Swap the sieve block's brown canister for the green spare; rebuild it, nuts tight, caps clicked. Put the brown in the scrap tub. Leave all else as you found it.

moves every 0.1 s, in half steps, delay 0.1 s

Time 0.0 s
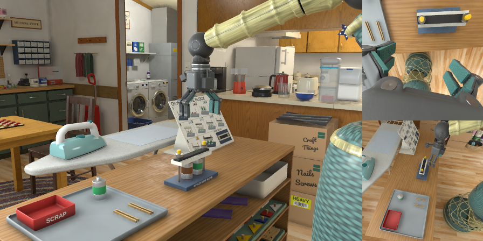C511 R517546521500600500584500554112e617453465

hold
B500500505
B499500519
R499500499 B498500536
R496500496 B497500550
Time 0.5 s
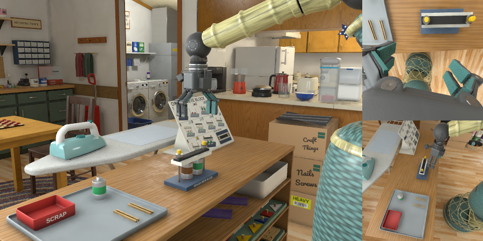C511 R513546517500600499582500557112e616453465

B496500560
B496500564
B497500561
B497500552
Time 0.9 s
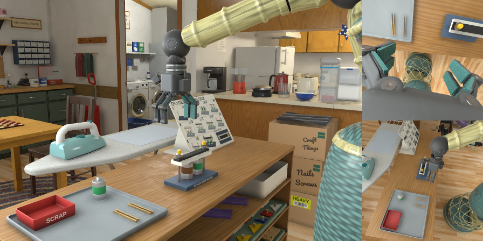C511 R495546494500600500571500570112e606453461

B498500538
B499500521
hold
R501500504
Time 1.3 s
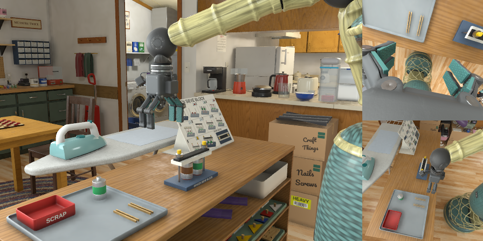C511 R487546481501600500564500577112e600453458

hold
hold
R501500501500500500460
R509504519500500500460e509498530
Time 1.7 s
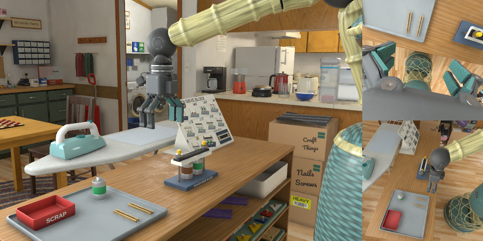C511 R487547481500600500564500577112e600453458

R518508538500500500460e519498559
R527514562500500500460e523498563
R535518579500498500461e523498555
R540520585
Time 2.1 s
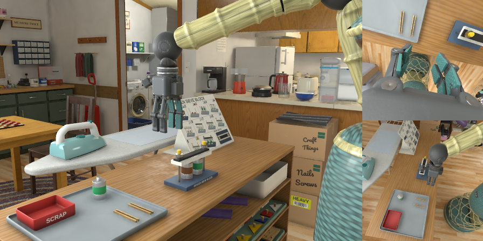C511 R492549492500600500564500577055e603452468

R540522588
R543522591
R541522592
R541522590
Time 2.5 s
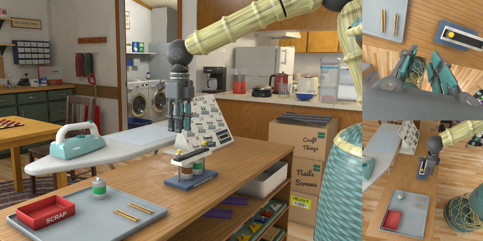C511 R501554511500600499563500577034e608452479

R541522592501498501500
R541520592
R543520591
R540520585501500499500
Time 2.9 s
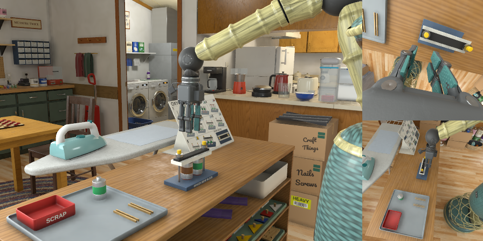C511 R510558531499600499563501578034e613454491

R537520582501498499500e519512550
R529516568e515510543
R522512548e510508526
R510504523e504504510
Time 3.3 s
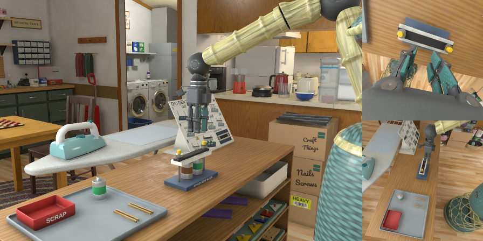C511 R517563548500600499562501578034e617456501

hold
hold
hold
R500500500
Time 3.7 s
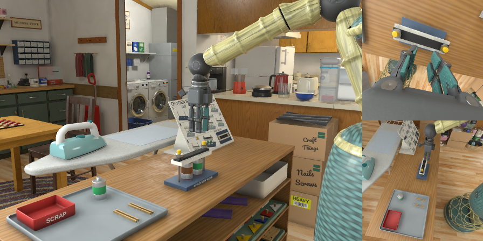C511 R518563550500600500562500578034e618457503

hold
R504506507500510500500
R509516524500526500500
R516528545500546500500
R524540565500566500500
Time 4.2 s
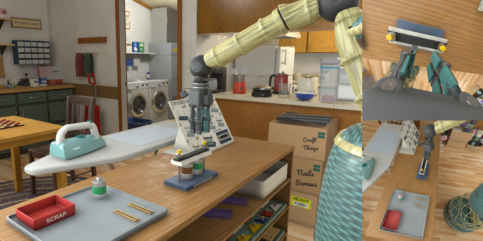C511 R519565553500600500572500569034e617457502

R525548566500568500500
R519554553500554500500
R513548532501534499500
R506536513501514499500
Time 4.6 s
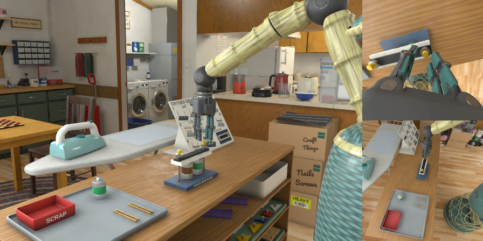C511 R524576566500600499595500532034e609459502

R501520501503504500474
R500508500501500501500
hold
hold
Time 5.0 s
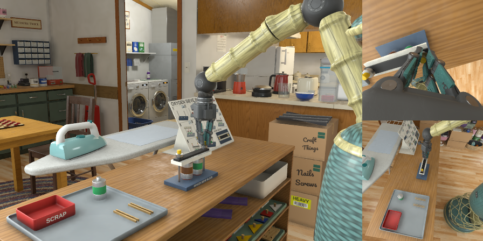C511 R524580567500600500596500528011e606460503

R499500499
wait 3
R499492499
R499482499
R499470499
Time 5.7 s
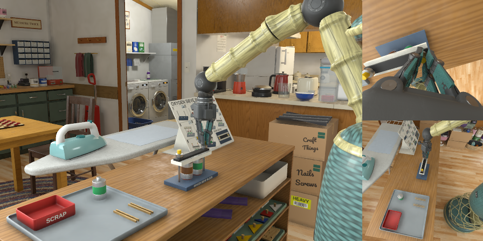C511 R524579567500600500596500529010e606460503

R496470501500504500500
R476476519500518500500e483506502
R454486536500534500500
R437498550500546500500
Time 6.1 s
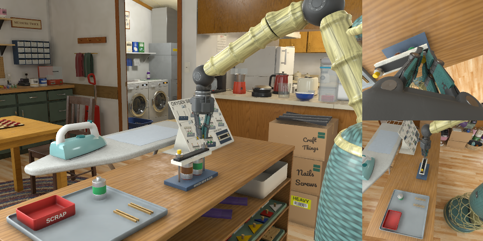C511 R521573569500600500598500519010e606460502

R431512555500550500500
R440540550500552500500
R453568537500554500500
R471586521501554501500
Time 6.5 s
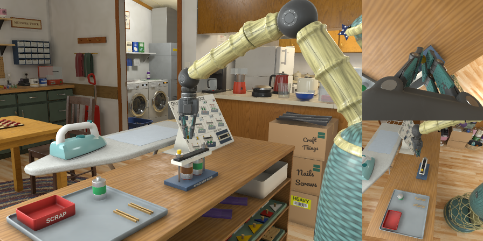C511 R508579580501600499598499481010e588469504

R487594509501554501500
R497596503501552501500
R500596500501548501500
R501582499503530500500
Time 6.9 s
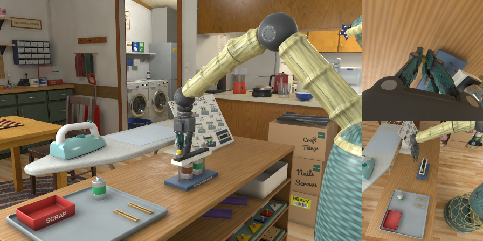C511 R505599583500600499583500445010e574478505

R501562499
R501538499
R501526499
R500512500
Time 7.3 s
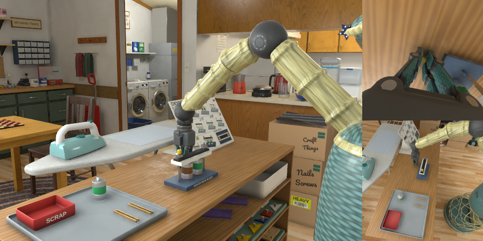C511 R505611582500600500578500438010e568484506

hold
hold
R501500499500500500520
hold
hold
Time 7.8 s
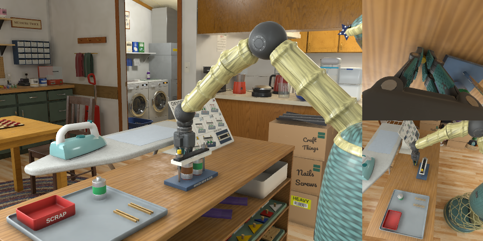C511 R505612582500600501578500438013e568485507

hold
R500496500
R500478500
R499454499500500500504
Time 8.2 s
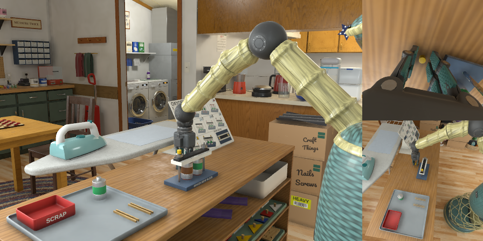C511 R505612582500600500578500438030e568484506

R499424499
R501406499e532466482
R500396500e533464480
R500394497
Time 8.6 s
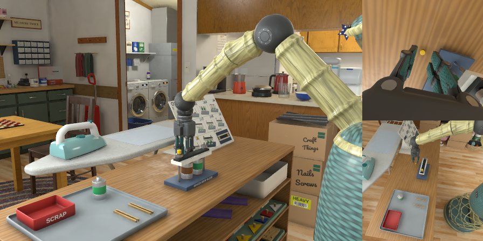C511 R505598582500600501578500438034e572479503

R498398480
R496408457
R495434429
R493464406
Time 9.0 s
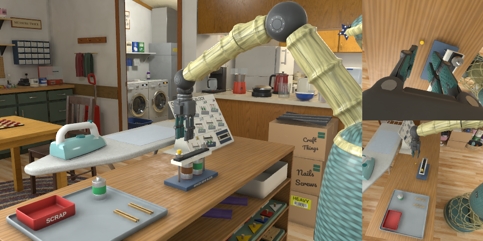C511 R504576578500600501578501438034e578471494

R491486395
R491496392
R491502395e521476446
R490504400497500500500e533476468
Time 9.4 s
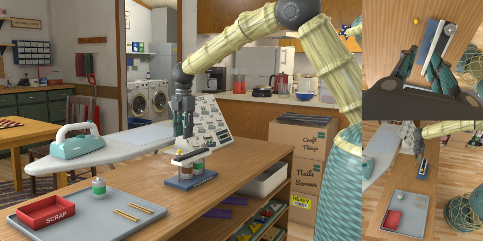C511 R503571556500600501578501438034e580464477

R495506421e532480487
R497508443e525486501
R496506471e515492508
Re507498507
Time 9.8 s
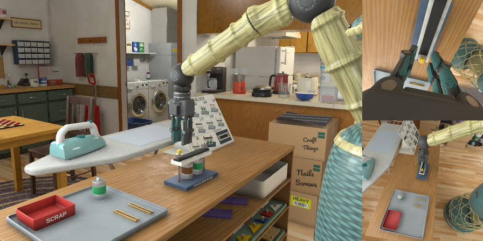C511 R501572539500600501578500438034e586460472

R500500500
hold
hold
hold
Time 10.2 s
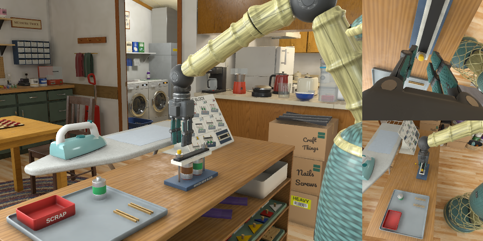C511 R501572538500600500578500438034e587460473

R493518493
R488534487
R489536488
R496528496
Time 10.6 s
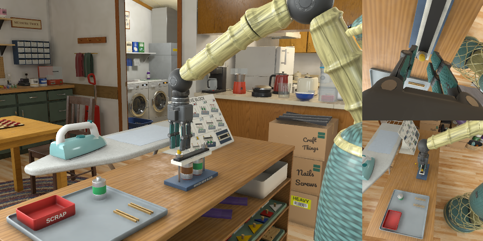C511 R500577536500600500578500438034e585461473

R500514500
R500504500
hold
R500500497500500500474
hold
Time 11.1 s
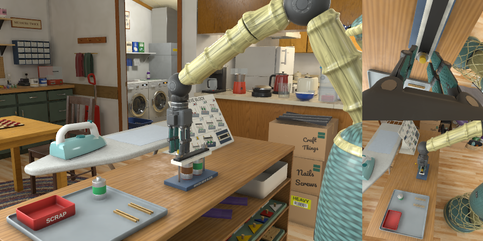C511 R499580536500600500578500438034e583462474

R500500500
hold
hold
hold
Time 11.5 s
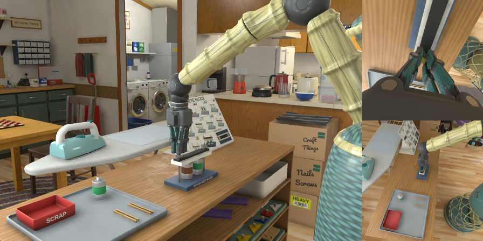C511 R499580536500600500578500438011e583462474

R500490500
R500482500
R500472500
R497472503
R478476517
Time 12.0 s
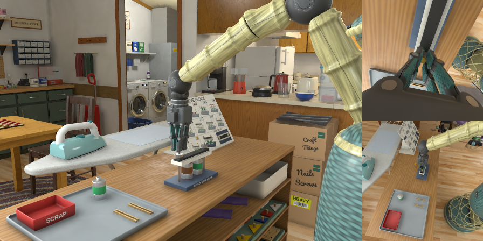C511 R499577536500600500578500438011e584461473

R454486536
R435500551
R428514555
R438538548
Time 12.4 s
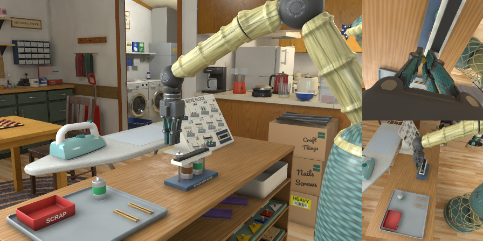C511 R489574544501600499578499438011e576468480

R454566536
R472586523e460542536
R487596509e469534528
R497598503e472532520
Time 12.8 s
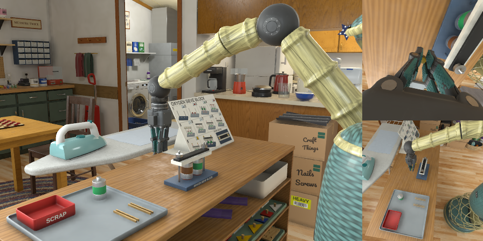C511 R480586551501600499578499438011e568476487

R500594500e472530517
R501582499e475528514
R501562499e483520511
R501540499e488514508
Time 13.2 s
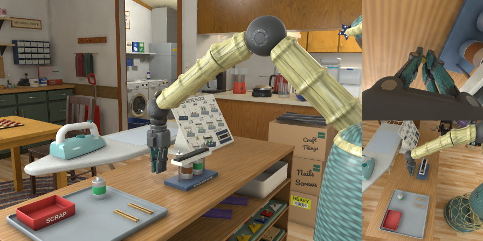C511 R480606551501600499578499438011e561483492

R501524499e494508505
R501514499
hold
hold
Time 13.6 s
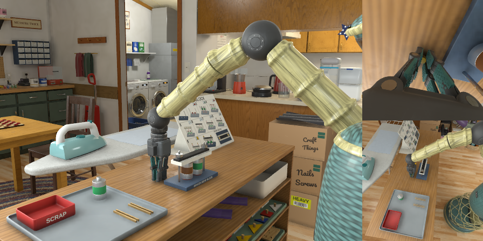C511 R480613551500600500578500438011e560485493

R500500500501500501519
hold
R499498499500500500500
R499498499
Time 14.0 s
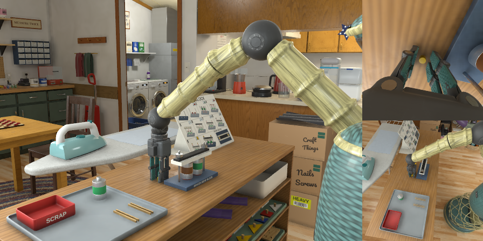C511 R480613551500600500578500438030e560485493

R500490500
R500472500
R500448500500506500510
R501428499500514500500
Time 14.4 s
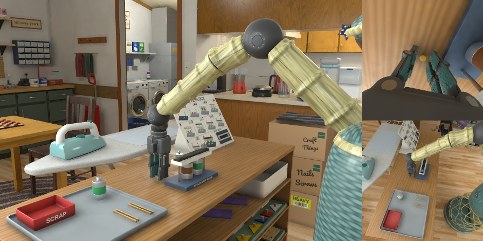C511 R480608551500600500578500437030e560484492

R501412499500520500500
R501406499500524500500e524470473
R504404496500524500500e537466490
R513408491499524499500e543462488
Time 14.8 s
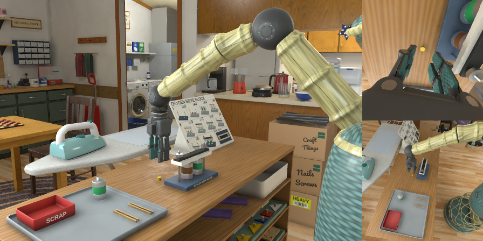C511 R480589551500600500567501426040e565478486

R532422479499524499500e541460468
R554442464500524500500e548454451
R570466455500524500500e564450463
R576488452499524499500e562454467
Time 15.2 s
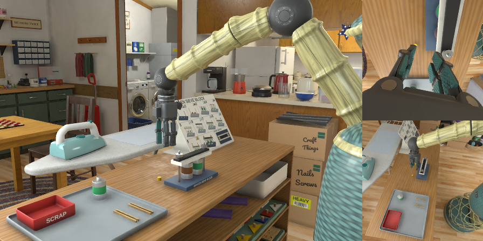C511 R489574545500600501553501415040e575469480

R566504459499520499500e545466467
R547512468e525480471
R528512480499504499500e512490484
Re503498494
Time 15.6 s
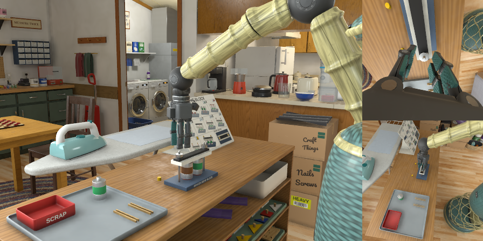C511 R501575537500600501543501410040e586461473

R503502500
hold
hold
hold
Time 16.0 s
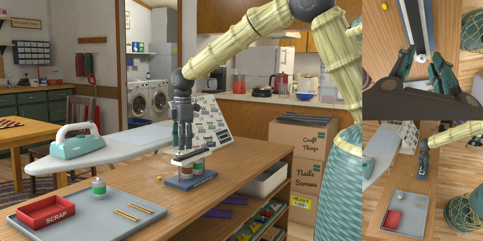C511 R502575537500600500542500409040e586460472

R493512495
R488524492
R488532492
R490532495
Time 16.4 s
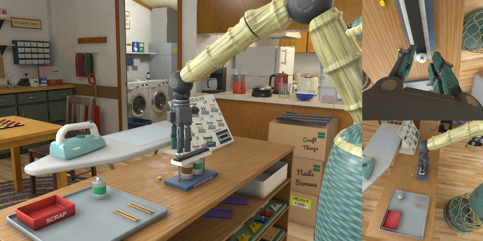C511 R500579536500600500542500409040e584461472

R496526498
R499518499
hold
R500502500
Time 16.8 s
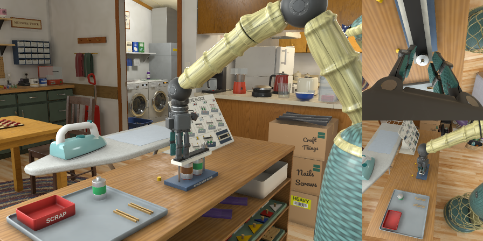C511 R500584536500600500542500409040e581463473

R500500500500500500475
hold
hold
hold
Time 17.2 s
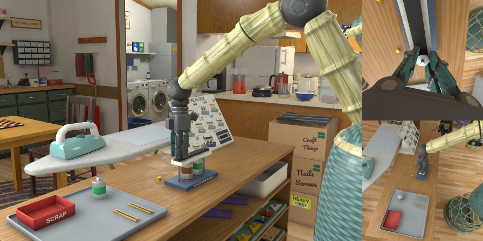C511 R500584536500600500542500409024e581463473

hold
hold
R500498500500454500500e525492539
R500498500500406500500
R500498500500390500500
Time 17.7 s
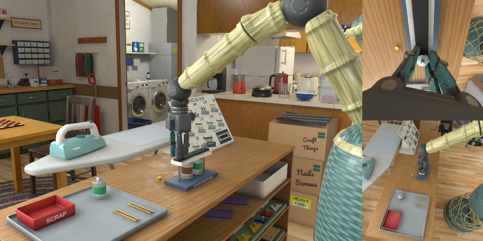C511 R499584536501600500562500421024e583463476

R500498500500390500500e552498593
R500498500499388501500
R500498500497388500500
R500498500497390500500
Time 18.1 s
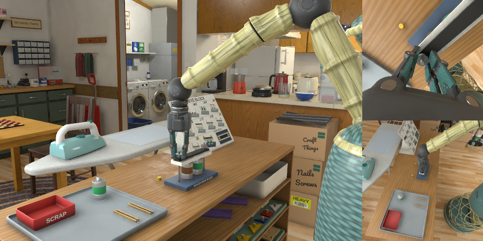C511 R499584536500600501600500494024e593462495

R500498500499390499500e545524594
R501498501500390500500
R500498500499390499500
R500498500499390499500
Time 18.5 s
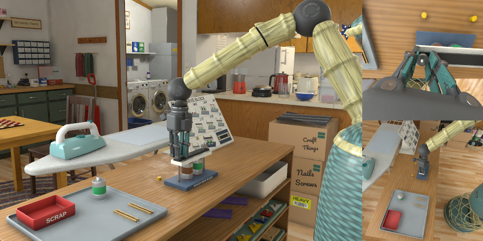C511 R499584536500600501572500569024e602467514

R501498501500390500500e534542585
R503498500500392500500
R500498500499390499500
R501498499499390499500e522552569
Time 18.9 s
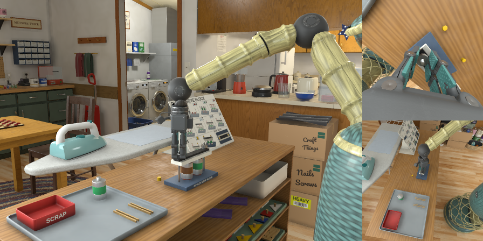C511 R499584536500600501497499600024e609475531

R501498501500390500500
R501498501499390501500
R500498500500390500500e513550556
R501498499500390500500
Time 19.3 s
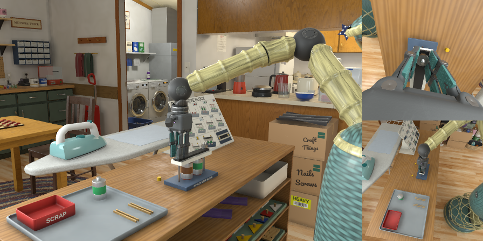C511 R499584536500600500424500565024e613486544

R501498499500390500500
R501498499500390500500e507550543
R500498500500390500500
R500498500499390499500e503548536
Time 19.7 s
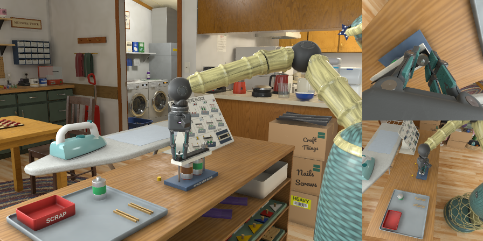C511 R499584536500600500401500487024e615496555

R500498500501406499515
R501498499500482500508
R501498499499564499500e498476483
R500498497499604499500
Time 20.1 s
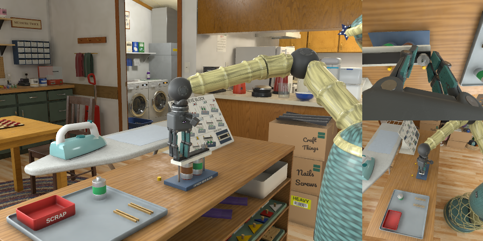C511 R500584536500600500412500453032e616503559

R497500497500610500500e493456466
R499500499500610500500
R501500499500610500500e492454459
R501498499500610500500
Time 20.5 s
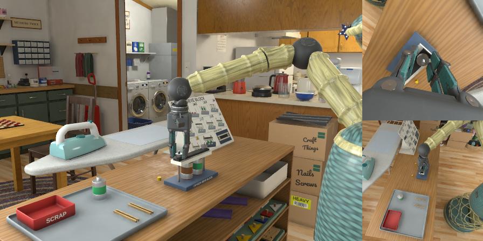C511 R499584536500600499406500533032e614493552

R500498497500612500500e490452450
R499498499500612500500
R500500500500610500500
R500498500500610500500e482452438
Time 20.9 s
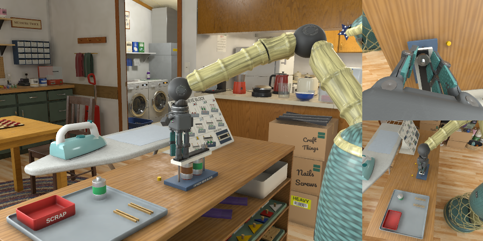C511 R499584536500600500462500592032e612483541

R501498499500610500500
R500498500500610500500
R499500499500610500500e474460427
R499498499500610500500
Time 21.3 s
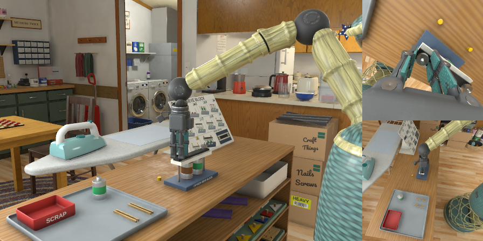C511 R500584536500600500543500590032e608473527

R500500500500610500500
R500498500500610500500e464468416
R500498497500610500500
R500498500500610500500e460480415
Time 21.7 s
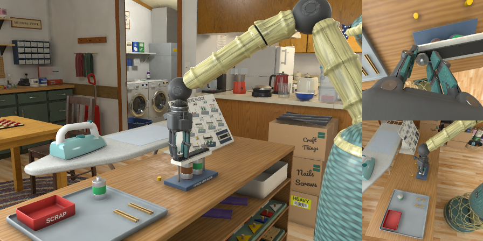C511 R499584536500600500596500529032e600465509

R500500500500610500500
R499500499500610500500
R500500497500610500500e453496413
R500500500500610500500
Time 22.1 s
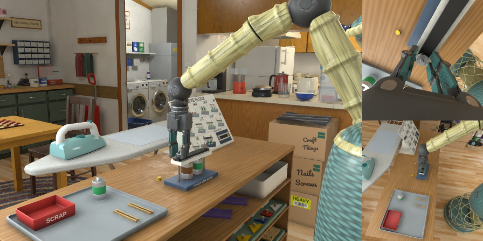C511 R499584536500600500586500448032e591462490

R501498501500602500500
R500498500500564500500
hold
hold
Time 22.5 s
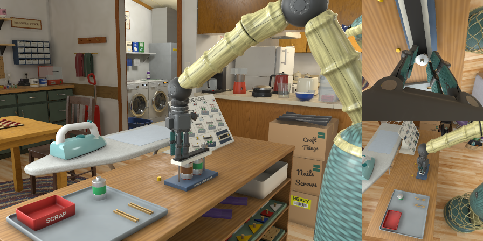C511 R499583536500600500542500409032e582463474

R500502500
hold
hold
hold
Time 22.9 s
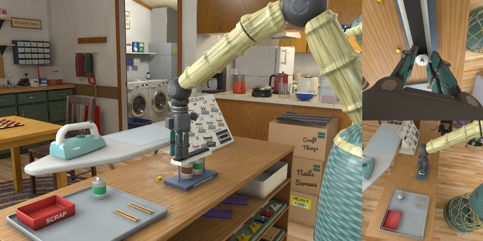C511 R499584536500600500542500409032e582463474

R501500499
hold
hold
hold
R500500500500454500490e522494539
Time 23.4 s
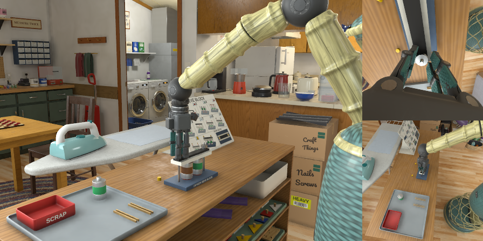C511 R500584535500600500542500409032e582463474

R499498499501408499500
R501500501500392500500e550496587
R500498500500390500500
R500498500500390500500e551506594
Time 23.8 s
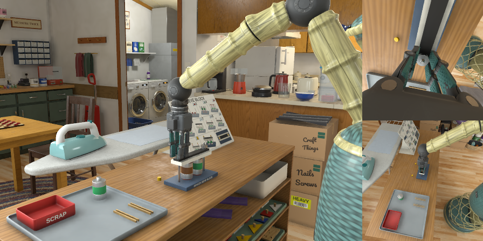C511 R499584536500600501588500453025e591462491

R500498500500390500497
R500498500499390499497
R500498500499390499500e542526594
R500498500497390500500
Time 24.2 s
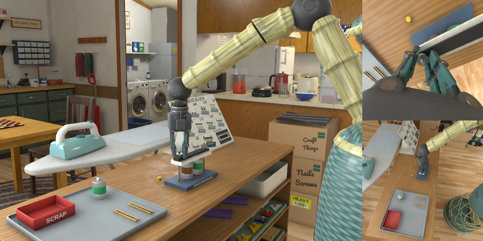C511 R499584536500600501597499524024e598464505

R500498500497390500500
R500498500499390501500e534538585
R499498499499390501500
R500498500500390500500e528548578
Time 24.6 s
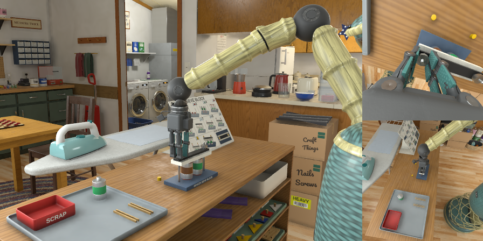C511 R499584536500600501547499588024e606471524

R500498500500390500500
R500498500499390501500
R501498499497390500500e518550565
R501498499499390499500
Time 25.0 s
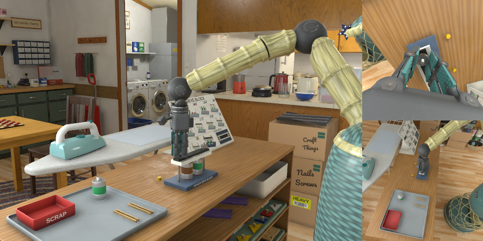C511 R499584536500600500466499594024e612481539

R499498499500390500500e513552556
R500498500500390500500
R500498500500390500500
R501498499500390500500e508550541
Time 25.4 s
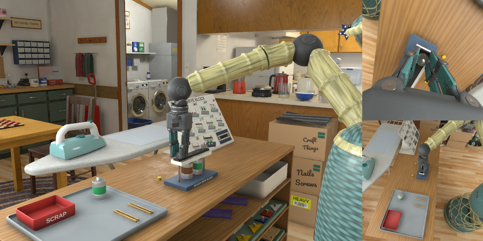C511 R499584536500600500408500538024e614492550

R501498499499390499500
R501498499499390499500
R501498499500406500508e502538528
R501498499500482500500
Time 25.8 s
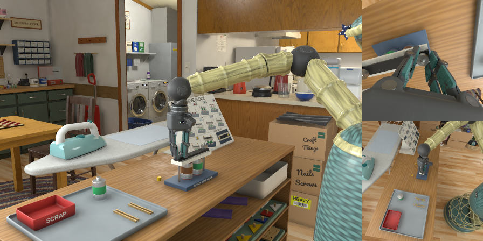C511 R499584536500600500410500457024e615502558

R500498497499564501500
R499500496500604500500e496462471
R497500497500612500500
R500500500499612499500
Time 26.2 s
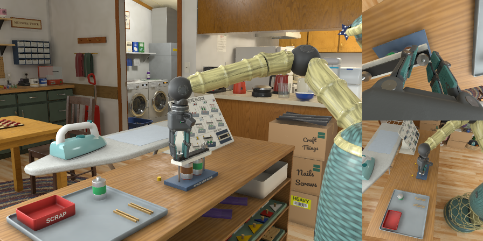C511 R500583535500600500402500482032e615499557

R501498499499610501500e493454460
R500498497500610500500
R500498500500610500500e489454453
R500498500500610500500
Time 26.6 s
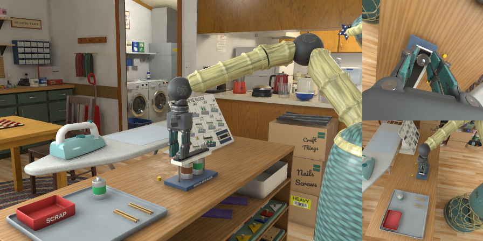C511 R500584535500600500421500561032e614489548

R500498497500610500500
R499498499500610500500e482452438
R499500499500610500500
R500500500500610500500e478456431
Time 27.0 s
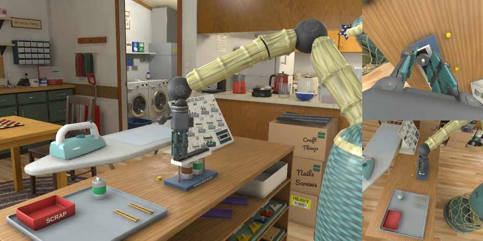C511 R499583535500600500492500600032e610478535

R500498500500610500500
R500498500500610500500
R500498500500610500500e468464421
R500498497500610500500
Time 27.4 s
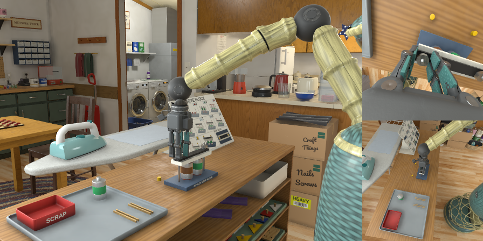C511 R499584536500600500569500573032e605469519

R501500499500610500500e461474416
R499500499500608500500
R500500500500608500500
R500498500500610500500e456488413
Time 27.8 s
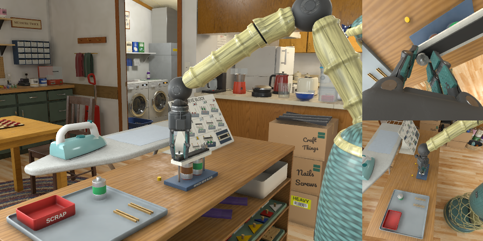C511 R499584535500600500600500498032e597463501

R499498499500610500500
R500500500500610500500
R500500500500602500500e454506420
R501498499501562499500
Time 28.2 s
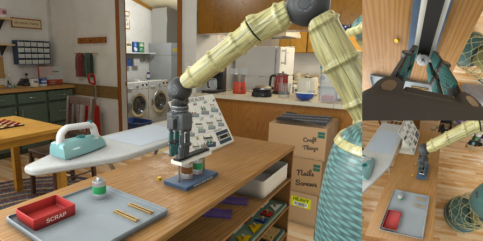C511 R499584536500600500558500418032e584462478

R500500500501522499500
hold
hold
R501500499500452500489
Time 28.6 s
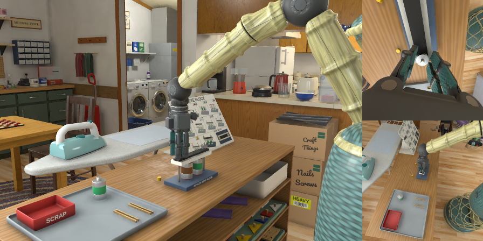C511 R499583536500600500541500409032e582463475

R501500499500406500500e547492579
R501500501500390500500
R500500500499390499500
R500498500500390500500
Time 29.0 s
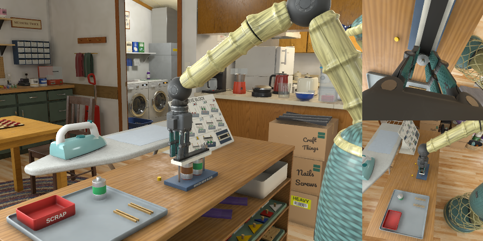C511 R499583535500600501583500444025e590462487

R500498500500390500500e549514596
R500498500500390500500
R500498500497388500500
R500498500497390500500
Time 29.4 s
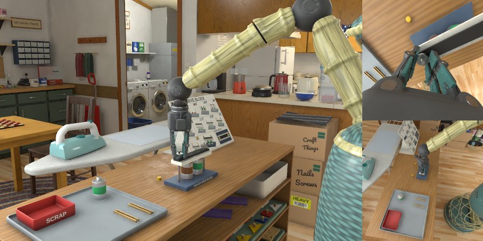C511 R500583535500600501597500524025e599464506

R500498500500390500500e537536588
R500498500500390500500
R500498500499390501500
R499498499497390500500e528548578
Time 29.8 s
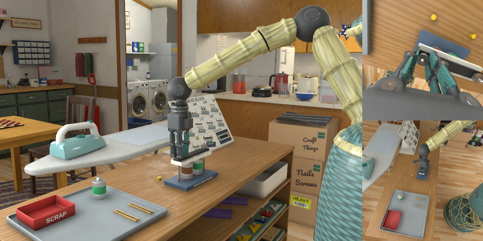C511 R500583535500600501547499588025e607472525

R499498499499390499500
R499498499500390500500e521550567
R499498499499390501500
R499498499499390501500
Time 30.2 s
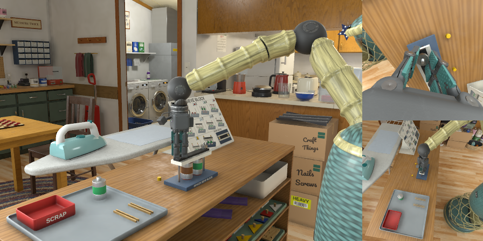C511 R500583536501600501466500594025e612482540

R499498499499390501500e513552553
R500498497500390500500
R500498497500390500500e509550546
R500498497500390500500
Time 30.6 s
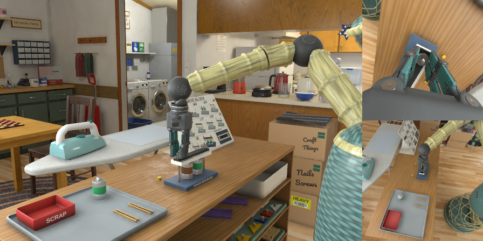C511 R499583536500600500408500538025e614492551

R500498497499390499500
R500498497499388499500e503548536
R501498499499404499514
R501498499500482500507
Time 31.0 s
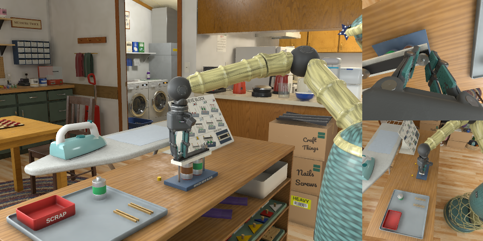C511 R499583536500600500410500457025e615502559

R501498499499566501500e499478484
R499498496499604501500
R499500499500610500500e494458467
R500500500499610499500
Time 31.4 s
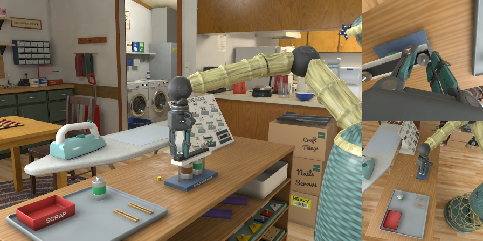C511 R499583535500600500402500482032e615499557

R500500500500610500500
R500498500500612500500e492452456
R500498497500610500500
R500500500500610500500e490454450
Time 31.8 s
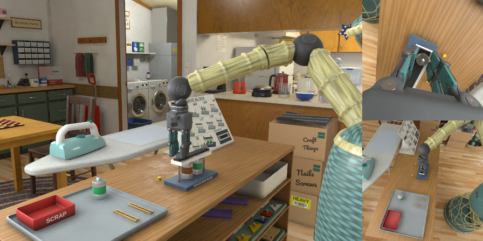C511 R499583535500600500421500561032e614489548

R500500497500610500500
R500498497500610500500
R500496500500610500500e482452438
R500498500500610500500
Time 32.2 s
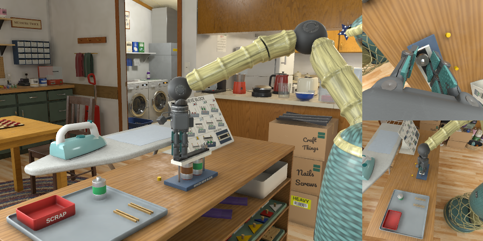C511 R499583535500600500492500600032e611479536

R500500500500610500500
R499498499500610500500e474462424
R499498499500610500500
R501500501500610500500
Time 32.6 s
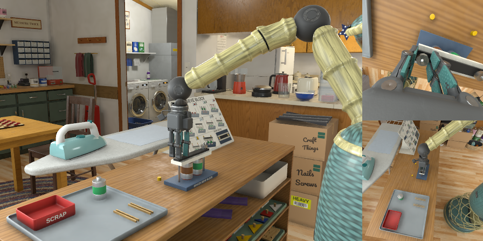C511 R499583535500600500569500573032e605469520

R500498500500610500500e464470416
R500498497500608500500
R500500500500610500500e459482413
R500500500500610500500
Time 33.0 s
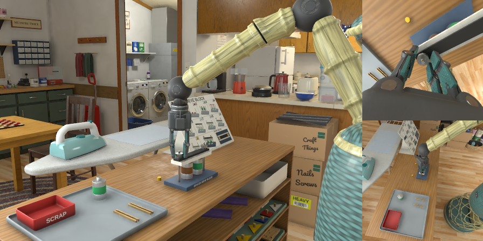C511 R499583535500600500600500498032e597463502

R499498499500608500500e454494412
R500500497500610500500
R500500500500602500500e453504419
R500500500501564499500
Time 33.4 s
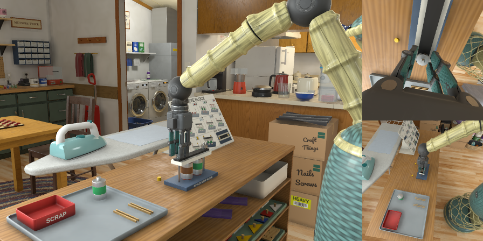C511 R499583535500600500566500425032e587462483

hold
R501500501500502500500
hold
hold
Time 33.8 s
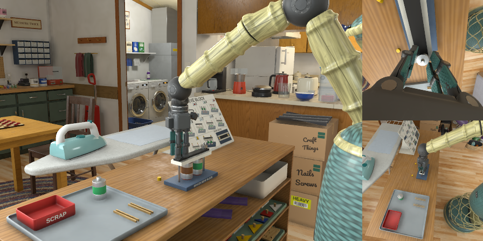C511 R499583536500600500542500409032e583462476

hold
R500500500500454500490
R500500500500408500500e543494577
R501500501500390500500
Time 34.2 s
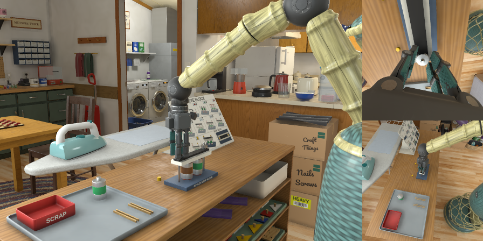C511 R499583535500600500554500416028e585462479

R500500500500390500500
R500500500500388500500e548510594
R500500500500390500496
R500500500500390500500e545524594
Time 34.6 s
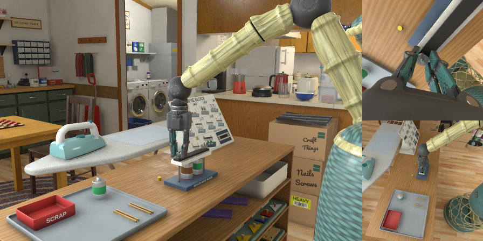C511 R499583535500600501599500483025e595462498

R500500500500390500500
R500500500499390499500
R500500500499390499500e533538589
R500500500499390499500
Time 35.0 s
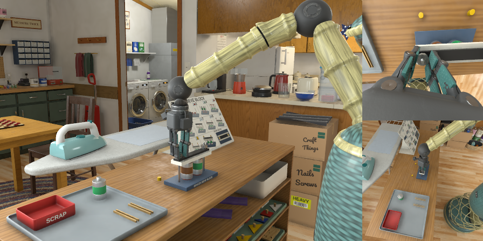C511 R499583535500600501579499562025e604468516

R500500500499390501500
R500500500499390501500e526548576
R500500500500390500500
R500500500499390499500e518552567
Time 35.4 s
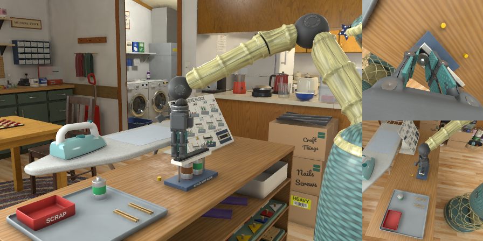C511 R500583535500600501507499600025e610477534

R500500500499390499500
R500500500500390500500e514552557
R500500500500390500500
R500500500500390500500
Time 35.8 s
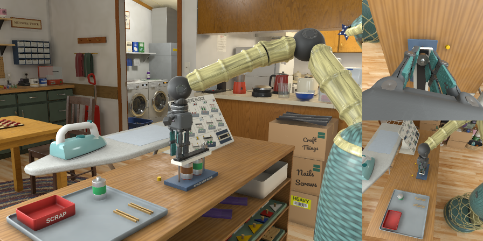C511 R499583535500600501431500573025e614488547

R500500500500390500500e508552544
R500500500499390499500
R500500500499390499500
R500500500500390500500e503544533
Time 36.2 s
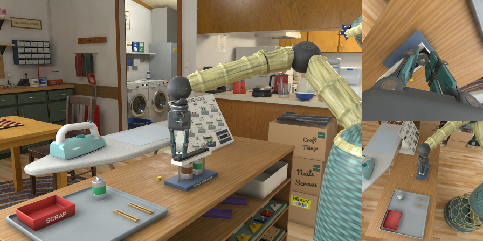C511 R499583536500600500400500498025e615498556

R501500499500404500515
R501500499500482500507
R500502497500564500500e498478486
R499500496500604500500
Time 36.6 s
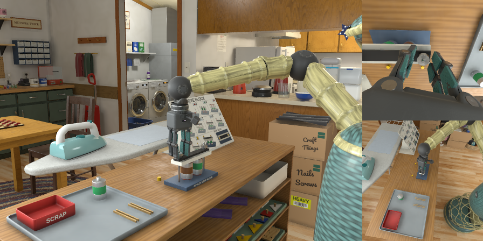C511 R500583536500600500412500453033e616502559

R499500499500610500500
R499498499499610501500e496458466
R500498497499610501500
R500498500500612500500e493454457
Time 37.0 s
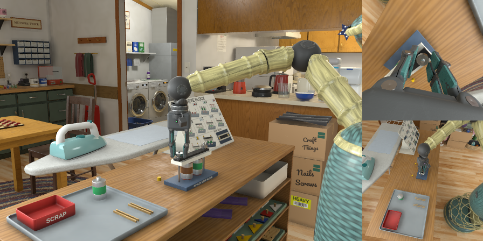C511 R499583535500600500403500523032e615495554

R500498500500612500500
R499498499500610500500
R501498499500610500500e485452446
R500498500500610500500
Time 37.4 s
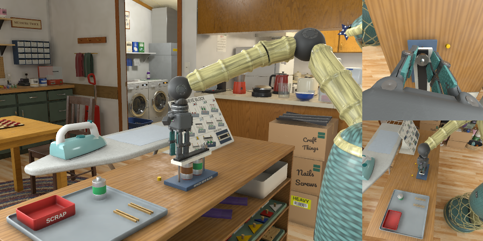C511 R499583535500600500452500588032e613485543

R500500500500610500500e482454438
R499498499500610500500
R500498497500610500500
R500498500500610500500e474460427
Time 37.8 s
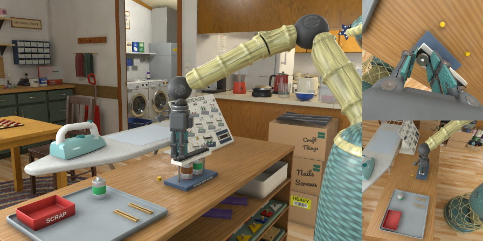C511 R499583536500600500533500594032e609475530

R500500500500610500500
R500500500500610500500
R500498497500610500500e466470418
R500498497500610500500
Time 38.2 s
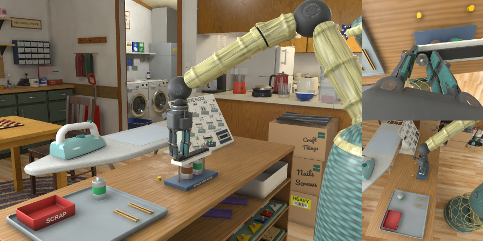C511 R499583536500600500592500539032e602466512

R501500501500608500500
R500500500500608500500e456486413
R499498499500610500500
R500500500500610500500e453498413
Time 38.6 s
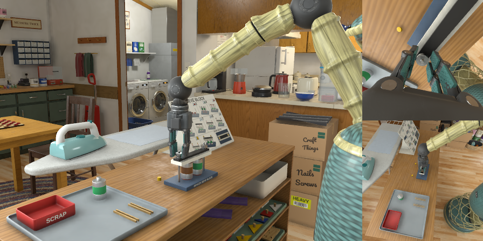C511 R499583535500600500591500458032e593462494

R500500500500602500500
R499498499500564500500
hold
hold
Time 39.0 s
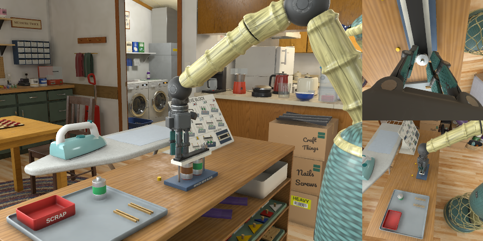C511 R499583535500600500543500410032e585462478

hold
R501500499501454499490
R501500499501408499500e542496576
R501500501500390500500
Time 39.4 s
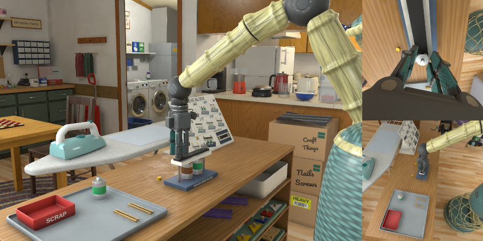C511 R499583535500600500553500416031e586462480

R500502500500388500500
R500502500500388500500e548512594
R500502500499388499496
R500502500497390500500
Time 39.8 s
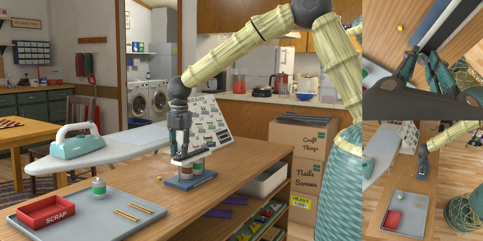C511 R499583535500600501598500483025e596462499

R500502500497390500500e541530595
R500502500500388500500
R500502500500388500500e536540589
R500502500499390499500
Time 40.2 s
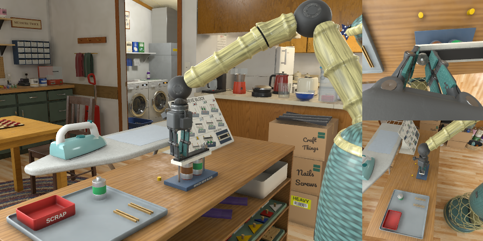C511 R500583535500600501579500561025e605468517

R500502500499390499500
R500502500499390501500e526550576
R500502500499388501500
R500502500499388499500e518554567
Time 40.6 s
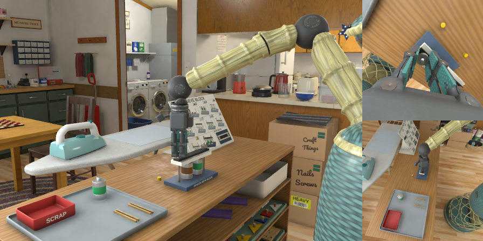C511 R500582535500600500498500600025e612480538

R499502499500390500500
R499502499500390500500e513554559
R499502499500388500500
R499502499499388499500
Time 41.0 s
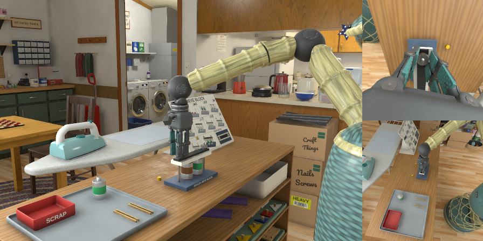C511 R499582536500600501432499573025e614488547

R499502499499388499500e507552543
R500502500500390500500
R501502499500390500500e505548538
R501502499500388500500
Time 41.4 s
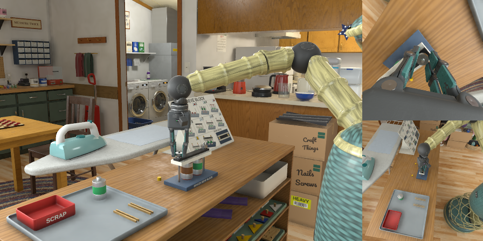C511 R499582536500600500400500498025e615498556

R501502499499402499515
R501502499499478499507e498514507
R500502500499556499500
R499498499500594500500e498466477
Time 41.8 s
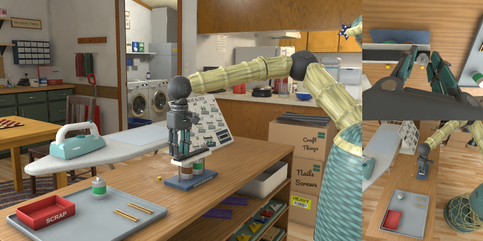C511 R500583536500600500416500445039e616505561

R499498496500600500500
R500500497500600500500
R500500500500600500500e497460467
R500498500500600500500
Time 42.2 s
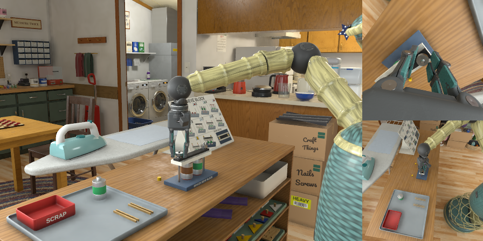C511 R499583536500600500401500515032e615496555

R500498500500600500500e496460463
R499498499501600501500
R500500497500600500500
R500498497500598500500e489458453
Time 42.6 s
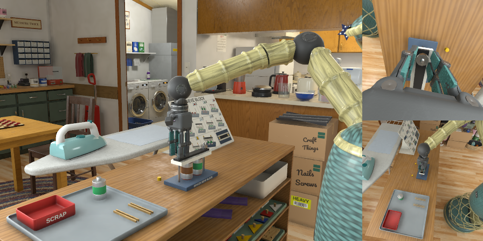C511 R499583536500600500438500579032e614488546

R500498500500598500500
R501500501500600500500
R500500500500600500500e483458443
R499498499500598500500
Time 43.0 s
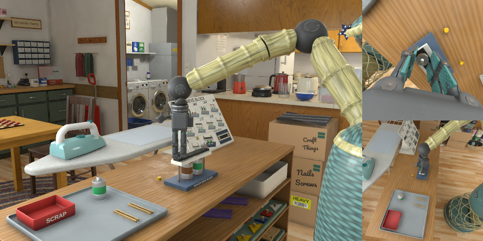C511 R500583536500600500509500600032e611478535

R500500500500600500500
R499498499500600500500e475462431
R500498497500600500500
R500500500500598500500e471470426
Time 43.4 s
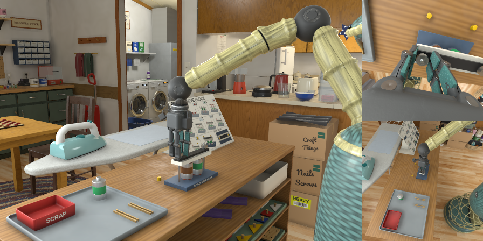C511 R499583535500600500574500567032e606470521

R500500500500592500500
R500498500500558500500
R500498500
hold
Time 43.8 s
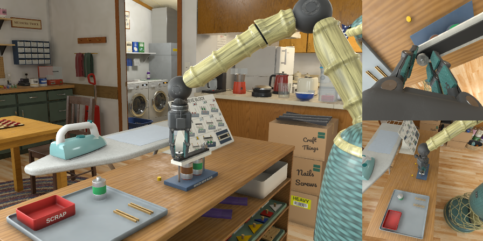C511 R499583535500600500599500511032e600464507

hold
R500500497501458499488e515510538
R500500497501416499500
R500502503500402500500
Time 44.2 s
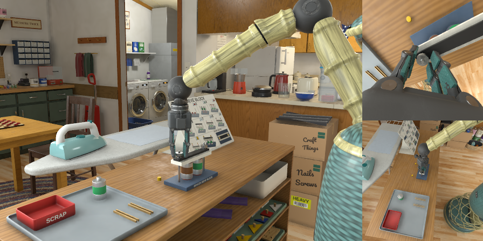C511 R499583535500600500598500522032e601465510

R499500501500400500500e532536576
R500500500500400500500
R500500500500400500495
R500500500500400500500e522542569
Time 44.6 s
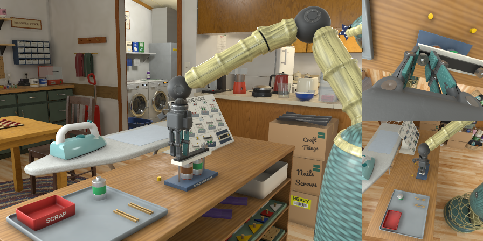C511 R499583535500600500557500582024e608472526

R500500500500400500500
R500500500500400500500
R500500500499400499500e516548559
R500500500499400499500
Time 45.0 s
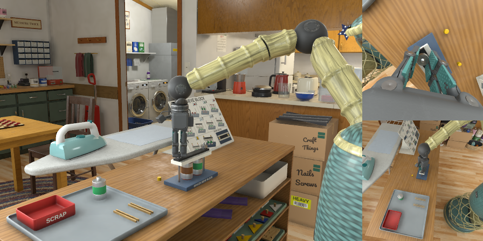C511 R500582535500600501485499599024e612481539

R500500500500400500500
R500500500500400500500e511548547
R500500500500400500500
R500500500499402501500
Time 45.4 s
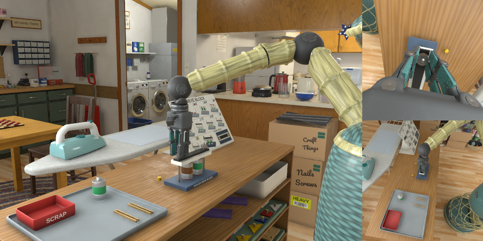C511 R499582535500600501421500561024e614491550

R499502499500400500500e504544537
R499502499500400500500
R499500499499400499500e501542531
R501500499500400500500
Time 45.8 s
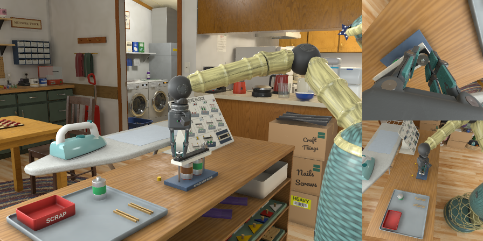C511 R499582536500600500400500491024e616500557

R500500500501408499500e500536524
R500498500501444499500
R500496500500480500500
R501494499
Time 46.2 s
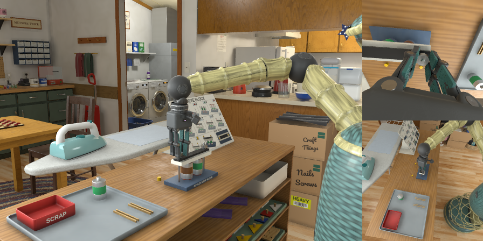C511 R499582536500600500424500435024e616507562

hold
hold
hold
R499486499
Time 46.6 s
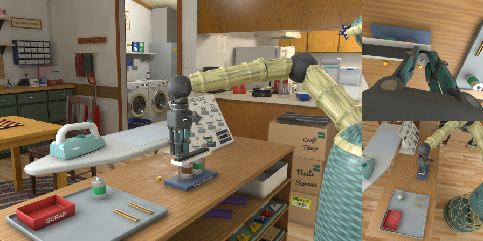C511 R500582536500600500425500434024e616507562

R499472499
R501462499
R498460504500504500500
R486466526500526500500
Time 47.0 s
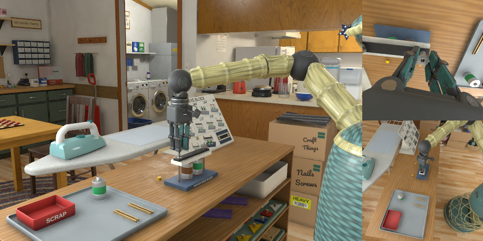C511 R500576536500600500425500434024e617505561

R474478551500550500500e485492489
R464494573500564500500e476500492
R461508587500572500500e468502491
R462534580500576500500e466506493
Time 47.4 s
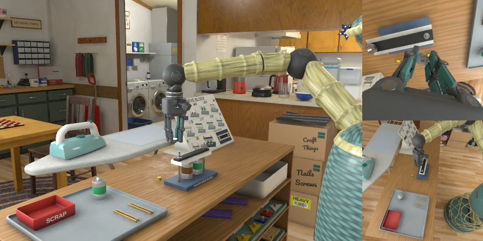C511 R493572548500600499406500467024e614503559

R469560564501578501500e466512496
R480584540503578500500e472514499
R489596521503578500500e476514500
R497604506501576501500
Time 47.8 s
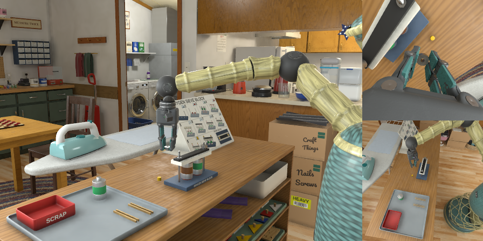C511 R488586560501600499403501525024e606506558

R500602500501570501500
R501586499501544501500
R500568497500516500500
R500548497e492522510
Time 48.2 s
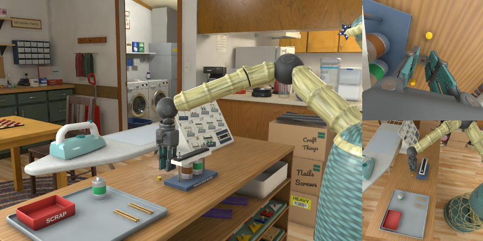C511 R487607561500600500421500562024e602508558

R501530499
R500512500
hold
hold
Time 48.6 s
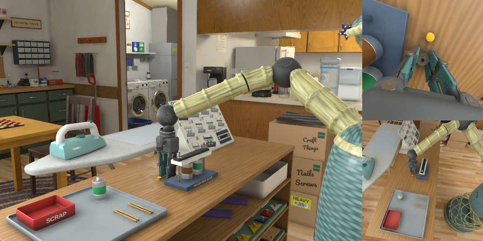C511 R488612561500600500422500562024e600511559

R500502500500500500515
hold
hold
hold
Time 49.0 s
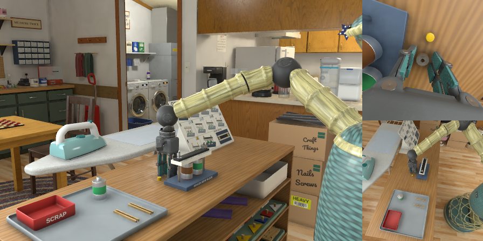C511 R487612561500600500422500562040e600511559

R501486499
R501466499
R499448499500522500500
R499438499500560500500e505458476
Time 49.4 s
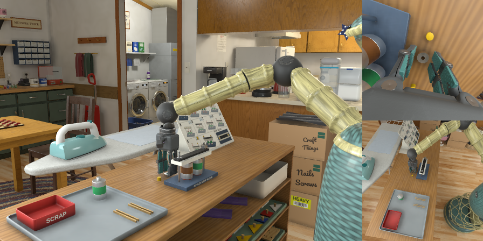C511 R488606561500600500426500567040e601508557

R499436499500586500500e504448466
R500436500500596500500e500444459
R501436499500598500500e498442453
R500436497500596500500e498442450
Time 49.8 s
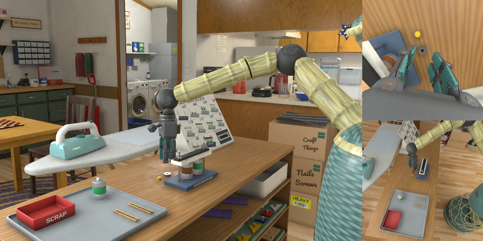C511 R488594561500600500476500597040e601499552

R506436500500598500500e499444449
R513436502500598500500e504444448
R522442504500598500500e511444450
R535452506500598500500e519446450
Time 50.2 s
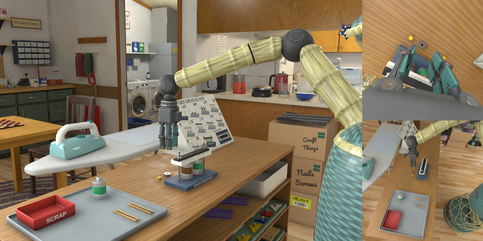C511 R489581561500600500548500588040e602487540

R548464508499598499500
R556476511499598499500
R559486511500598500500
R562494511500598500500e522454447
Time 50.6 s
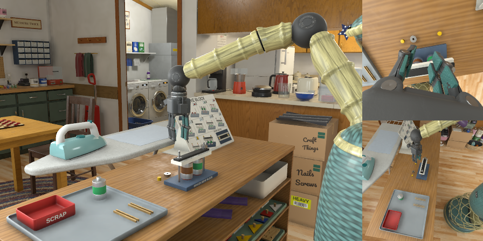C511 R500574563500600500595500532040e607475529

R562498511500596500500e518460448
R563500513500598500500e511460444
R562500511499598499500e503464438
R563500510499598499500e497466435
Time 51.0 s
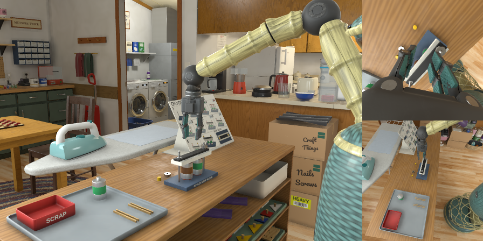C511 R514574566499600500591501459040e611466517

R558506510501580499500e498474448
R550510511501550499500e504484469
R535510509499524499500
R515504502
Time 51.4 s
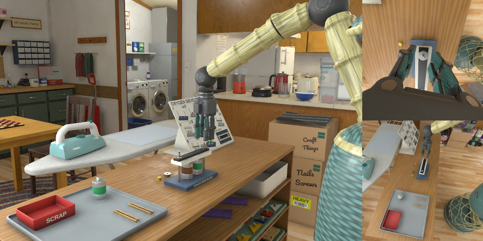C511 R526575568500600500560500420040e612460507

hold
R499500499501500499500
hold
hold
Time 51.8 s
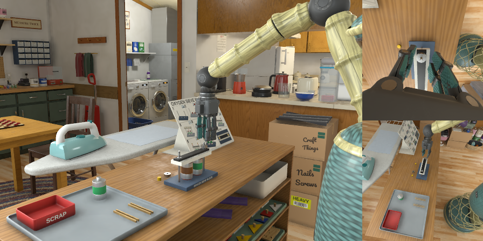C511 R527575568500600500558500419040e612460506

hold
R492510494
R488522490
R489530491
R492530494
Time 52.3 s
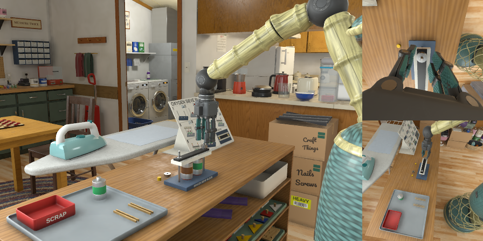C511 R525578567501600500558500419040e610460506

R496526496
R499520499
hold
hold
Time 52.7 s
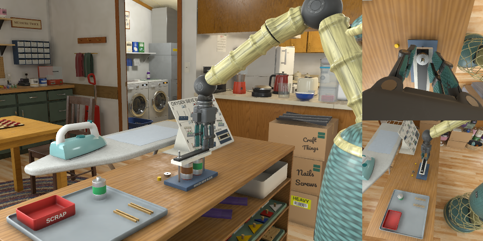C511 R524584567501600500558500419040e607462507

R499498499500500500476
R499500499
hold
hold
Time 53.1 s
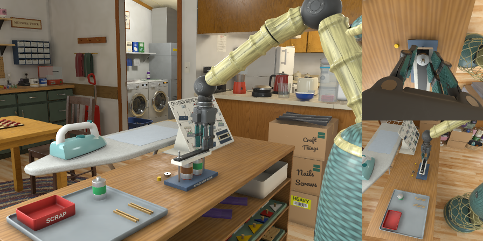C511 R524584567501600500558500419026e607462507

hold
hold
R499498499500454500500e532506535
R499498499500408500500
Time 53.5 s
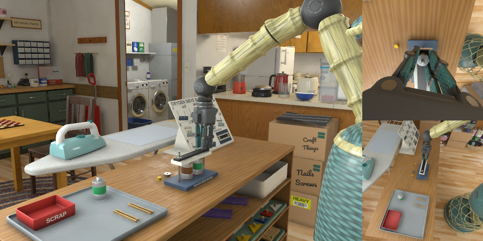C511 R524584567501600500562500421024e607462507

R501498499499390501500
R499498499499388501500e566530584
R499498499497390500500
R499498499497390500500e557542580
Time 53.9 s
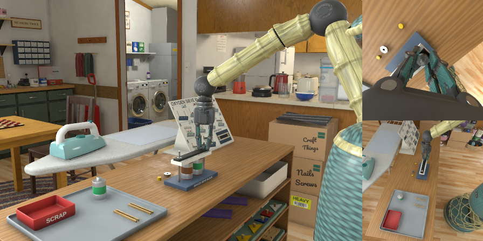C511 R524584567500600501600500491024e619466522

R499498499497388500500
R500498500499390501500
R499498499500390500500e544550569
R499498499500390500500
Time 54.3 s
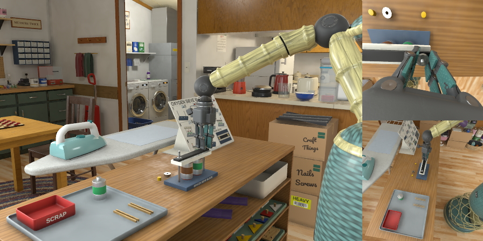C511 R524584567500600500573499568024e629475537

R500498500497390500500
R499498499499390499500e530552557
R500498497500390500500
R500498497499390501500
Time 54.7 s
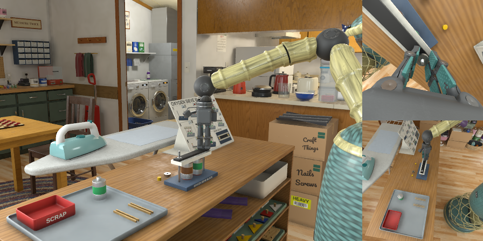C511 R524584567501600500499500600024e636486550

R500498497499390501500e519550542
R500498497500390500500
R499498499500390500500e514548536
R499498499499390499500
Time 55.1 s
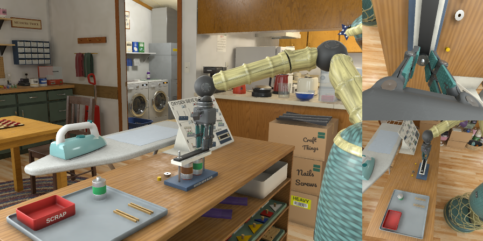C511 R524584567500600500425500567024e641496559

R499498499499390499500
R500498497500392500500e509540527
R500498497500396500500
R499498499499396499500e503536521
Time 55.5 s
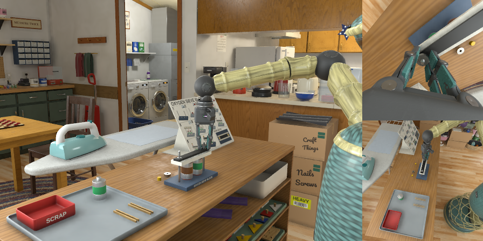C511 R524584567500600500400500491024e643505565

R499498499499394499500
R499498499500398500514
R499498499500458500508e502514509
R499498499500542500500
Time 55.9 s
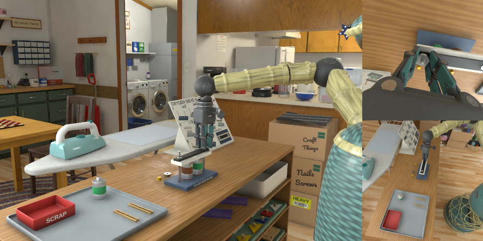C511 R524584567500600500431500427031e644512569

R500500497500592500500
R500498497500604500500e497470481
R501498499500606500500
R500500500500606500500e494468478
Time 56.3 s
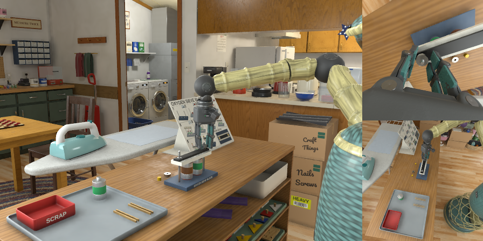C511 R524583567500600500401500484032e643507567

R499500499500606500500
R499500499500608500500
R500498500500610500500e490458471
R501498499500610500500
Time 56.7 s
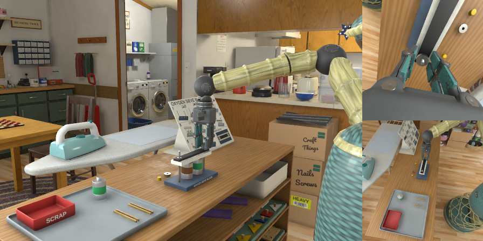C511 R524584567500600500421500561032e641499561

R501500499500610500500e486458467
R499498499500610500500
R499498499500610500500e481454458
R499498499500610500500
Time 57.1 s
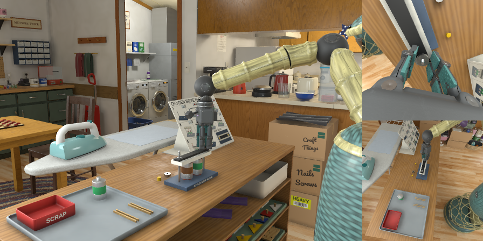C511 R524584567500600500491500600032e638490554

R500498500500610500500e474452451
R500498500500610500500
R500498497500610500500e467452443
R500498497500612500500
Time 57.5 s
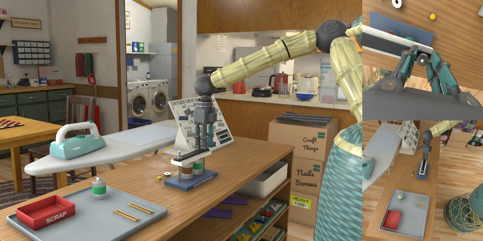C511 R524584567500600499568500573032e633479543

R500498500500610500500e458456436
R500498500501610499500e456460434
R499500499500610500500
R499500499500610500500
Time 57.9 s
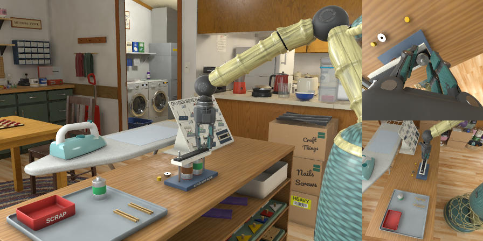C511 R524584567500600500600500499032e624470529

R500498500500610500500e444468424
R500498500500610500500
R500498500500588500500e452484438
R499498499501546499500
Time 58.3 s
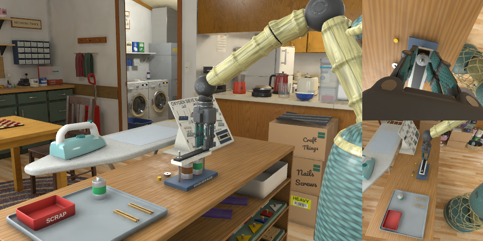C511 R524584567500600500567500426032e612463513

hold
R501500501500500500500
hold
R500500497500478500490
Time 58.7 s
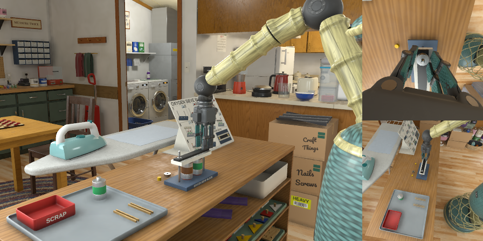C511 R524584567500600500558500419032e608462508

R500500497500434500500e539510548
R500500500500402500500
R500500500500390500500e562528579
R499500499500388500500
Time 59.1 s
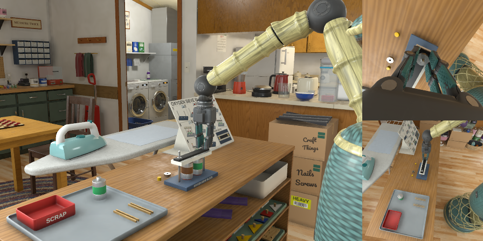C511 R524583567500600500591500459025e615464517

R499500499499388501496
R497500500499388501500e552544577
R497500500499390501500
R497500500499390501500e546552571
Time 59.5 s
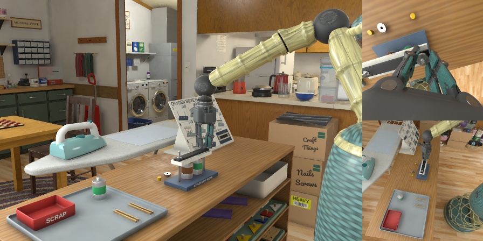C511 R524583567501600501592499540025e626471532

R497500500499388501500
R497500500499388501500e537554564
R497500500499390501500
R499500499499388501500e527554554
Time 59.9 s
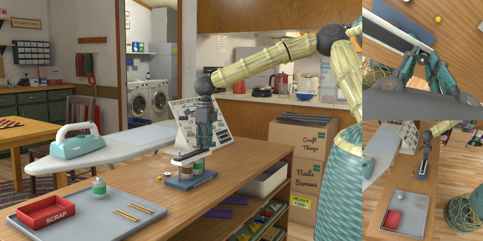C511 R525583567501600500532499595025e635482546

R499500499499388501500
R499500499499390501500e521552546
R499500499500390500500
R499500499500388500500e514548536
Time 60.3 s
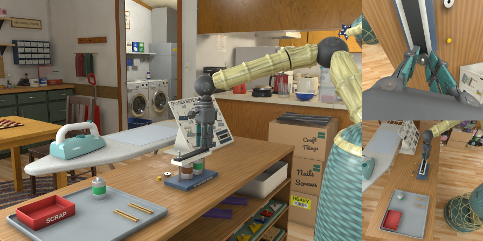C511 R524583567500600500442500582025e641495558

R499500499500390500500
R499500499500390500500e510546532
R499500499500392500500
R499500499499394499500
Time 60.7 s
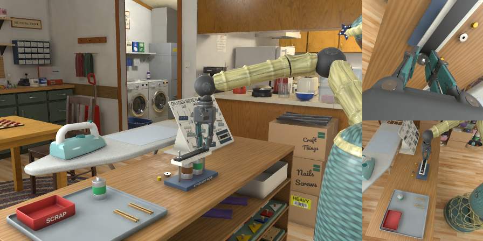C511 R524583567500600501403500523025e642502563

R499500499499394499500e505538523
R500500497500394500500
R500500497500396500500e506536522
R500500497500416500514
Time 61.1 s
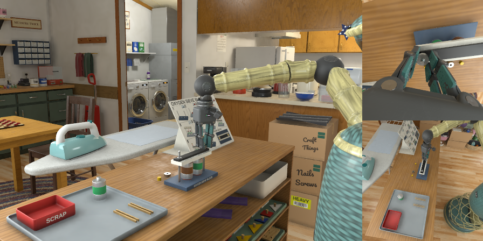C511 R524583567500600501416501446025e644510568

R499500499497490500507
R499500499497566500500
R499500499500600500500e496472484
R500498497500606500500
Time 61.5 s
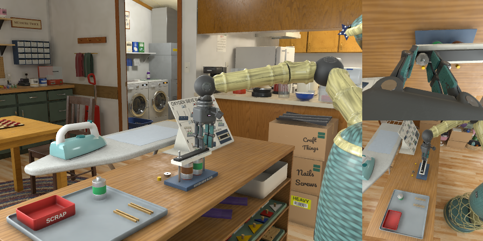C511 R524583567500600500411500454032e644510569

R501500499500606500500e495468480
R500498500500606500500
R499498499500606500500e491464476
R499498499500608500500
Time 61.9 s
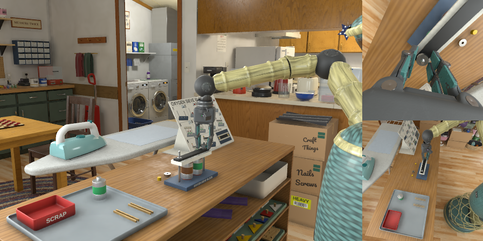C511 R524583567500600500405500532032e643504564

R500500500500610500500e489458470
R501498499500612500500
R500498497500610500500e485456465
R499498499500610500500
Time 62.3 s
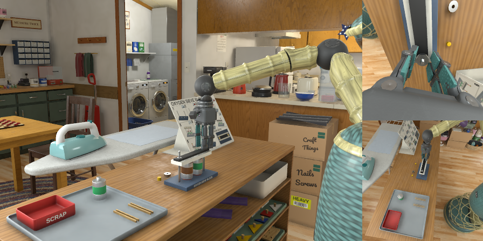C511 R524583567500600500460500592032e640494558

R500500500500610500500e479456459
R500498500500610500500
R499498499500610500500e474452451
R499498499500610500500
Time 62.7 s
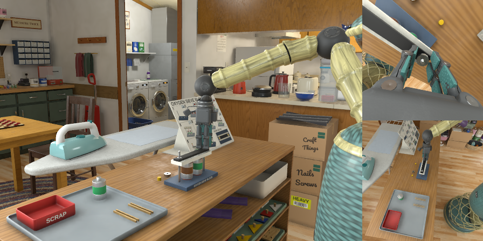C511 R524583567500600500540500592032e636484549

R499500499500610500500e466452442
R501498499500610500500
R501498499500610500500e458456436
R499498499500610500500
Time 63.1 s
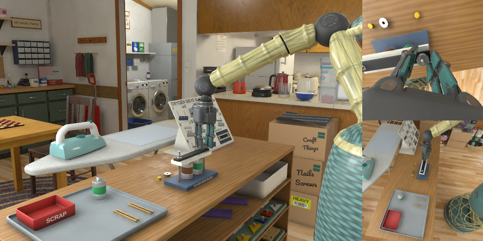C511 R524583567500600500595500532032e629474536

R499500499500610500500e449462430
R500498500500610500500
R501498499500610500500e444472427
R499498499500606500500
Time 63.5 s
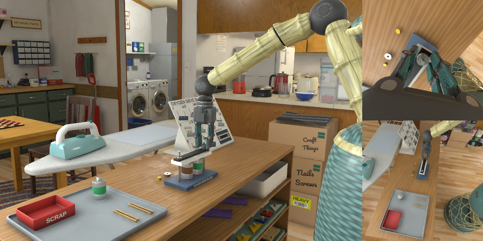C511 R524583567500600500587500450032e618465520

R500500500500572500500
R500498500500530500500
hold
hold
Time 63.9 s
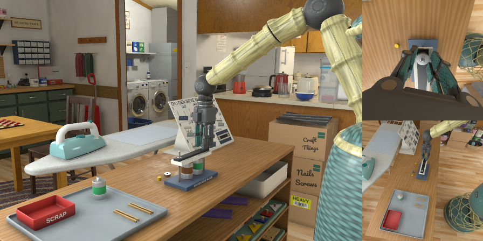C511 R524583567500600500558500418032e610462510

R499500499501452499489e528510537
R499500499501406499500
R503502503500390500500
R500502500500388500500e559534579
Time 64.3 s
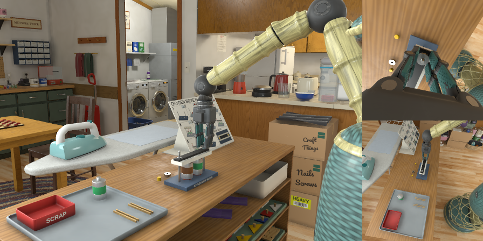C511 R524583567500600500587500451025e615464516

R499502499500388500500
R499502499499390501500e552544577
R497502500499390501500
R497502500500388500500e543550571
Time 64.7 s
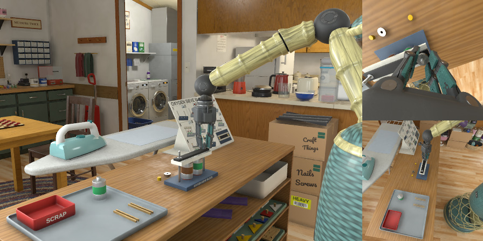C511 R525583567500600501595500532025e627471532

R497502500500388500500
R497502500497388500500e534554564
R497502500497388500500
R499502499499388501500e529554555
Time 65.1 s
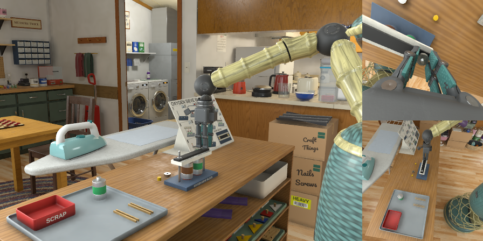C511 R525583567501600500540500592025e635482546

R499502499499388501500
R499502499499388501500e521554546
R499502499500388500500
R499502499500390500500e515550538
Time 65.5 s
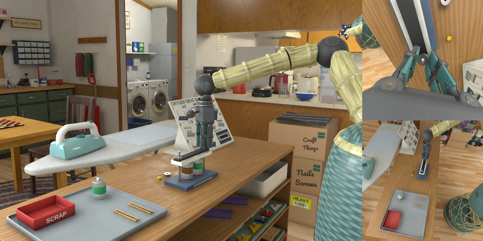C511 R525583567501600500459500591025e640492556

R499502499500388500500
R499502499499388501500
R499502499497390500500e509544530
R499502499500394500500
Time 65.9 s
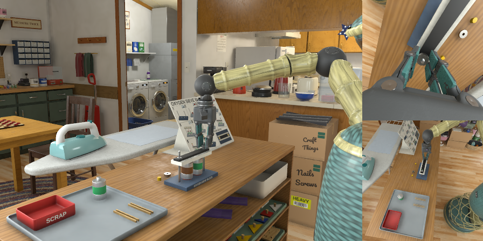C511 R524583567500600500405500531025e643501563

R499502499500394500500e506538524
R499502499500394500500
R499502499500394500500e503536521
R499502499500396500515
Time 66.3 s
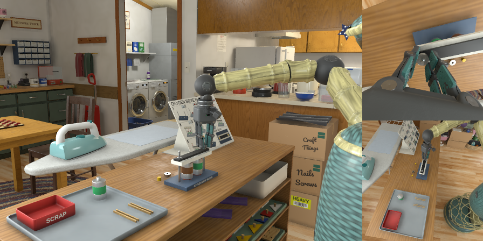C511 R524583567500600500411500454025e644509568

R499502499500456500507
R499502499499542499500e497492494
R499500499499592499500
R499498499500604500500e495470483
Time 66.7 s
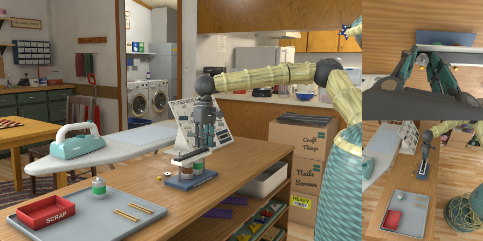C511 R524583567501600500415500447032e644512569

R500498497501606501500
R501498499500606500500e497466479
R499498499500606500500
R499500499500608500500e493464477
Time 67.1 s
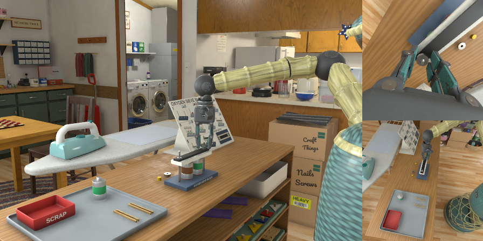C511 R524583567500600500403500524032e643505565

R499500499500610500500
R500500500500610500500e490458471
R500498500500610500500
R500498497500610500500e486456464
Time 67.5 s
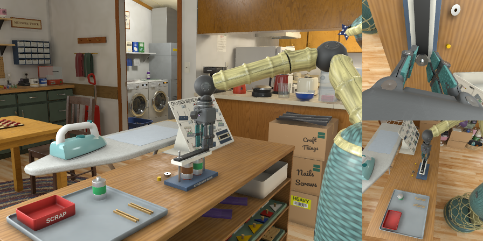C511 R524583567500600500452501588032e641496559

R500498497500610500500
R500498500500610500500e479454457
R500498500500610500500
R499500499500610500500e473452449
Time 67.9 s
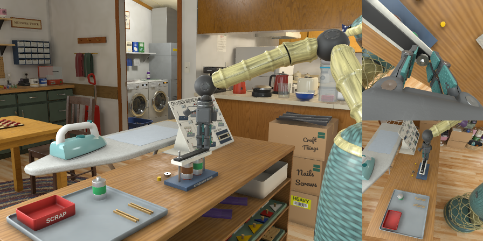C511 R524583567500600499533501595032e637486551

R499498499500610500500
R500498500500610500500e466454442
R500498500501610499500
R500500497500610500500e458456436
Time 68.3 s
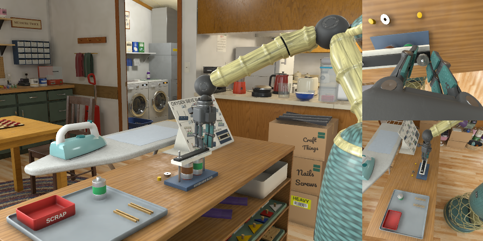C511 R524583567500600500592500539032e631476539

R499498499500610500500
R500500500500610500500e451464431
R499500499500610500500
R500500497500610500500e444472424
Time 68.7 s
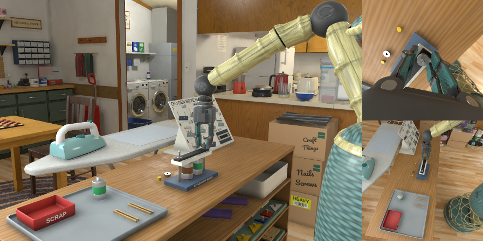C511 R524583567500600500591500458032e620467524

R500498500500588500500
R500498500500544500500
R500500500500512500500
hold
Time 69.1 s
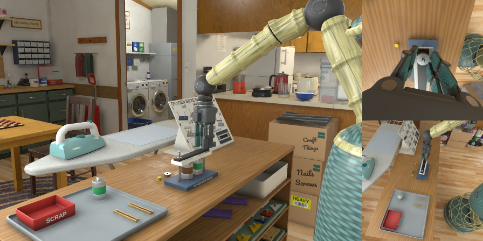C511 R524583567500600500558500419032e611463512

hold
R499498499501452499490e528508534
R500498500501406499500
R503500503500390500500
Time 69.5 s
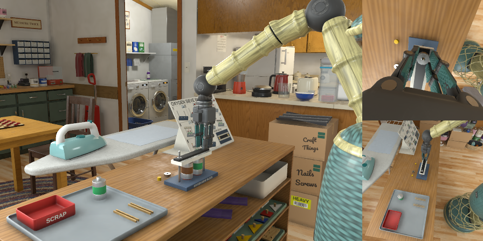C511 R524583566501600500576500435026e613463514

R500500500500390500500e559536579
R499500499500390500500
R499500499499388501496
R499500499499388501500e546548571
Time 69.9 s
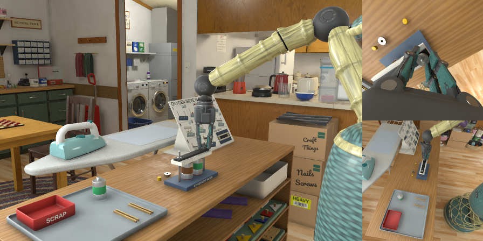C511 R524583567500600500599499512024e625470530

R499500499500390500500
R497500500499390501500e538552565
R497500500500388500500
R499500499500388500500e529554558
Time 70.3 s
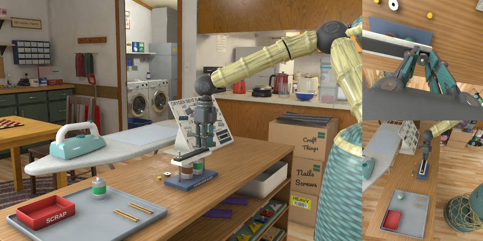C511 R525583567500600500558500582024e634480544

R499500499500390500500
R499500499500390500500e522552548
R499500499500390500500
R499500499499390499500e517550539
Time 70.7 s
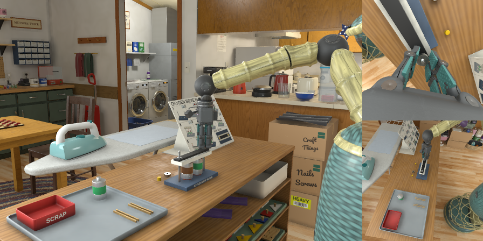C511 R524583567500600501478499598024e639491555

R499500499499390499500
R499500499499390499500
R499500499499390501500e510544532
R499500499499392501500
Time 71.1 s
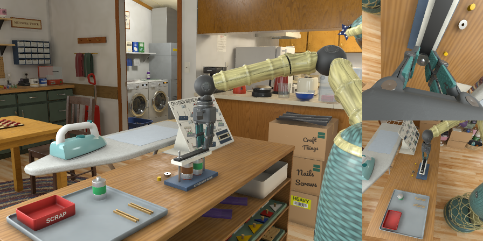C511 R524583567501600501413500550024e642500562

R499500499500394500500e506540524
R499500499500394500500
R499500499500394500500e505536520
R499500499500394500500
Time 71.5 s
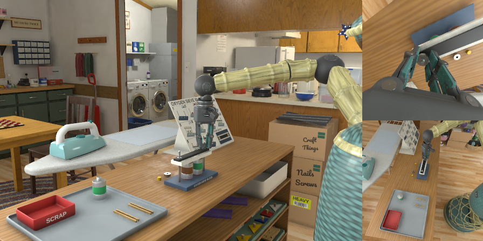C511 R524583567500600500404500472024e644508567

R499500499499398499514e502530517
R499500499500458500508
R499500499500542500500
R500498497500592500500e496476487
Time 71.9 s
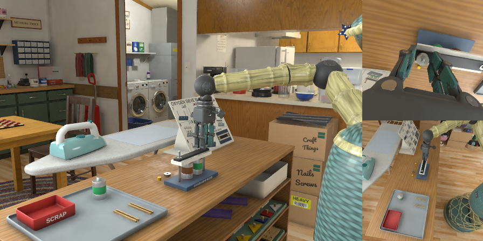C511 R524583567500600500426500433032e644514570

R500496497500604500500
R500500500500606500500
R500500500500606500500e495468480
R499498499500606500500
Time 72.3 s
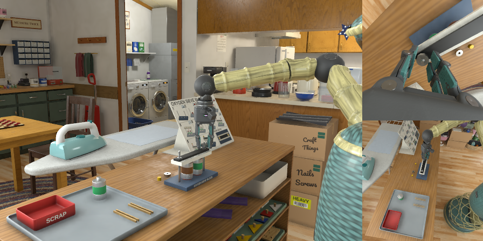C511 R524583567500600500400500504032e643507567

R500498497500608500500
R500498497500610500500e493460474
R499498499500610500500
R500500500500610500500e489460470
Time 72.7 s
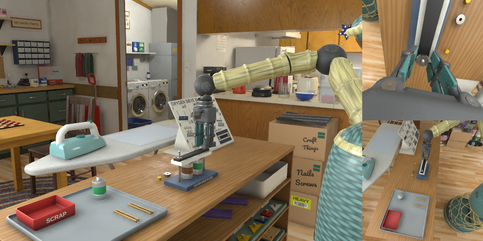C511 R524583567500600500435501576032e642499561

R500500500500610500500
R501498499500610500500e483454461
R499498499500610500500
R499498499500610500500e478452455
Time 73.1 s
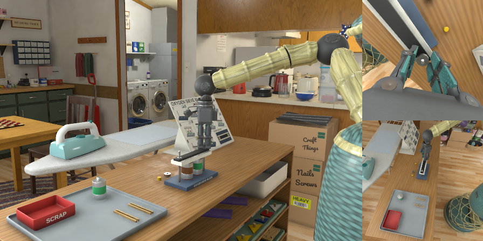C511 R524583567500600499512501599032e639490554

R499498499501610499500
R500498500501610499500e473452446
R499498499500610500500
R501498499500610500500e466454439
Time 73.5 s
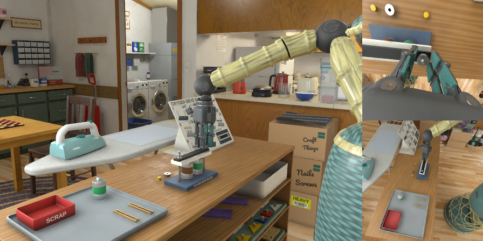C511 R524583567500600500582500558032e633479543

R500498500500610500500
R499498499501610501500e456458431
R499500499500610500500
R501500499500610500500e447466427
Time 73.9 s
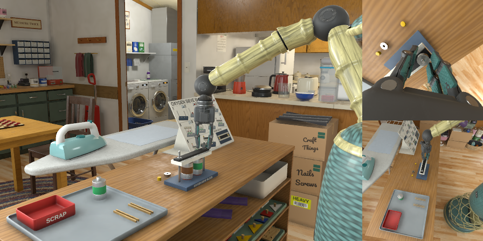C511 R524583567500600500598500478032e624469529

R500498500500610500500
R499498499500588500500e453478440
R499498499501546499500
hold
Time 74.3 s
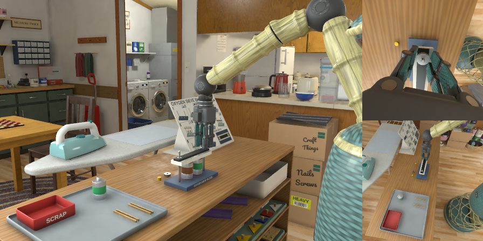C511 R524583566500600500560500420032e613463514

R501500501500500500500
hold
R499500499500478500489
R500500497500434500500e537516547
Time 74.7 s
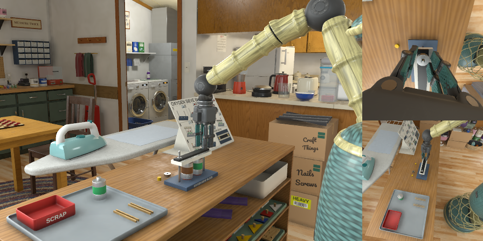C511 R524583567500600500560500420032e612463513

R501500499500402500500
R501500501500392500500e557532578
R500500500500390500500
R499500501500388500500e552544577
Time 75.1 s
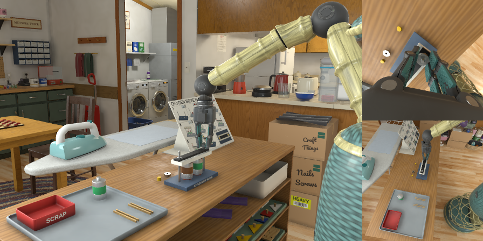C511 R524583567501600500598500479025e621467525

R499500501499388501500
R499500501499390501500
R497500500500390500500e537550564
R497500500500390500500
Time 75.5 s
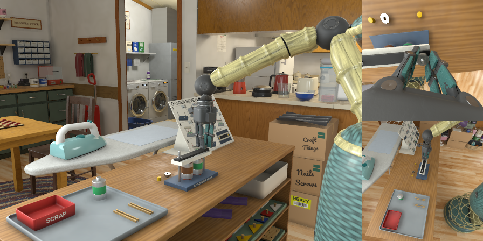C511 R525583567500600500581500558025e631476540

R499500499500390500500e530554557
R499500499500390500500
R499500499499390501500
R497500497499390501500e519552545
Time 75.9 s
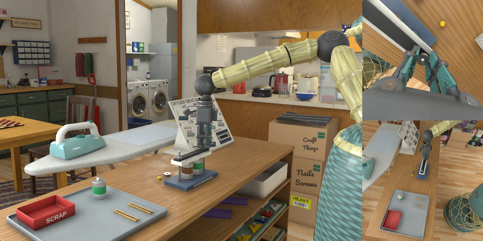C511 R525583567500600500511499599025e638487552

R497500497500390500500
R497500497500388500500e514548539
R497500497500388500500
R497500497497390500500e510546532
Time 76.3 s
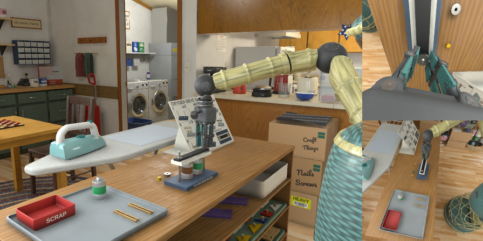C511 R524583567500600501434500575025e641497560

R499500496497392500500
R499500496500392500500e507540526
R499498496500394500500
R499498496499394499500
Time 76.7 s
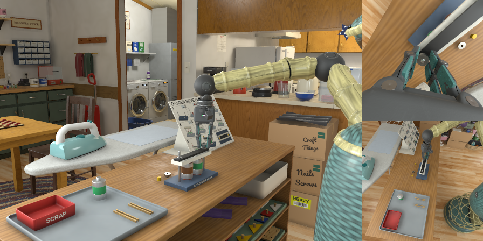C511 R524583567500600501400500503025e643506566

R499498496499396499500e505536520
R500498497500396500500
R500498497499414501514
R500498497500488500507
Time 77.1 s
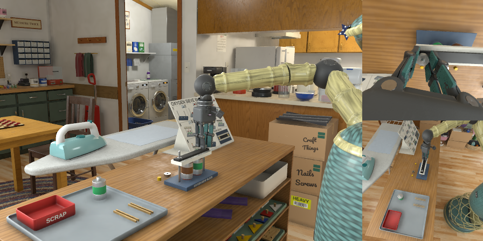C511 R524583567500600501426500432025e644513570

R500498497500562500500e498484491
R499500496500594500500
R499500499500600500500e496474484
R500498500500602500500
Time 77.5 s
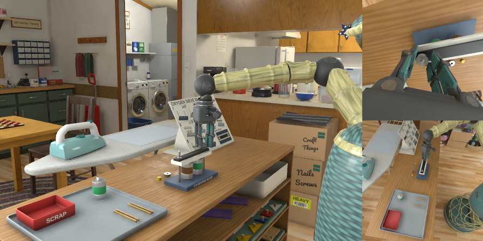C511 R524583567500600500405500469032e644511569

R501500499499600501500
R499498499500600500500e497468481
R499498499500600500500
R500500500500600500500
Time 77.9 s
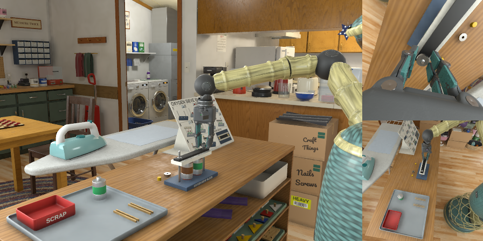C511 R524583567500600500410500543032e643504565

R501498499500600500500e493464474
R499498499500600500500
R499500499500598500500e487462471
R499498499500598500500
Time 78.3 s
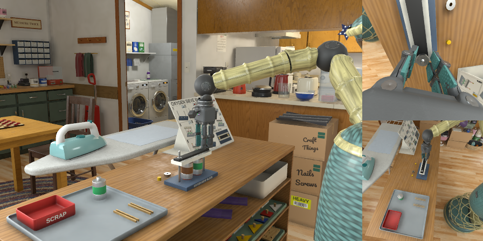C511 R524583567500600500473500596032e640494557

R500498497500598500500e486460467
R500498500500600500500
R500500500500600500500e482458460
R499498499500600500500
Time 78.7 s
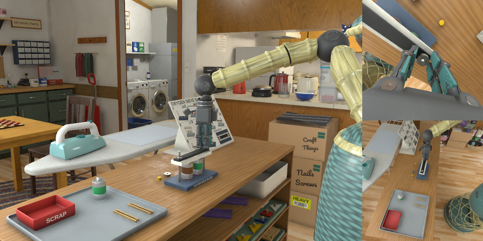C511 R524583567500600500538500593032e638487552

R500498497500600500500e475456452
R500498500500598500500
R500500500500590500500e472462452
R500498500500554500500
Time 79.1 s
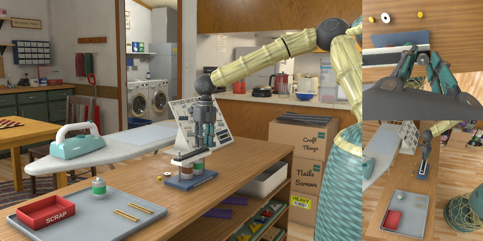C511 R524583567500600499590500543032e632478541

hold
hold
hold
R497500497501458499488
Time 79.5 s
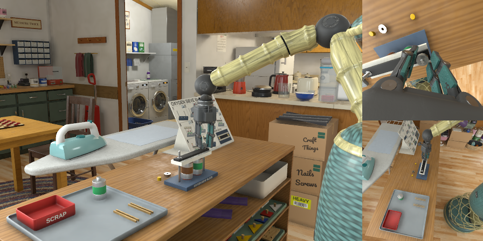C511 R524583567500600499596500529032e630475537

R499500499501416499500e526536546
R501500501500402500500
R499500499499400501500
R499500499500400500500e527548551
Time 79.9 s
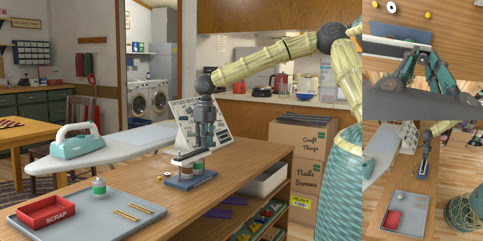C511 R524583567500600500564500577025e634481545

R499500499500398500494
R499500499499400501500
R499500499499400501500e518548540
R499500499500400500500
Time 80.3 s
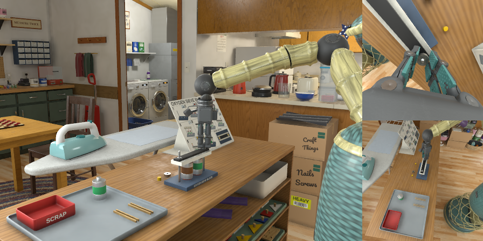C511 R524582567500600500494500600025e639490554

R499500499500400500500e511544533
R500500497500400500500
R499500499500402500500e510540529
R499500499500402500500
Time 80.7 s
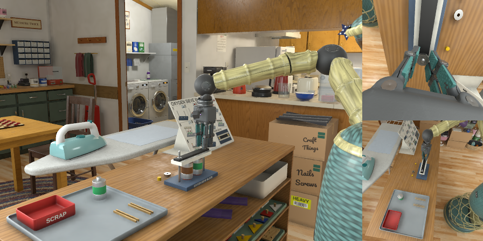C511 R524582567500600500427500568025e642499561

R499500499500400500500
R500500497500400500500e506536522
R500500497500400500500
R499500499500400500500
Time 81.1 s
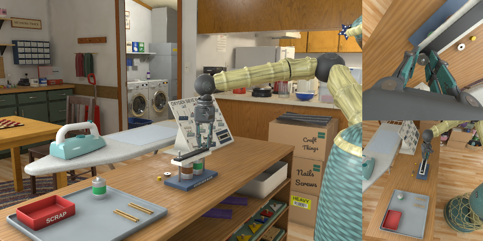C511 R524582567500600500400500500025e643507566

R500500497500400500500e502534520
R500500497499400499500
R500500497499408499500
R500496497500442500500
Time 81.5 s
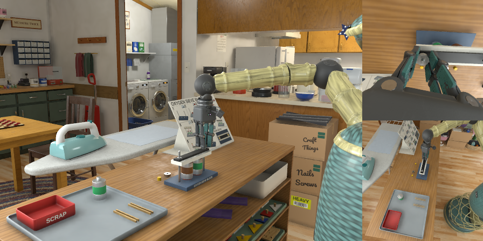C511 R524582567500600500427500432025e644513570

R500494497
R500494497
hold
hold
R500484497500500500500e500500500
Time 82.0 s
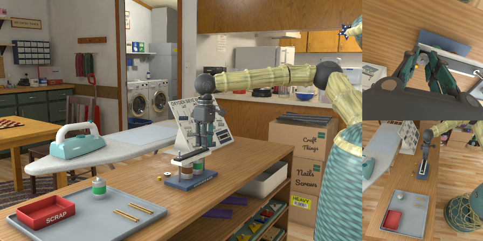C511 R524582567500600500439500421025e644515571

R500470497e500496497
R500460497e500490494
R494458500500506500500
R470466506500530500500
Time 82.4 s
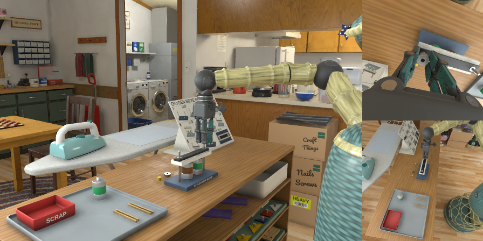C511 R524577567500600500439500420025e645514570

R441480510500556500500
R417492516500574500500e416472476
R407506520501584499500e405480476
R413532520501588501500e410490479
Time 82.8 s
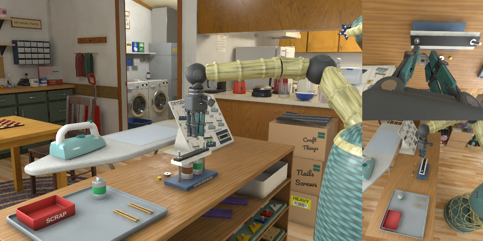C511 R513572569500600499415500447025e633508566

R428562517501588501500e426498484
R454584509501588501500e445506490
R476598503501588501500e465510497
R492602500501588501500e476510497
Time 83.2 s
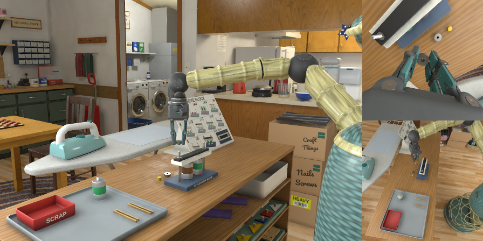C511 R498584572501600499401501511025e616508563

R500600500501582501500e480510499
R501588499501550501500
R501570499501518501500
R501546499
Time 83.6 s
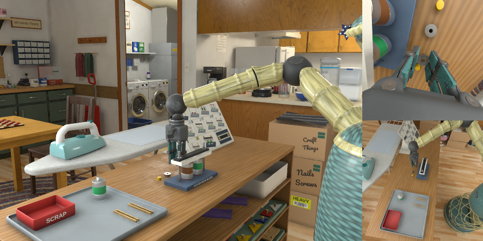C511 R497605572501600500421500561025e611510562

R501528499
R500514500
R500504500
hold
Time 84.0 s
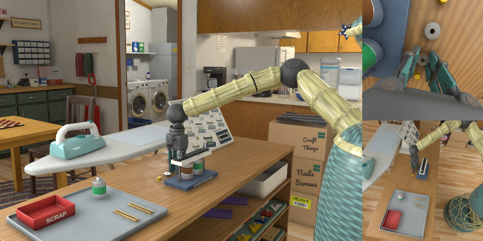C511 R497612572500600500422500562025e609512563

hold
hold
R500500500500500500515
hold
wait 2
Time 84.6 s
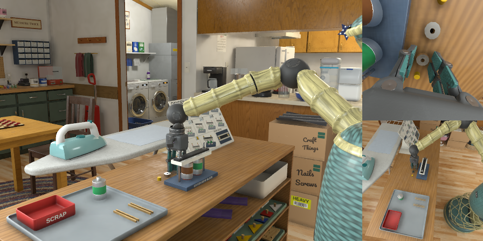C511 R497612573500600500422500562040e610512563

R501496499
R501478499
R499452499e510486496
R499424499e515478492
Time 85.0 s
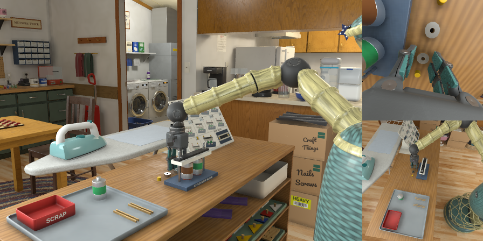C511 R497609573500600500422500562040e610511563

R500406497500500500532e516468485
R502394496e518462481
R506394489e518462481
R520406468499500499500
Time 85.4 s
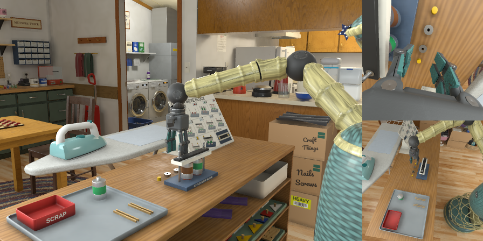C511 R497588572499600500422499562063e614505560

R536424448
R550454430
R553480422e553470490
R547496433e544482495
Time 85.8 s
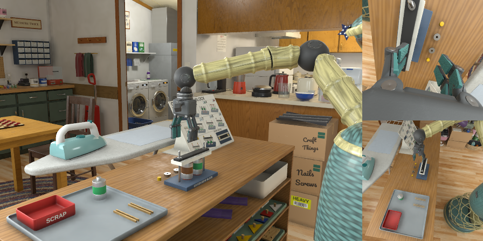C511 R506575560500600500422500562072e623496556

R533502451e530488497
R518502473
hold
hold
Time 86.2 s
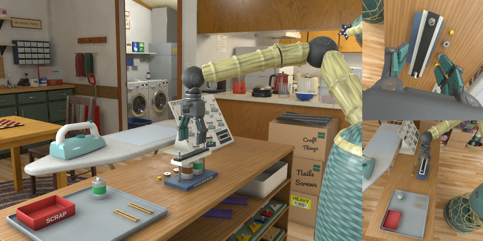C511 R512574551500600500422500562072e630492555

hold
R500522500
R500544500
R500560500
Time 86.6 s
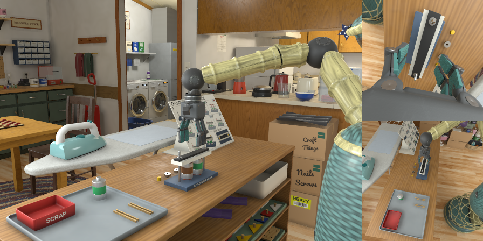C511 R512578551500600500422500562072e630493555

R499560499e491522514
R500548497500498500500
R500530500
R501514499
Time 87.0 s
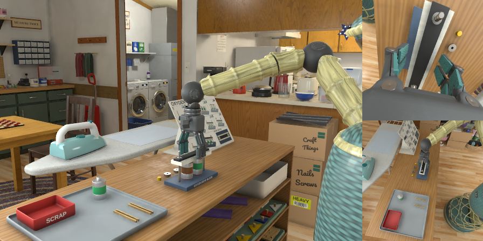C511 R512589551500600500421500562072e627497558

hold
hold
R500500500500500500470
hold
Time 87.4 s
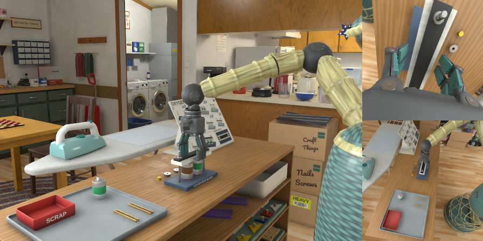C511 R512590551500600500421500562072e627497558

hold
hold
hold
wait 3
R500482500
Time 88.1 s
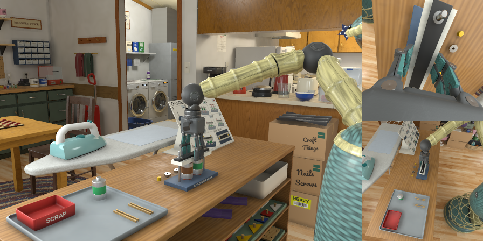C511 R512590551500600500421500562050e627497558

R500464500
R499450499
R499442499e510486491
R499438499e513484491
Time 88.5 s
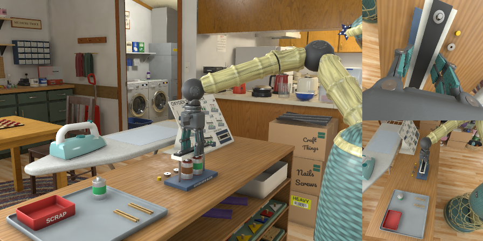C511 R512584551500600500421500562050e628495557

R504442496e513484491
R524456481
R544474465
R565488449
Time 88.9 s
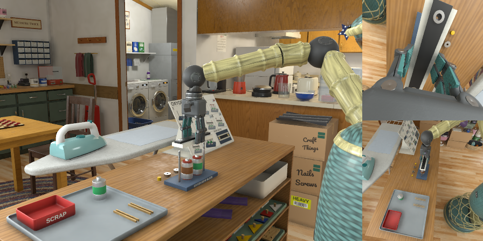C511 R514573550500600500421500562050e632492555

R573500441e565490497
R565516446e554500502
R550528460e537504504
R532536473e521506505
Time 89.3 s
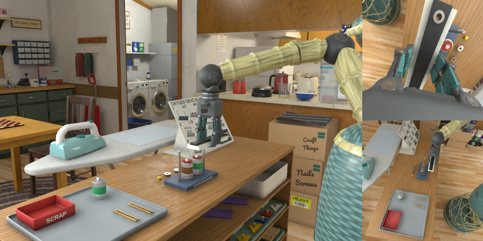C511 R528573539499600500421499562050e645489554

R519538482e508508506
R513538491e502510509
R509538495e498510510
R503538497e494510508
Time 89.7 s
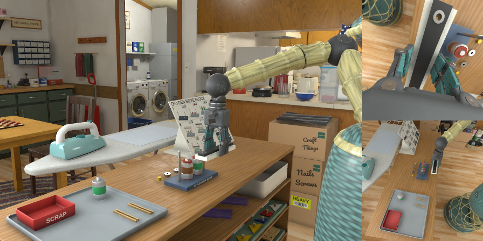C511 R534581534500600500421500561050e648491555

R500538497e490510507
R497538497e488510508
R499538499
R500538500
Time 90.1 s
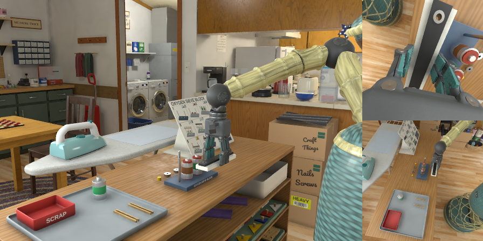C511 R534590534500600500421501561050e645493557

R500538500
R500536500
R500536497
R500538497e488514511
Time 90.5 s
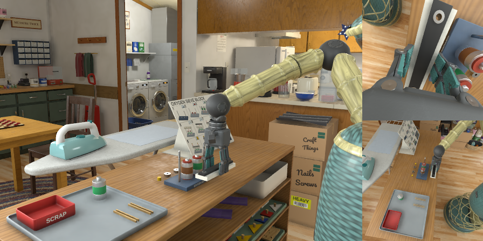C511 R534599534500600500421501562050e643495558

R500538500
R500538500
R500536500
R499530499
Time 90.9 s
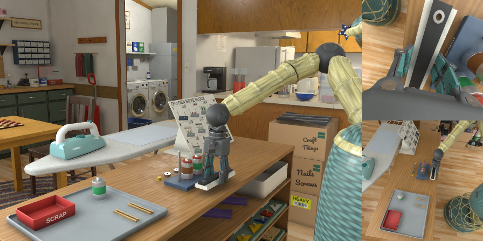C511 R534607534500600500421501562050e639498560

R499522499
R501512499
hold
hold
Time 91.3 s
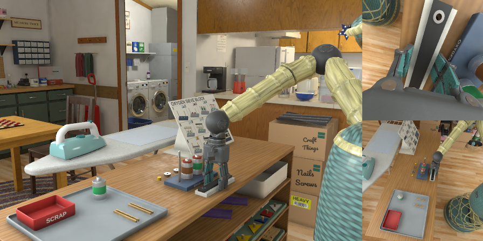C511 R534613534500600500421500562050e637499561

hold
R499500499500500500522
hold
hold
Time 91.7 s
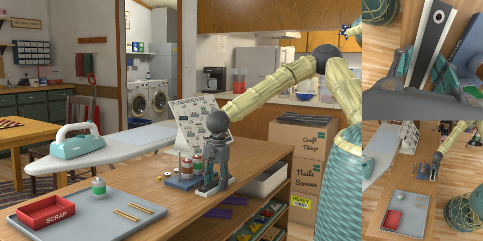C511 R534613534500600500421500562055e637499561

hold
R500496500
R500476500e513498499
R500452500e522490494
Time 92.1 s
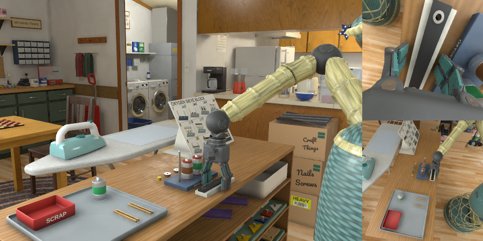C511 R534612534500600500421500562072e637499561

R501424499e529480487
R499402499500500500490e535472482
R491394502e528472480
R481396506e514474479
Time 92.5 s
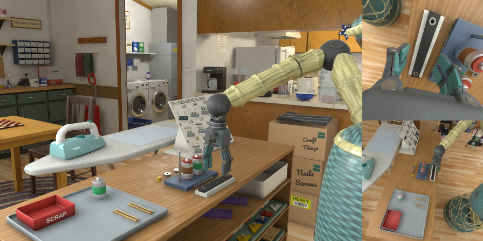C511 R534594534500600500421500562062e643495558

R455414519e481478482
R428438528e447486486
R409468537e424496491
R406490540e417506495
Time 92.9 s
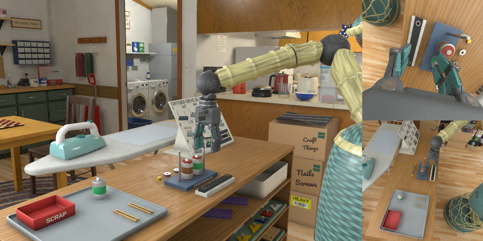C511 R522578539500600499421500562062e640491555

R422500533e428510495
R441502521e446508498
R467500508e470504497
R489500502
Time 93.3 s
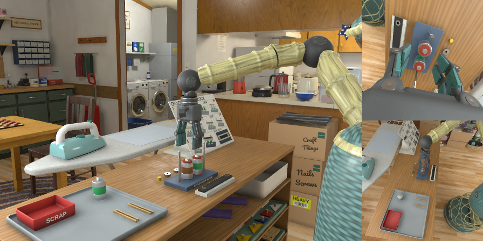C511 R508577545501600499421501562062e625492554

hold
hold
R499518499
R499538499
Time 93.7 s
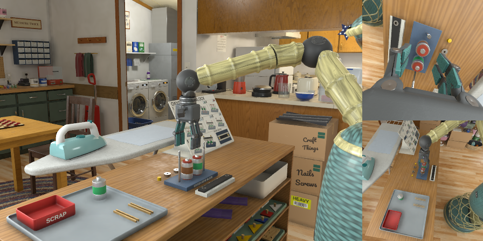C511 R507577545500600500421500562062e624492553

R500558500
R500568500e487522515
R500566500e487524515
R500556500e488518511
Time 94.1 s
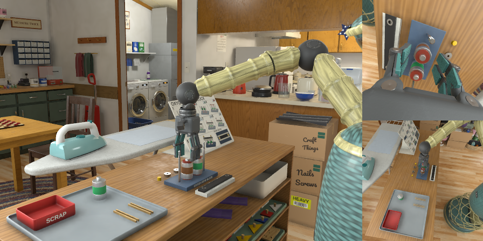C511 R507590545500600500421501562062e622495555

R500536500e491512508
R500522497e494508505
R501512499
R500504500
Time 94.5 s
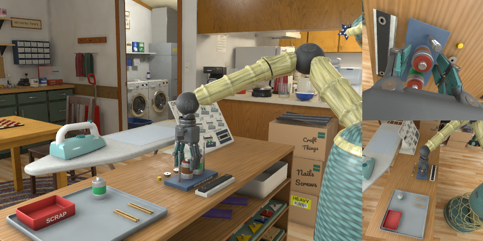C511 R507598545500600500421501562062e619498557

hold
R499498499500500500476
hold
hold
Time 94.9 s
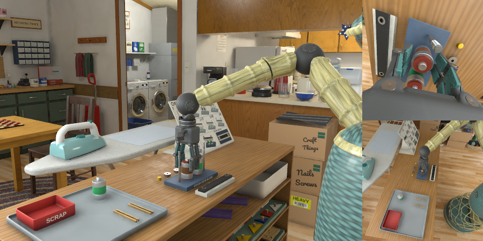C511 R507598545500600500421500562046e619499557

hold
hold
hold
R500486500
R500470500
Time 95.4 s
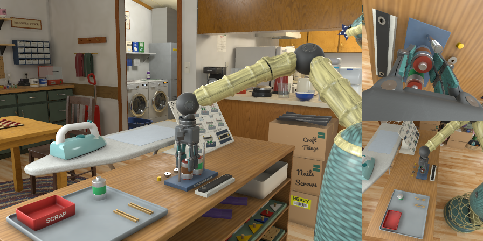C511 R507598545500600500421500562043e619499557

R501456499
R500446497
R499432499e515482489
R499418499e516480488
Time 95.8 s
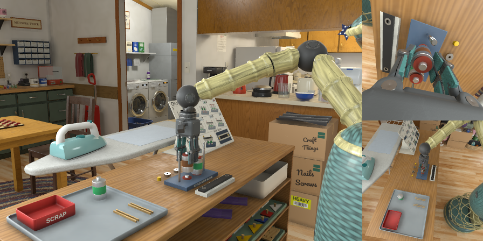C511 R507590545500600499421500562043e622495556

R500414500e516476485
R496416496e509476481
R474428480e484478477
R451446464e456480470
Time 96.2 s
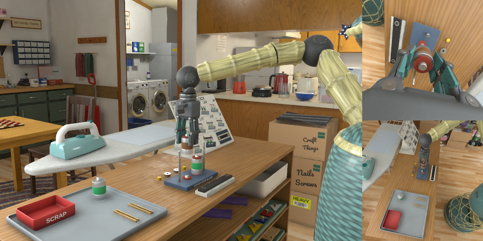C511 R507572545500600499421500562043e625491552

R429470449e431484466
R418490440e418490464
R414498438e412496463
R412500437e413502461
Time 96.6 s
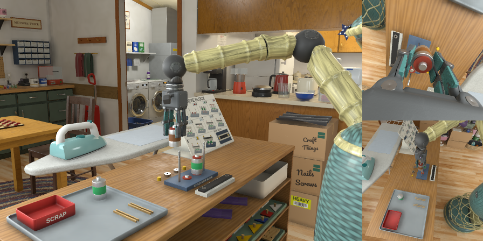C511 R493564535501600500421501561043e611487545

R410500434e411506456
R410500434e413508455
R411498435e416510452
R414500435e416514449
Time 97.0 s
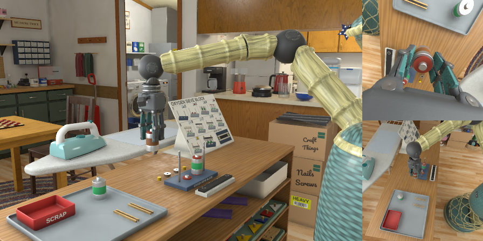C511 R473564521501600500421501561043e591488536

R412500437e417518448
R412500437e418522445
R412502437e418526442
R412504437e418532440
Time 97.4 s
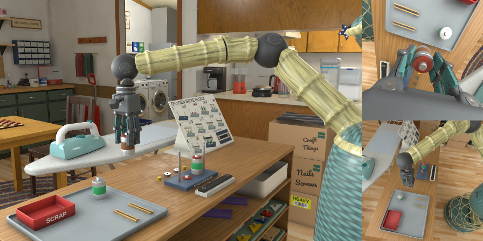C511 R454564507501600499421501562043e573492524

R412504437e419536435
R412508437e418544431
R414514438e420550427
R414522438e420558424
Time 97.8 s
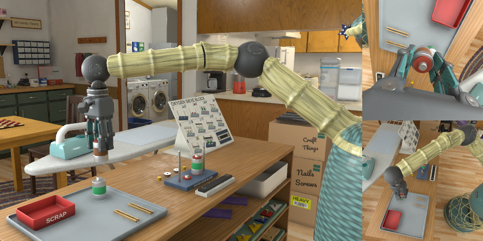C511 R433566491501600499421501561043e550504505

R421532443e425564427
R429542449e434566433
R451546467e454554455
R474544483e477534481
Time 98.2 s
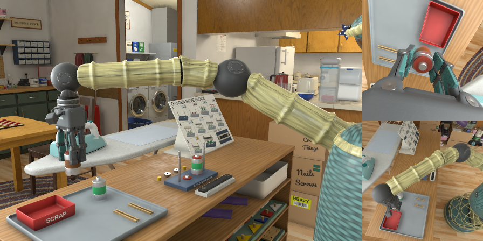C511 R418572480501600499421501561043e537515493

R492526497
hold
R500498500
hold
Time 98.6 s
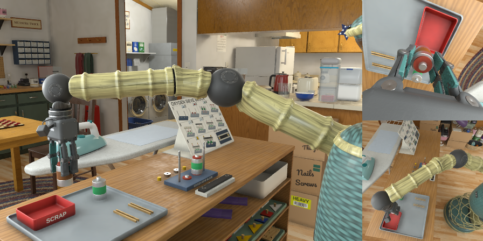C511 R415578478500600500421501562043e534520491

hold
hold
R501498501
R501498504
hold
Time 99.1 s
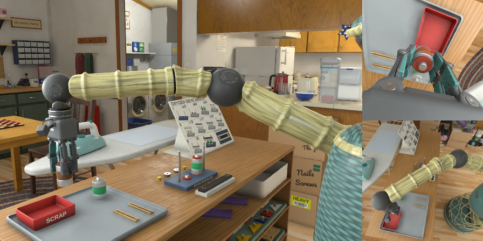C511 R414578478500600500421500562043e534520491

hold
hold
R491516490
R478536482
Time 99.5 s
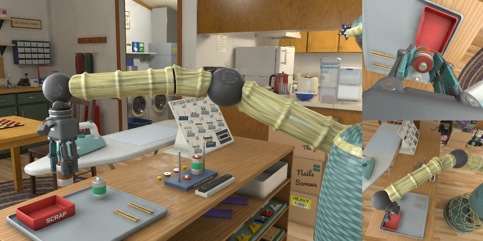C511 R414578478500600500421500562043e534520491

R470564479
R471578480
R484576488
R495560494
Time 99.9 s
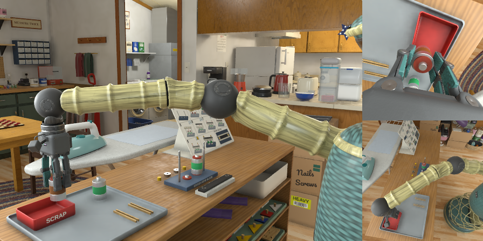C511 R409593474501600499421501561043e528531486

R499538499
R500524500
R500510500
hold
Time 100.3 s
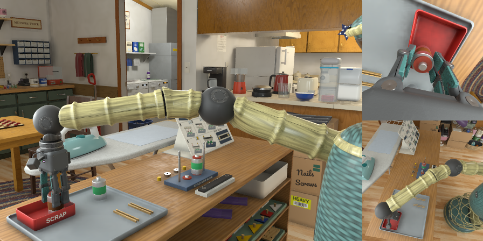C511 R408601473500600500421500562043e527533486

hold
hold
R500500500500500500514
R501500499500500500509
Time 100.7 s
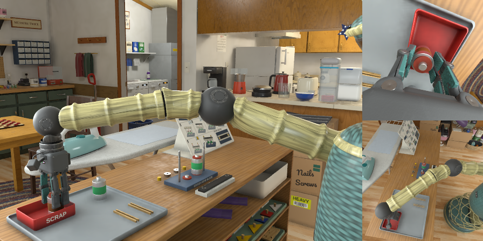C511 R408601473500600500421500562043e527533486

hold
R500498500
R500490500
R500476500e503494500
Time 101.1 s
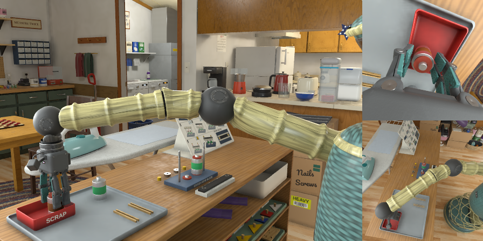C511 R408601473500600500421500562052e527533486

R500468500e504492499
R501472501e501494499
R501482499
hold
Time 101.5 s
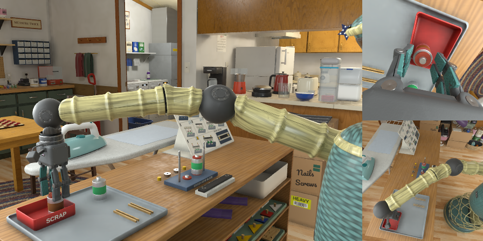C511 R408595473500600500421500562052e528531486

R500498500
R500500500500500500479
hold
hold
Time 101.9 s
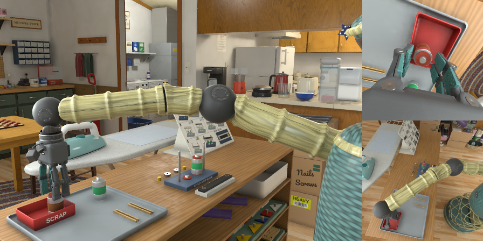C511 R408594473500600499421500562047e528531486

hold
hold
hold
R500490500
R500480500
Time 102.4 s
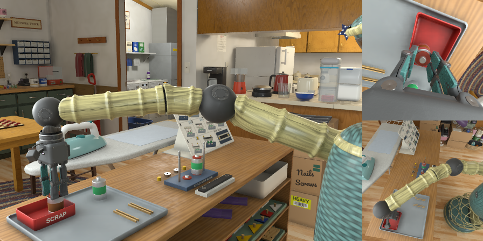C511 R408594473500600499421500562033e528531486

R500472500
R503470503
R519474524
R537480547
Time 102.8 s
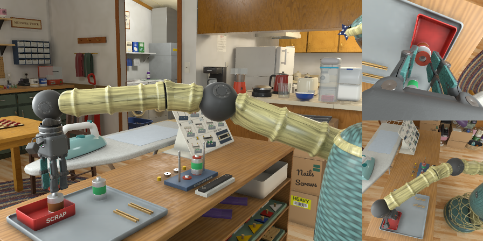C511 R409589474500600500421500561033e528529485

R552488569
R559496576500500500500e554452586
R559502576e554462583
R556504573e552468572
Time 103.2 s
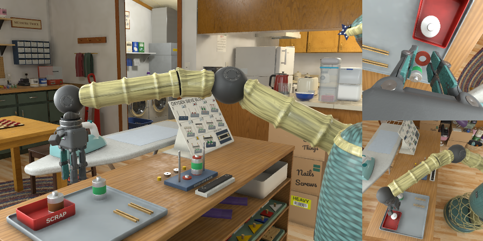C511 R420587489500600500421500562033e538519500

R544512557e537480553
R528516537e524492535
R513512518
R505504506
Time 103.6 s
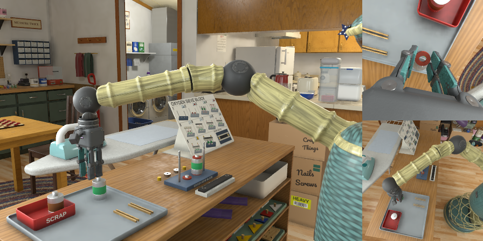C511 R428590500500600500421500562033e547514512

hold
hold
hold
R499500499
R504498504
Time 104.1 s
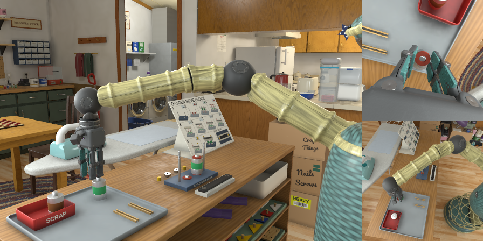C511 R429590500500600500421500562033e547514513

R512498516
R517500525
R517500525
R512504519
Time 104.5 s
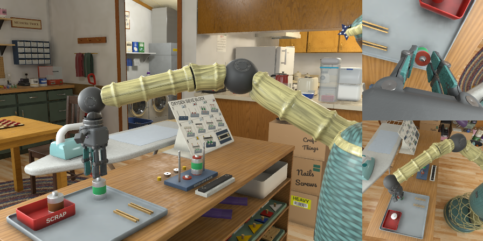C511 R431590504500600500421500562033e549513515

R507510510
R504516504
R501518501
R500516500
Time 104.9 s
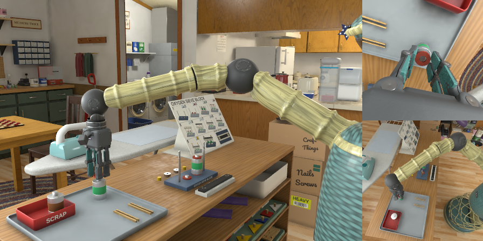C511 R432592506500600500421500562033e550512517

R500516500
R500514500
hold
R500500500500500500497
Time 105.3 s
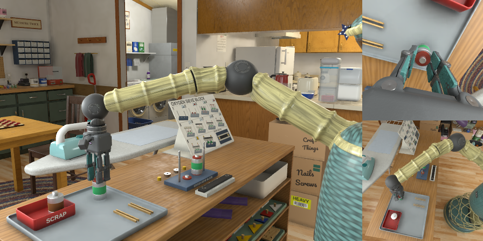C511 R432595506500600500421500562033e550514518

hold
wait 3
R500500500500500500523
hold
hold
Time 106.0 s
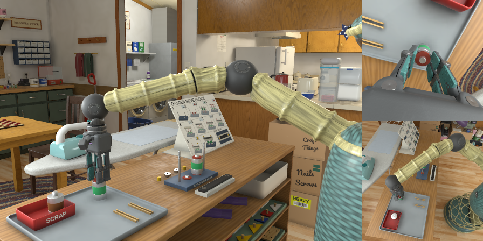C511 R432595506500600500421500562035e550514518

hold
R500506497
R500522497
R500530500e497514508
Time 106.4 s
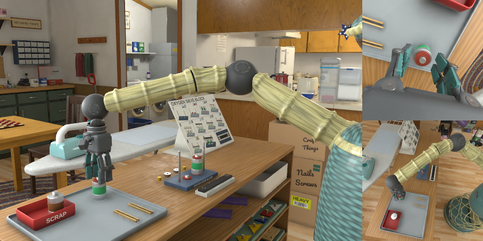C511 R432596506500600500421500562056e550514518

R501526501e497514508
R501516501e498508504
R500508497e499504501
R499502499
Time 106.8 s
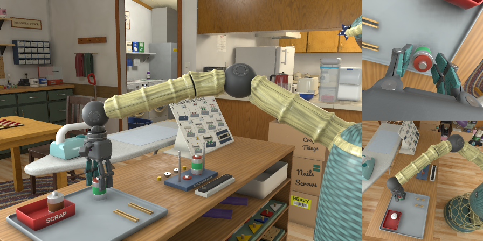C511 R433601506500600500421500562056e549516519

hold
R500500500500500500482
hold
hold
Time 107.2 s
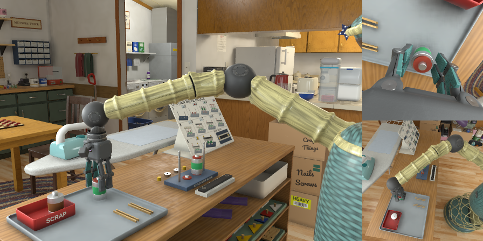C511 R432602506500600500421500562056e549517519

hold
hold
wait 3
R500476500
R503452500
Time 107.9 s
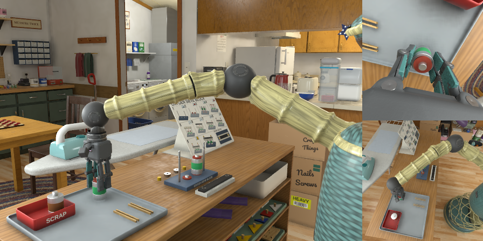C511 R432602506500600500421500562043e549517519

R506422500
R508404503
R519398509e528458498
R535404514e541456512
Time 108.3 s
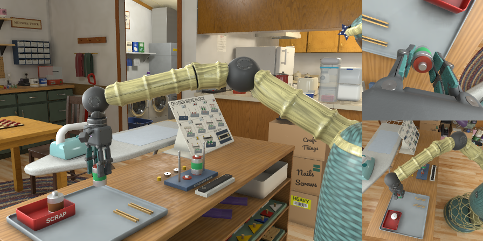C511 R433587506500600500421500561043e552510517

R555418528e558450525
R572432534e572446534
R586456541e583452546
R593474545e588460552
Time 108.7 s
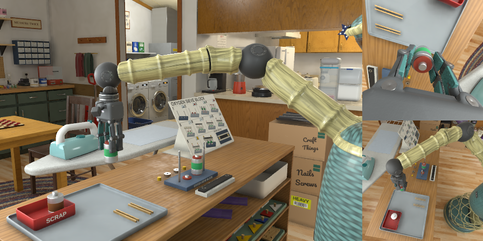C511 R444569512500600500421500562043e564499522

R597490547e591466552
R598496546e593472551
R598498546e593478548
R598500548e593482545
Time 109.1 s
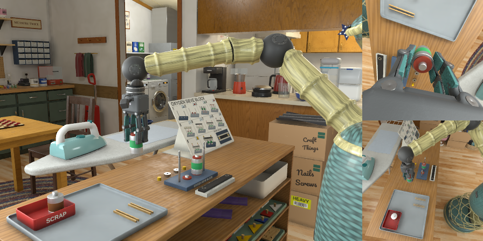C511 R465566521499600500421500562043e584491533

R598502548e594486544
R598500546e594490541
R597500544e593494537
R591500544e588496531
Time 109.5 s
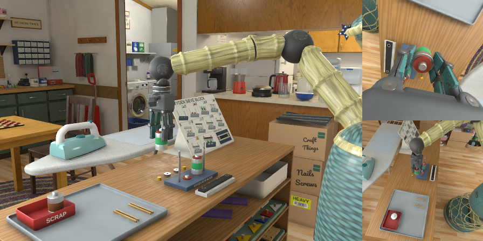C511 R486566532499600500421500562043e605488543

R572502534e571498524
R551502524e550500516
R526500514501500499500e527500508
hold
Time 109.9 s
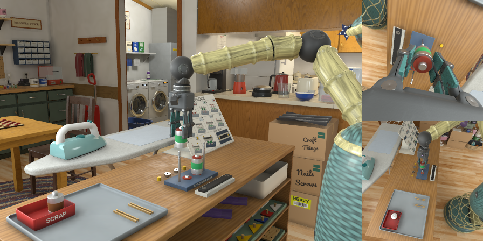C511 R502566539500600500421500562043e621487548

R501500501
hold
R501500499
R499498496
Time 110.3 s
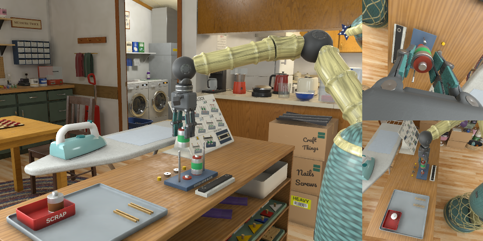C511 R503566540500600500421500562043e622487549

R504498504
R516500521
R520520525
R515548516
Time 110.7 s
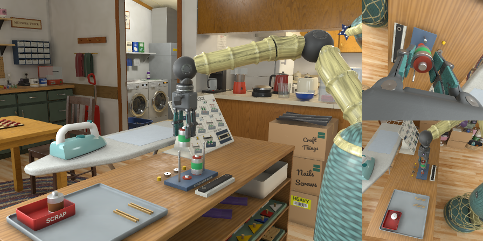C511 R505566542500600500421500562043e624487549

R505572506e495524518
R501578501e488526519
R500576500e485524516
R500572500e485522513
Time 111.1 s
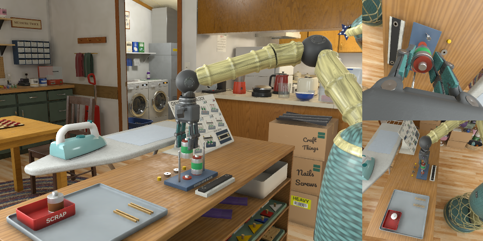C511 R507580544500600500421500561043e623492553

R500560497e487520512
R500544500
R500528500
R500520497
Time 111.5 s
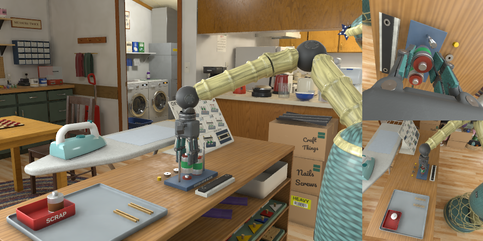C511 R507593545500600500421500562043e620496556

R500516497
R500516500
R500514500
hold
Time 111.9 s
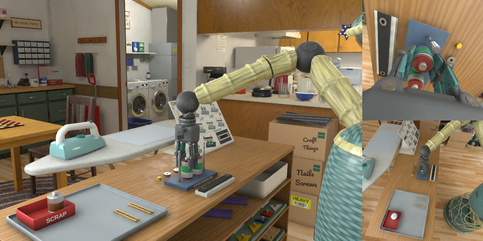C511 R507597544500600500421500562043e619497556

hold
R500498500
hold
hold
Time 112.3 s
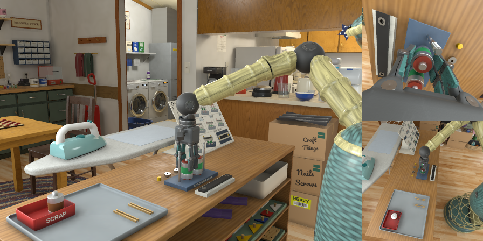C511 R507598544500600500421500562043e619497556

hold
R499500499500500500517
hold
hold
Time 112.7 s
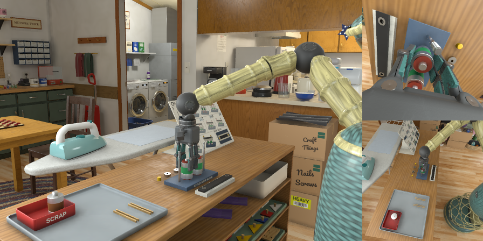C511 R507598545500600500421500562044e619497556

hold
hold
R501492499
R501484499
R499476499
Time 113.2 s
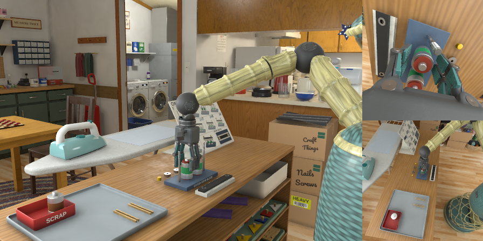C511 R507597544500600500421500562060e619497556

R500470500
R513456496
R530444491500500500512
R555454483e558482498
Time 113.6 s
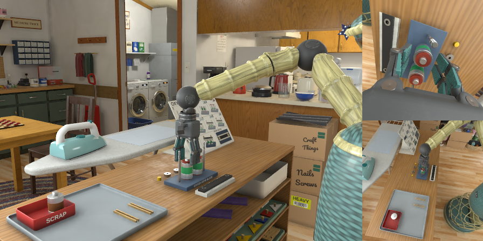C511 R508591544500600500421500562060e622494555

R575476478e575490505
R587496477e582494507
R590504477e582498507
R577522478e565506509
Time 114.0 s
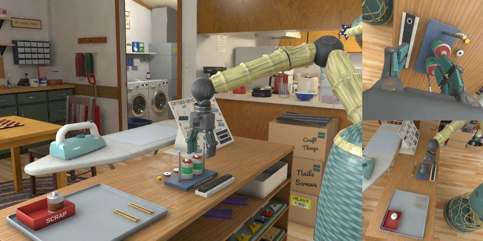C511 R523584540499600500421499562072e637491555

R559544481e541514509
R534554490e515514511
R513546496e497512508
R501526499e491508505
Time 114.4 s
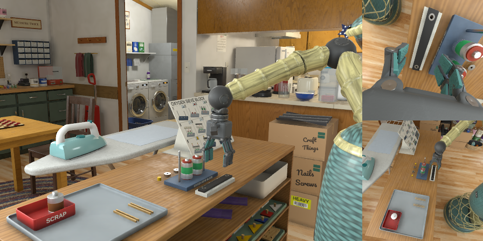C511 R536592537499600500421499562072e647493557

R500510497
hold
hold
hold
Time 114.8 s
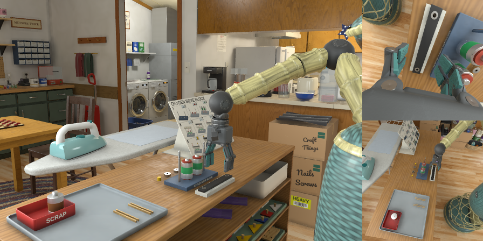C511 R536596536500600500421500562072e647494558

hold
hold
R499500499
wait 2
R493520493
R488544487
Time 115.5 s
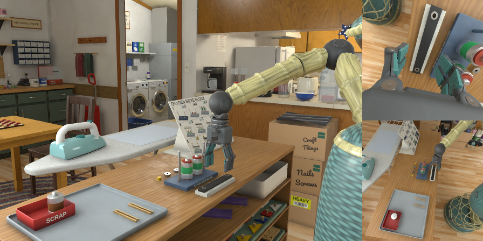C511 R536596536500600500421500562072e646494558

R488562487
R492566491e465518513
R497554494e474518513
R499536499e485512508
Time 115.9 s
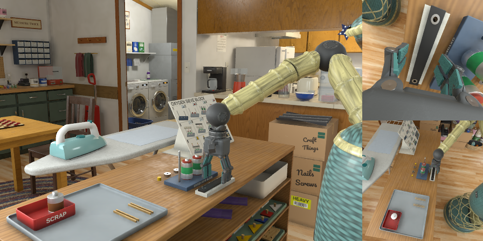C511 R534608534500600500421500562072e639497559

R501516499
hold
hold
R499498499500500500469
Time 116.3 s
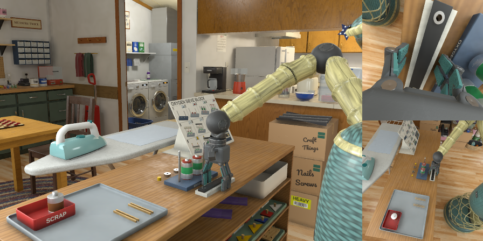C511 R534613534500600500421500562072e637498560

hold
hold
hold
R500500500
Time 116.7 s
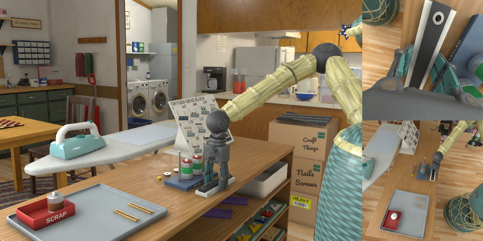C511 R534612534500600500421500562050e637498560

hold
hold
R500484500
R500462500
R500436500
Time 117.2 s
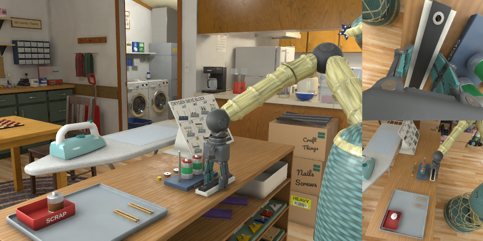C511 R534610534500600500421500562050e637498560

R499416499e530480486
R499400499e532478484
R499394501e531474480
R490394509e521476481
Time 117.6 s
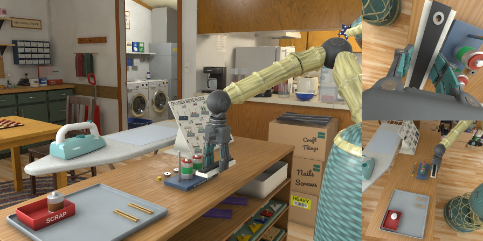C511 R534592534500600500421500562050e644493557

R478404523e505482485
R463438542e480492493
R449472554e463504501
R454494550e463508504
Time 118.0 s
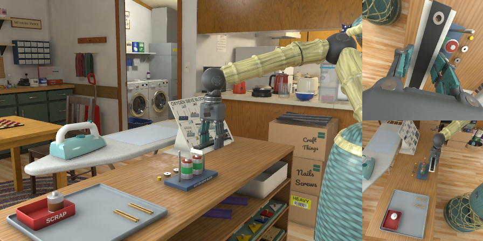C511 R528575541500600500421500561050e645489554

R467498535e473506503
R485498516
hold
R500498500
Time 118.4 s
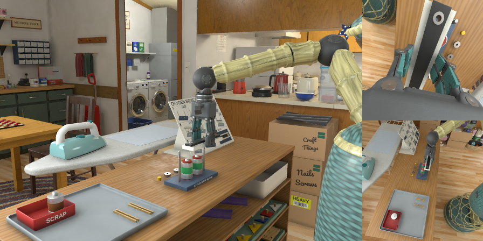C511 R522575547500600500421500562050e639491555

hold
hold
hold
R489500502
R477500507
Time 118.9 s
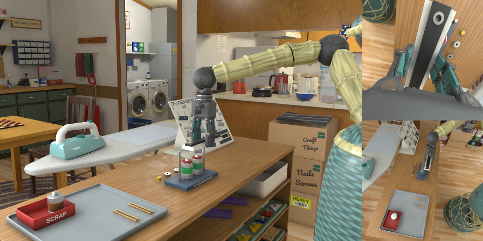C511 R522575547500600500421500562050e640491555

R465502513
R461502514
R464502511500502500500
R473502509
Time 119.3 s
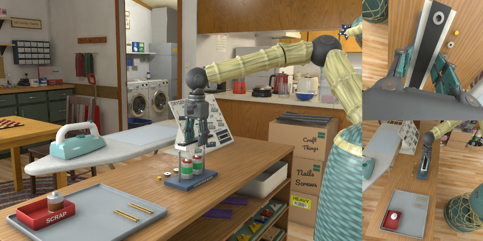C511 R514575550500600500421500562050e633491554

R487506504
R496512501e495510507
R499516499
R500516500
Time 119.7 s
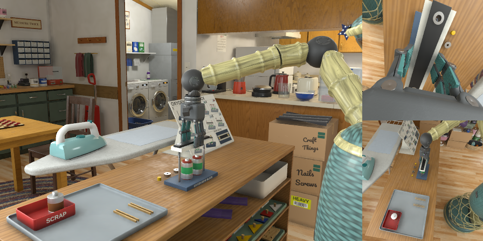C511 R512578551500600500422500562050e629492555

R501508499
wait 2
R499498499
R499500499
R499506499
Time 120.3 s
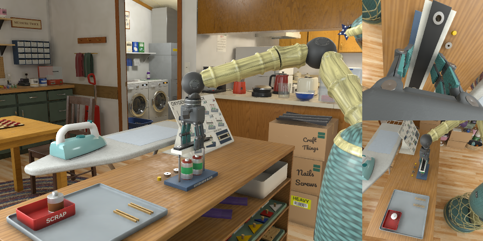C511 R512580551500600500422500562050e629493555

R500514500
R501520499
R501520499
R500518500
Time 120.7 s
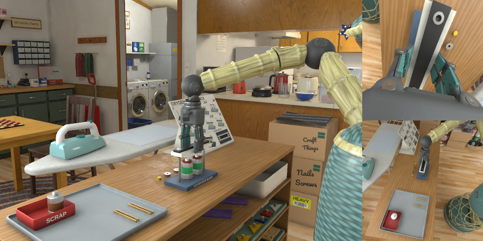C511 R512583551500600500422500562050e628494556

R499518499
R499520499
R500518500
R500516500
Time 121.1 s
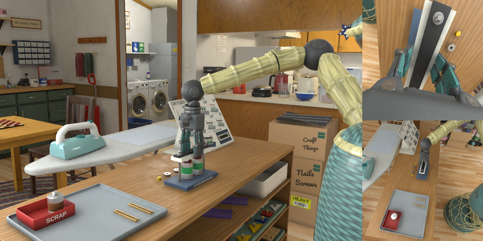C511 R512587551500600500422500562050e627495556

R500514497
R500508497
hold
hold
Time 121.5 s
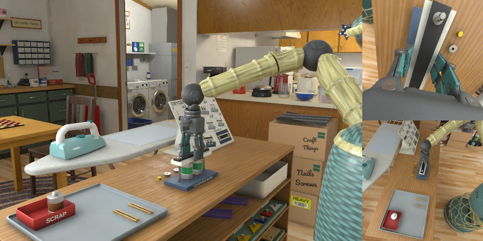C511 R512590551500600500422500562050e626495557

R500502500500500500516
hold
hold
hold
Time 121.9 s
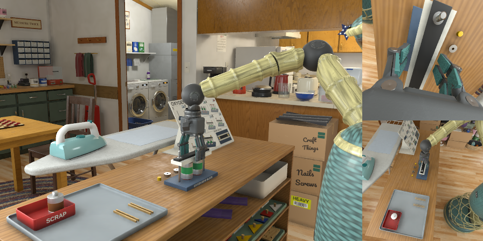C511 R512590551500600500422500562066e626496557

R501488499e503502503
R500470500e507496499
R497448503e507488493
R491428505e505482487
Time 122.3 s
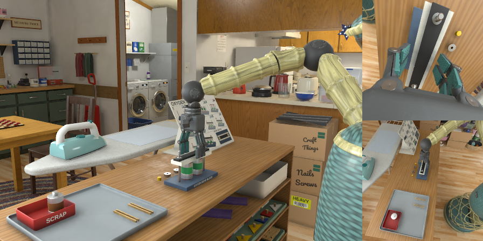C511 R512586551500600500422500562066e627495557

R476432524500500500476e489488488
R454460550e463506496
R440498568e442522504
R437526571e436532510
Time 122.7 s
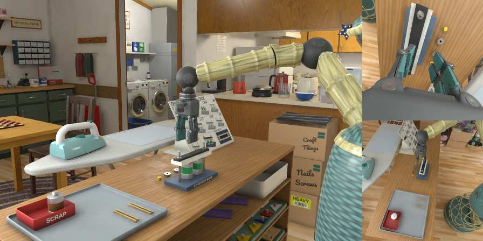C511 R505575559500600500422500562041e625494555

R449550557e443538512
R466576537e457540515
R481592520e469538517
R491594508e478534517
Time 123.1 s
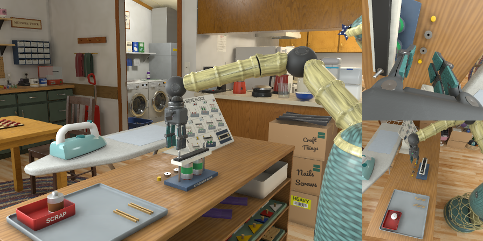C511 R495590570500600499422501562042e612503558

R499584501e487530515
R501564499e491522511
R501540499e493514507
Re497506503
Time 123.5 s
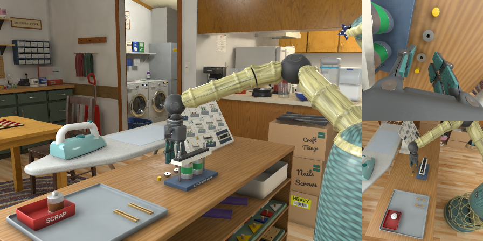C511 R495603570500600500422500562042e609508560

R499502499
hold
hold
R504510504
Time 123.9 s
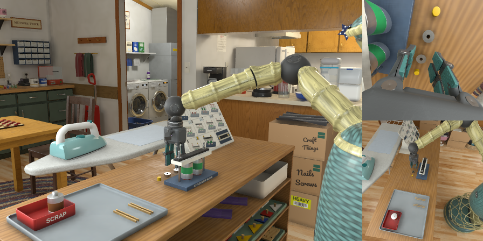C511 R495604570500600500422500562042e609509561

R509520510
R511528512
R507530507
R503524503
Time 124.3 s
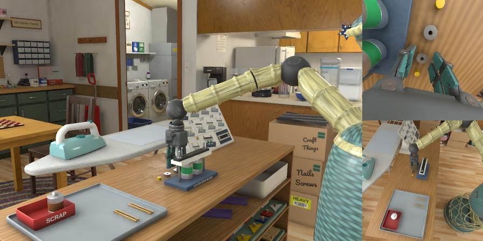C511 R496609572500600500422500562042e610510562

R501516501
R500508500
hold
hold
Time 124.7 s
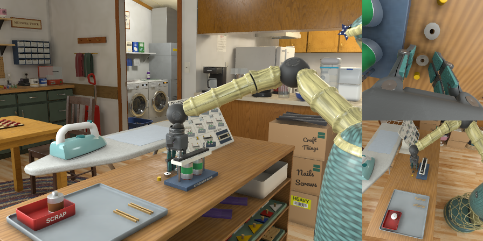C511 R497612572500600500422500562042e609511563

R501500499501500499478
hold
hold
hold
hold
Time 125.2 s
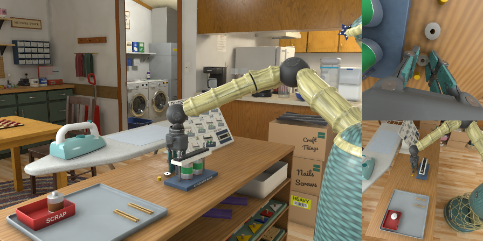C511 R497612572500600500422500562025e609511562

hold
R499498499500500500494
hold
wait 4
R500478500e507498502
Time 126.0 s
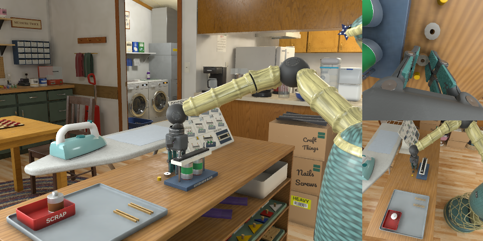C511 R497612572500600500422500562024e609511562

R500454500500498500500
R501428499500482500500
R500412497500460500500
R500400500500438500500e523488501
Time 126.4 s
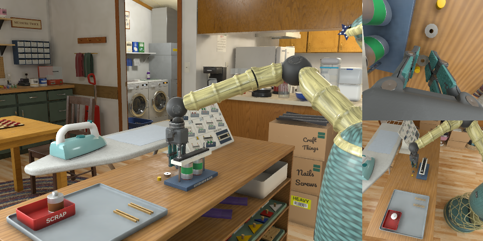C511 R497603572500600500418500558024e611509562

R504398499500422500500e525494504
R520402495500416500500e535494506
R540414488501414499500e549494509
R569442480500414497500e573500517
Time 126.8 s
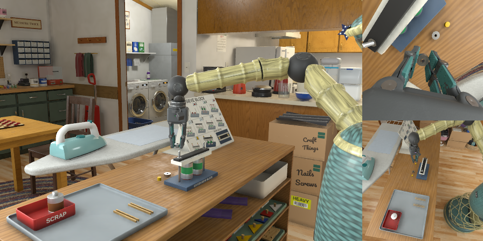C511 R498582572499600500400499507024e618506562

R589474476500414497500e591512525
R596492475499416499500e598522527
R590500474499424499500e591526523
R572506478499448499500e571524516
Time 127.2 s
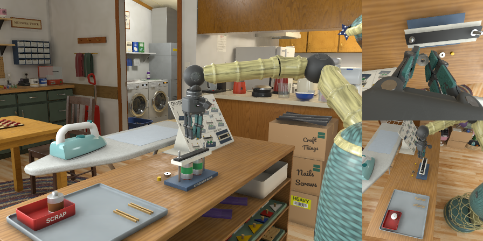C511 R516574567499600501416500445024e636508567

R550510484499472499500
R526508493
hold
hold
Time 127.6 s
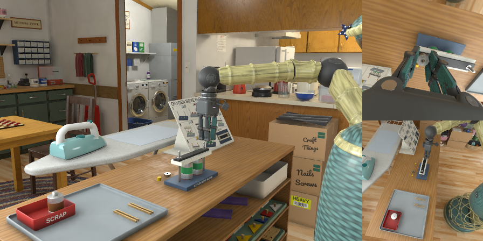C511 R527575564499600500433500425024e648512569

hold
R491500508
R484502515
R482510513
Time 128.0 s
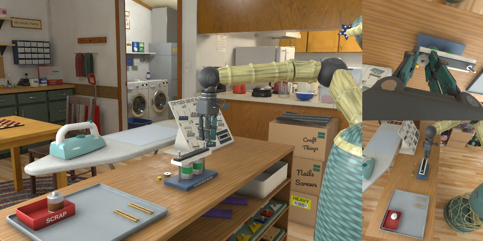C511 R527575565500600500433500426024e647512569

R490516507
R496516501
R499514499
hold
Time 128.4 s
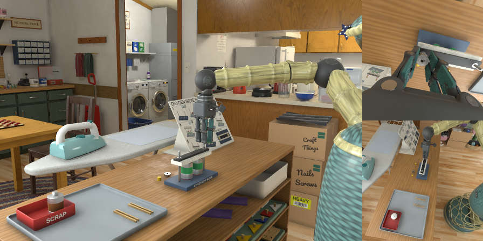C511 R524578567500600500433500426024e645512570

R500502500
hold
hold
R500506497
R500514497
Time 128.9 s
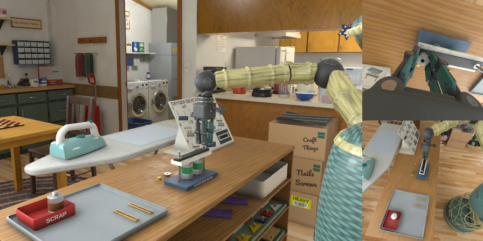C511 R524579567500600500433500426024e645513570

R499518499
R499516499500506500506
R500510500500544500500e499496499
R501502499500584500500e498482491
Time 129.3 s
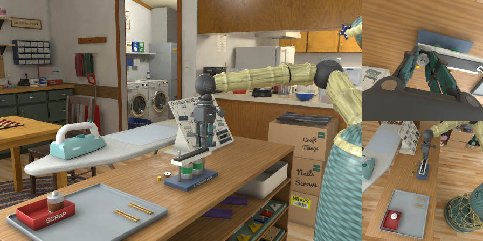C511 R524583567500600500432500427025e644514570

R500502497499604499500
R500502497500608500500e494468481
R500502497500606500500
R500502497500606500500
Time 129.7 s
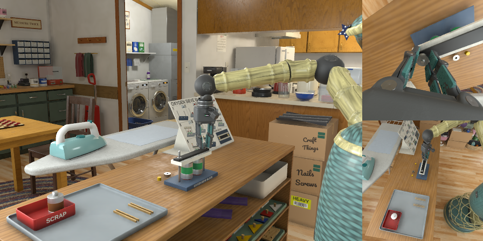C511 R524583567500600500401500489025e644508567

R500502497500608500500e493464477
R500502497499608501500
R500502497499608501500
R500502497499608499500e487460471
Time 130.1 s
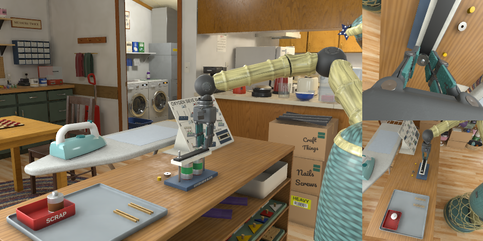C511 R524583567500600500423500563024e643500562

R500502497499608499500
R500502497499606499500e485458465
R500502497500606500500
R500502497500608500500e479454457
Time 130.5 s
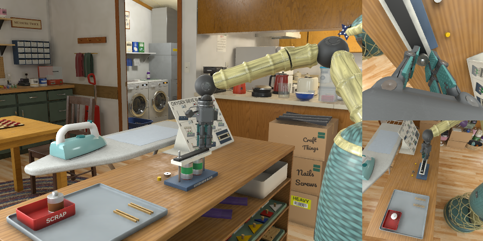C511 R524583567500600500492500600024e640491555

R500502497499608499500
R500502497499608499500e472454452
R500502497500606500500
R500502497500606500500
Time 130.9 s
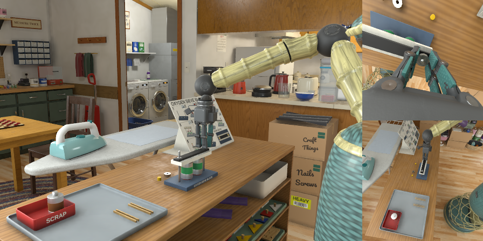C511 R524583567500600500567500574024e635481545

R500502497499608499500e462456440
R500500497499608499500
R500500497500608500500e455460433
R500500497500606500500
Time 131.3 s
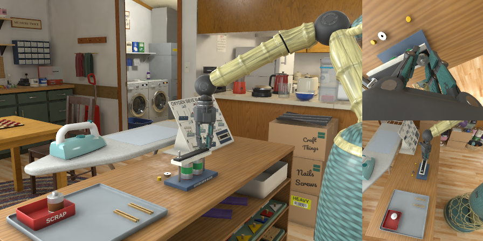C511 R524583567500600499600500503024e627471532

R500500497500606500500
R500500497500606500500e443468425
R500500497500608497500
R500500497500592497514e445482434
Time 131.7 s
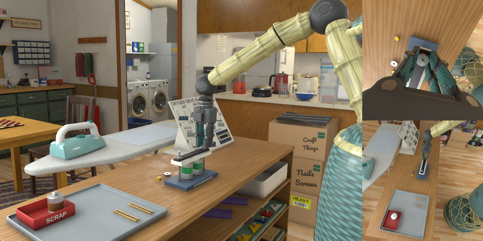C511 R524583567499600500572501430024e616464517

R500500497501516499508
R500500500500438500500
R503500503500400500500e555522572
R501500501500392500500
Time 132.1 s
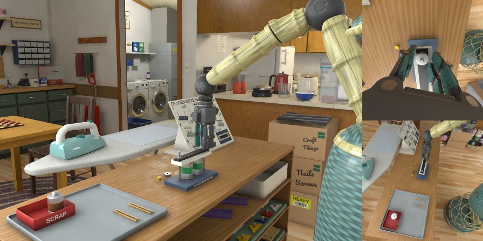C511 R524583566500600500560500420039e613463514

R499500499501392499500e553534573
R499500499501394499500
R500500500500394500500e546540569
R500500500500394500500
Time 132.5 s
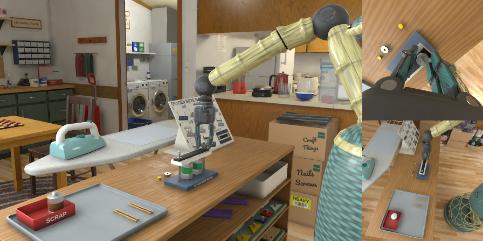C511 R524583567500600500599500489033e625470529

R500500500500394500500e541546566
R499500499500394500500
R500500500500396500500e533550557
R501500499500394500500
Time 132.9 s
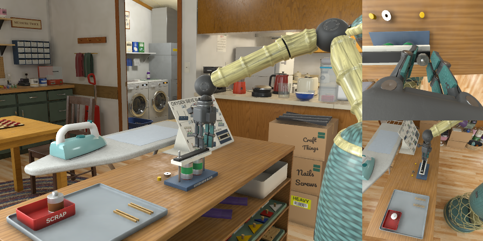C511 R524583567500600500577500564033e634479543

R499500499500394500500e525550551
R499500499500394500500
R500502500501394499500e517546542
R500500500501394499500
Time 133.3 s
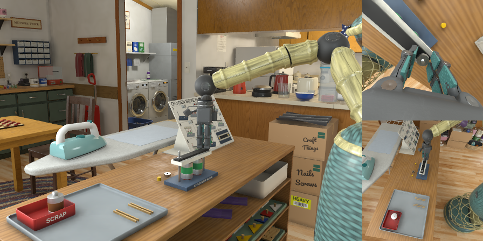C511 R524583567500600500508500600033e639490554

R499500499500394500500e513546535
R499500499500394500500
R501500499500392500500e511542530
R500498497500392500500
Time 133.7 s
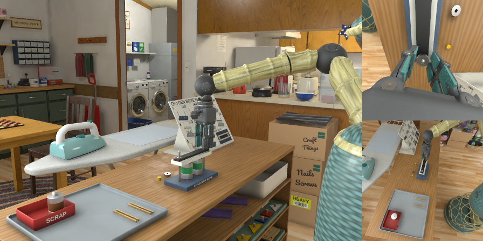C511 R524583567500600500434500575033e642499561

R499500499500394500500e507540526
R499500499500394500500
R500500500500394500500
R500498500500394500500e503534519
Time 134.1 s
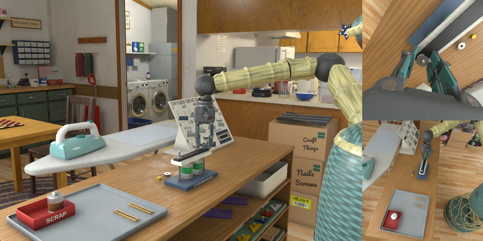C511 R524583567500600500400500504033e644507567

R499500499501394499500
R500502500500400500500e502532517
R499500499500438500500
R500500497500478500500
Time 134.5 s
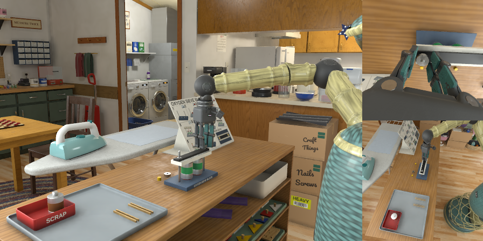C511 R524583567500600500427500432032e644514571

hold
hold
R500498500500546500489
R500500500500590500500e499476487
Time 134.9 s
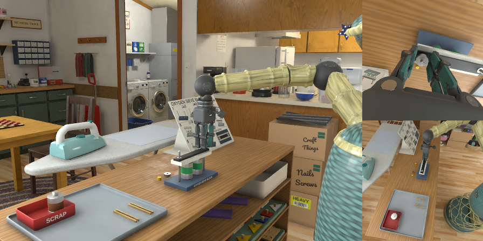C511 R524583567500600500434500425033e644515571

R499498499500606500500
R500498497500606500500e496470484
R500498497500606500500
R500498497500606500500
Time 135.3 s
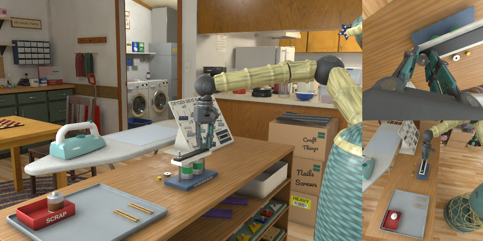C511 R524583567500600500401500489025e644509568

R500498497500608500500e493466477
R500498497500608500500
R500498497500606500500
R500498497500606500500e489460473
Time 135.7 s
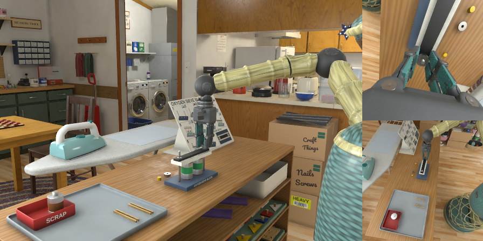C511 R524583567500600500423500564025e643501563

R500498497500606500500
R500498497500608500500e486458467
R500498497499608499500
R500498497499606499500
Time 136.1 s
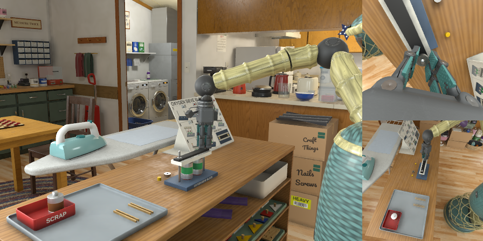C511 R524583567500600500493500600024e640492556

R500498497500606500500e478454455
R500498497500606500500
R500498497500606500500
R500498497500606500500e467452443
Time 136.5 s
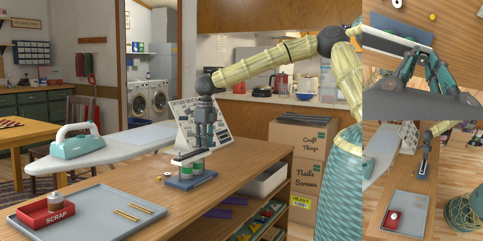C511 R524583567499600500567500574024e635482546

R500498497499606499500
R500498497499606499500e460458439
R500498497500606500500
R500498497500608500500e452460430
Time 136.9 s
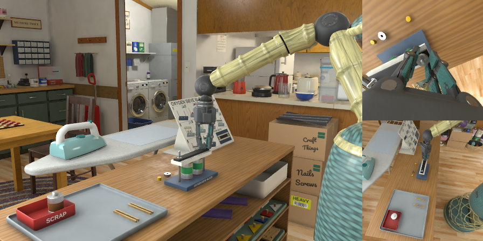C511 R524583567500600499600500503024e628472534

R500498497500608500500
R500498497500606497500e444468427
R500498497500606497500
R500498497500592500508
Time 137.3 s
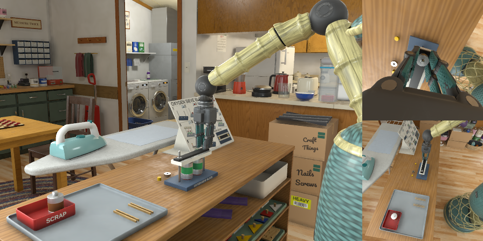C511 R524584567499600500571500430024e617465519

R500498497501516499500e491496487
R500498500501436499500
R501502504500400500500
R501502501500394500500e555530575
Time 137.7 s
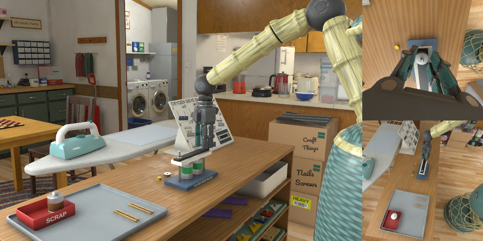C511 R524583567500600500560500420032e615463515

R499498496501392499500
R499500499500394500500e549538572
R500502500500394500500e548544573
R500500500500394500500
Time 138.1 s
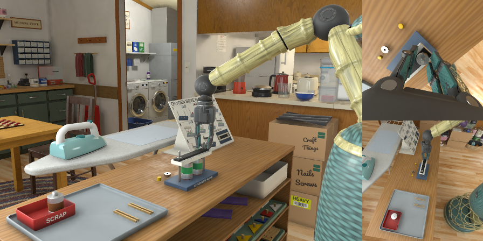C511 R524583567500600500599500488032e626470531

R499498499500394500500e537546561
R499498499500394500500
R500502500500394500500e530550557
R500502500500394500500
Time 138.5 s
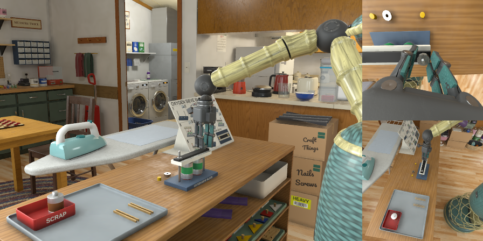C511 R524583567500600500577500564033e634480544

R500500500501394499500e523550546
R499498499501394499500
R500500497500394500500e518546540
R500500497500394500500
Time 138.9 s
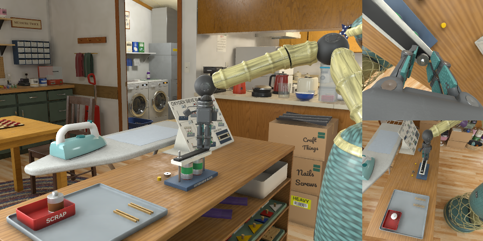C511 R524583567500600500508500600032e639491554

R500500500500394500500e514544533
R499500499500394500500
R500500500500394500500e511542530
R500500500500394500500
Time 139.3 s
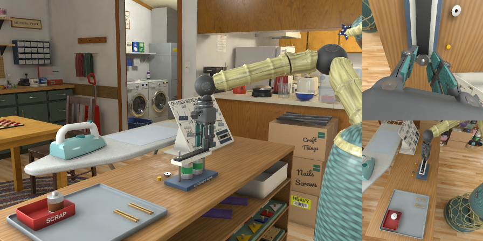C511 R524583567500600500434500575032e642500562

R500502500500394500500e506538524
R499500499500394500500
R500498497500394500500e505536520
R499498499500394500500
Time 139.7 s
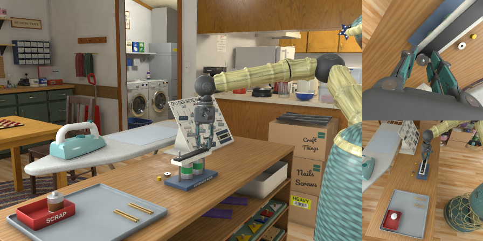C511 R524583567500600500400500504032e644508567

R500500500500394500500e503532519
R500500500501400501500
R501500499501436501500
R500500497
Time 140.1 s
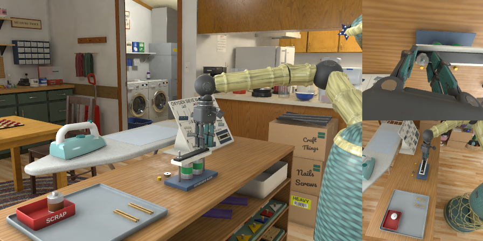C511 R524583567500600500426500432032e645515571

hold
hold
R500500500500546500489e496492496
R500500500500590500500
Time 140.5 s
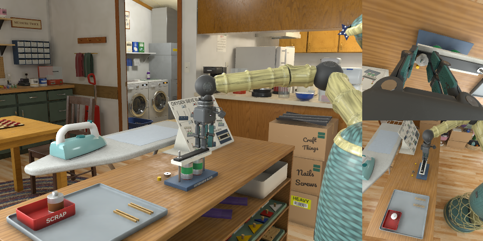C511 R524583567499600500433500425033e645515571

R499498499500604500500e494472484
R499498499499606499500
R499498499500608500500e494468481
R499498499500608500500
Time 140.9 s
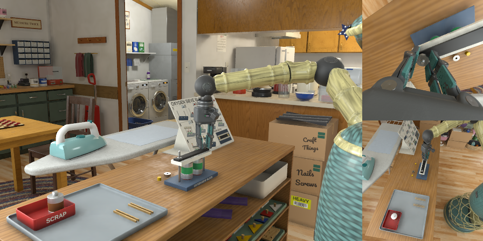C511 R524583567500600500401500489025e644510568

R499498499500606500500
R499498499500606500500e494464476
R501498499500606500500
R501498499500606500500
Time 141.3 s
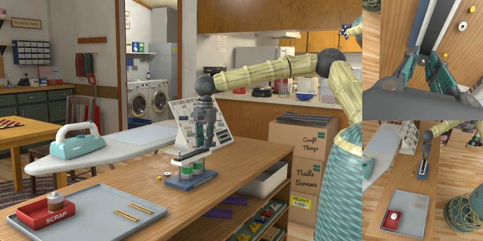C511 R524583567500600500423500564025e643502563

R501498499500606500500e489458470
R500498497500608500500
R500498497499606499500e483456464
R500498497499606499500
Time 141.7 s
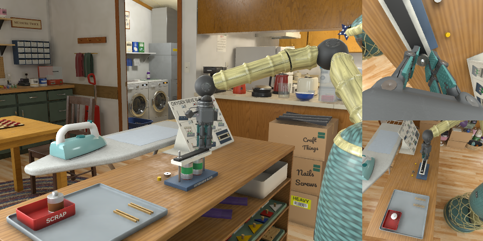C511 R524583567499600500493500600025e640493556

R500498497499606499500e479454457
R500498497500606500500
R500498497500608500500e474454451
R500498497499608499500
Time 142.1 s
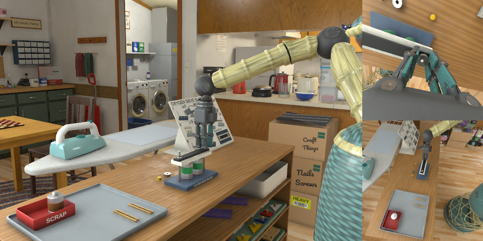C511 R524584567499600500567501574025e636483547

R500498497499606499500e463452442
R500498497500606500500e462454437
R499498496500606500500
R499498496499606499500e454460431
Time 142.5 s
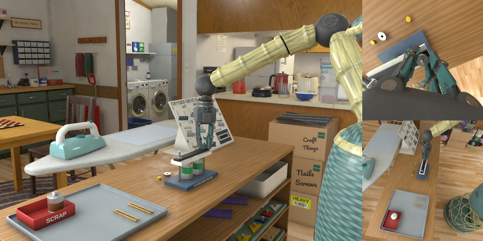C511 R524584567499600500600501503025e629473535

R499498496500608497500
R499498496501606499500e447466427
R499498496501606499500
R499498496500592500515
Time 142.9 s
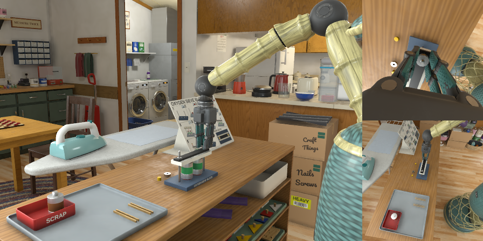C511 R525584567499600500571500430025e618465520

R499498496500516500507e491496487
R499498499501436499500
R504500504500400500500e553526573
R501500501500394500500
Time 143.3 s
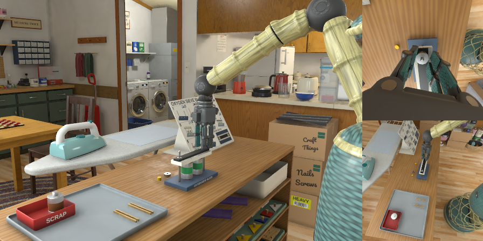C511 R524583566500600500560501420032e615464516

R497500497501392499500e552538575
R499500499501394499500
R501500501500394500500
R500500500500394500500e542546567
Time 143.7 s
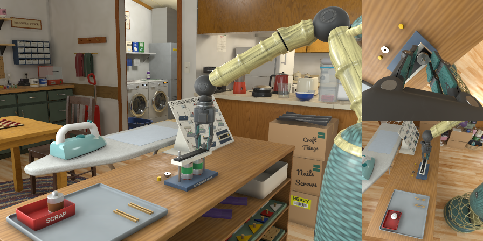C511 R524583567500600500599500488032e627471532

R500500497500394500500
R500500500500394500500e531550558
R499502499500394500500
R499500499500394500500e525550551
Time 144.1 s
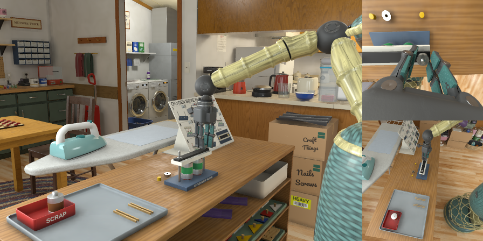C511 R524583567500600500577500564032e635481545

R500500500501394499500
R500500500501394499500e518548543
R500500497500394500500
R499502499500394500500
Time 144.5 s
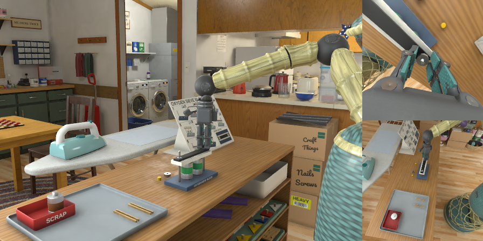C511 R524583567500600500507500600032e640492555

R500500500500394500500e511544533
R499500499500394500500
R500500500500394500500e510542529
R501500499501394499500
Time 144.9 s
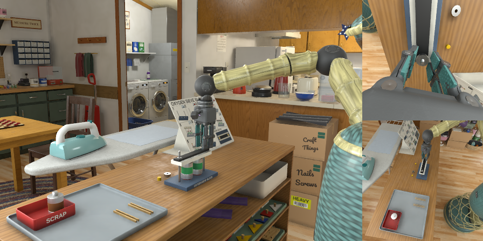C511 R524583567500600500426500568032e643503564

R500500497501394499500e505536523
R499500499500394500500
R500500500500394500500e505536520
R500500500500394500500
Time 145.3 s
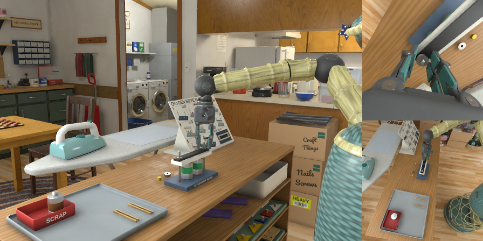C511 R524583567500600500400500504032e644509568

R499500499500392500500
R499500499500400500500e502530517
R500500497500438500500
hold
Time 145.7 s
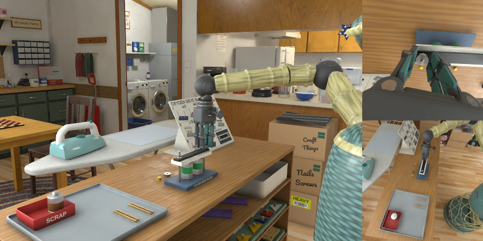C511 R524583567500600500427500432032e644515571

hold
hold
hold
R500500500500544500490
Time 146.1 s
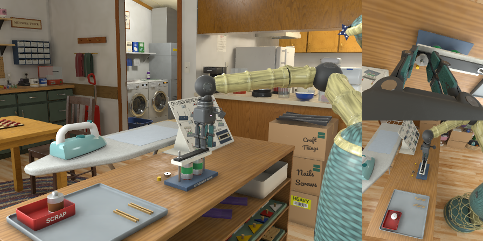C511 R524583567500600500433500425032e645516572

R500500500500588500500e496476487
R499498499500606500500
R500498497500608500500e495470483
R500498497500606500500
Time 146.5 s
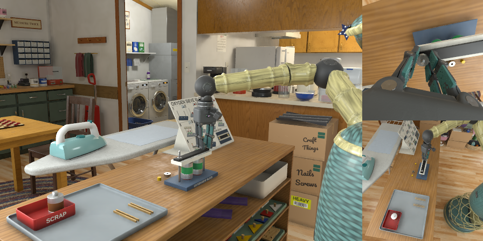C511 R524584567500600500405500469025e644512569

R500498497500606500497e495466480
R499498499500608500497
R499498499500608500497e493464477
R499498499500606500500
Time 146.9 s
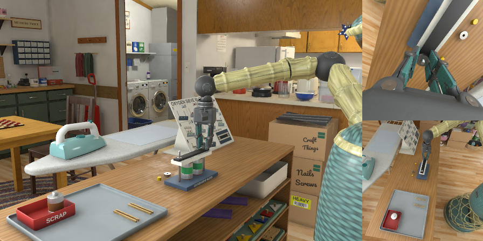C511 R524584567500600500412500547024e643504565

R500498497500606500500e489462473
R500498497500606500500
R500498497499606499500
R500498497499606499500e485458465
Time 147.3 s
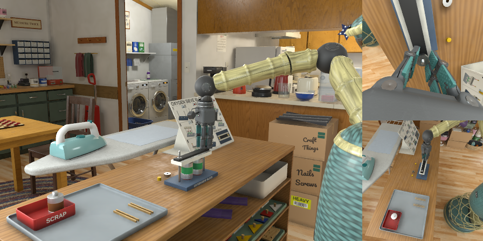C511 R524584567500600500473500596024e641496559

R500496497500606500500
R500496497500608500500e481454458
R500496497500606500500
R499496499500606500500e474452451
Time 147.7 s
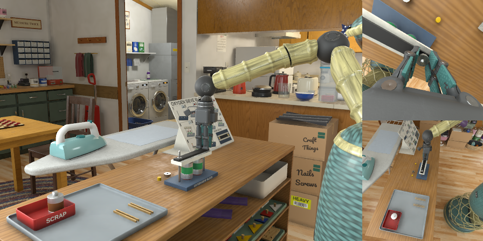C511 R524584567500600500551500586024e637487551

R499496499500608500500
R499496499500608500500e466452445
R500496497500606500500
R500496497500606500500e458456436
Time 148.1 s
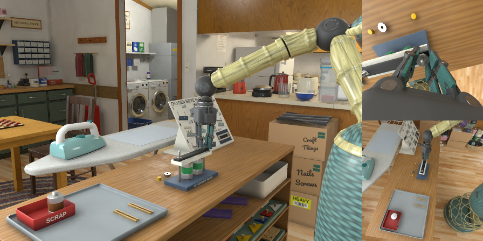C511 R524584567499600500597501523024e631476540

R500496497499606499500
R499496499499606499500e451464431
R499496499501606499500
R500496497501606499500e444468424
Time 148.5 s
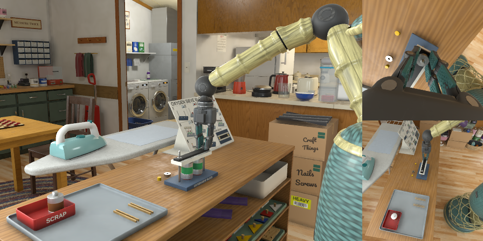C511 R524584567499600499584500446024e622468526

R499496499500592500508
R499496499500516500500
R500498497501436499500e533514543
R503502500501398499500
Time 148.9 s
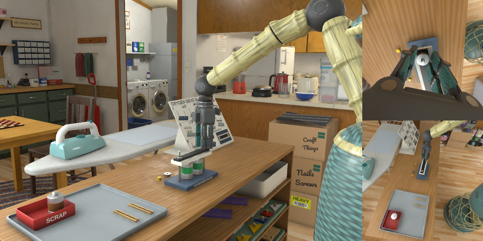C511 R524583567499600500545500411032e614463515

R503502503500392500500e555534575
R499500499500392500500
R499500499500392500500e546544571
R500500500500392500500e545546570
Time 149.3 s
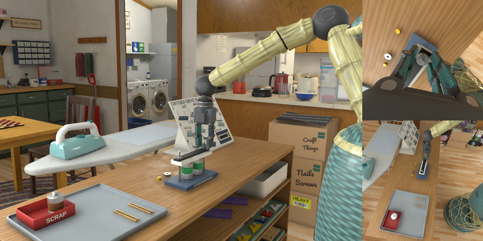C511 R524584567500600500595500470032e625470530

R501500501500394500500e541548566
R499500499500394500500
R499500499501394499500e529550555
R499500499501392499500
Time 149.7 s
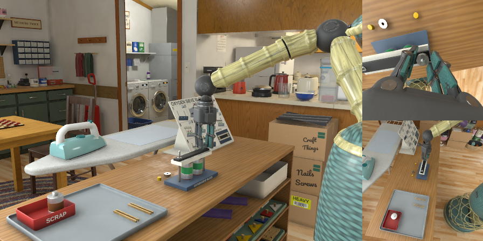C511 R524584567500600500588500548032e634480544

R500502500500392500500
R500500500500394500500e523548546
R501500499500392500500
R500500500500392500500e517548539
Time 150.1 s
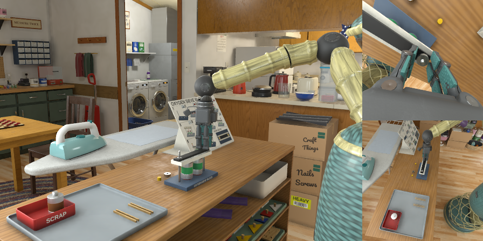C511 R524584567500600500525500597033e639490554

R499500499500394500500
R499500499500392500500e511542530
R500500497500392500500
R500500500500392500500e509540527
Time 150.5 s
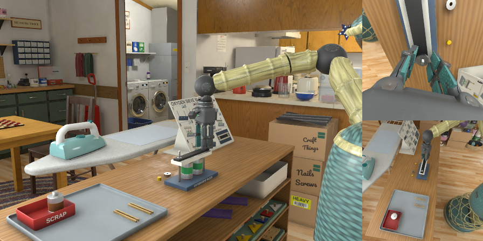C511 R524584567500600500447500585032e642500562

R500500500500392500500
R499500499500394500500e506536522
R500500497500394500500
R499500499501392499500e505536520
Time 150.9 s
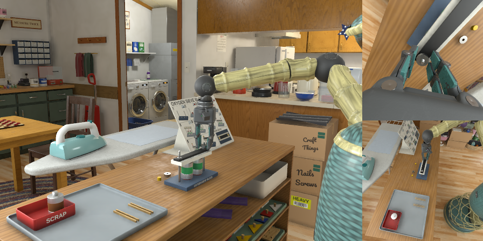C511 R524584567500600500402500519032e644508567

R499500499501398501500
R500502500500438500500
R501498499500480500500
hold
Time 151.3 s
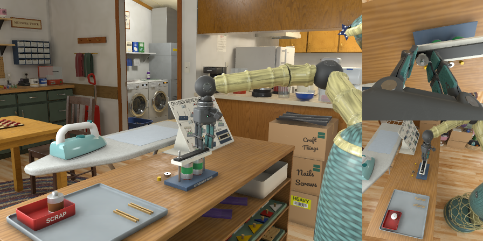C511 R524584567500600500411500454032e644514570

R499500499500500500500
hold
R500500500500508500489
R500498497500546500500
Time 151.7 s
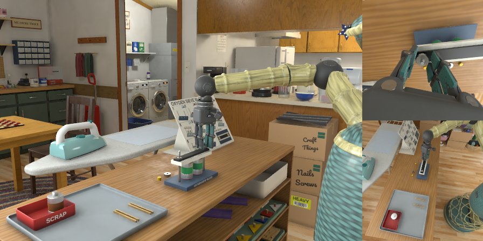C511 R524584567500600500412500453032e644514570

R500498497500586500500e496476487
R499498499500604500500
R499498499500608500500e495470483
R499498499500608500500
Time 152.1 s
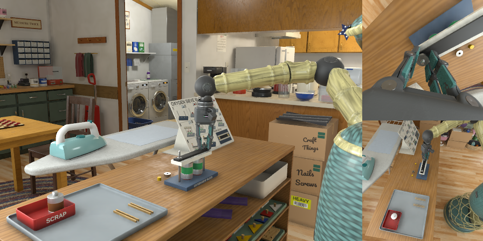C511 R524584567500600500400500504024e644509568

R499498499500608500500
R499498499500608500500e493464477
R499498499500608500500
R499498499500608500500
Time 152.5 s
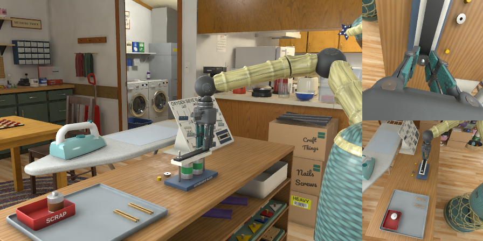C511 R524584567500600500434500575024e642502563

R499498499500608500500e489460470
R499498499500608500500
R499498499500608500500
R499498499500608500500e482454460
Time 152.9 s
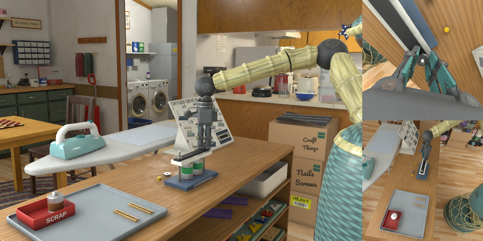C511 R524584567500600500510500600024e640493556

R499498499500608500500
R499498499500608500500e475454452
R499498499500608500500
R499498499500606500500e469452445
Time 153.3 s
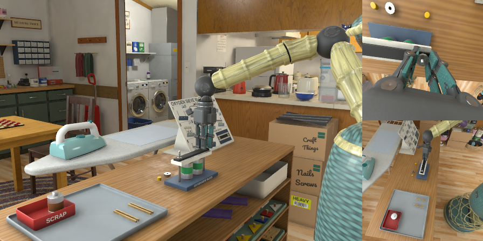C511 R524584567500600500579500561024e635483547

R499498499500606500500
R499498499500608500500e460454439
R499498499500608500500
R499498499500608500500e452460430
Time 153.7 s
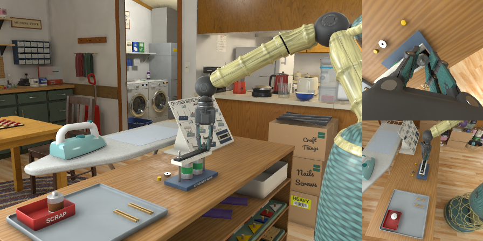C511 R524584567499600500599500484024e628473534

R499498499500608500500
R499498499500608500500e445468425
R499498499500600497500
R499498499500562497500
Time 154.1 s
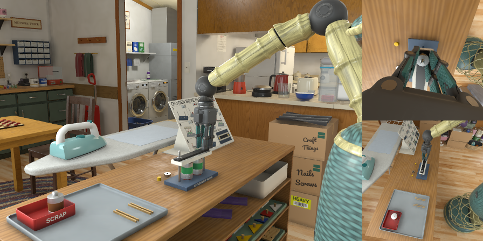C511 R525584567499600500556500417024e617465519

hold
hold
hold
hold
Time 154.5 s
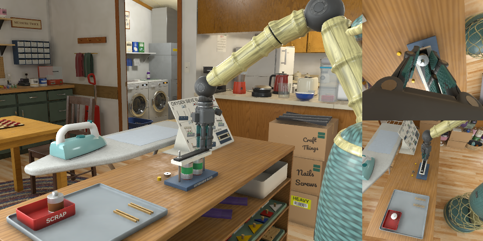C511 R524584567500600500531500405024e612463513

R499498499501500501514
hold
hold
hold
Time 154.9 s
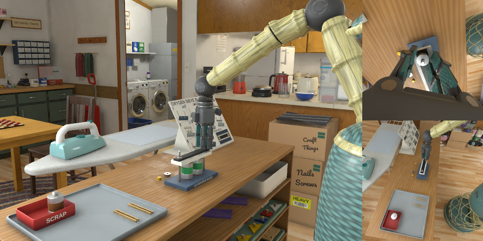C511 R524584567499600500531500405039e612463513

R501498499
R501490499e507500505
R499482499
R500474500
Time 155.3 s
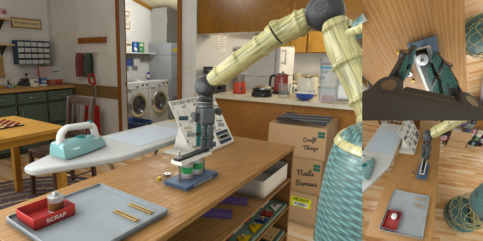C511 R524583567500600500531500405038e613462513

R497468497499498499500
R480468493499488499500
R462474491500474500504
R454486491500446500500e498520534
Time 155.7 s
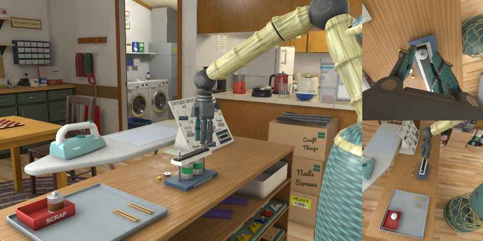C511 R523577566500600500535500406038e614462512

R452494489500420500500e505530555
R454500491500410500500e506536563
R454500491500408500500e501538561
R452500489500408500500e496540558
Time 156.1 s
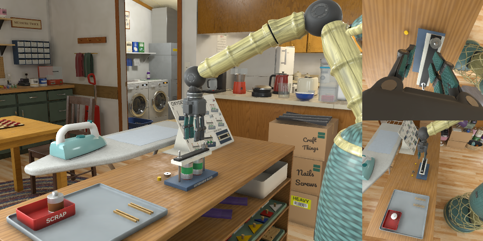C511 R513575564500600500577500437042e614467522

R452500489501408501500e492540553
R452502489501406501500e488542552
R452504489500406500500e485544549
R452508489500408500500e480546546
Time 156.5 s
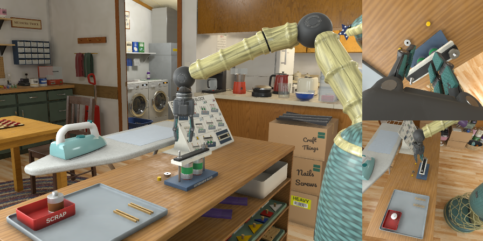C511 R502575562500600500600500502042e612476533

R455514489500408500500e478548541
R458518490500408500500e477550540
R462524491500408500500
R466534493499408501500
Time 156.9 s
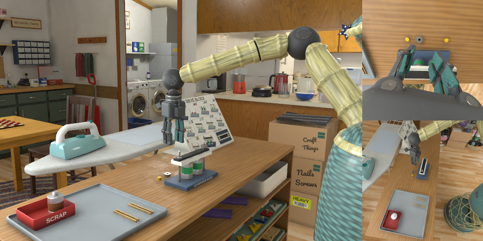C511 R492578560501600500575499566042e607486543

R472540493500406500500e484552539
R482544495500406500500e490552539
R489546497500408500500e494550538
R494546497500408500500e498550537
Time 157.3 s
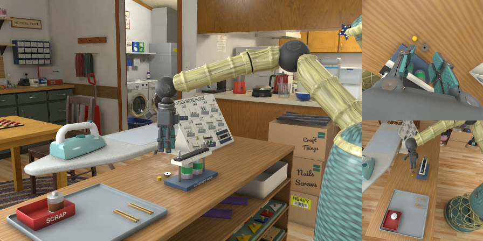C511 R486586559501600500514500599042e603497551

R496548498500406500500e500550535
R500548500500406500500e503550533
R500548500499412501500e503546530
R500546500499436501500e500538524
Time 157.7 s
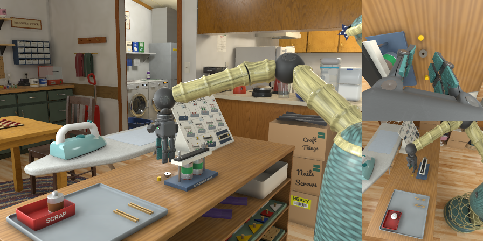C511 R486596558501600500446500584042e602508558

R500540500501464501500e498528515
R500524497501484501500
hold
R500498500500500500500
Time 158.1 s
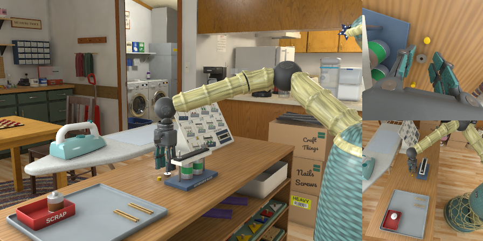C511 R486605558500600500422500562042e602515562

R500500500
hold
hold
R504510504
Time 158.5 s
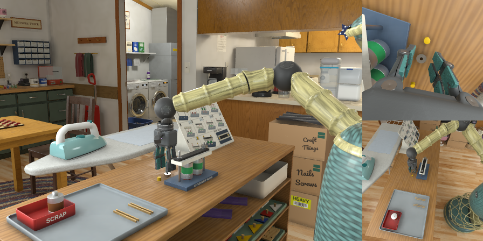C511 R486605558500600500422500562042e602515562

R508520509
R509528510
R507528507
R503524503
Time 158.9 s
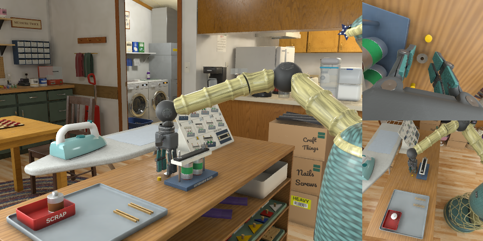C511 R487608560500600500422500562042e603516563

R500516500
R500508500
hold
hold
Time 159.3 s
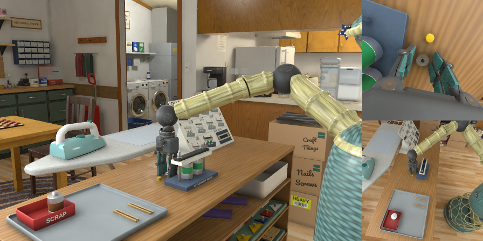C511 R487612560500600500422500562042e602518563

R500498500500500500477
hold
hold
hold
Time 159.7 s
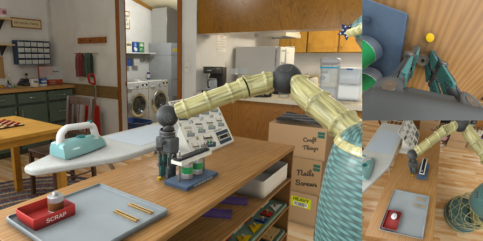C511 R487612561500600500422500562024e602518563

hold
R500500497500500500495
hold
hold
R500500500
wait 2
R500480500
R500456500500496500500e509488498
R499426499500480500500e514482498
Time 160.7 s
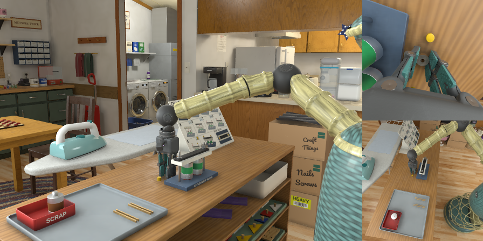C511 R487611561500600500422500562024e602517563

R500410497500458500500e516480496
R500400500501434499500e516484496
R502398496501416499500e516490499
R509402481500408500500e520488501
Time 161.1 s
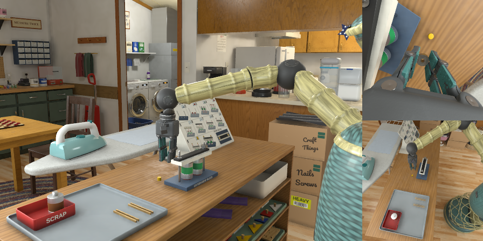C511 R487593561500600500407500536024e606513563

R520414463500406500500e525486501
R534444439501408499500e532492506
R545474421500408497500e534500510
R549492414499410499500e533506513
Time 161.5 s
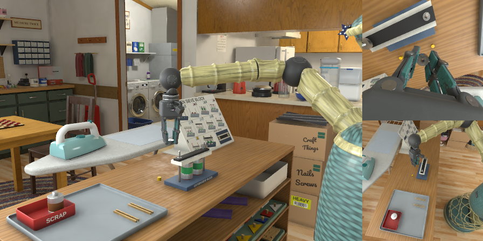C511 R492575553499600501405500467024e612511563

R546500417499418499500e529510514
R538506432499442499500
R526510452499470499500
R512508475499488499500
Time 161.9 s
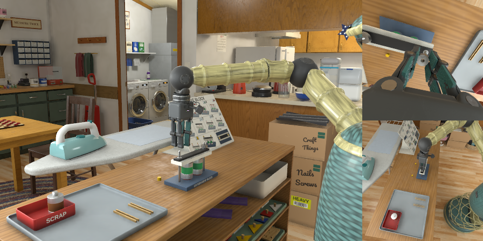C511 R502574536499600501439500421024e618512566

R503502492
hold
hold
R490500507
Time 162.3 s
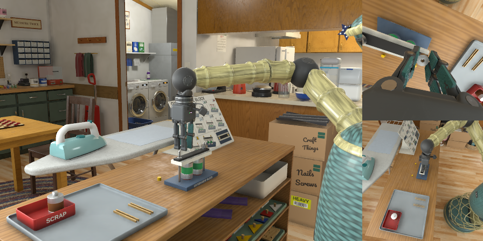C511 R503575533500600500443500418024e619512566

R480502513
R480510510
R487516506
R496516504
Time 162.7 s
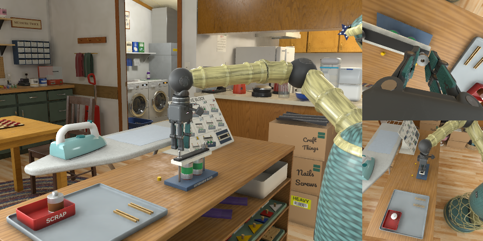C511 R500576535500600500443500418024e617512565

R499514501
R500510500
hold
hold
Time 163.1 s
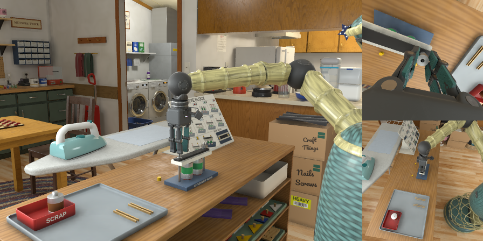C511 R499579536500600500443500418024e616513566

hold
R500506497e498510504
R500514497
R500518500
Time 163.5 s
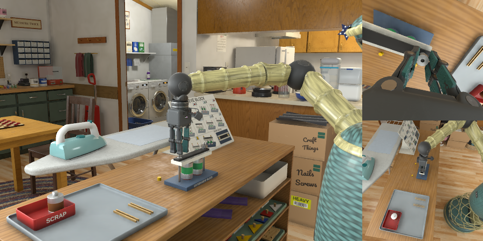C511 R500580535500600500443500418024e616514566

R500516500500508500507
R499510499500544500500
R499502499500582500500e499474487
R499502499500602500500
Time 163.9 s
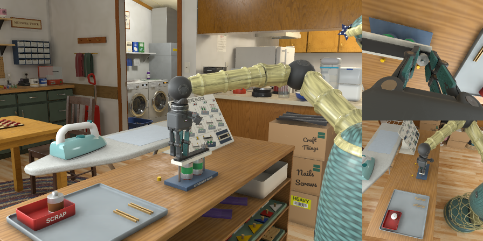C511 R500583536500600500426500432024e616514566

R499502499499606501500e501466480
R499502499500606500500
R499502499500606500500e498464477
R499502499500606500500
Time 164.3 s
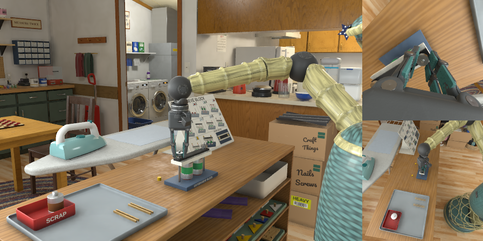C511 R500583536500600500400500505024e616506562

R499502499500608500500e498460472
R499502499500610500500
R499502499500610500500e495456464
R499502499500610500500
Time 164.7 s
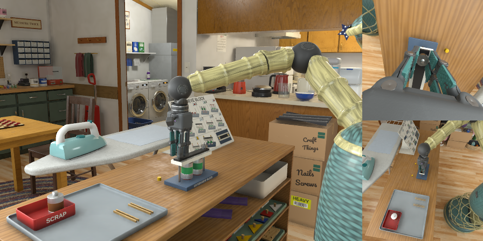C511 R500583536500600500436500577024e615497555

R499502499500610500500e491454457
R499502499500610500500
R499502499500610500500e487452450
R499502499500612500500
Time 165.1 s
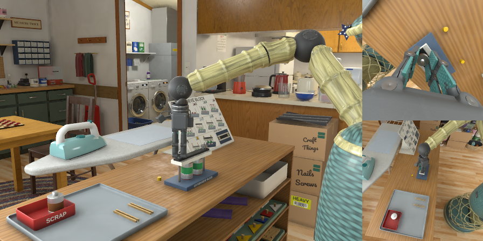C511 R500583536499600500513500599024e614487546

R499502499500610500500e481454441
R500502497500610500500
R499502499500610500500e476456432
R500502497499610499500
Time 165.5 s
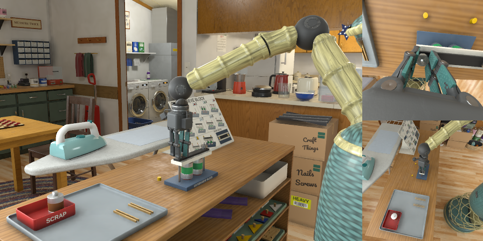C511 R500583536499600500583501556024e610477533

R499502499499610499500e468460424
R499502496501610499500e466462418
R499500496501612499500
R500500497500610500500
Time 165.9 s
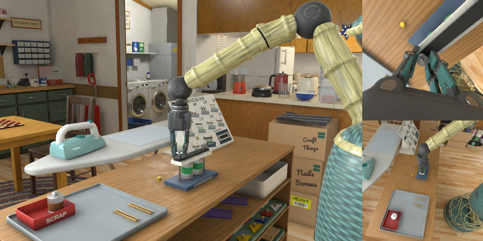C511 R500583536500600500597500476024e604468517

R499502499500606500514e460476415
R499500499501544499508
R499500499501454499500e515510535
R501500501500402500500
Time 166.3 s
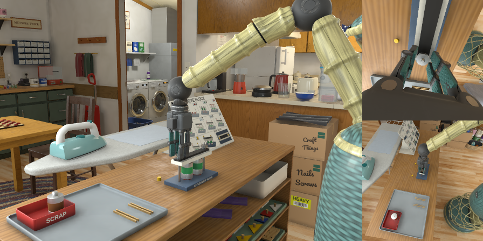C511 R499583535500600500576500435032e598463503

R503500503500390500500e539530587
R499500499501390499500
R497500497501390499500e532538582
R499500499500390500500
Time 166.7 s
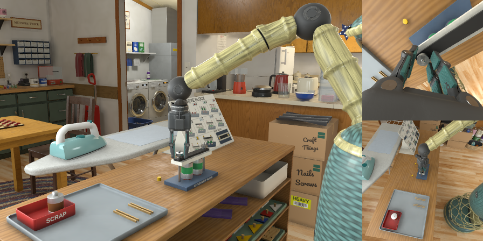C511 R499583535500600501599500511032e605469519

R501500501500390500500e528546578
R501500499500390500500
R499500499500390500500
R500500500500390500500e516552562
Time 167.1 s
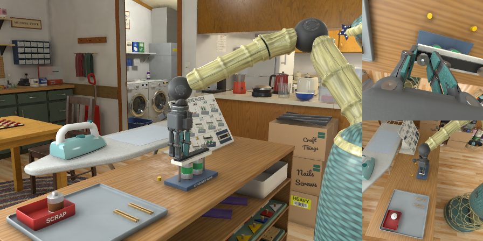C511 R500583535500600500559500581032e611479536

R500500500500390500500
R500500500500390500500e512552554
R499500499501390499500
R499500499501390499500e505550544
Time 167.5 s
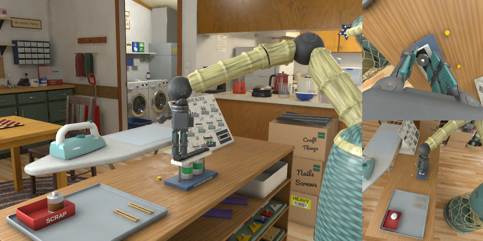C511 R499583535499600500479500598032e614489548

R501500499500390500500
R500502500499390499500e505546538
R499500499501390499500
R499500499501392499500e503544530
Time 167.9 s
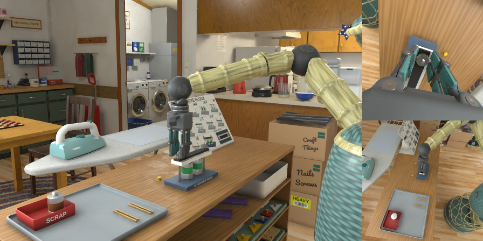C511 R500583536500600500414500550032e615500557

R501500499500394500500
R501502501500396500500e502540526
R499500499500394500500
R497500497500394500500e498538521
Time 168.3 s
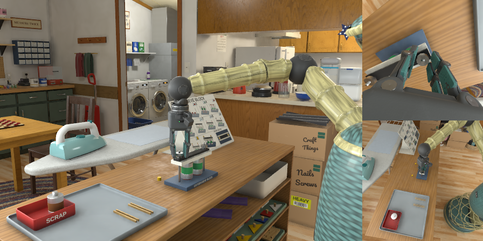C511 R500583536500600500404500473032e616508563

R500500500501394499500
R501500501501416499500e498530515
R500500497500458500500
R499500499500488500500
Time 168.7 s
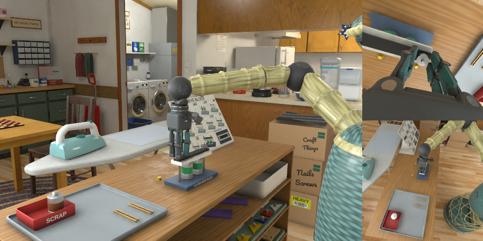C511 R499583536500600500442500419032e615516567

hold
hold
R500500497500544500489
R500500497499588501500e502470485
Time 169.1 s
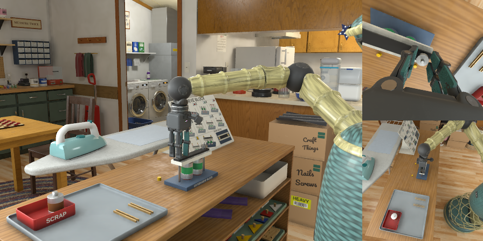C511 R499583536500600500440500420032e615516567

R500498497499606501500
R499498499500606500500e501466480
R499498499500606500500
R499498499500606500500e500462476
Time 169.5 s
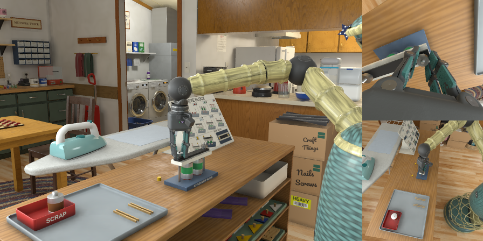C511 R500583536500600500401500485025e616509564

R499498499500606500500
R499498499500608500500e498458472
R499498499500610500500
R499498499500612500500e496456466
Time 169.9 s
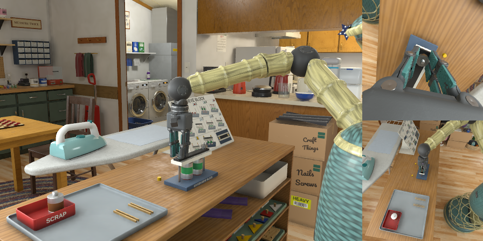C511 R500583536500600500421500561025e615501558

R499498499500612500500
R499498499500610500500e495452459
R500498497500610500500
R500498497500610500500e490452450
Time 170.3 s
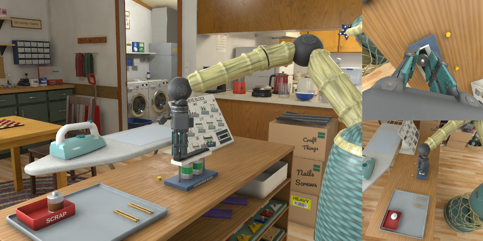C511 R500584536500600500493500600024e614491550

R500498497500610500500
R500496497500610500500e486452443
R500496497500610500500
R500496497500610500500e478452434
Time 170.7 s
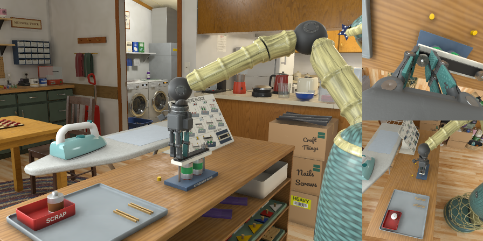C511 R500584536500600500569500572024e611480538

R500496497500610500500
R500496497500610500500e474458424
R500496497500610500500
R500496497500610500500e467464416
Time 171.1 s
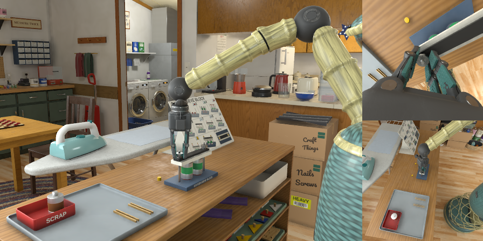C511 R500584536500600500599500487024e605469519

R500496497501610499500
R499496499501608499514e460474415
R499496499501544499507
R499496499500454500500
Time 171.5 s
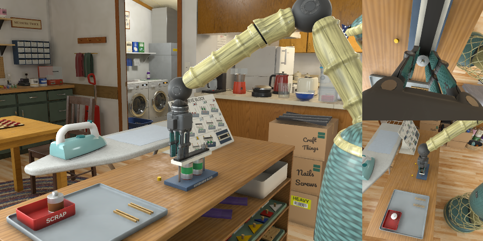C511 R499583535500600500570500428031e599464505

R503502503500402500500e533524575
R503504503500390500500
R499500499501390499500e533536584
R499498496501390499500
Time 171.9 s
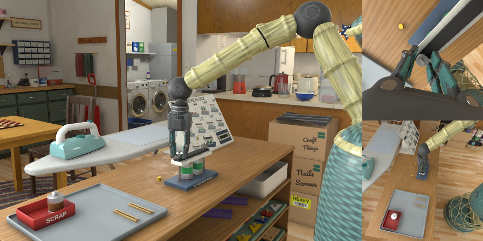C511 R500583536500600500599500490032e604468517

R500500500500390500500e528544578
R501502501500390500500
R500500500500390500500e521550570
R499500499500390500500
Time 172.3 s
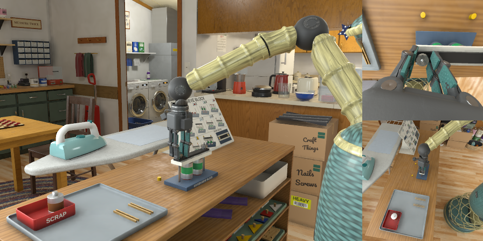C511 R500583535500600500574500567032e610477533

R500500500500390500500e514550560
R500500500500390500500
R499500499500390500500e509552551
R499502499501390499500
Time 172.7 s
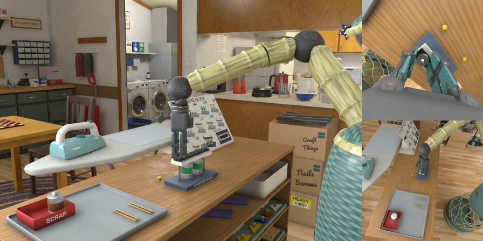C511 R500583536499600500500500600032e614487546

R500502500501390499500e507550543
R501500499500390500500
R500500500500390500500e504546537
R499500499500390500500
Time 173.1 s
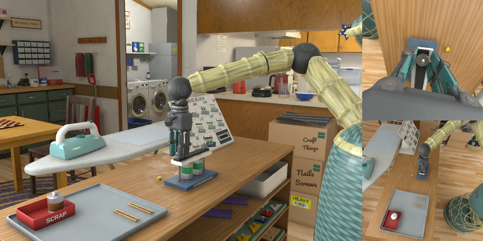C511 R500583536500600500426500567032e615498556

R499500499501392499500e500544530
R501500499501392499500
R500500500500394500500
R499500499500396500500e499538523
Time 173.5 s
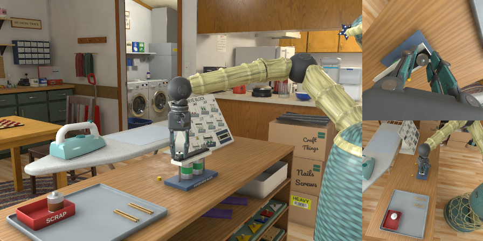C511 R500583536500600500400500492032e616507562

R499500499500396500500
R500502500500396500500e499538520
R501500499500414500500
R501500499501456499500
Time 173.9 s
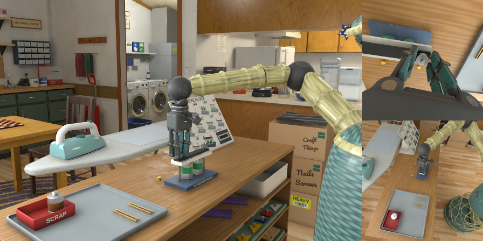C511 R500583535500600500434500425032e616515567

hold
R499500499500500500500
hold
R500500500500520500490
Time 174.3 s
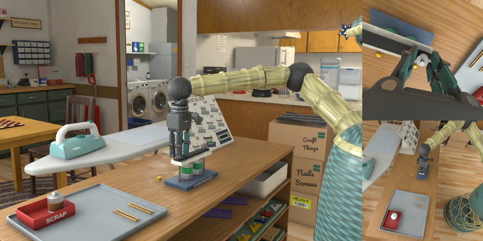C511 R499583535500600500443500418032e615516567

R499500499500562500500e499484493
R500498497500592500500
R499498499499604501500e502468482
R499498499500606500500
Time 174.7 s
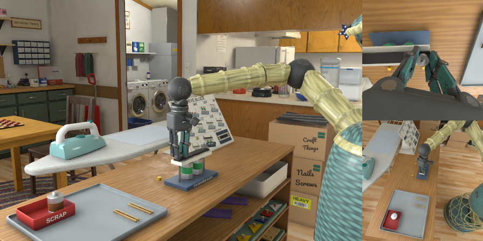C511 R500584536500600500411500455024e615513566

R499498499500606500500e500464479
R499498499500606500500
R499498499499608501500e501460475
R499498499500608500500
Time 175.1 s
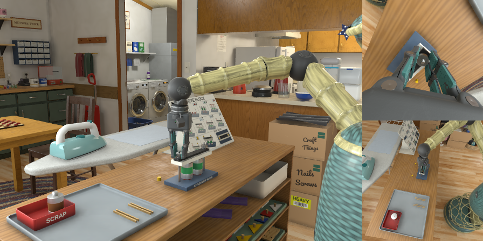C511 R500584536500600500406500533024e615505561

R499498499500610500500e497458467
R499498499500612500500
R499498499500610500500e496456463
R499498499500610500500
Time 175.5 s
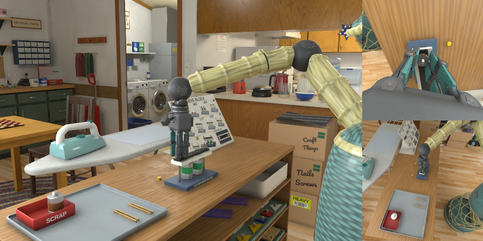C511 R500584536500600499461500592024e615496554

R499498499500610500500e491452454
R499498499500610500500e488452451
R499498499500610500500e487450447
R499498499501610499500e484450441
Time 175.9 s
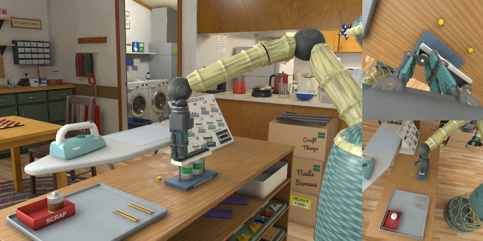C511 R500584536500600499542501591024e613486544

R499498499501610499500
R499498499500610500500e478452431
R499498499500610500500e476456430
R499498499500610500500
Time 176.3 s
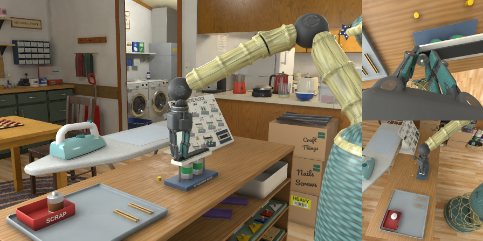C511 R500584536500600499595500530024e609475531

R500498497501610499500e470460419
R500498497501612499500
R499498499500610500500e464468413
R499498499500588500508
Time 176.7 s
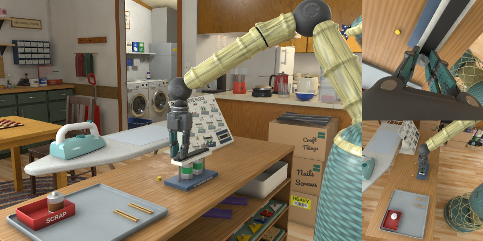C511 R500584536500600500586500449024e602467514

R499498499501508499500e498496491
R500498500501430499500e524516553
R503502503500396500500
R501500501500388500500e536534584
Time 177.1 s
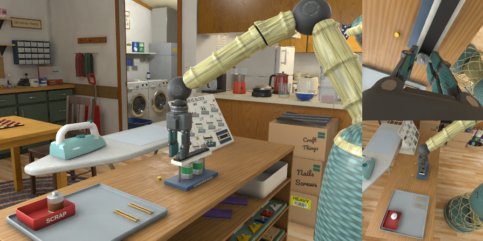C511 R499584536500600500590500457032e601466511

R499500496501388499500
R499500499500390500500e529544579
R500502500500390500500
R501500501500390500500e525548572
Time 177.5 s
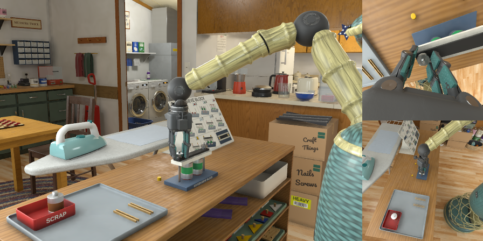C511 R499584535500600500592500539032e608474528

R500498500500390500500
R499500499500390500500e517552563
R500502500500390500500
R500502500500392500500e512550552
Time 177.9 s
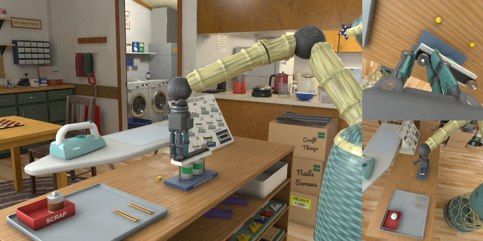C511 R499584535500600500533500595032e613484543

R499500499500390500500
R499500499501390499500e507548543
R500500500501390499500
R501500499500390500500e505548538
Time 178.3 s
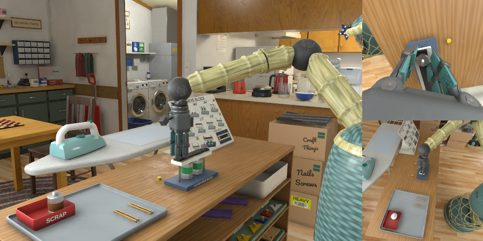C511 R499584535500600500452500588032e615495553

R500500497500390500500
R500502500500390500500e501544531
R499500499500392500500
R500500500500394500500e499540525
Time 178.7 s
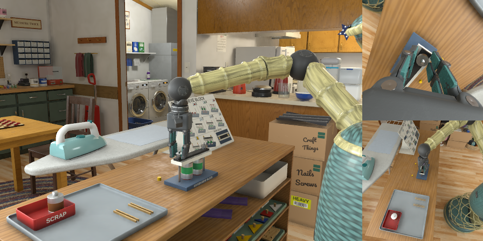C511 R499584535500600500403500524032e616504561

R501500499501394499500
R500502500501396499500e498538521
R499500499500396500500
R500500500500398500500e499536517
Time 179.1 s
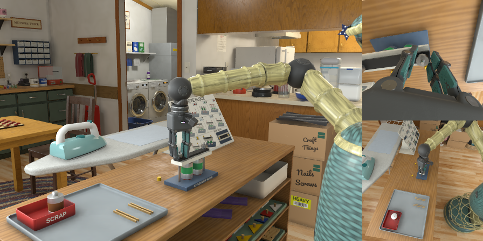C511 R499584535500600500420500440032e615514566

R500500500500430500500
R499500499500472500500
hold
hold
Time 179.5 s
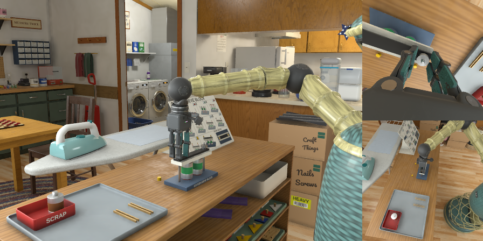C511 R499584536500600500443500418032e615517568

R500500500500544500489
R500500500500588500500e499474487
R500498497500606500500
R500498497499606501500e502466482
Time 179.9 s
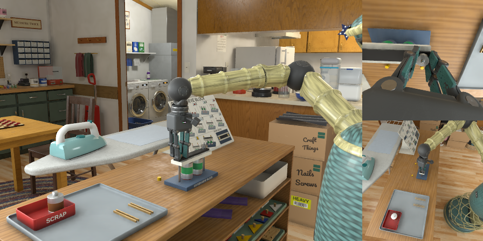C511 R499584536500600500415500448025e615515566

R500498497500604500500
R500498497500606500500e500464479
R500498497500608500500
R499498499499608501500e500460473
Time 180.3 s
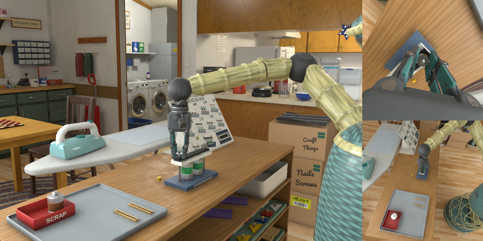C511 R500584536500600500403500525025e616507562

R499498499500610500500e498460472
R499498499500610500500
R499498499500610500500e496454463
R499498499500610500500
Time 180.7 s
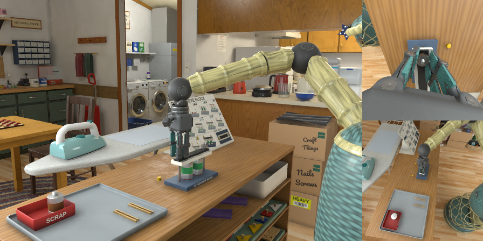C511 R500584536500600500453500588025e615498556

R499498499500612500500e492452456
R499498499500612500500
R499498499500610500500e487452450
R499498499500610500500
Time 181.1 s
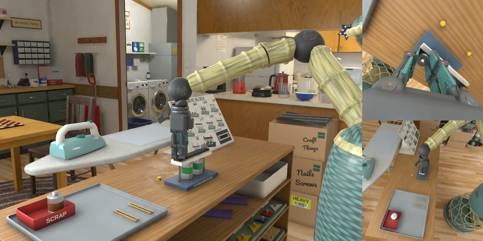C511 R500584535500600500534501594025e613487546

R499498499500610500500e483452440
R499498499501610499500
R499498499501610499500e478454431
R499498499501610499500
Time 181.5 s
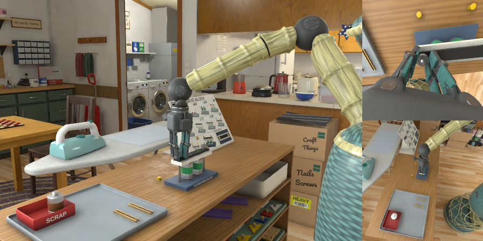C511 R500584535500600500593500538025e610477533

R499498499500610500500e471458424
R499498499500610500500
R499498499500610500500e466464415
R499498499501608499515e464470416
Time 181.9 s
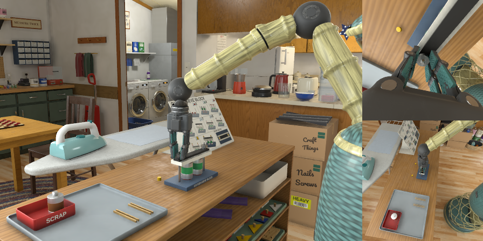C511 R500584535500600499590500457025e604468517

R500496500501544499507
R500498500501454499500
R503502503500402500500e532526574
R503502503500390500500e537534585
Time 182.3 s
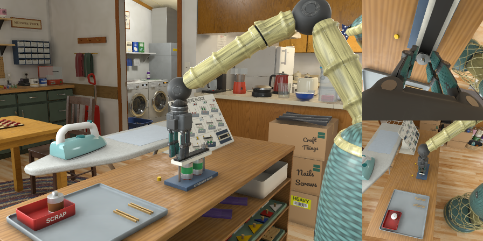C511 R499584535500600500587500450032e601466511

R500498497501390499500e533540584
R497498497500390500500
R499500501500390500500
R501502501500390500500e524546570
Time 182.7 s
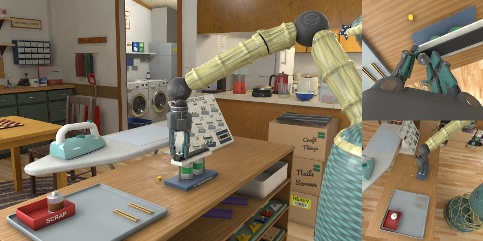C511 R499584535500600500595500531032e608474529

R501500499500390500500
R500500500500390500500e517552563
R499500499500390500500
R499500499500390500500e512552552
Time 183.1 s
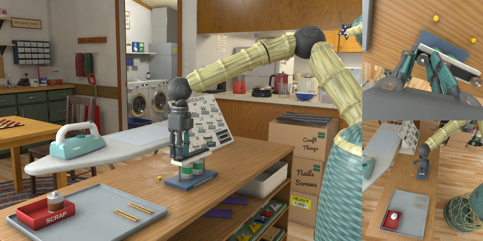C511 R500584535500600500541500591032e613484543

R500500500500390500500
R500500500501390499500e508548544
R499500499501390499500
R499502499500390500500e504546537
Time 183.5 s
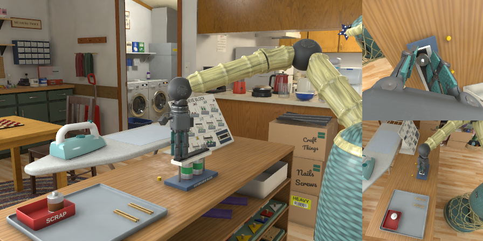C511 R499584535500600500459500591032e615495553

R501500499500390500500
R503500500500390500500e503546533
R499500499500392500500
R499502499500394500500e499542525
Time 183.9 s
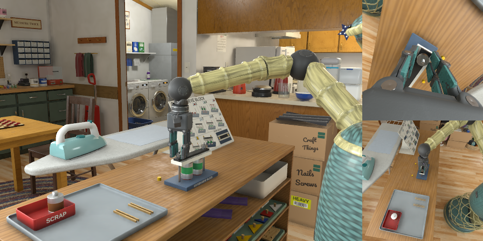C511 R500584535500600500405500532032e616504560

R499500499501394499500
R500500500501396499500e498538521
R500498500500396500500
R500500500500394500500e501536518
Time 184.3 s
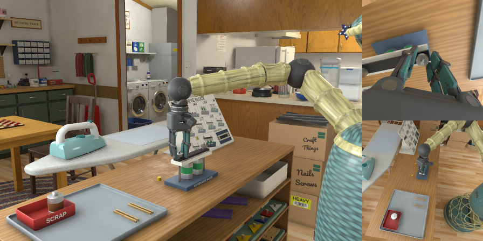C511 R499584535500600500411500455032e615513565

R501500499500414500500
R499500499500458500500
R499500499
hold
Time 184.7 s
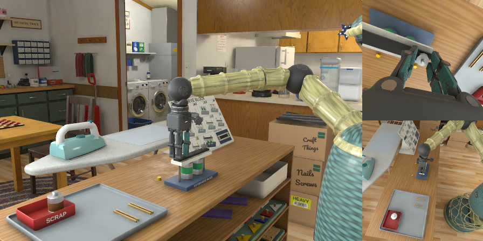C511 R499584536500600500443500418032e615518568

R501500499500500500500
hold
R499498499500520500490
R499500499500562500500e498484491
R499500499500592500500
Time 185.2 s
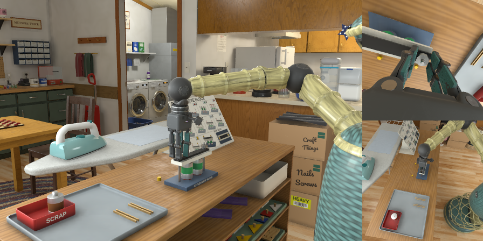C511 R499584536500600500434500425027e615517568

R499500499500604500500e501468483
R500500500500606500500
R500500500500606500496e501466480
R500500500500606500500
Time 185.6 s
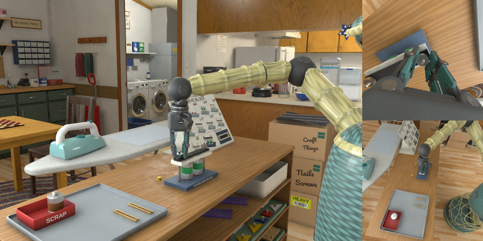C511 R500584535500600500400500493024e616510564

R499500499500606500500e500462476
R499500499500608500500
R499500499500610500500e497456470
R499500499500610500500
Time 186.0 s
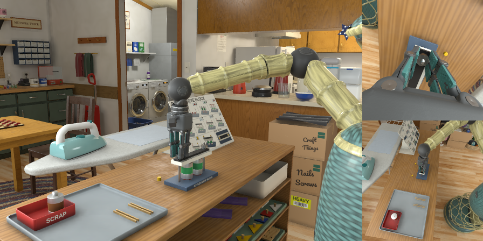C511 R500584536500600500427500568024e615502559

R499500499500610500500e495456464
R499500499500612500500
R499500499500610500500e493454457
R499500499500610500500
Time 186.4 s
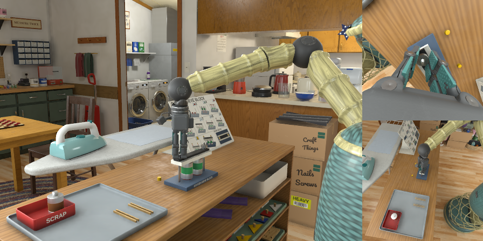C511 R500584536500600500501500600024e614492551

R499500499500610500500e488452448
R499500499500610500500
R499500499500610500500e481452441
R499500499500610500500
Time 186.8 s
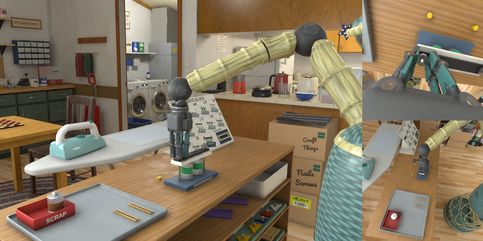C511 R500584536500600500575501566024e612482540

R499498499500610500500e476454432
R499498499501610499500
R499498499501610499500e470460422
R499498499500610500500
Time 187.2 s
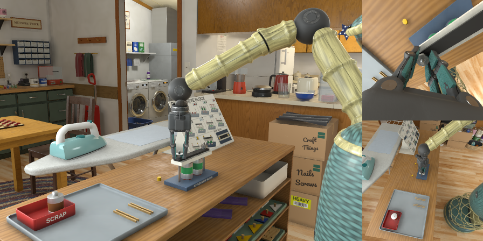C511 R500584536500600500599500489024e607472525

R499498499500610500500e466466418
R499498499501590499515
R499498499501512499508
R499498499501436499500e523518549
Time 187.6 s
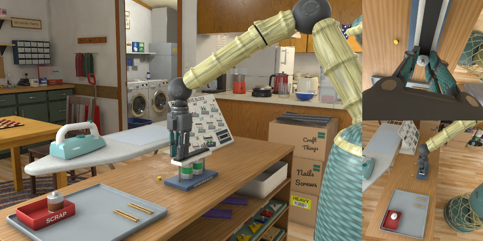C511 R499584535500600500570500429029e600465509

R503500503500402500500
R503502503500396500500
R500500497500396500500e528538575
R497500497500396500500
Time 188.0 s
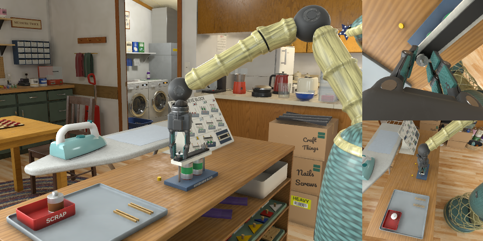C511 R499584535500600500600500502032e607472526

R500502503500396500500e522544572
R500500500501398499500
R500498497501398499500e518546562
R500500497500396500500
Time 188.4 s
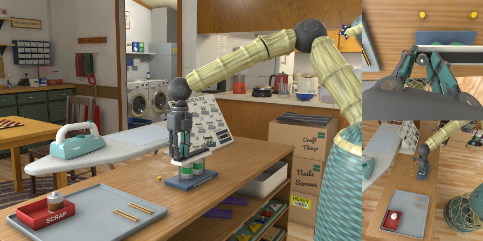C511 R499584535500600501576500565032e611479537

R500502503500398500500
R500502500500398500500e512548549
R499500496500398500500
R500500500500396500500e507548543
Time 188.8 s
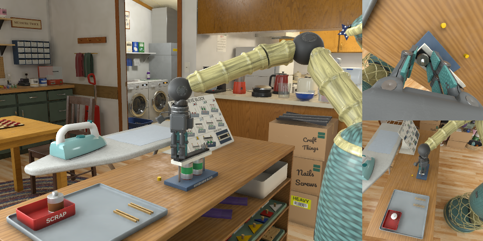C511 R499584535500600500508500600032e614489548

R500500500500396500500
R500500500501398499500e503544536
R499500499501398499500
R499502499500396500500e503542530
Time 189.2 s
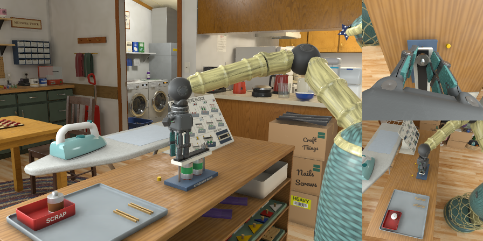C511 R499584535500600500436499577032e615499557

R501502499500396500500
R501500499500398500500e502540526
R500498500501398499500
R500500500501406499500e498536521
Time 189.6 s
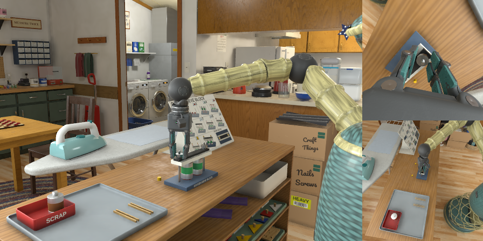C511 R500584535500600500400500509032e616508563

R499500499500444500500
hold
R499500499500498500500
hold
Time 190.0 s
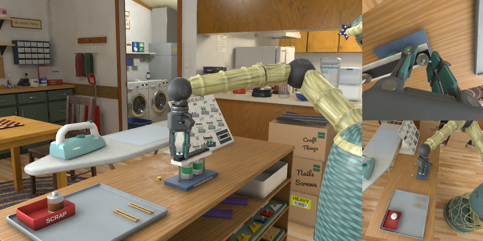C511 R500584536500600500403500475032e616512565

hold
R500500500500546500483
R501498499500590500500e502468482
R500496497500606500500
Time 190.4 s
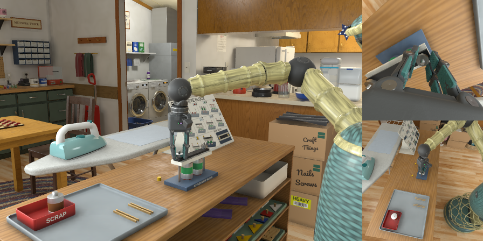C511 R499584536500600500400500498025e615511564

R500496497499608501500e501460475
R500496497500610500500
R500496497500608500500e497458470
R500496497500608500500
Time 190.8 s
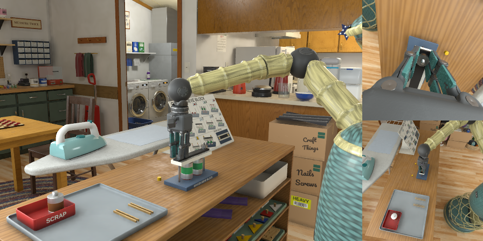C511 R500584536500600500430500571024e615502559

R499496499500608500500e496458466
R499496499500608500500
R499496499500606500500e493454460
R499496499500608500500
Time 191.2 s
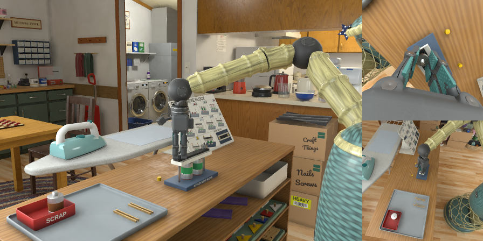C511 R500584536500600500503500600024e614493552

R499496499500608500500e490452450
R499496499500608500500
R499494499500604500500e487454447
R499494499500578500500
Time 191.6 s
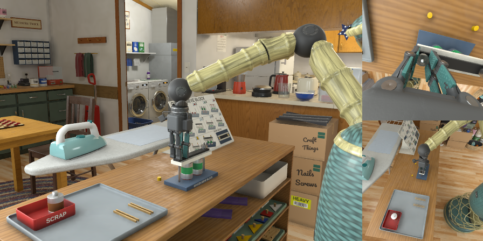C511 R500585535500600500574500567024e612483541

R499494499500552500500
R500494500501540501500
R500500500500490500500
hold
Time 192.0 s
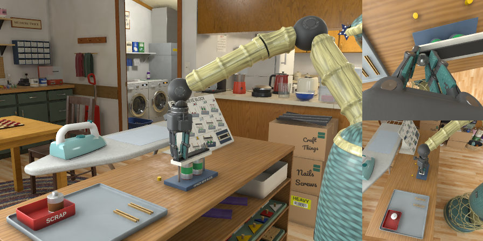C511 R499585536500600500593500538024e610477534

R501500499
hold
hold
R501500499500498500514
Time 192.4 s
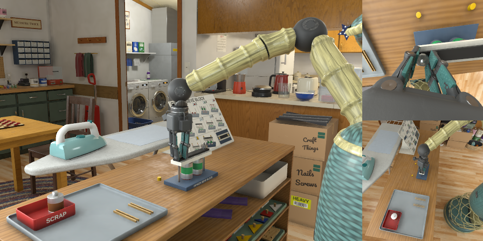C511 R499585536500600500589500546024e610478535

hold
hold
hold
R499496499
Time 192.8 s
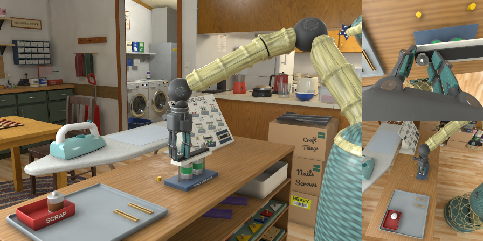C511 R500585535500600500588500547038e610478535

R499488499e504502504
R501480499
R501472499
R503466503500492500500
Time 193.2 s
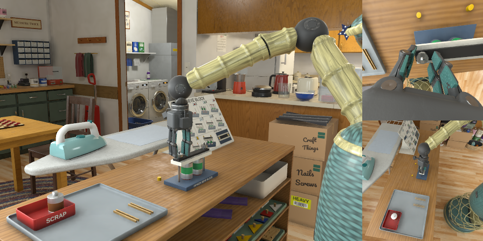C511 R500582536500600500588500547038e611478536

R511464515500472500500
R523470531500450500503e539520537
R533482543500428500503e548536556
R539494548501412499500e551548565
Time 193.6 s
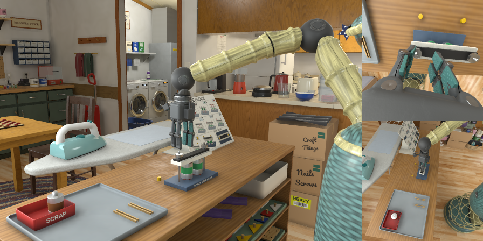C511 R503574540500600500572500569041e617479539

R537500550501408499500e551552565
R537502550500408500500e548552559
R540502550500406500500e549550553
R540500550501406499500e547550549
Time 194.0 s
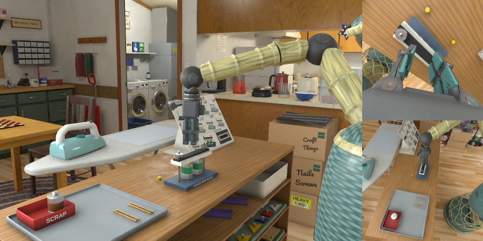C511 R511574551499600500511500599041e628490553

R537500550501408499500e545550543
R536502548501414499500e542546537
R532508541501432499500e535540530
R524508529500456500500
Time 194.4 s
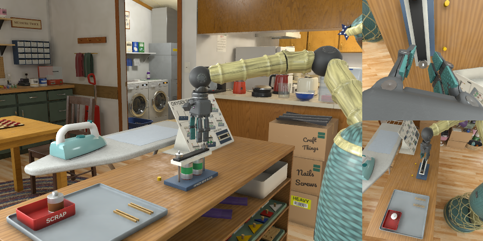C511 R520575562500600500447500585041e638501562

R512506513500478500500
R503500503
hold
hold
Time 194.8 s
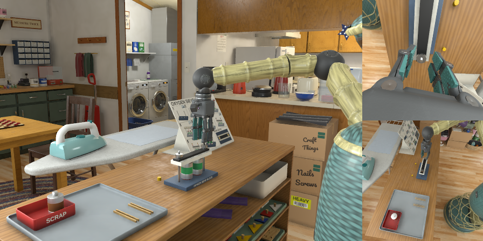C511 R522576565500600500435500576041e642505565

R504510504
R510522508
R512530508
R510530505
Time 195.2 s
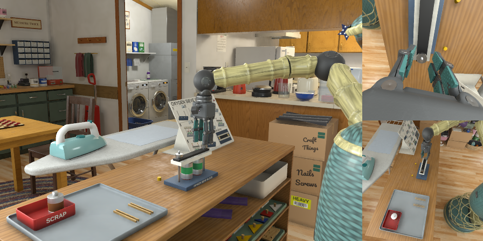C511 R523579566500600500435500576041e643505566

R504526502
R500518500
hold
hold
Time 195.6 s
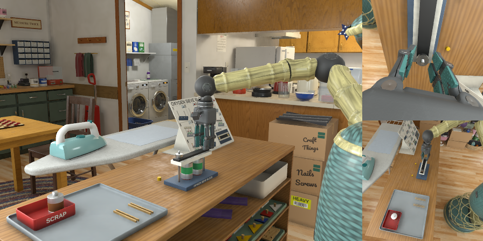C511 R524584567500600500436500576041e644507567

R499500499500500500474
hold
hold
hold
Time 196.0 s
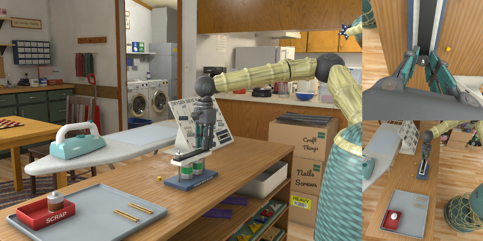C511 R524584567500600500436500577025e644507567

hold
hold
R500500500500532500500e499494496
R500500500500566500500
R500498500500578500500e496474484
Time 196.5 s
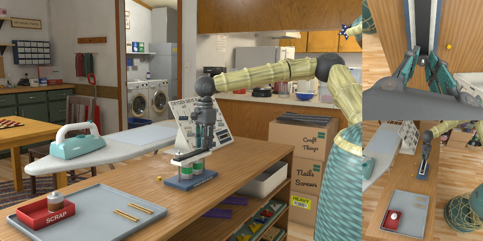C511 R524584567500600500449500586024e643507566

R501498499500574500500
R501498499500556500500
R500498497500538500500e495488491
R500498497500530500500
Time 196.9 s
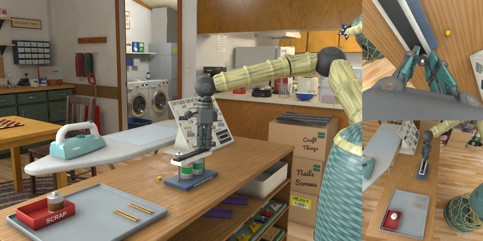C511 R524584567500600500493500600024e643501563

R500498497500528500500
R501498499500528500500
R501498499500526500500
R500498497500526500500
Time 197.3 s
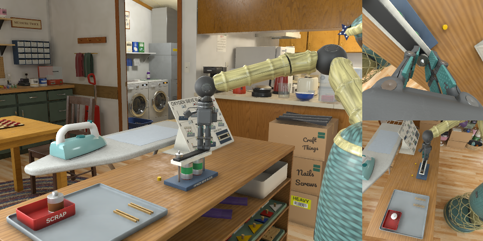C511 R524584567499600500514500599024e642499562

R500498497499528499500e495492494
R500498497499528499500
R500498497500526500500
R500498497500526500500
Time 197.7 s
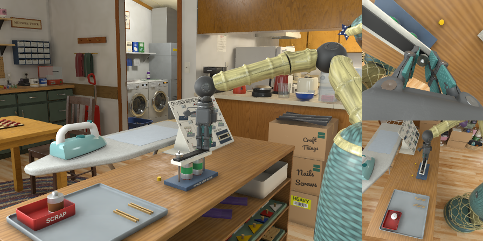C511 R524584567500600500532500595024e641497560

R500498497500528500500
R500498497500528500500e497492494
R500498497500528500500
R500498497500528500500
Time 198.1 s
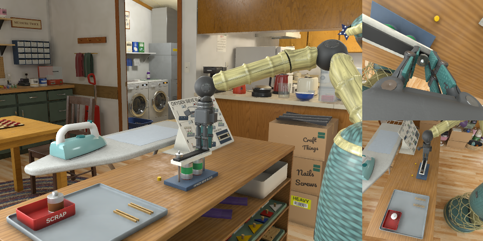C511 R524584567500600500550500587024e641495558

R500498497500528500500
R500498497500528500500
R500498497500528500500
R500498497500526500500e497494494
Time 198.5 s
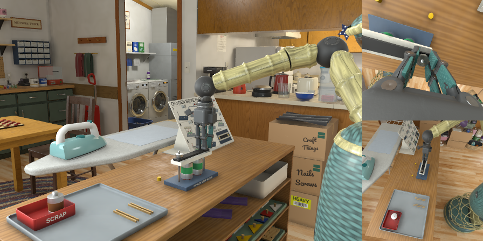C511 R524584567500600500566500575024e640492556

R500498497500528500500
R500498497500528500500
R500498497500528500500
R500498497500528500500
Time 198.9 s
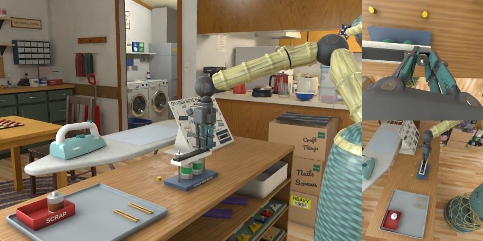C511 R524584567500600500579500561024e639490555

R500498497500528500500
R499498499500492500500
hold
hold
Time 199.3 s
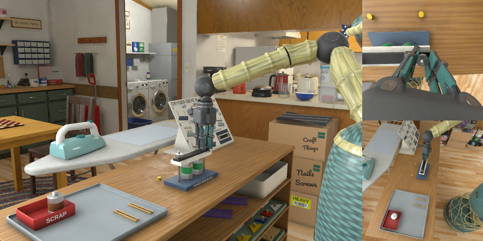C511 R524584567500600500582500557024e638488553

hold
hold
R499498499500496500515
R499498499500496500514
R501500499
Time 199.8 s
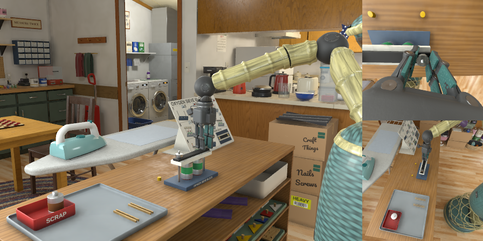C511 R524584567500600500581500558036e638489553

R501500499500500500500
R500496500
R500488500e504502502
R500478500e507500499
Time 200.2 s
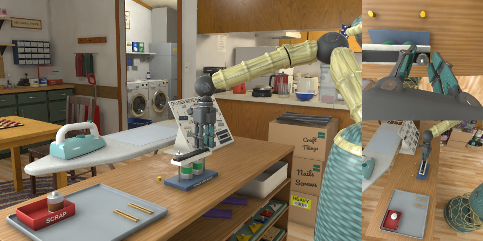C511 R524584567500600500581500558038e638489553

R501470499e507494496
R493462504500506500500e500488492
R481452515500518500500e487484485
R465458532500536500497e464486481
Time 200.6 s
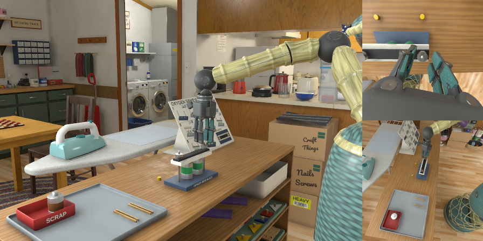C511 R523576568500600500583500555038e639488552

R445480553500556500500e436490483
R436510564500570500500e417500486
R439538561500574500500e415508490
R454562547501574501500e425514492
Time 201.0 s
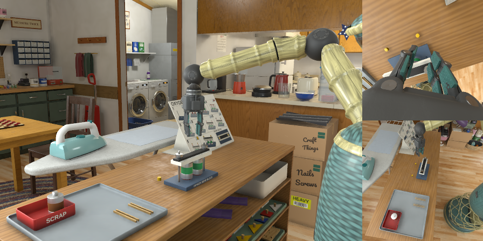C511 R512574579500600499599500515035e627486549

R472582528503574500500e439512493
R487594512503574500500e449510492
R494596503501572501500
R500586500501558501500
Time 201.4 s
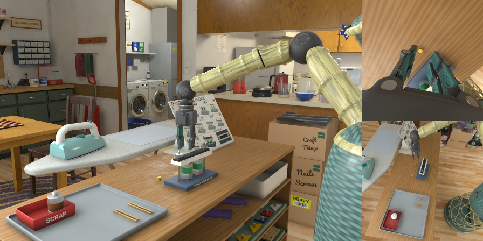C511 R506592585501600500592499460035e612489547

R501564499501536501500
R501540499501518501500
R501518499
hold
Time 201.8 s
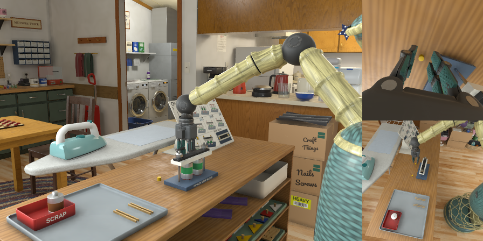C511 R507605585500600500579500439035e606490546

hold
R493516490e494508505
R488534484e484514506
R489538488
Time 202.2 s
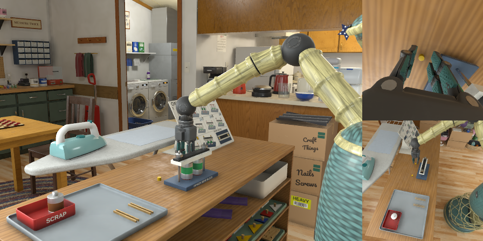C511 R506607583500600500579500439035e605491546

R495526494
R500514497
hold
hold
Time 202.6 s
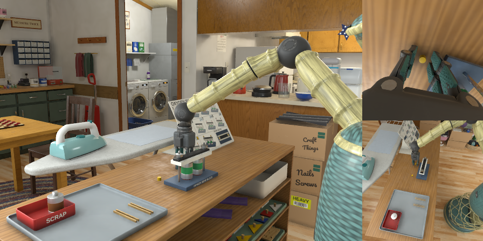C511 R505612582500600500579500439035e602493547

R499498499500502500474
hold
R500500500500500500500
R501500499
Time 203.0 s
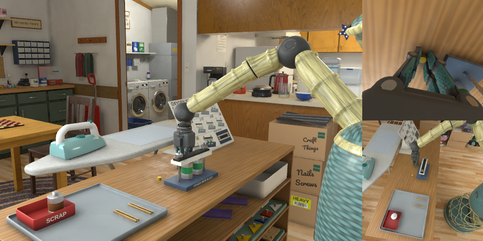C511 R504612582500600500579500438010e602493546

hold
hold
R499498499500500500497
hold
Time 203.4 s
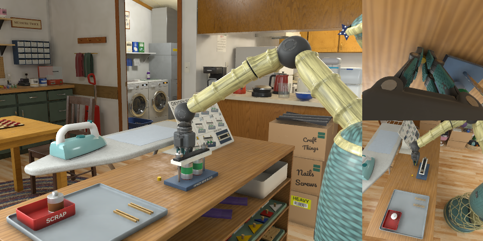C511 R505612582500600500579500439011e602493546

R500500500
hold
hold
hold
R500476500
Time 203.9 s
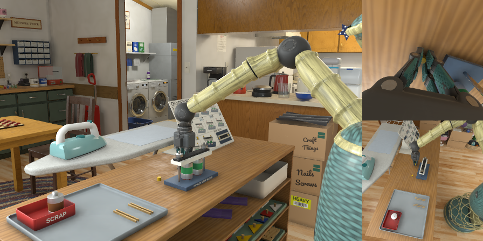C511 R505612582500600500579500439010e602493547

R500450500e517484492
R500420497e526474487
R501402499e528466480
R501390499e528464477
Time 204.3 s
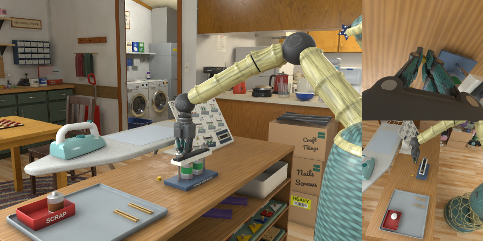C511 R505600582500600500579500439010e605489545

R506390495e531464477
R529406482e548458475
R555426466e566454475
R577458454e580456475
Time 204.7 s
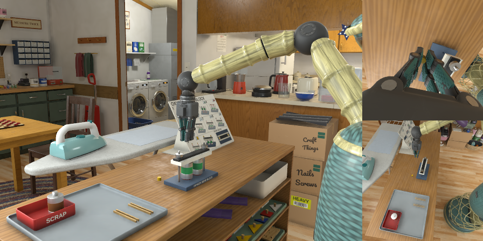C511 R509578580500600500579500439010e613481540

R584484450e582462477
R571504457e566474483
R551510470
R526508484
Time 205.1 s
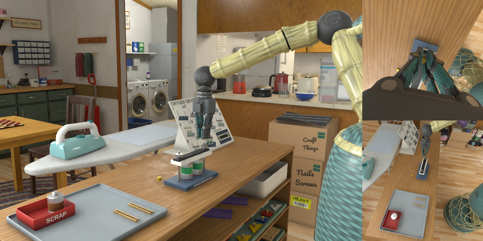C511 R525575570499600501579501439010e630472535

hold
hold
R499500499
R497500497
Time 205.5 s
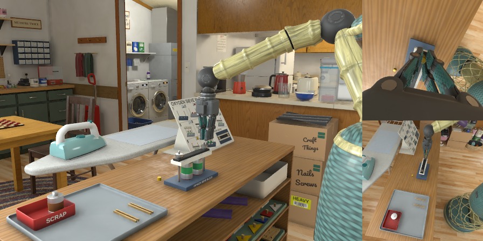C511 R527576569500600500579500439010e633471534

R492500491
R485502487
R486506488
R492512494
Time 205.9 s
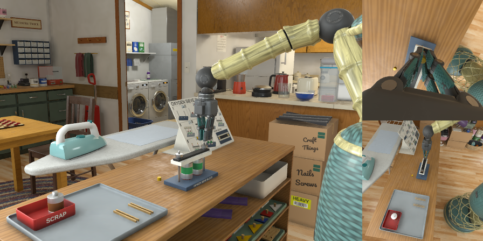C511 R525576567500600500579500439010e631471533

R499514499
R500512500
hold
hold
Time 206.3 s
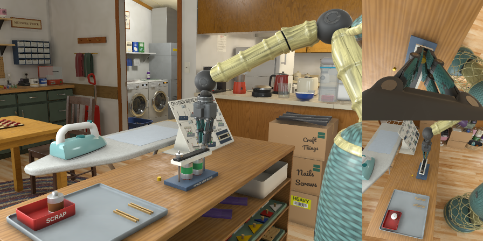C511 R525579567500600500579500439010e629472533

hold
R501506499500500500497
R500512500
R499514499e500506508
R499514499
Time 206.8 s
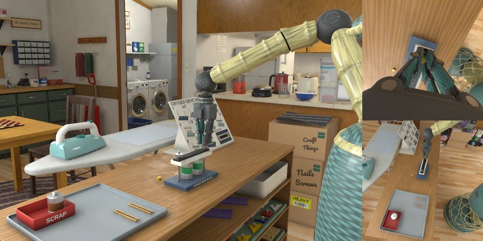C511 R525580567500600500579500439010e629472534

R500514500
hold
hold
R500508500
R500502500500500500524
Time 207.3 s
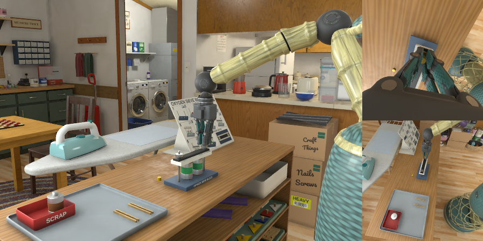C511 R525580567500600500579500439010e629472534

hold
hold
hold
R499494499
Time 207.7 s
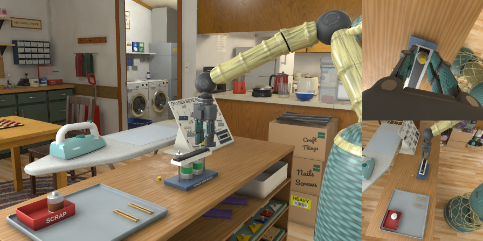C511 R525580567500600500579500439034e629472534

R499478499
R494464497
R471462489e485496492
R440470482500500500503
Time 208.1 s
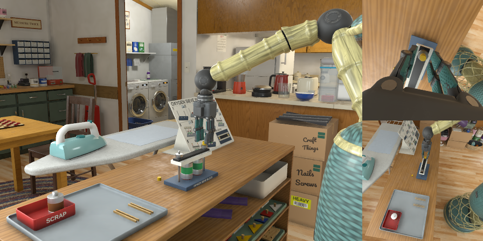C511 R524576567500600500579500439034e630471533

R415486475
R401496469e414512486
R398500466e411518486
R401506469e411522486
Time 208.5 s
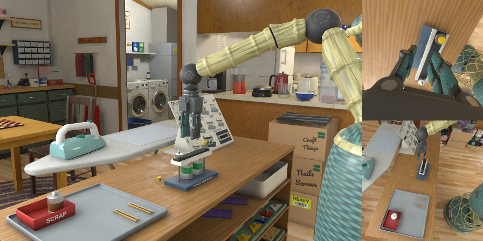C511 R507572561500600500579500439037e616472530

R405522470e413528488
R413542473e417532492
R436570480e431536501
R461590487e447536510
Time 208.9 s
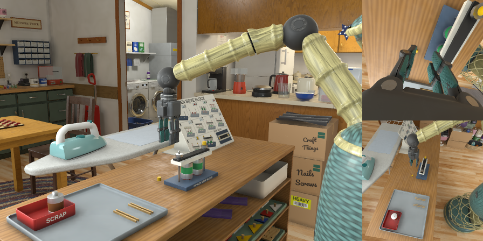C511 R487577555501600500579499439037e597478527

R485600495e462534515
R497596500e471532516
R501580499e480526513
R501556501e485520511
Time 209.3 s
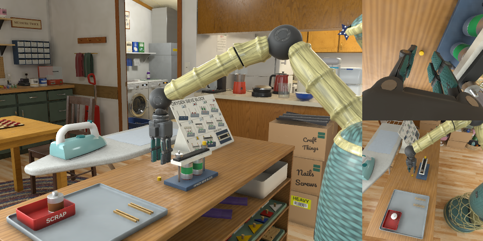C511 R482597553500600500579500439037e587486530

R501528501
hold
hold
hold
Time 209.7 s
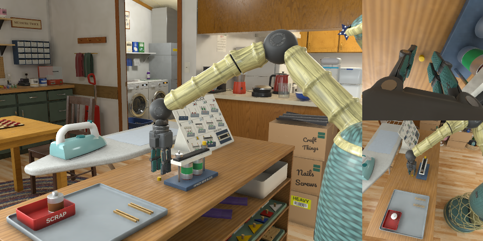C511 R482605553500600500579500439037e585488531

R495518491
R488534484
R489536485
R495526494500502500500
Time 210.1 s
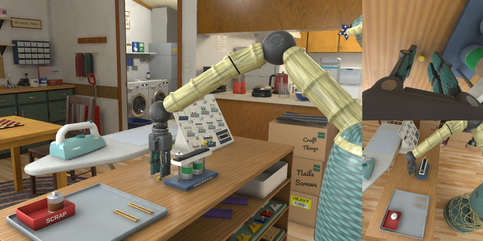C511 R480610551500600500579500439037e581490530

R501514499
R500504500500500500500
hold
R499500499500500500472
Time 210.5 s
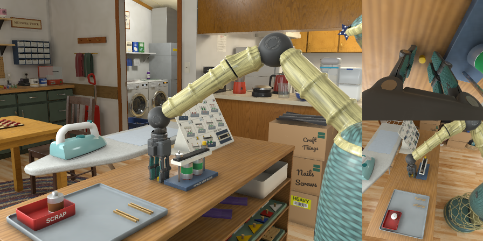C511 R480612551500600500578500438037e581491530

hold
R500500500
hold
hold
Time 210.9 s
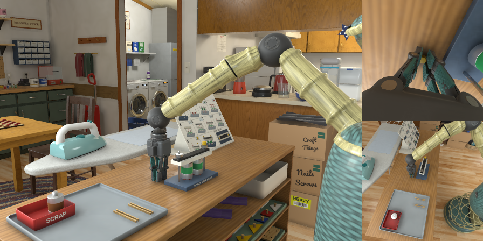C511 R480612551500600500578500438011e580491530

hold
R500500500500500500497
hold
hold
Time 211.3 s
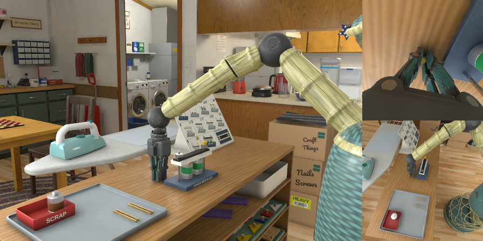C511 R480612551500600500578500438010e580491530

R501476499e510492502
R501450499e520482498
R501420499e526472490
R499402499e529466484
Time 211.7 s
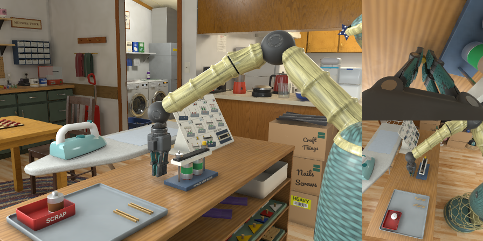C511 R480605551500600500578500438010e583489530

R500392497e532464482
R507392496e535462482
R529406482e549454480
R554424467e565448479
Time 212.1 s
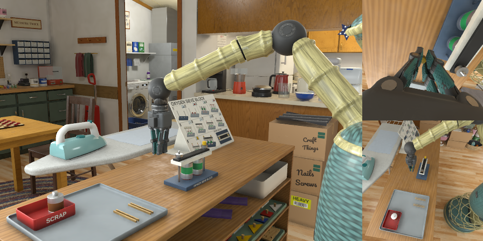C511 R481582550500600500578500438010e590481527

R576456455e575448478
R584486450e574454481
R573504458e560468486
R551508470e540480490
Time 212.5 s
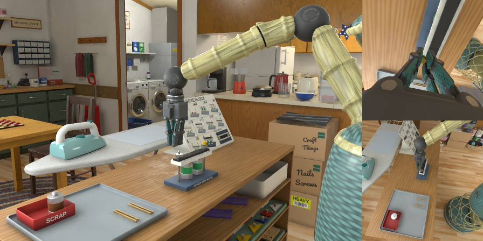C511 R497575541499600500578501438010e605470522

R526506484
hold
hold
hold
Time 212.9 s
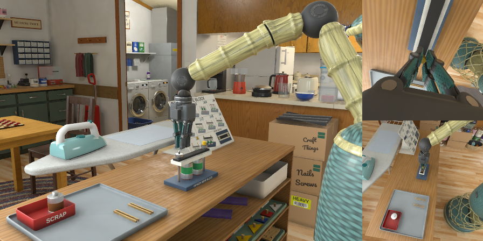C511 R502576538500600500578500438010e611467521

R490500492
R482502486
R484508488
R490512492
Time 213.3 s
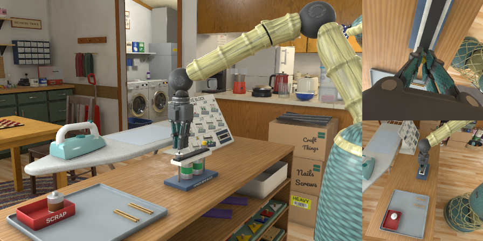C511 R500576536500600500578500438010e609468520

R497514497
R500514500
R500508500
hold
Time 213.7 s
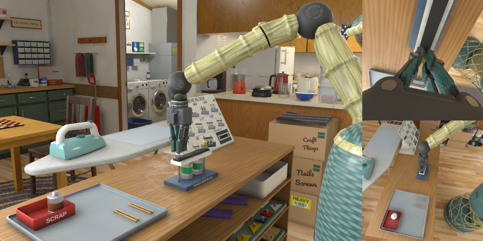C511 R499579536500600500578500438010e607468520

hold
R499504499500500500497
R499512499
R500514500
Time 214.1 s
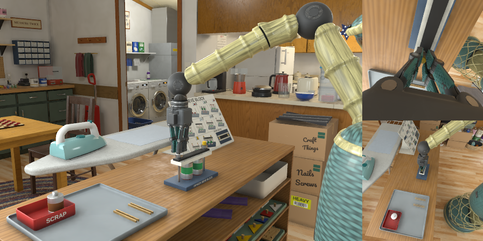C511 R499580536500600500578500438010e606468520

R500514500
R500514500
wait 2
R500508500
R500504500500500500524e503504506
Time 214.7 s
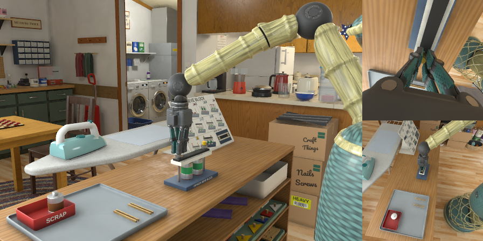C511 R499580536500600500578500438010e606469520

R500502500
hold
hold
R500496497
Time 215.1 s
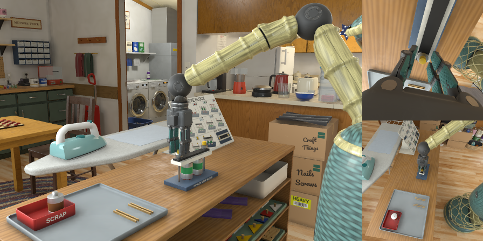C511 R499581536500600500578500438034e606469520

R500480500
R501460501500500500540
R512436508500500500540e531484496
R527424518500500500540e547484501
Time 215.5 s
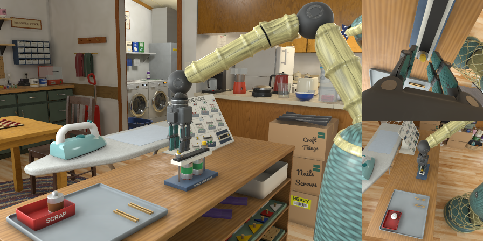C511 R499576536500600500578500438040e608468519

R551436538500500500527e565486509
R568458551e571492516
R564474547e564494517
R548482535e546498512
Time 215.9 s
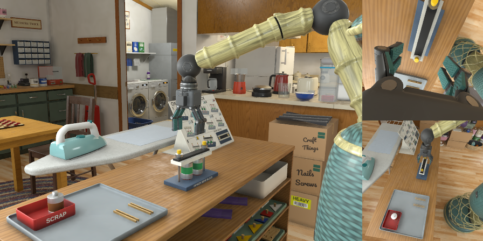C511 R509563543499600500579501438090e621465521

R525492518
R507498505
hold
hold
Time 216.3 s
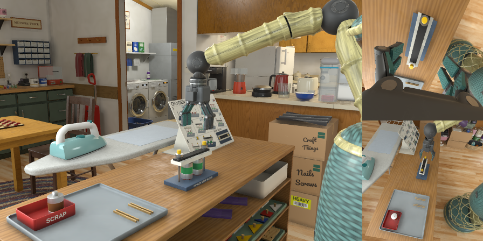C511 R516561548500600500579500438090e628465523

hold
hold
hold
hold
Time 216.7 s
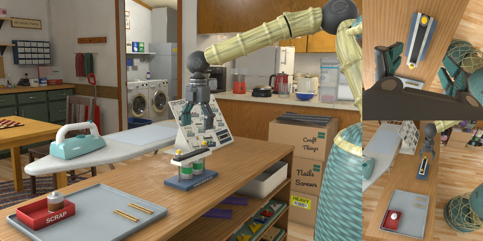C511 R516561548500600500579500438090e628464523

hold
hold
hold
hold
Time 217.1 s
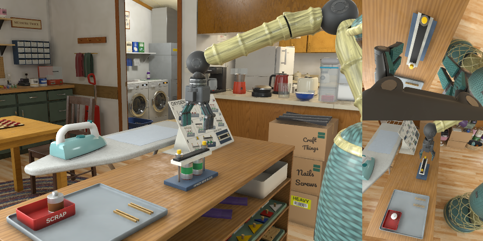C511 R516561548500600500579500438090e627464523

done
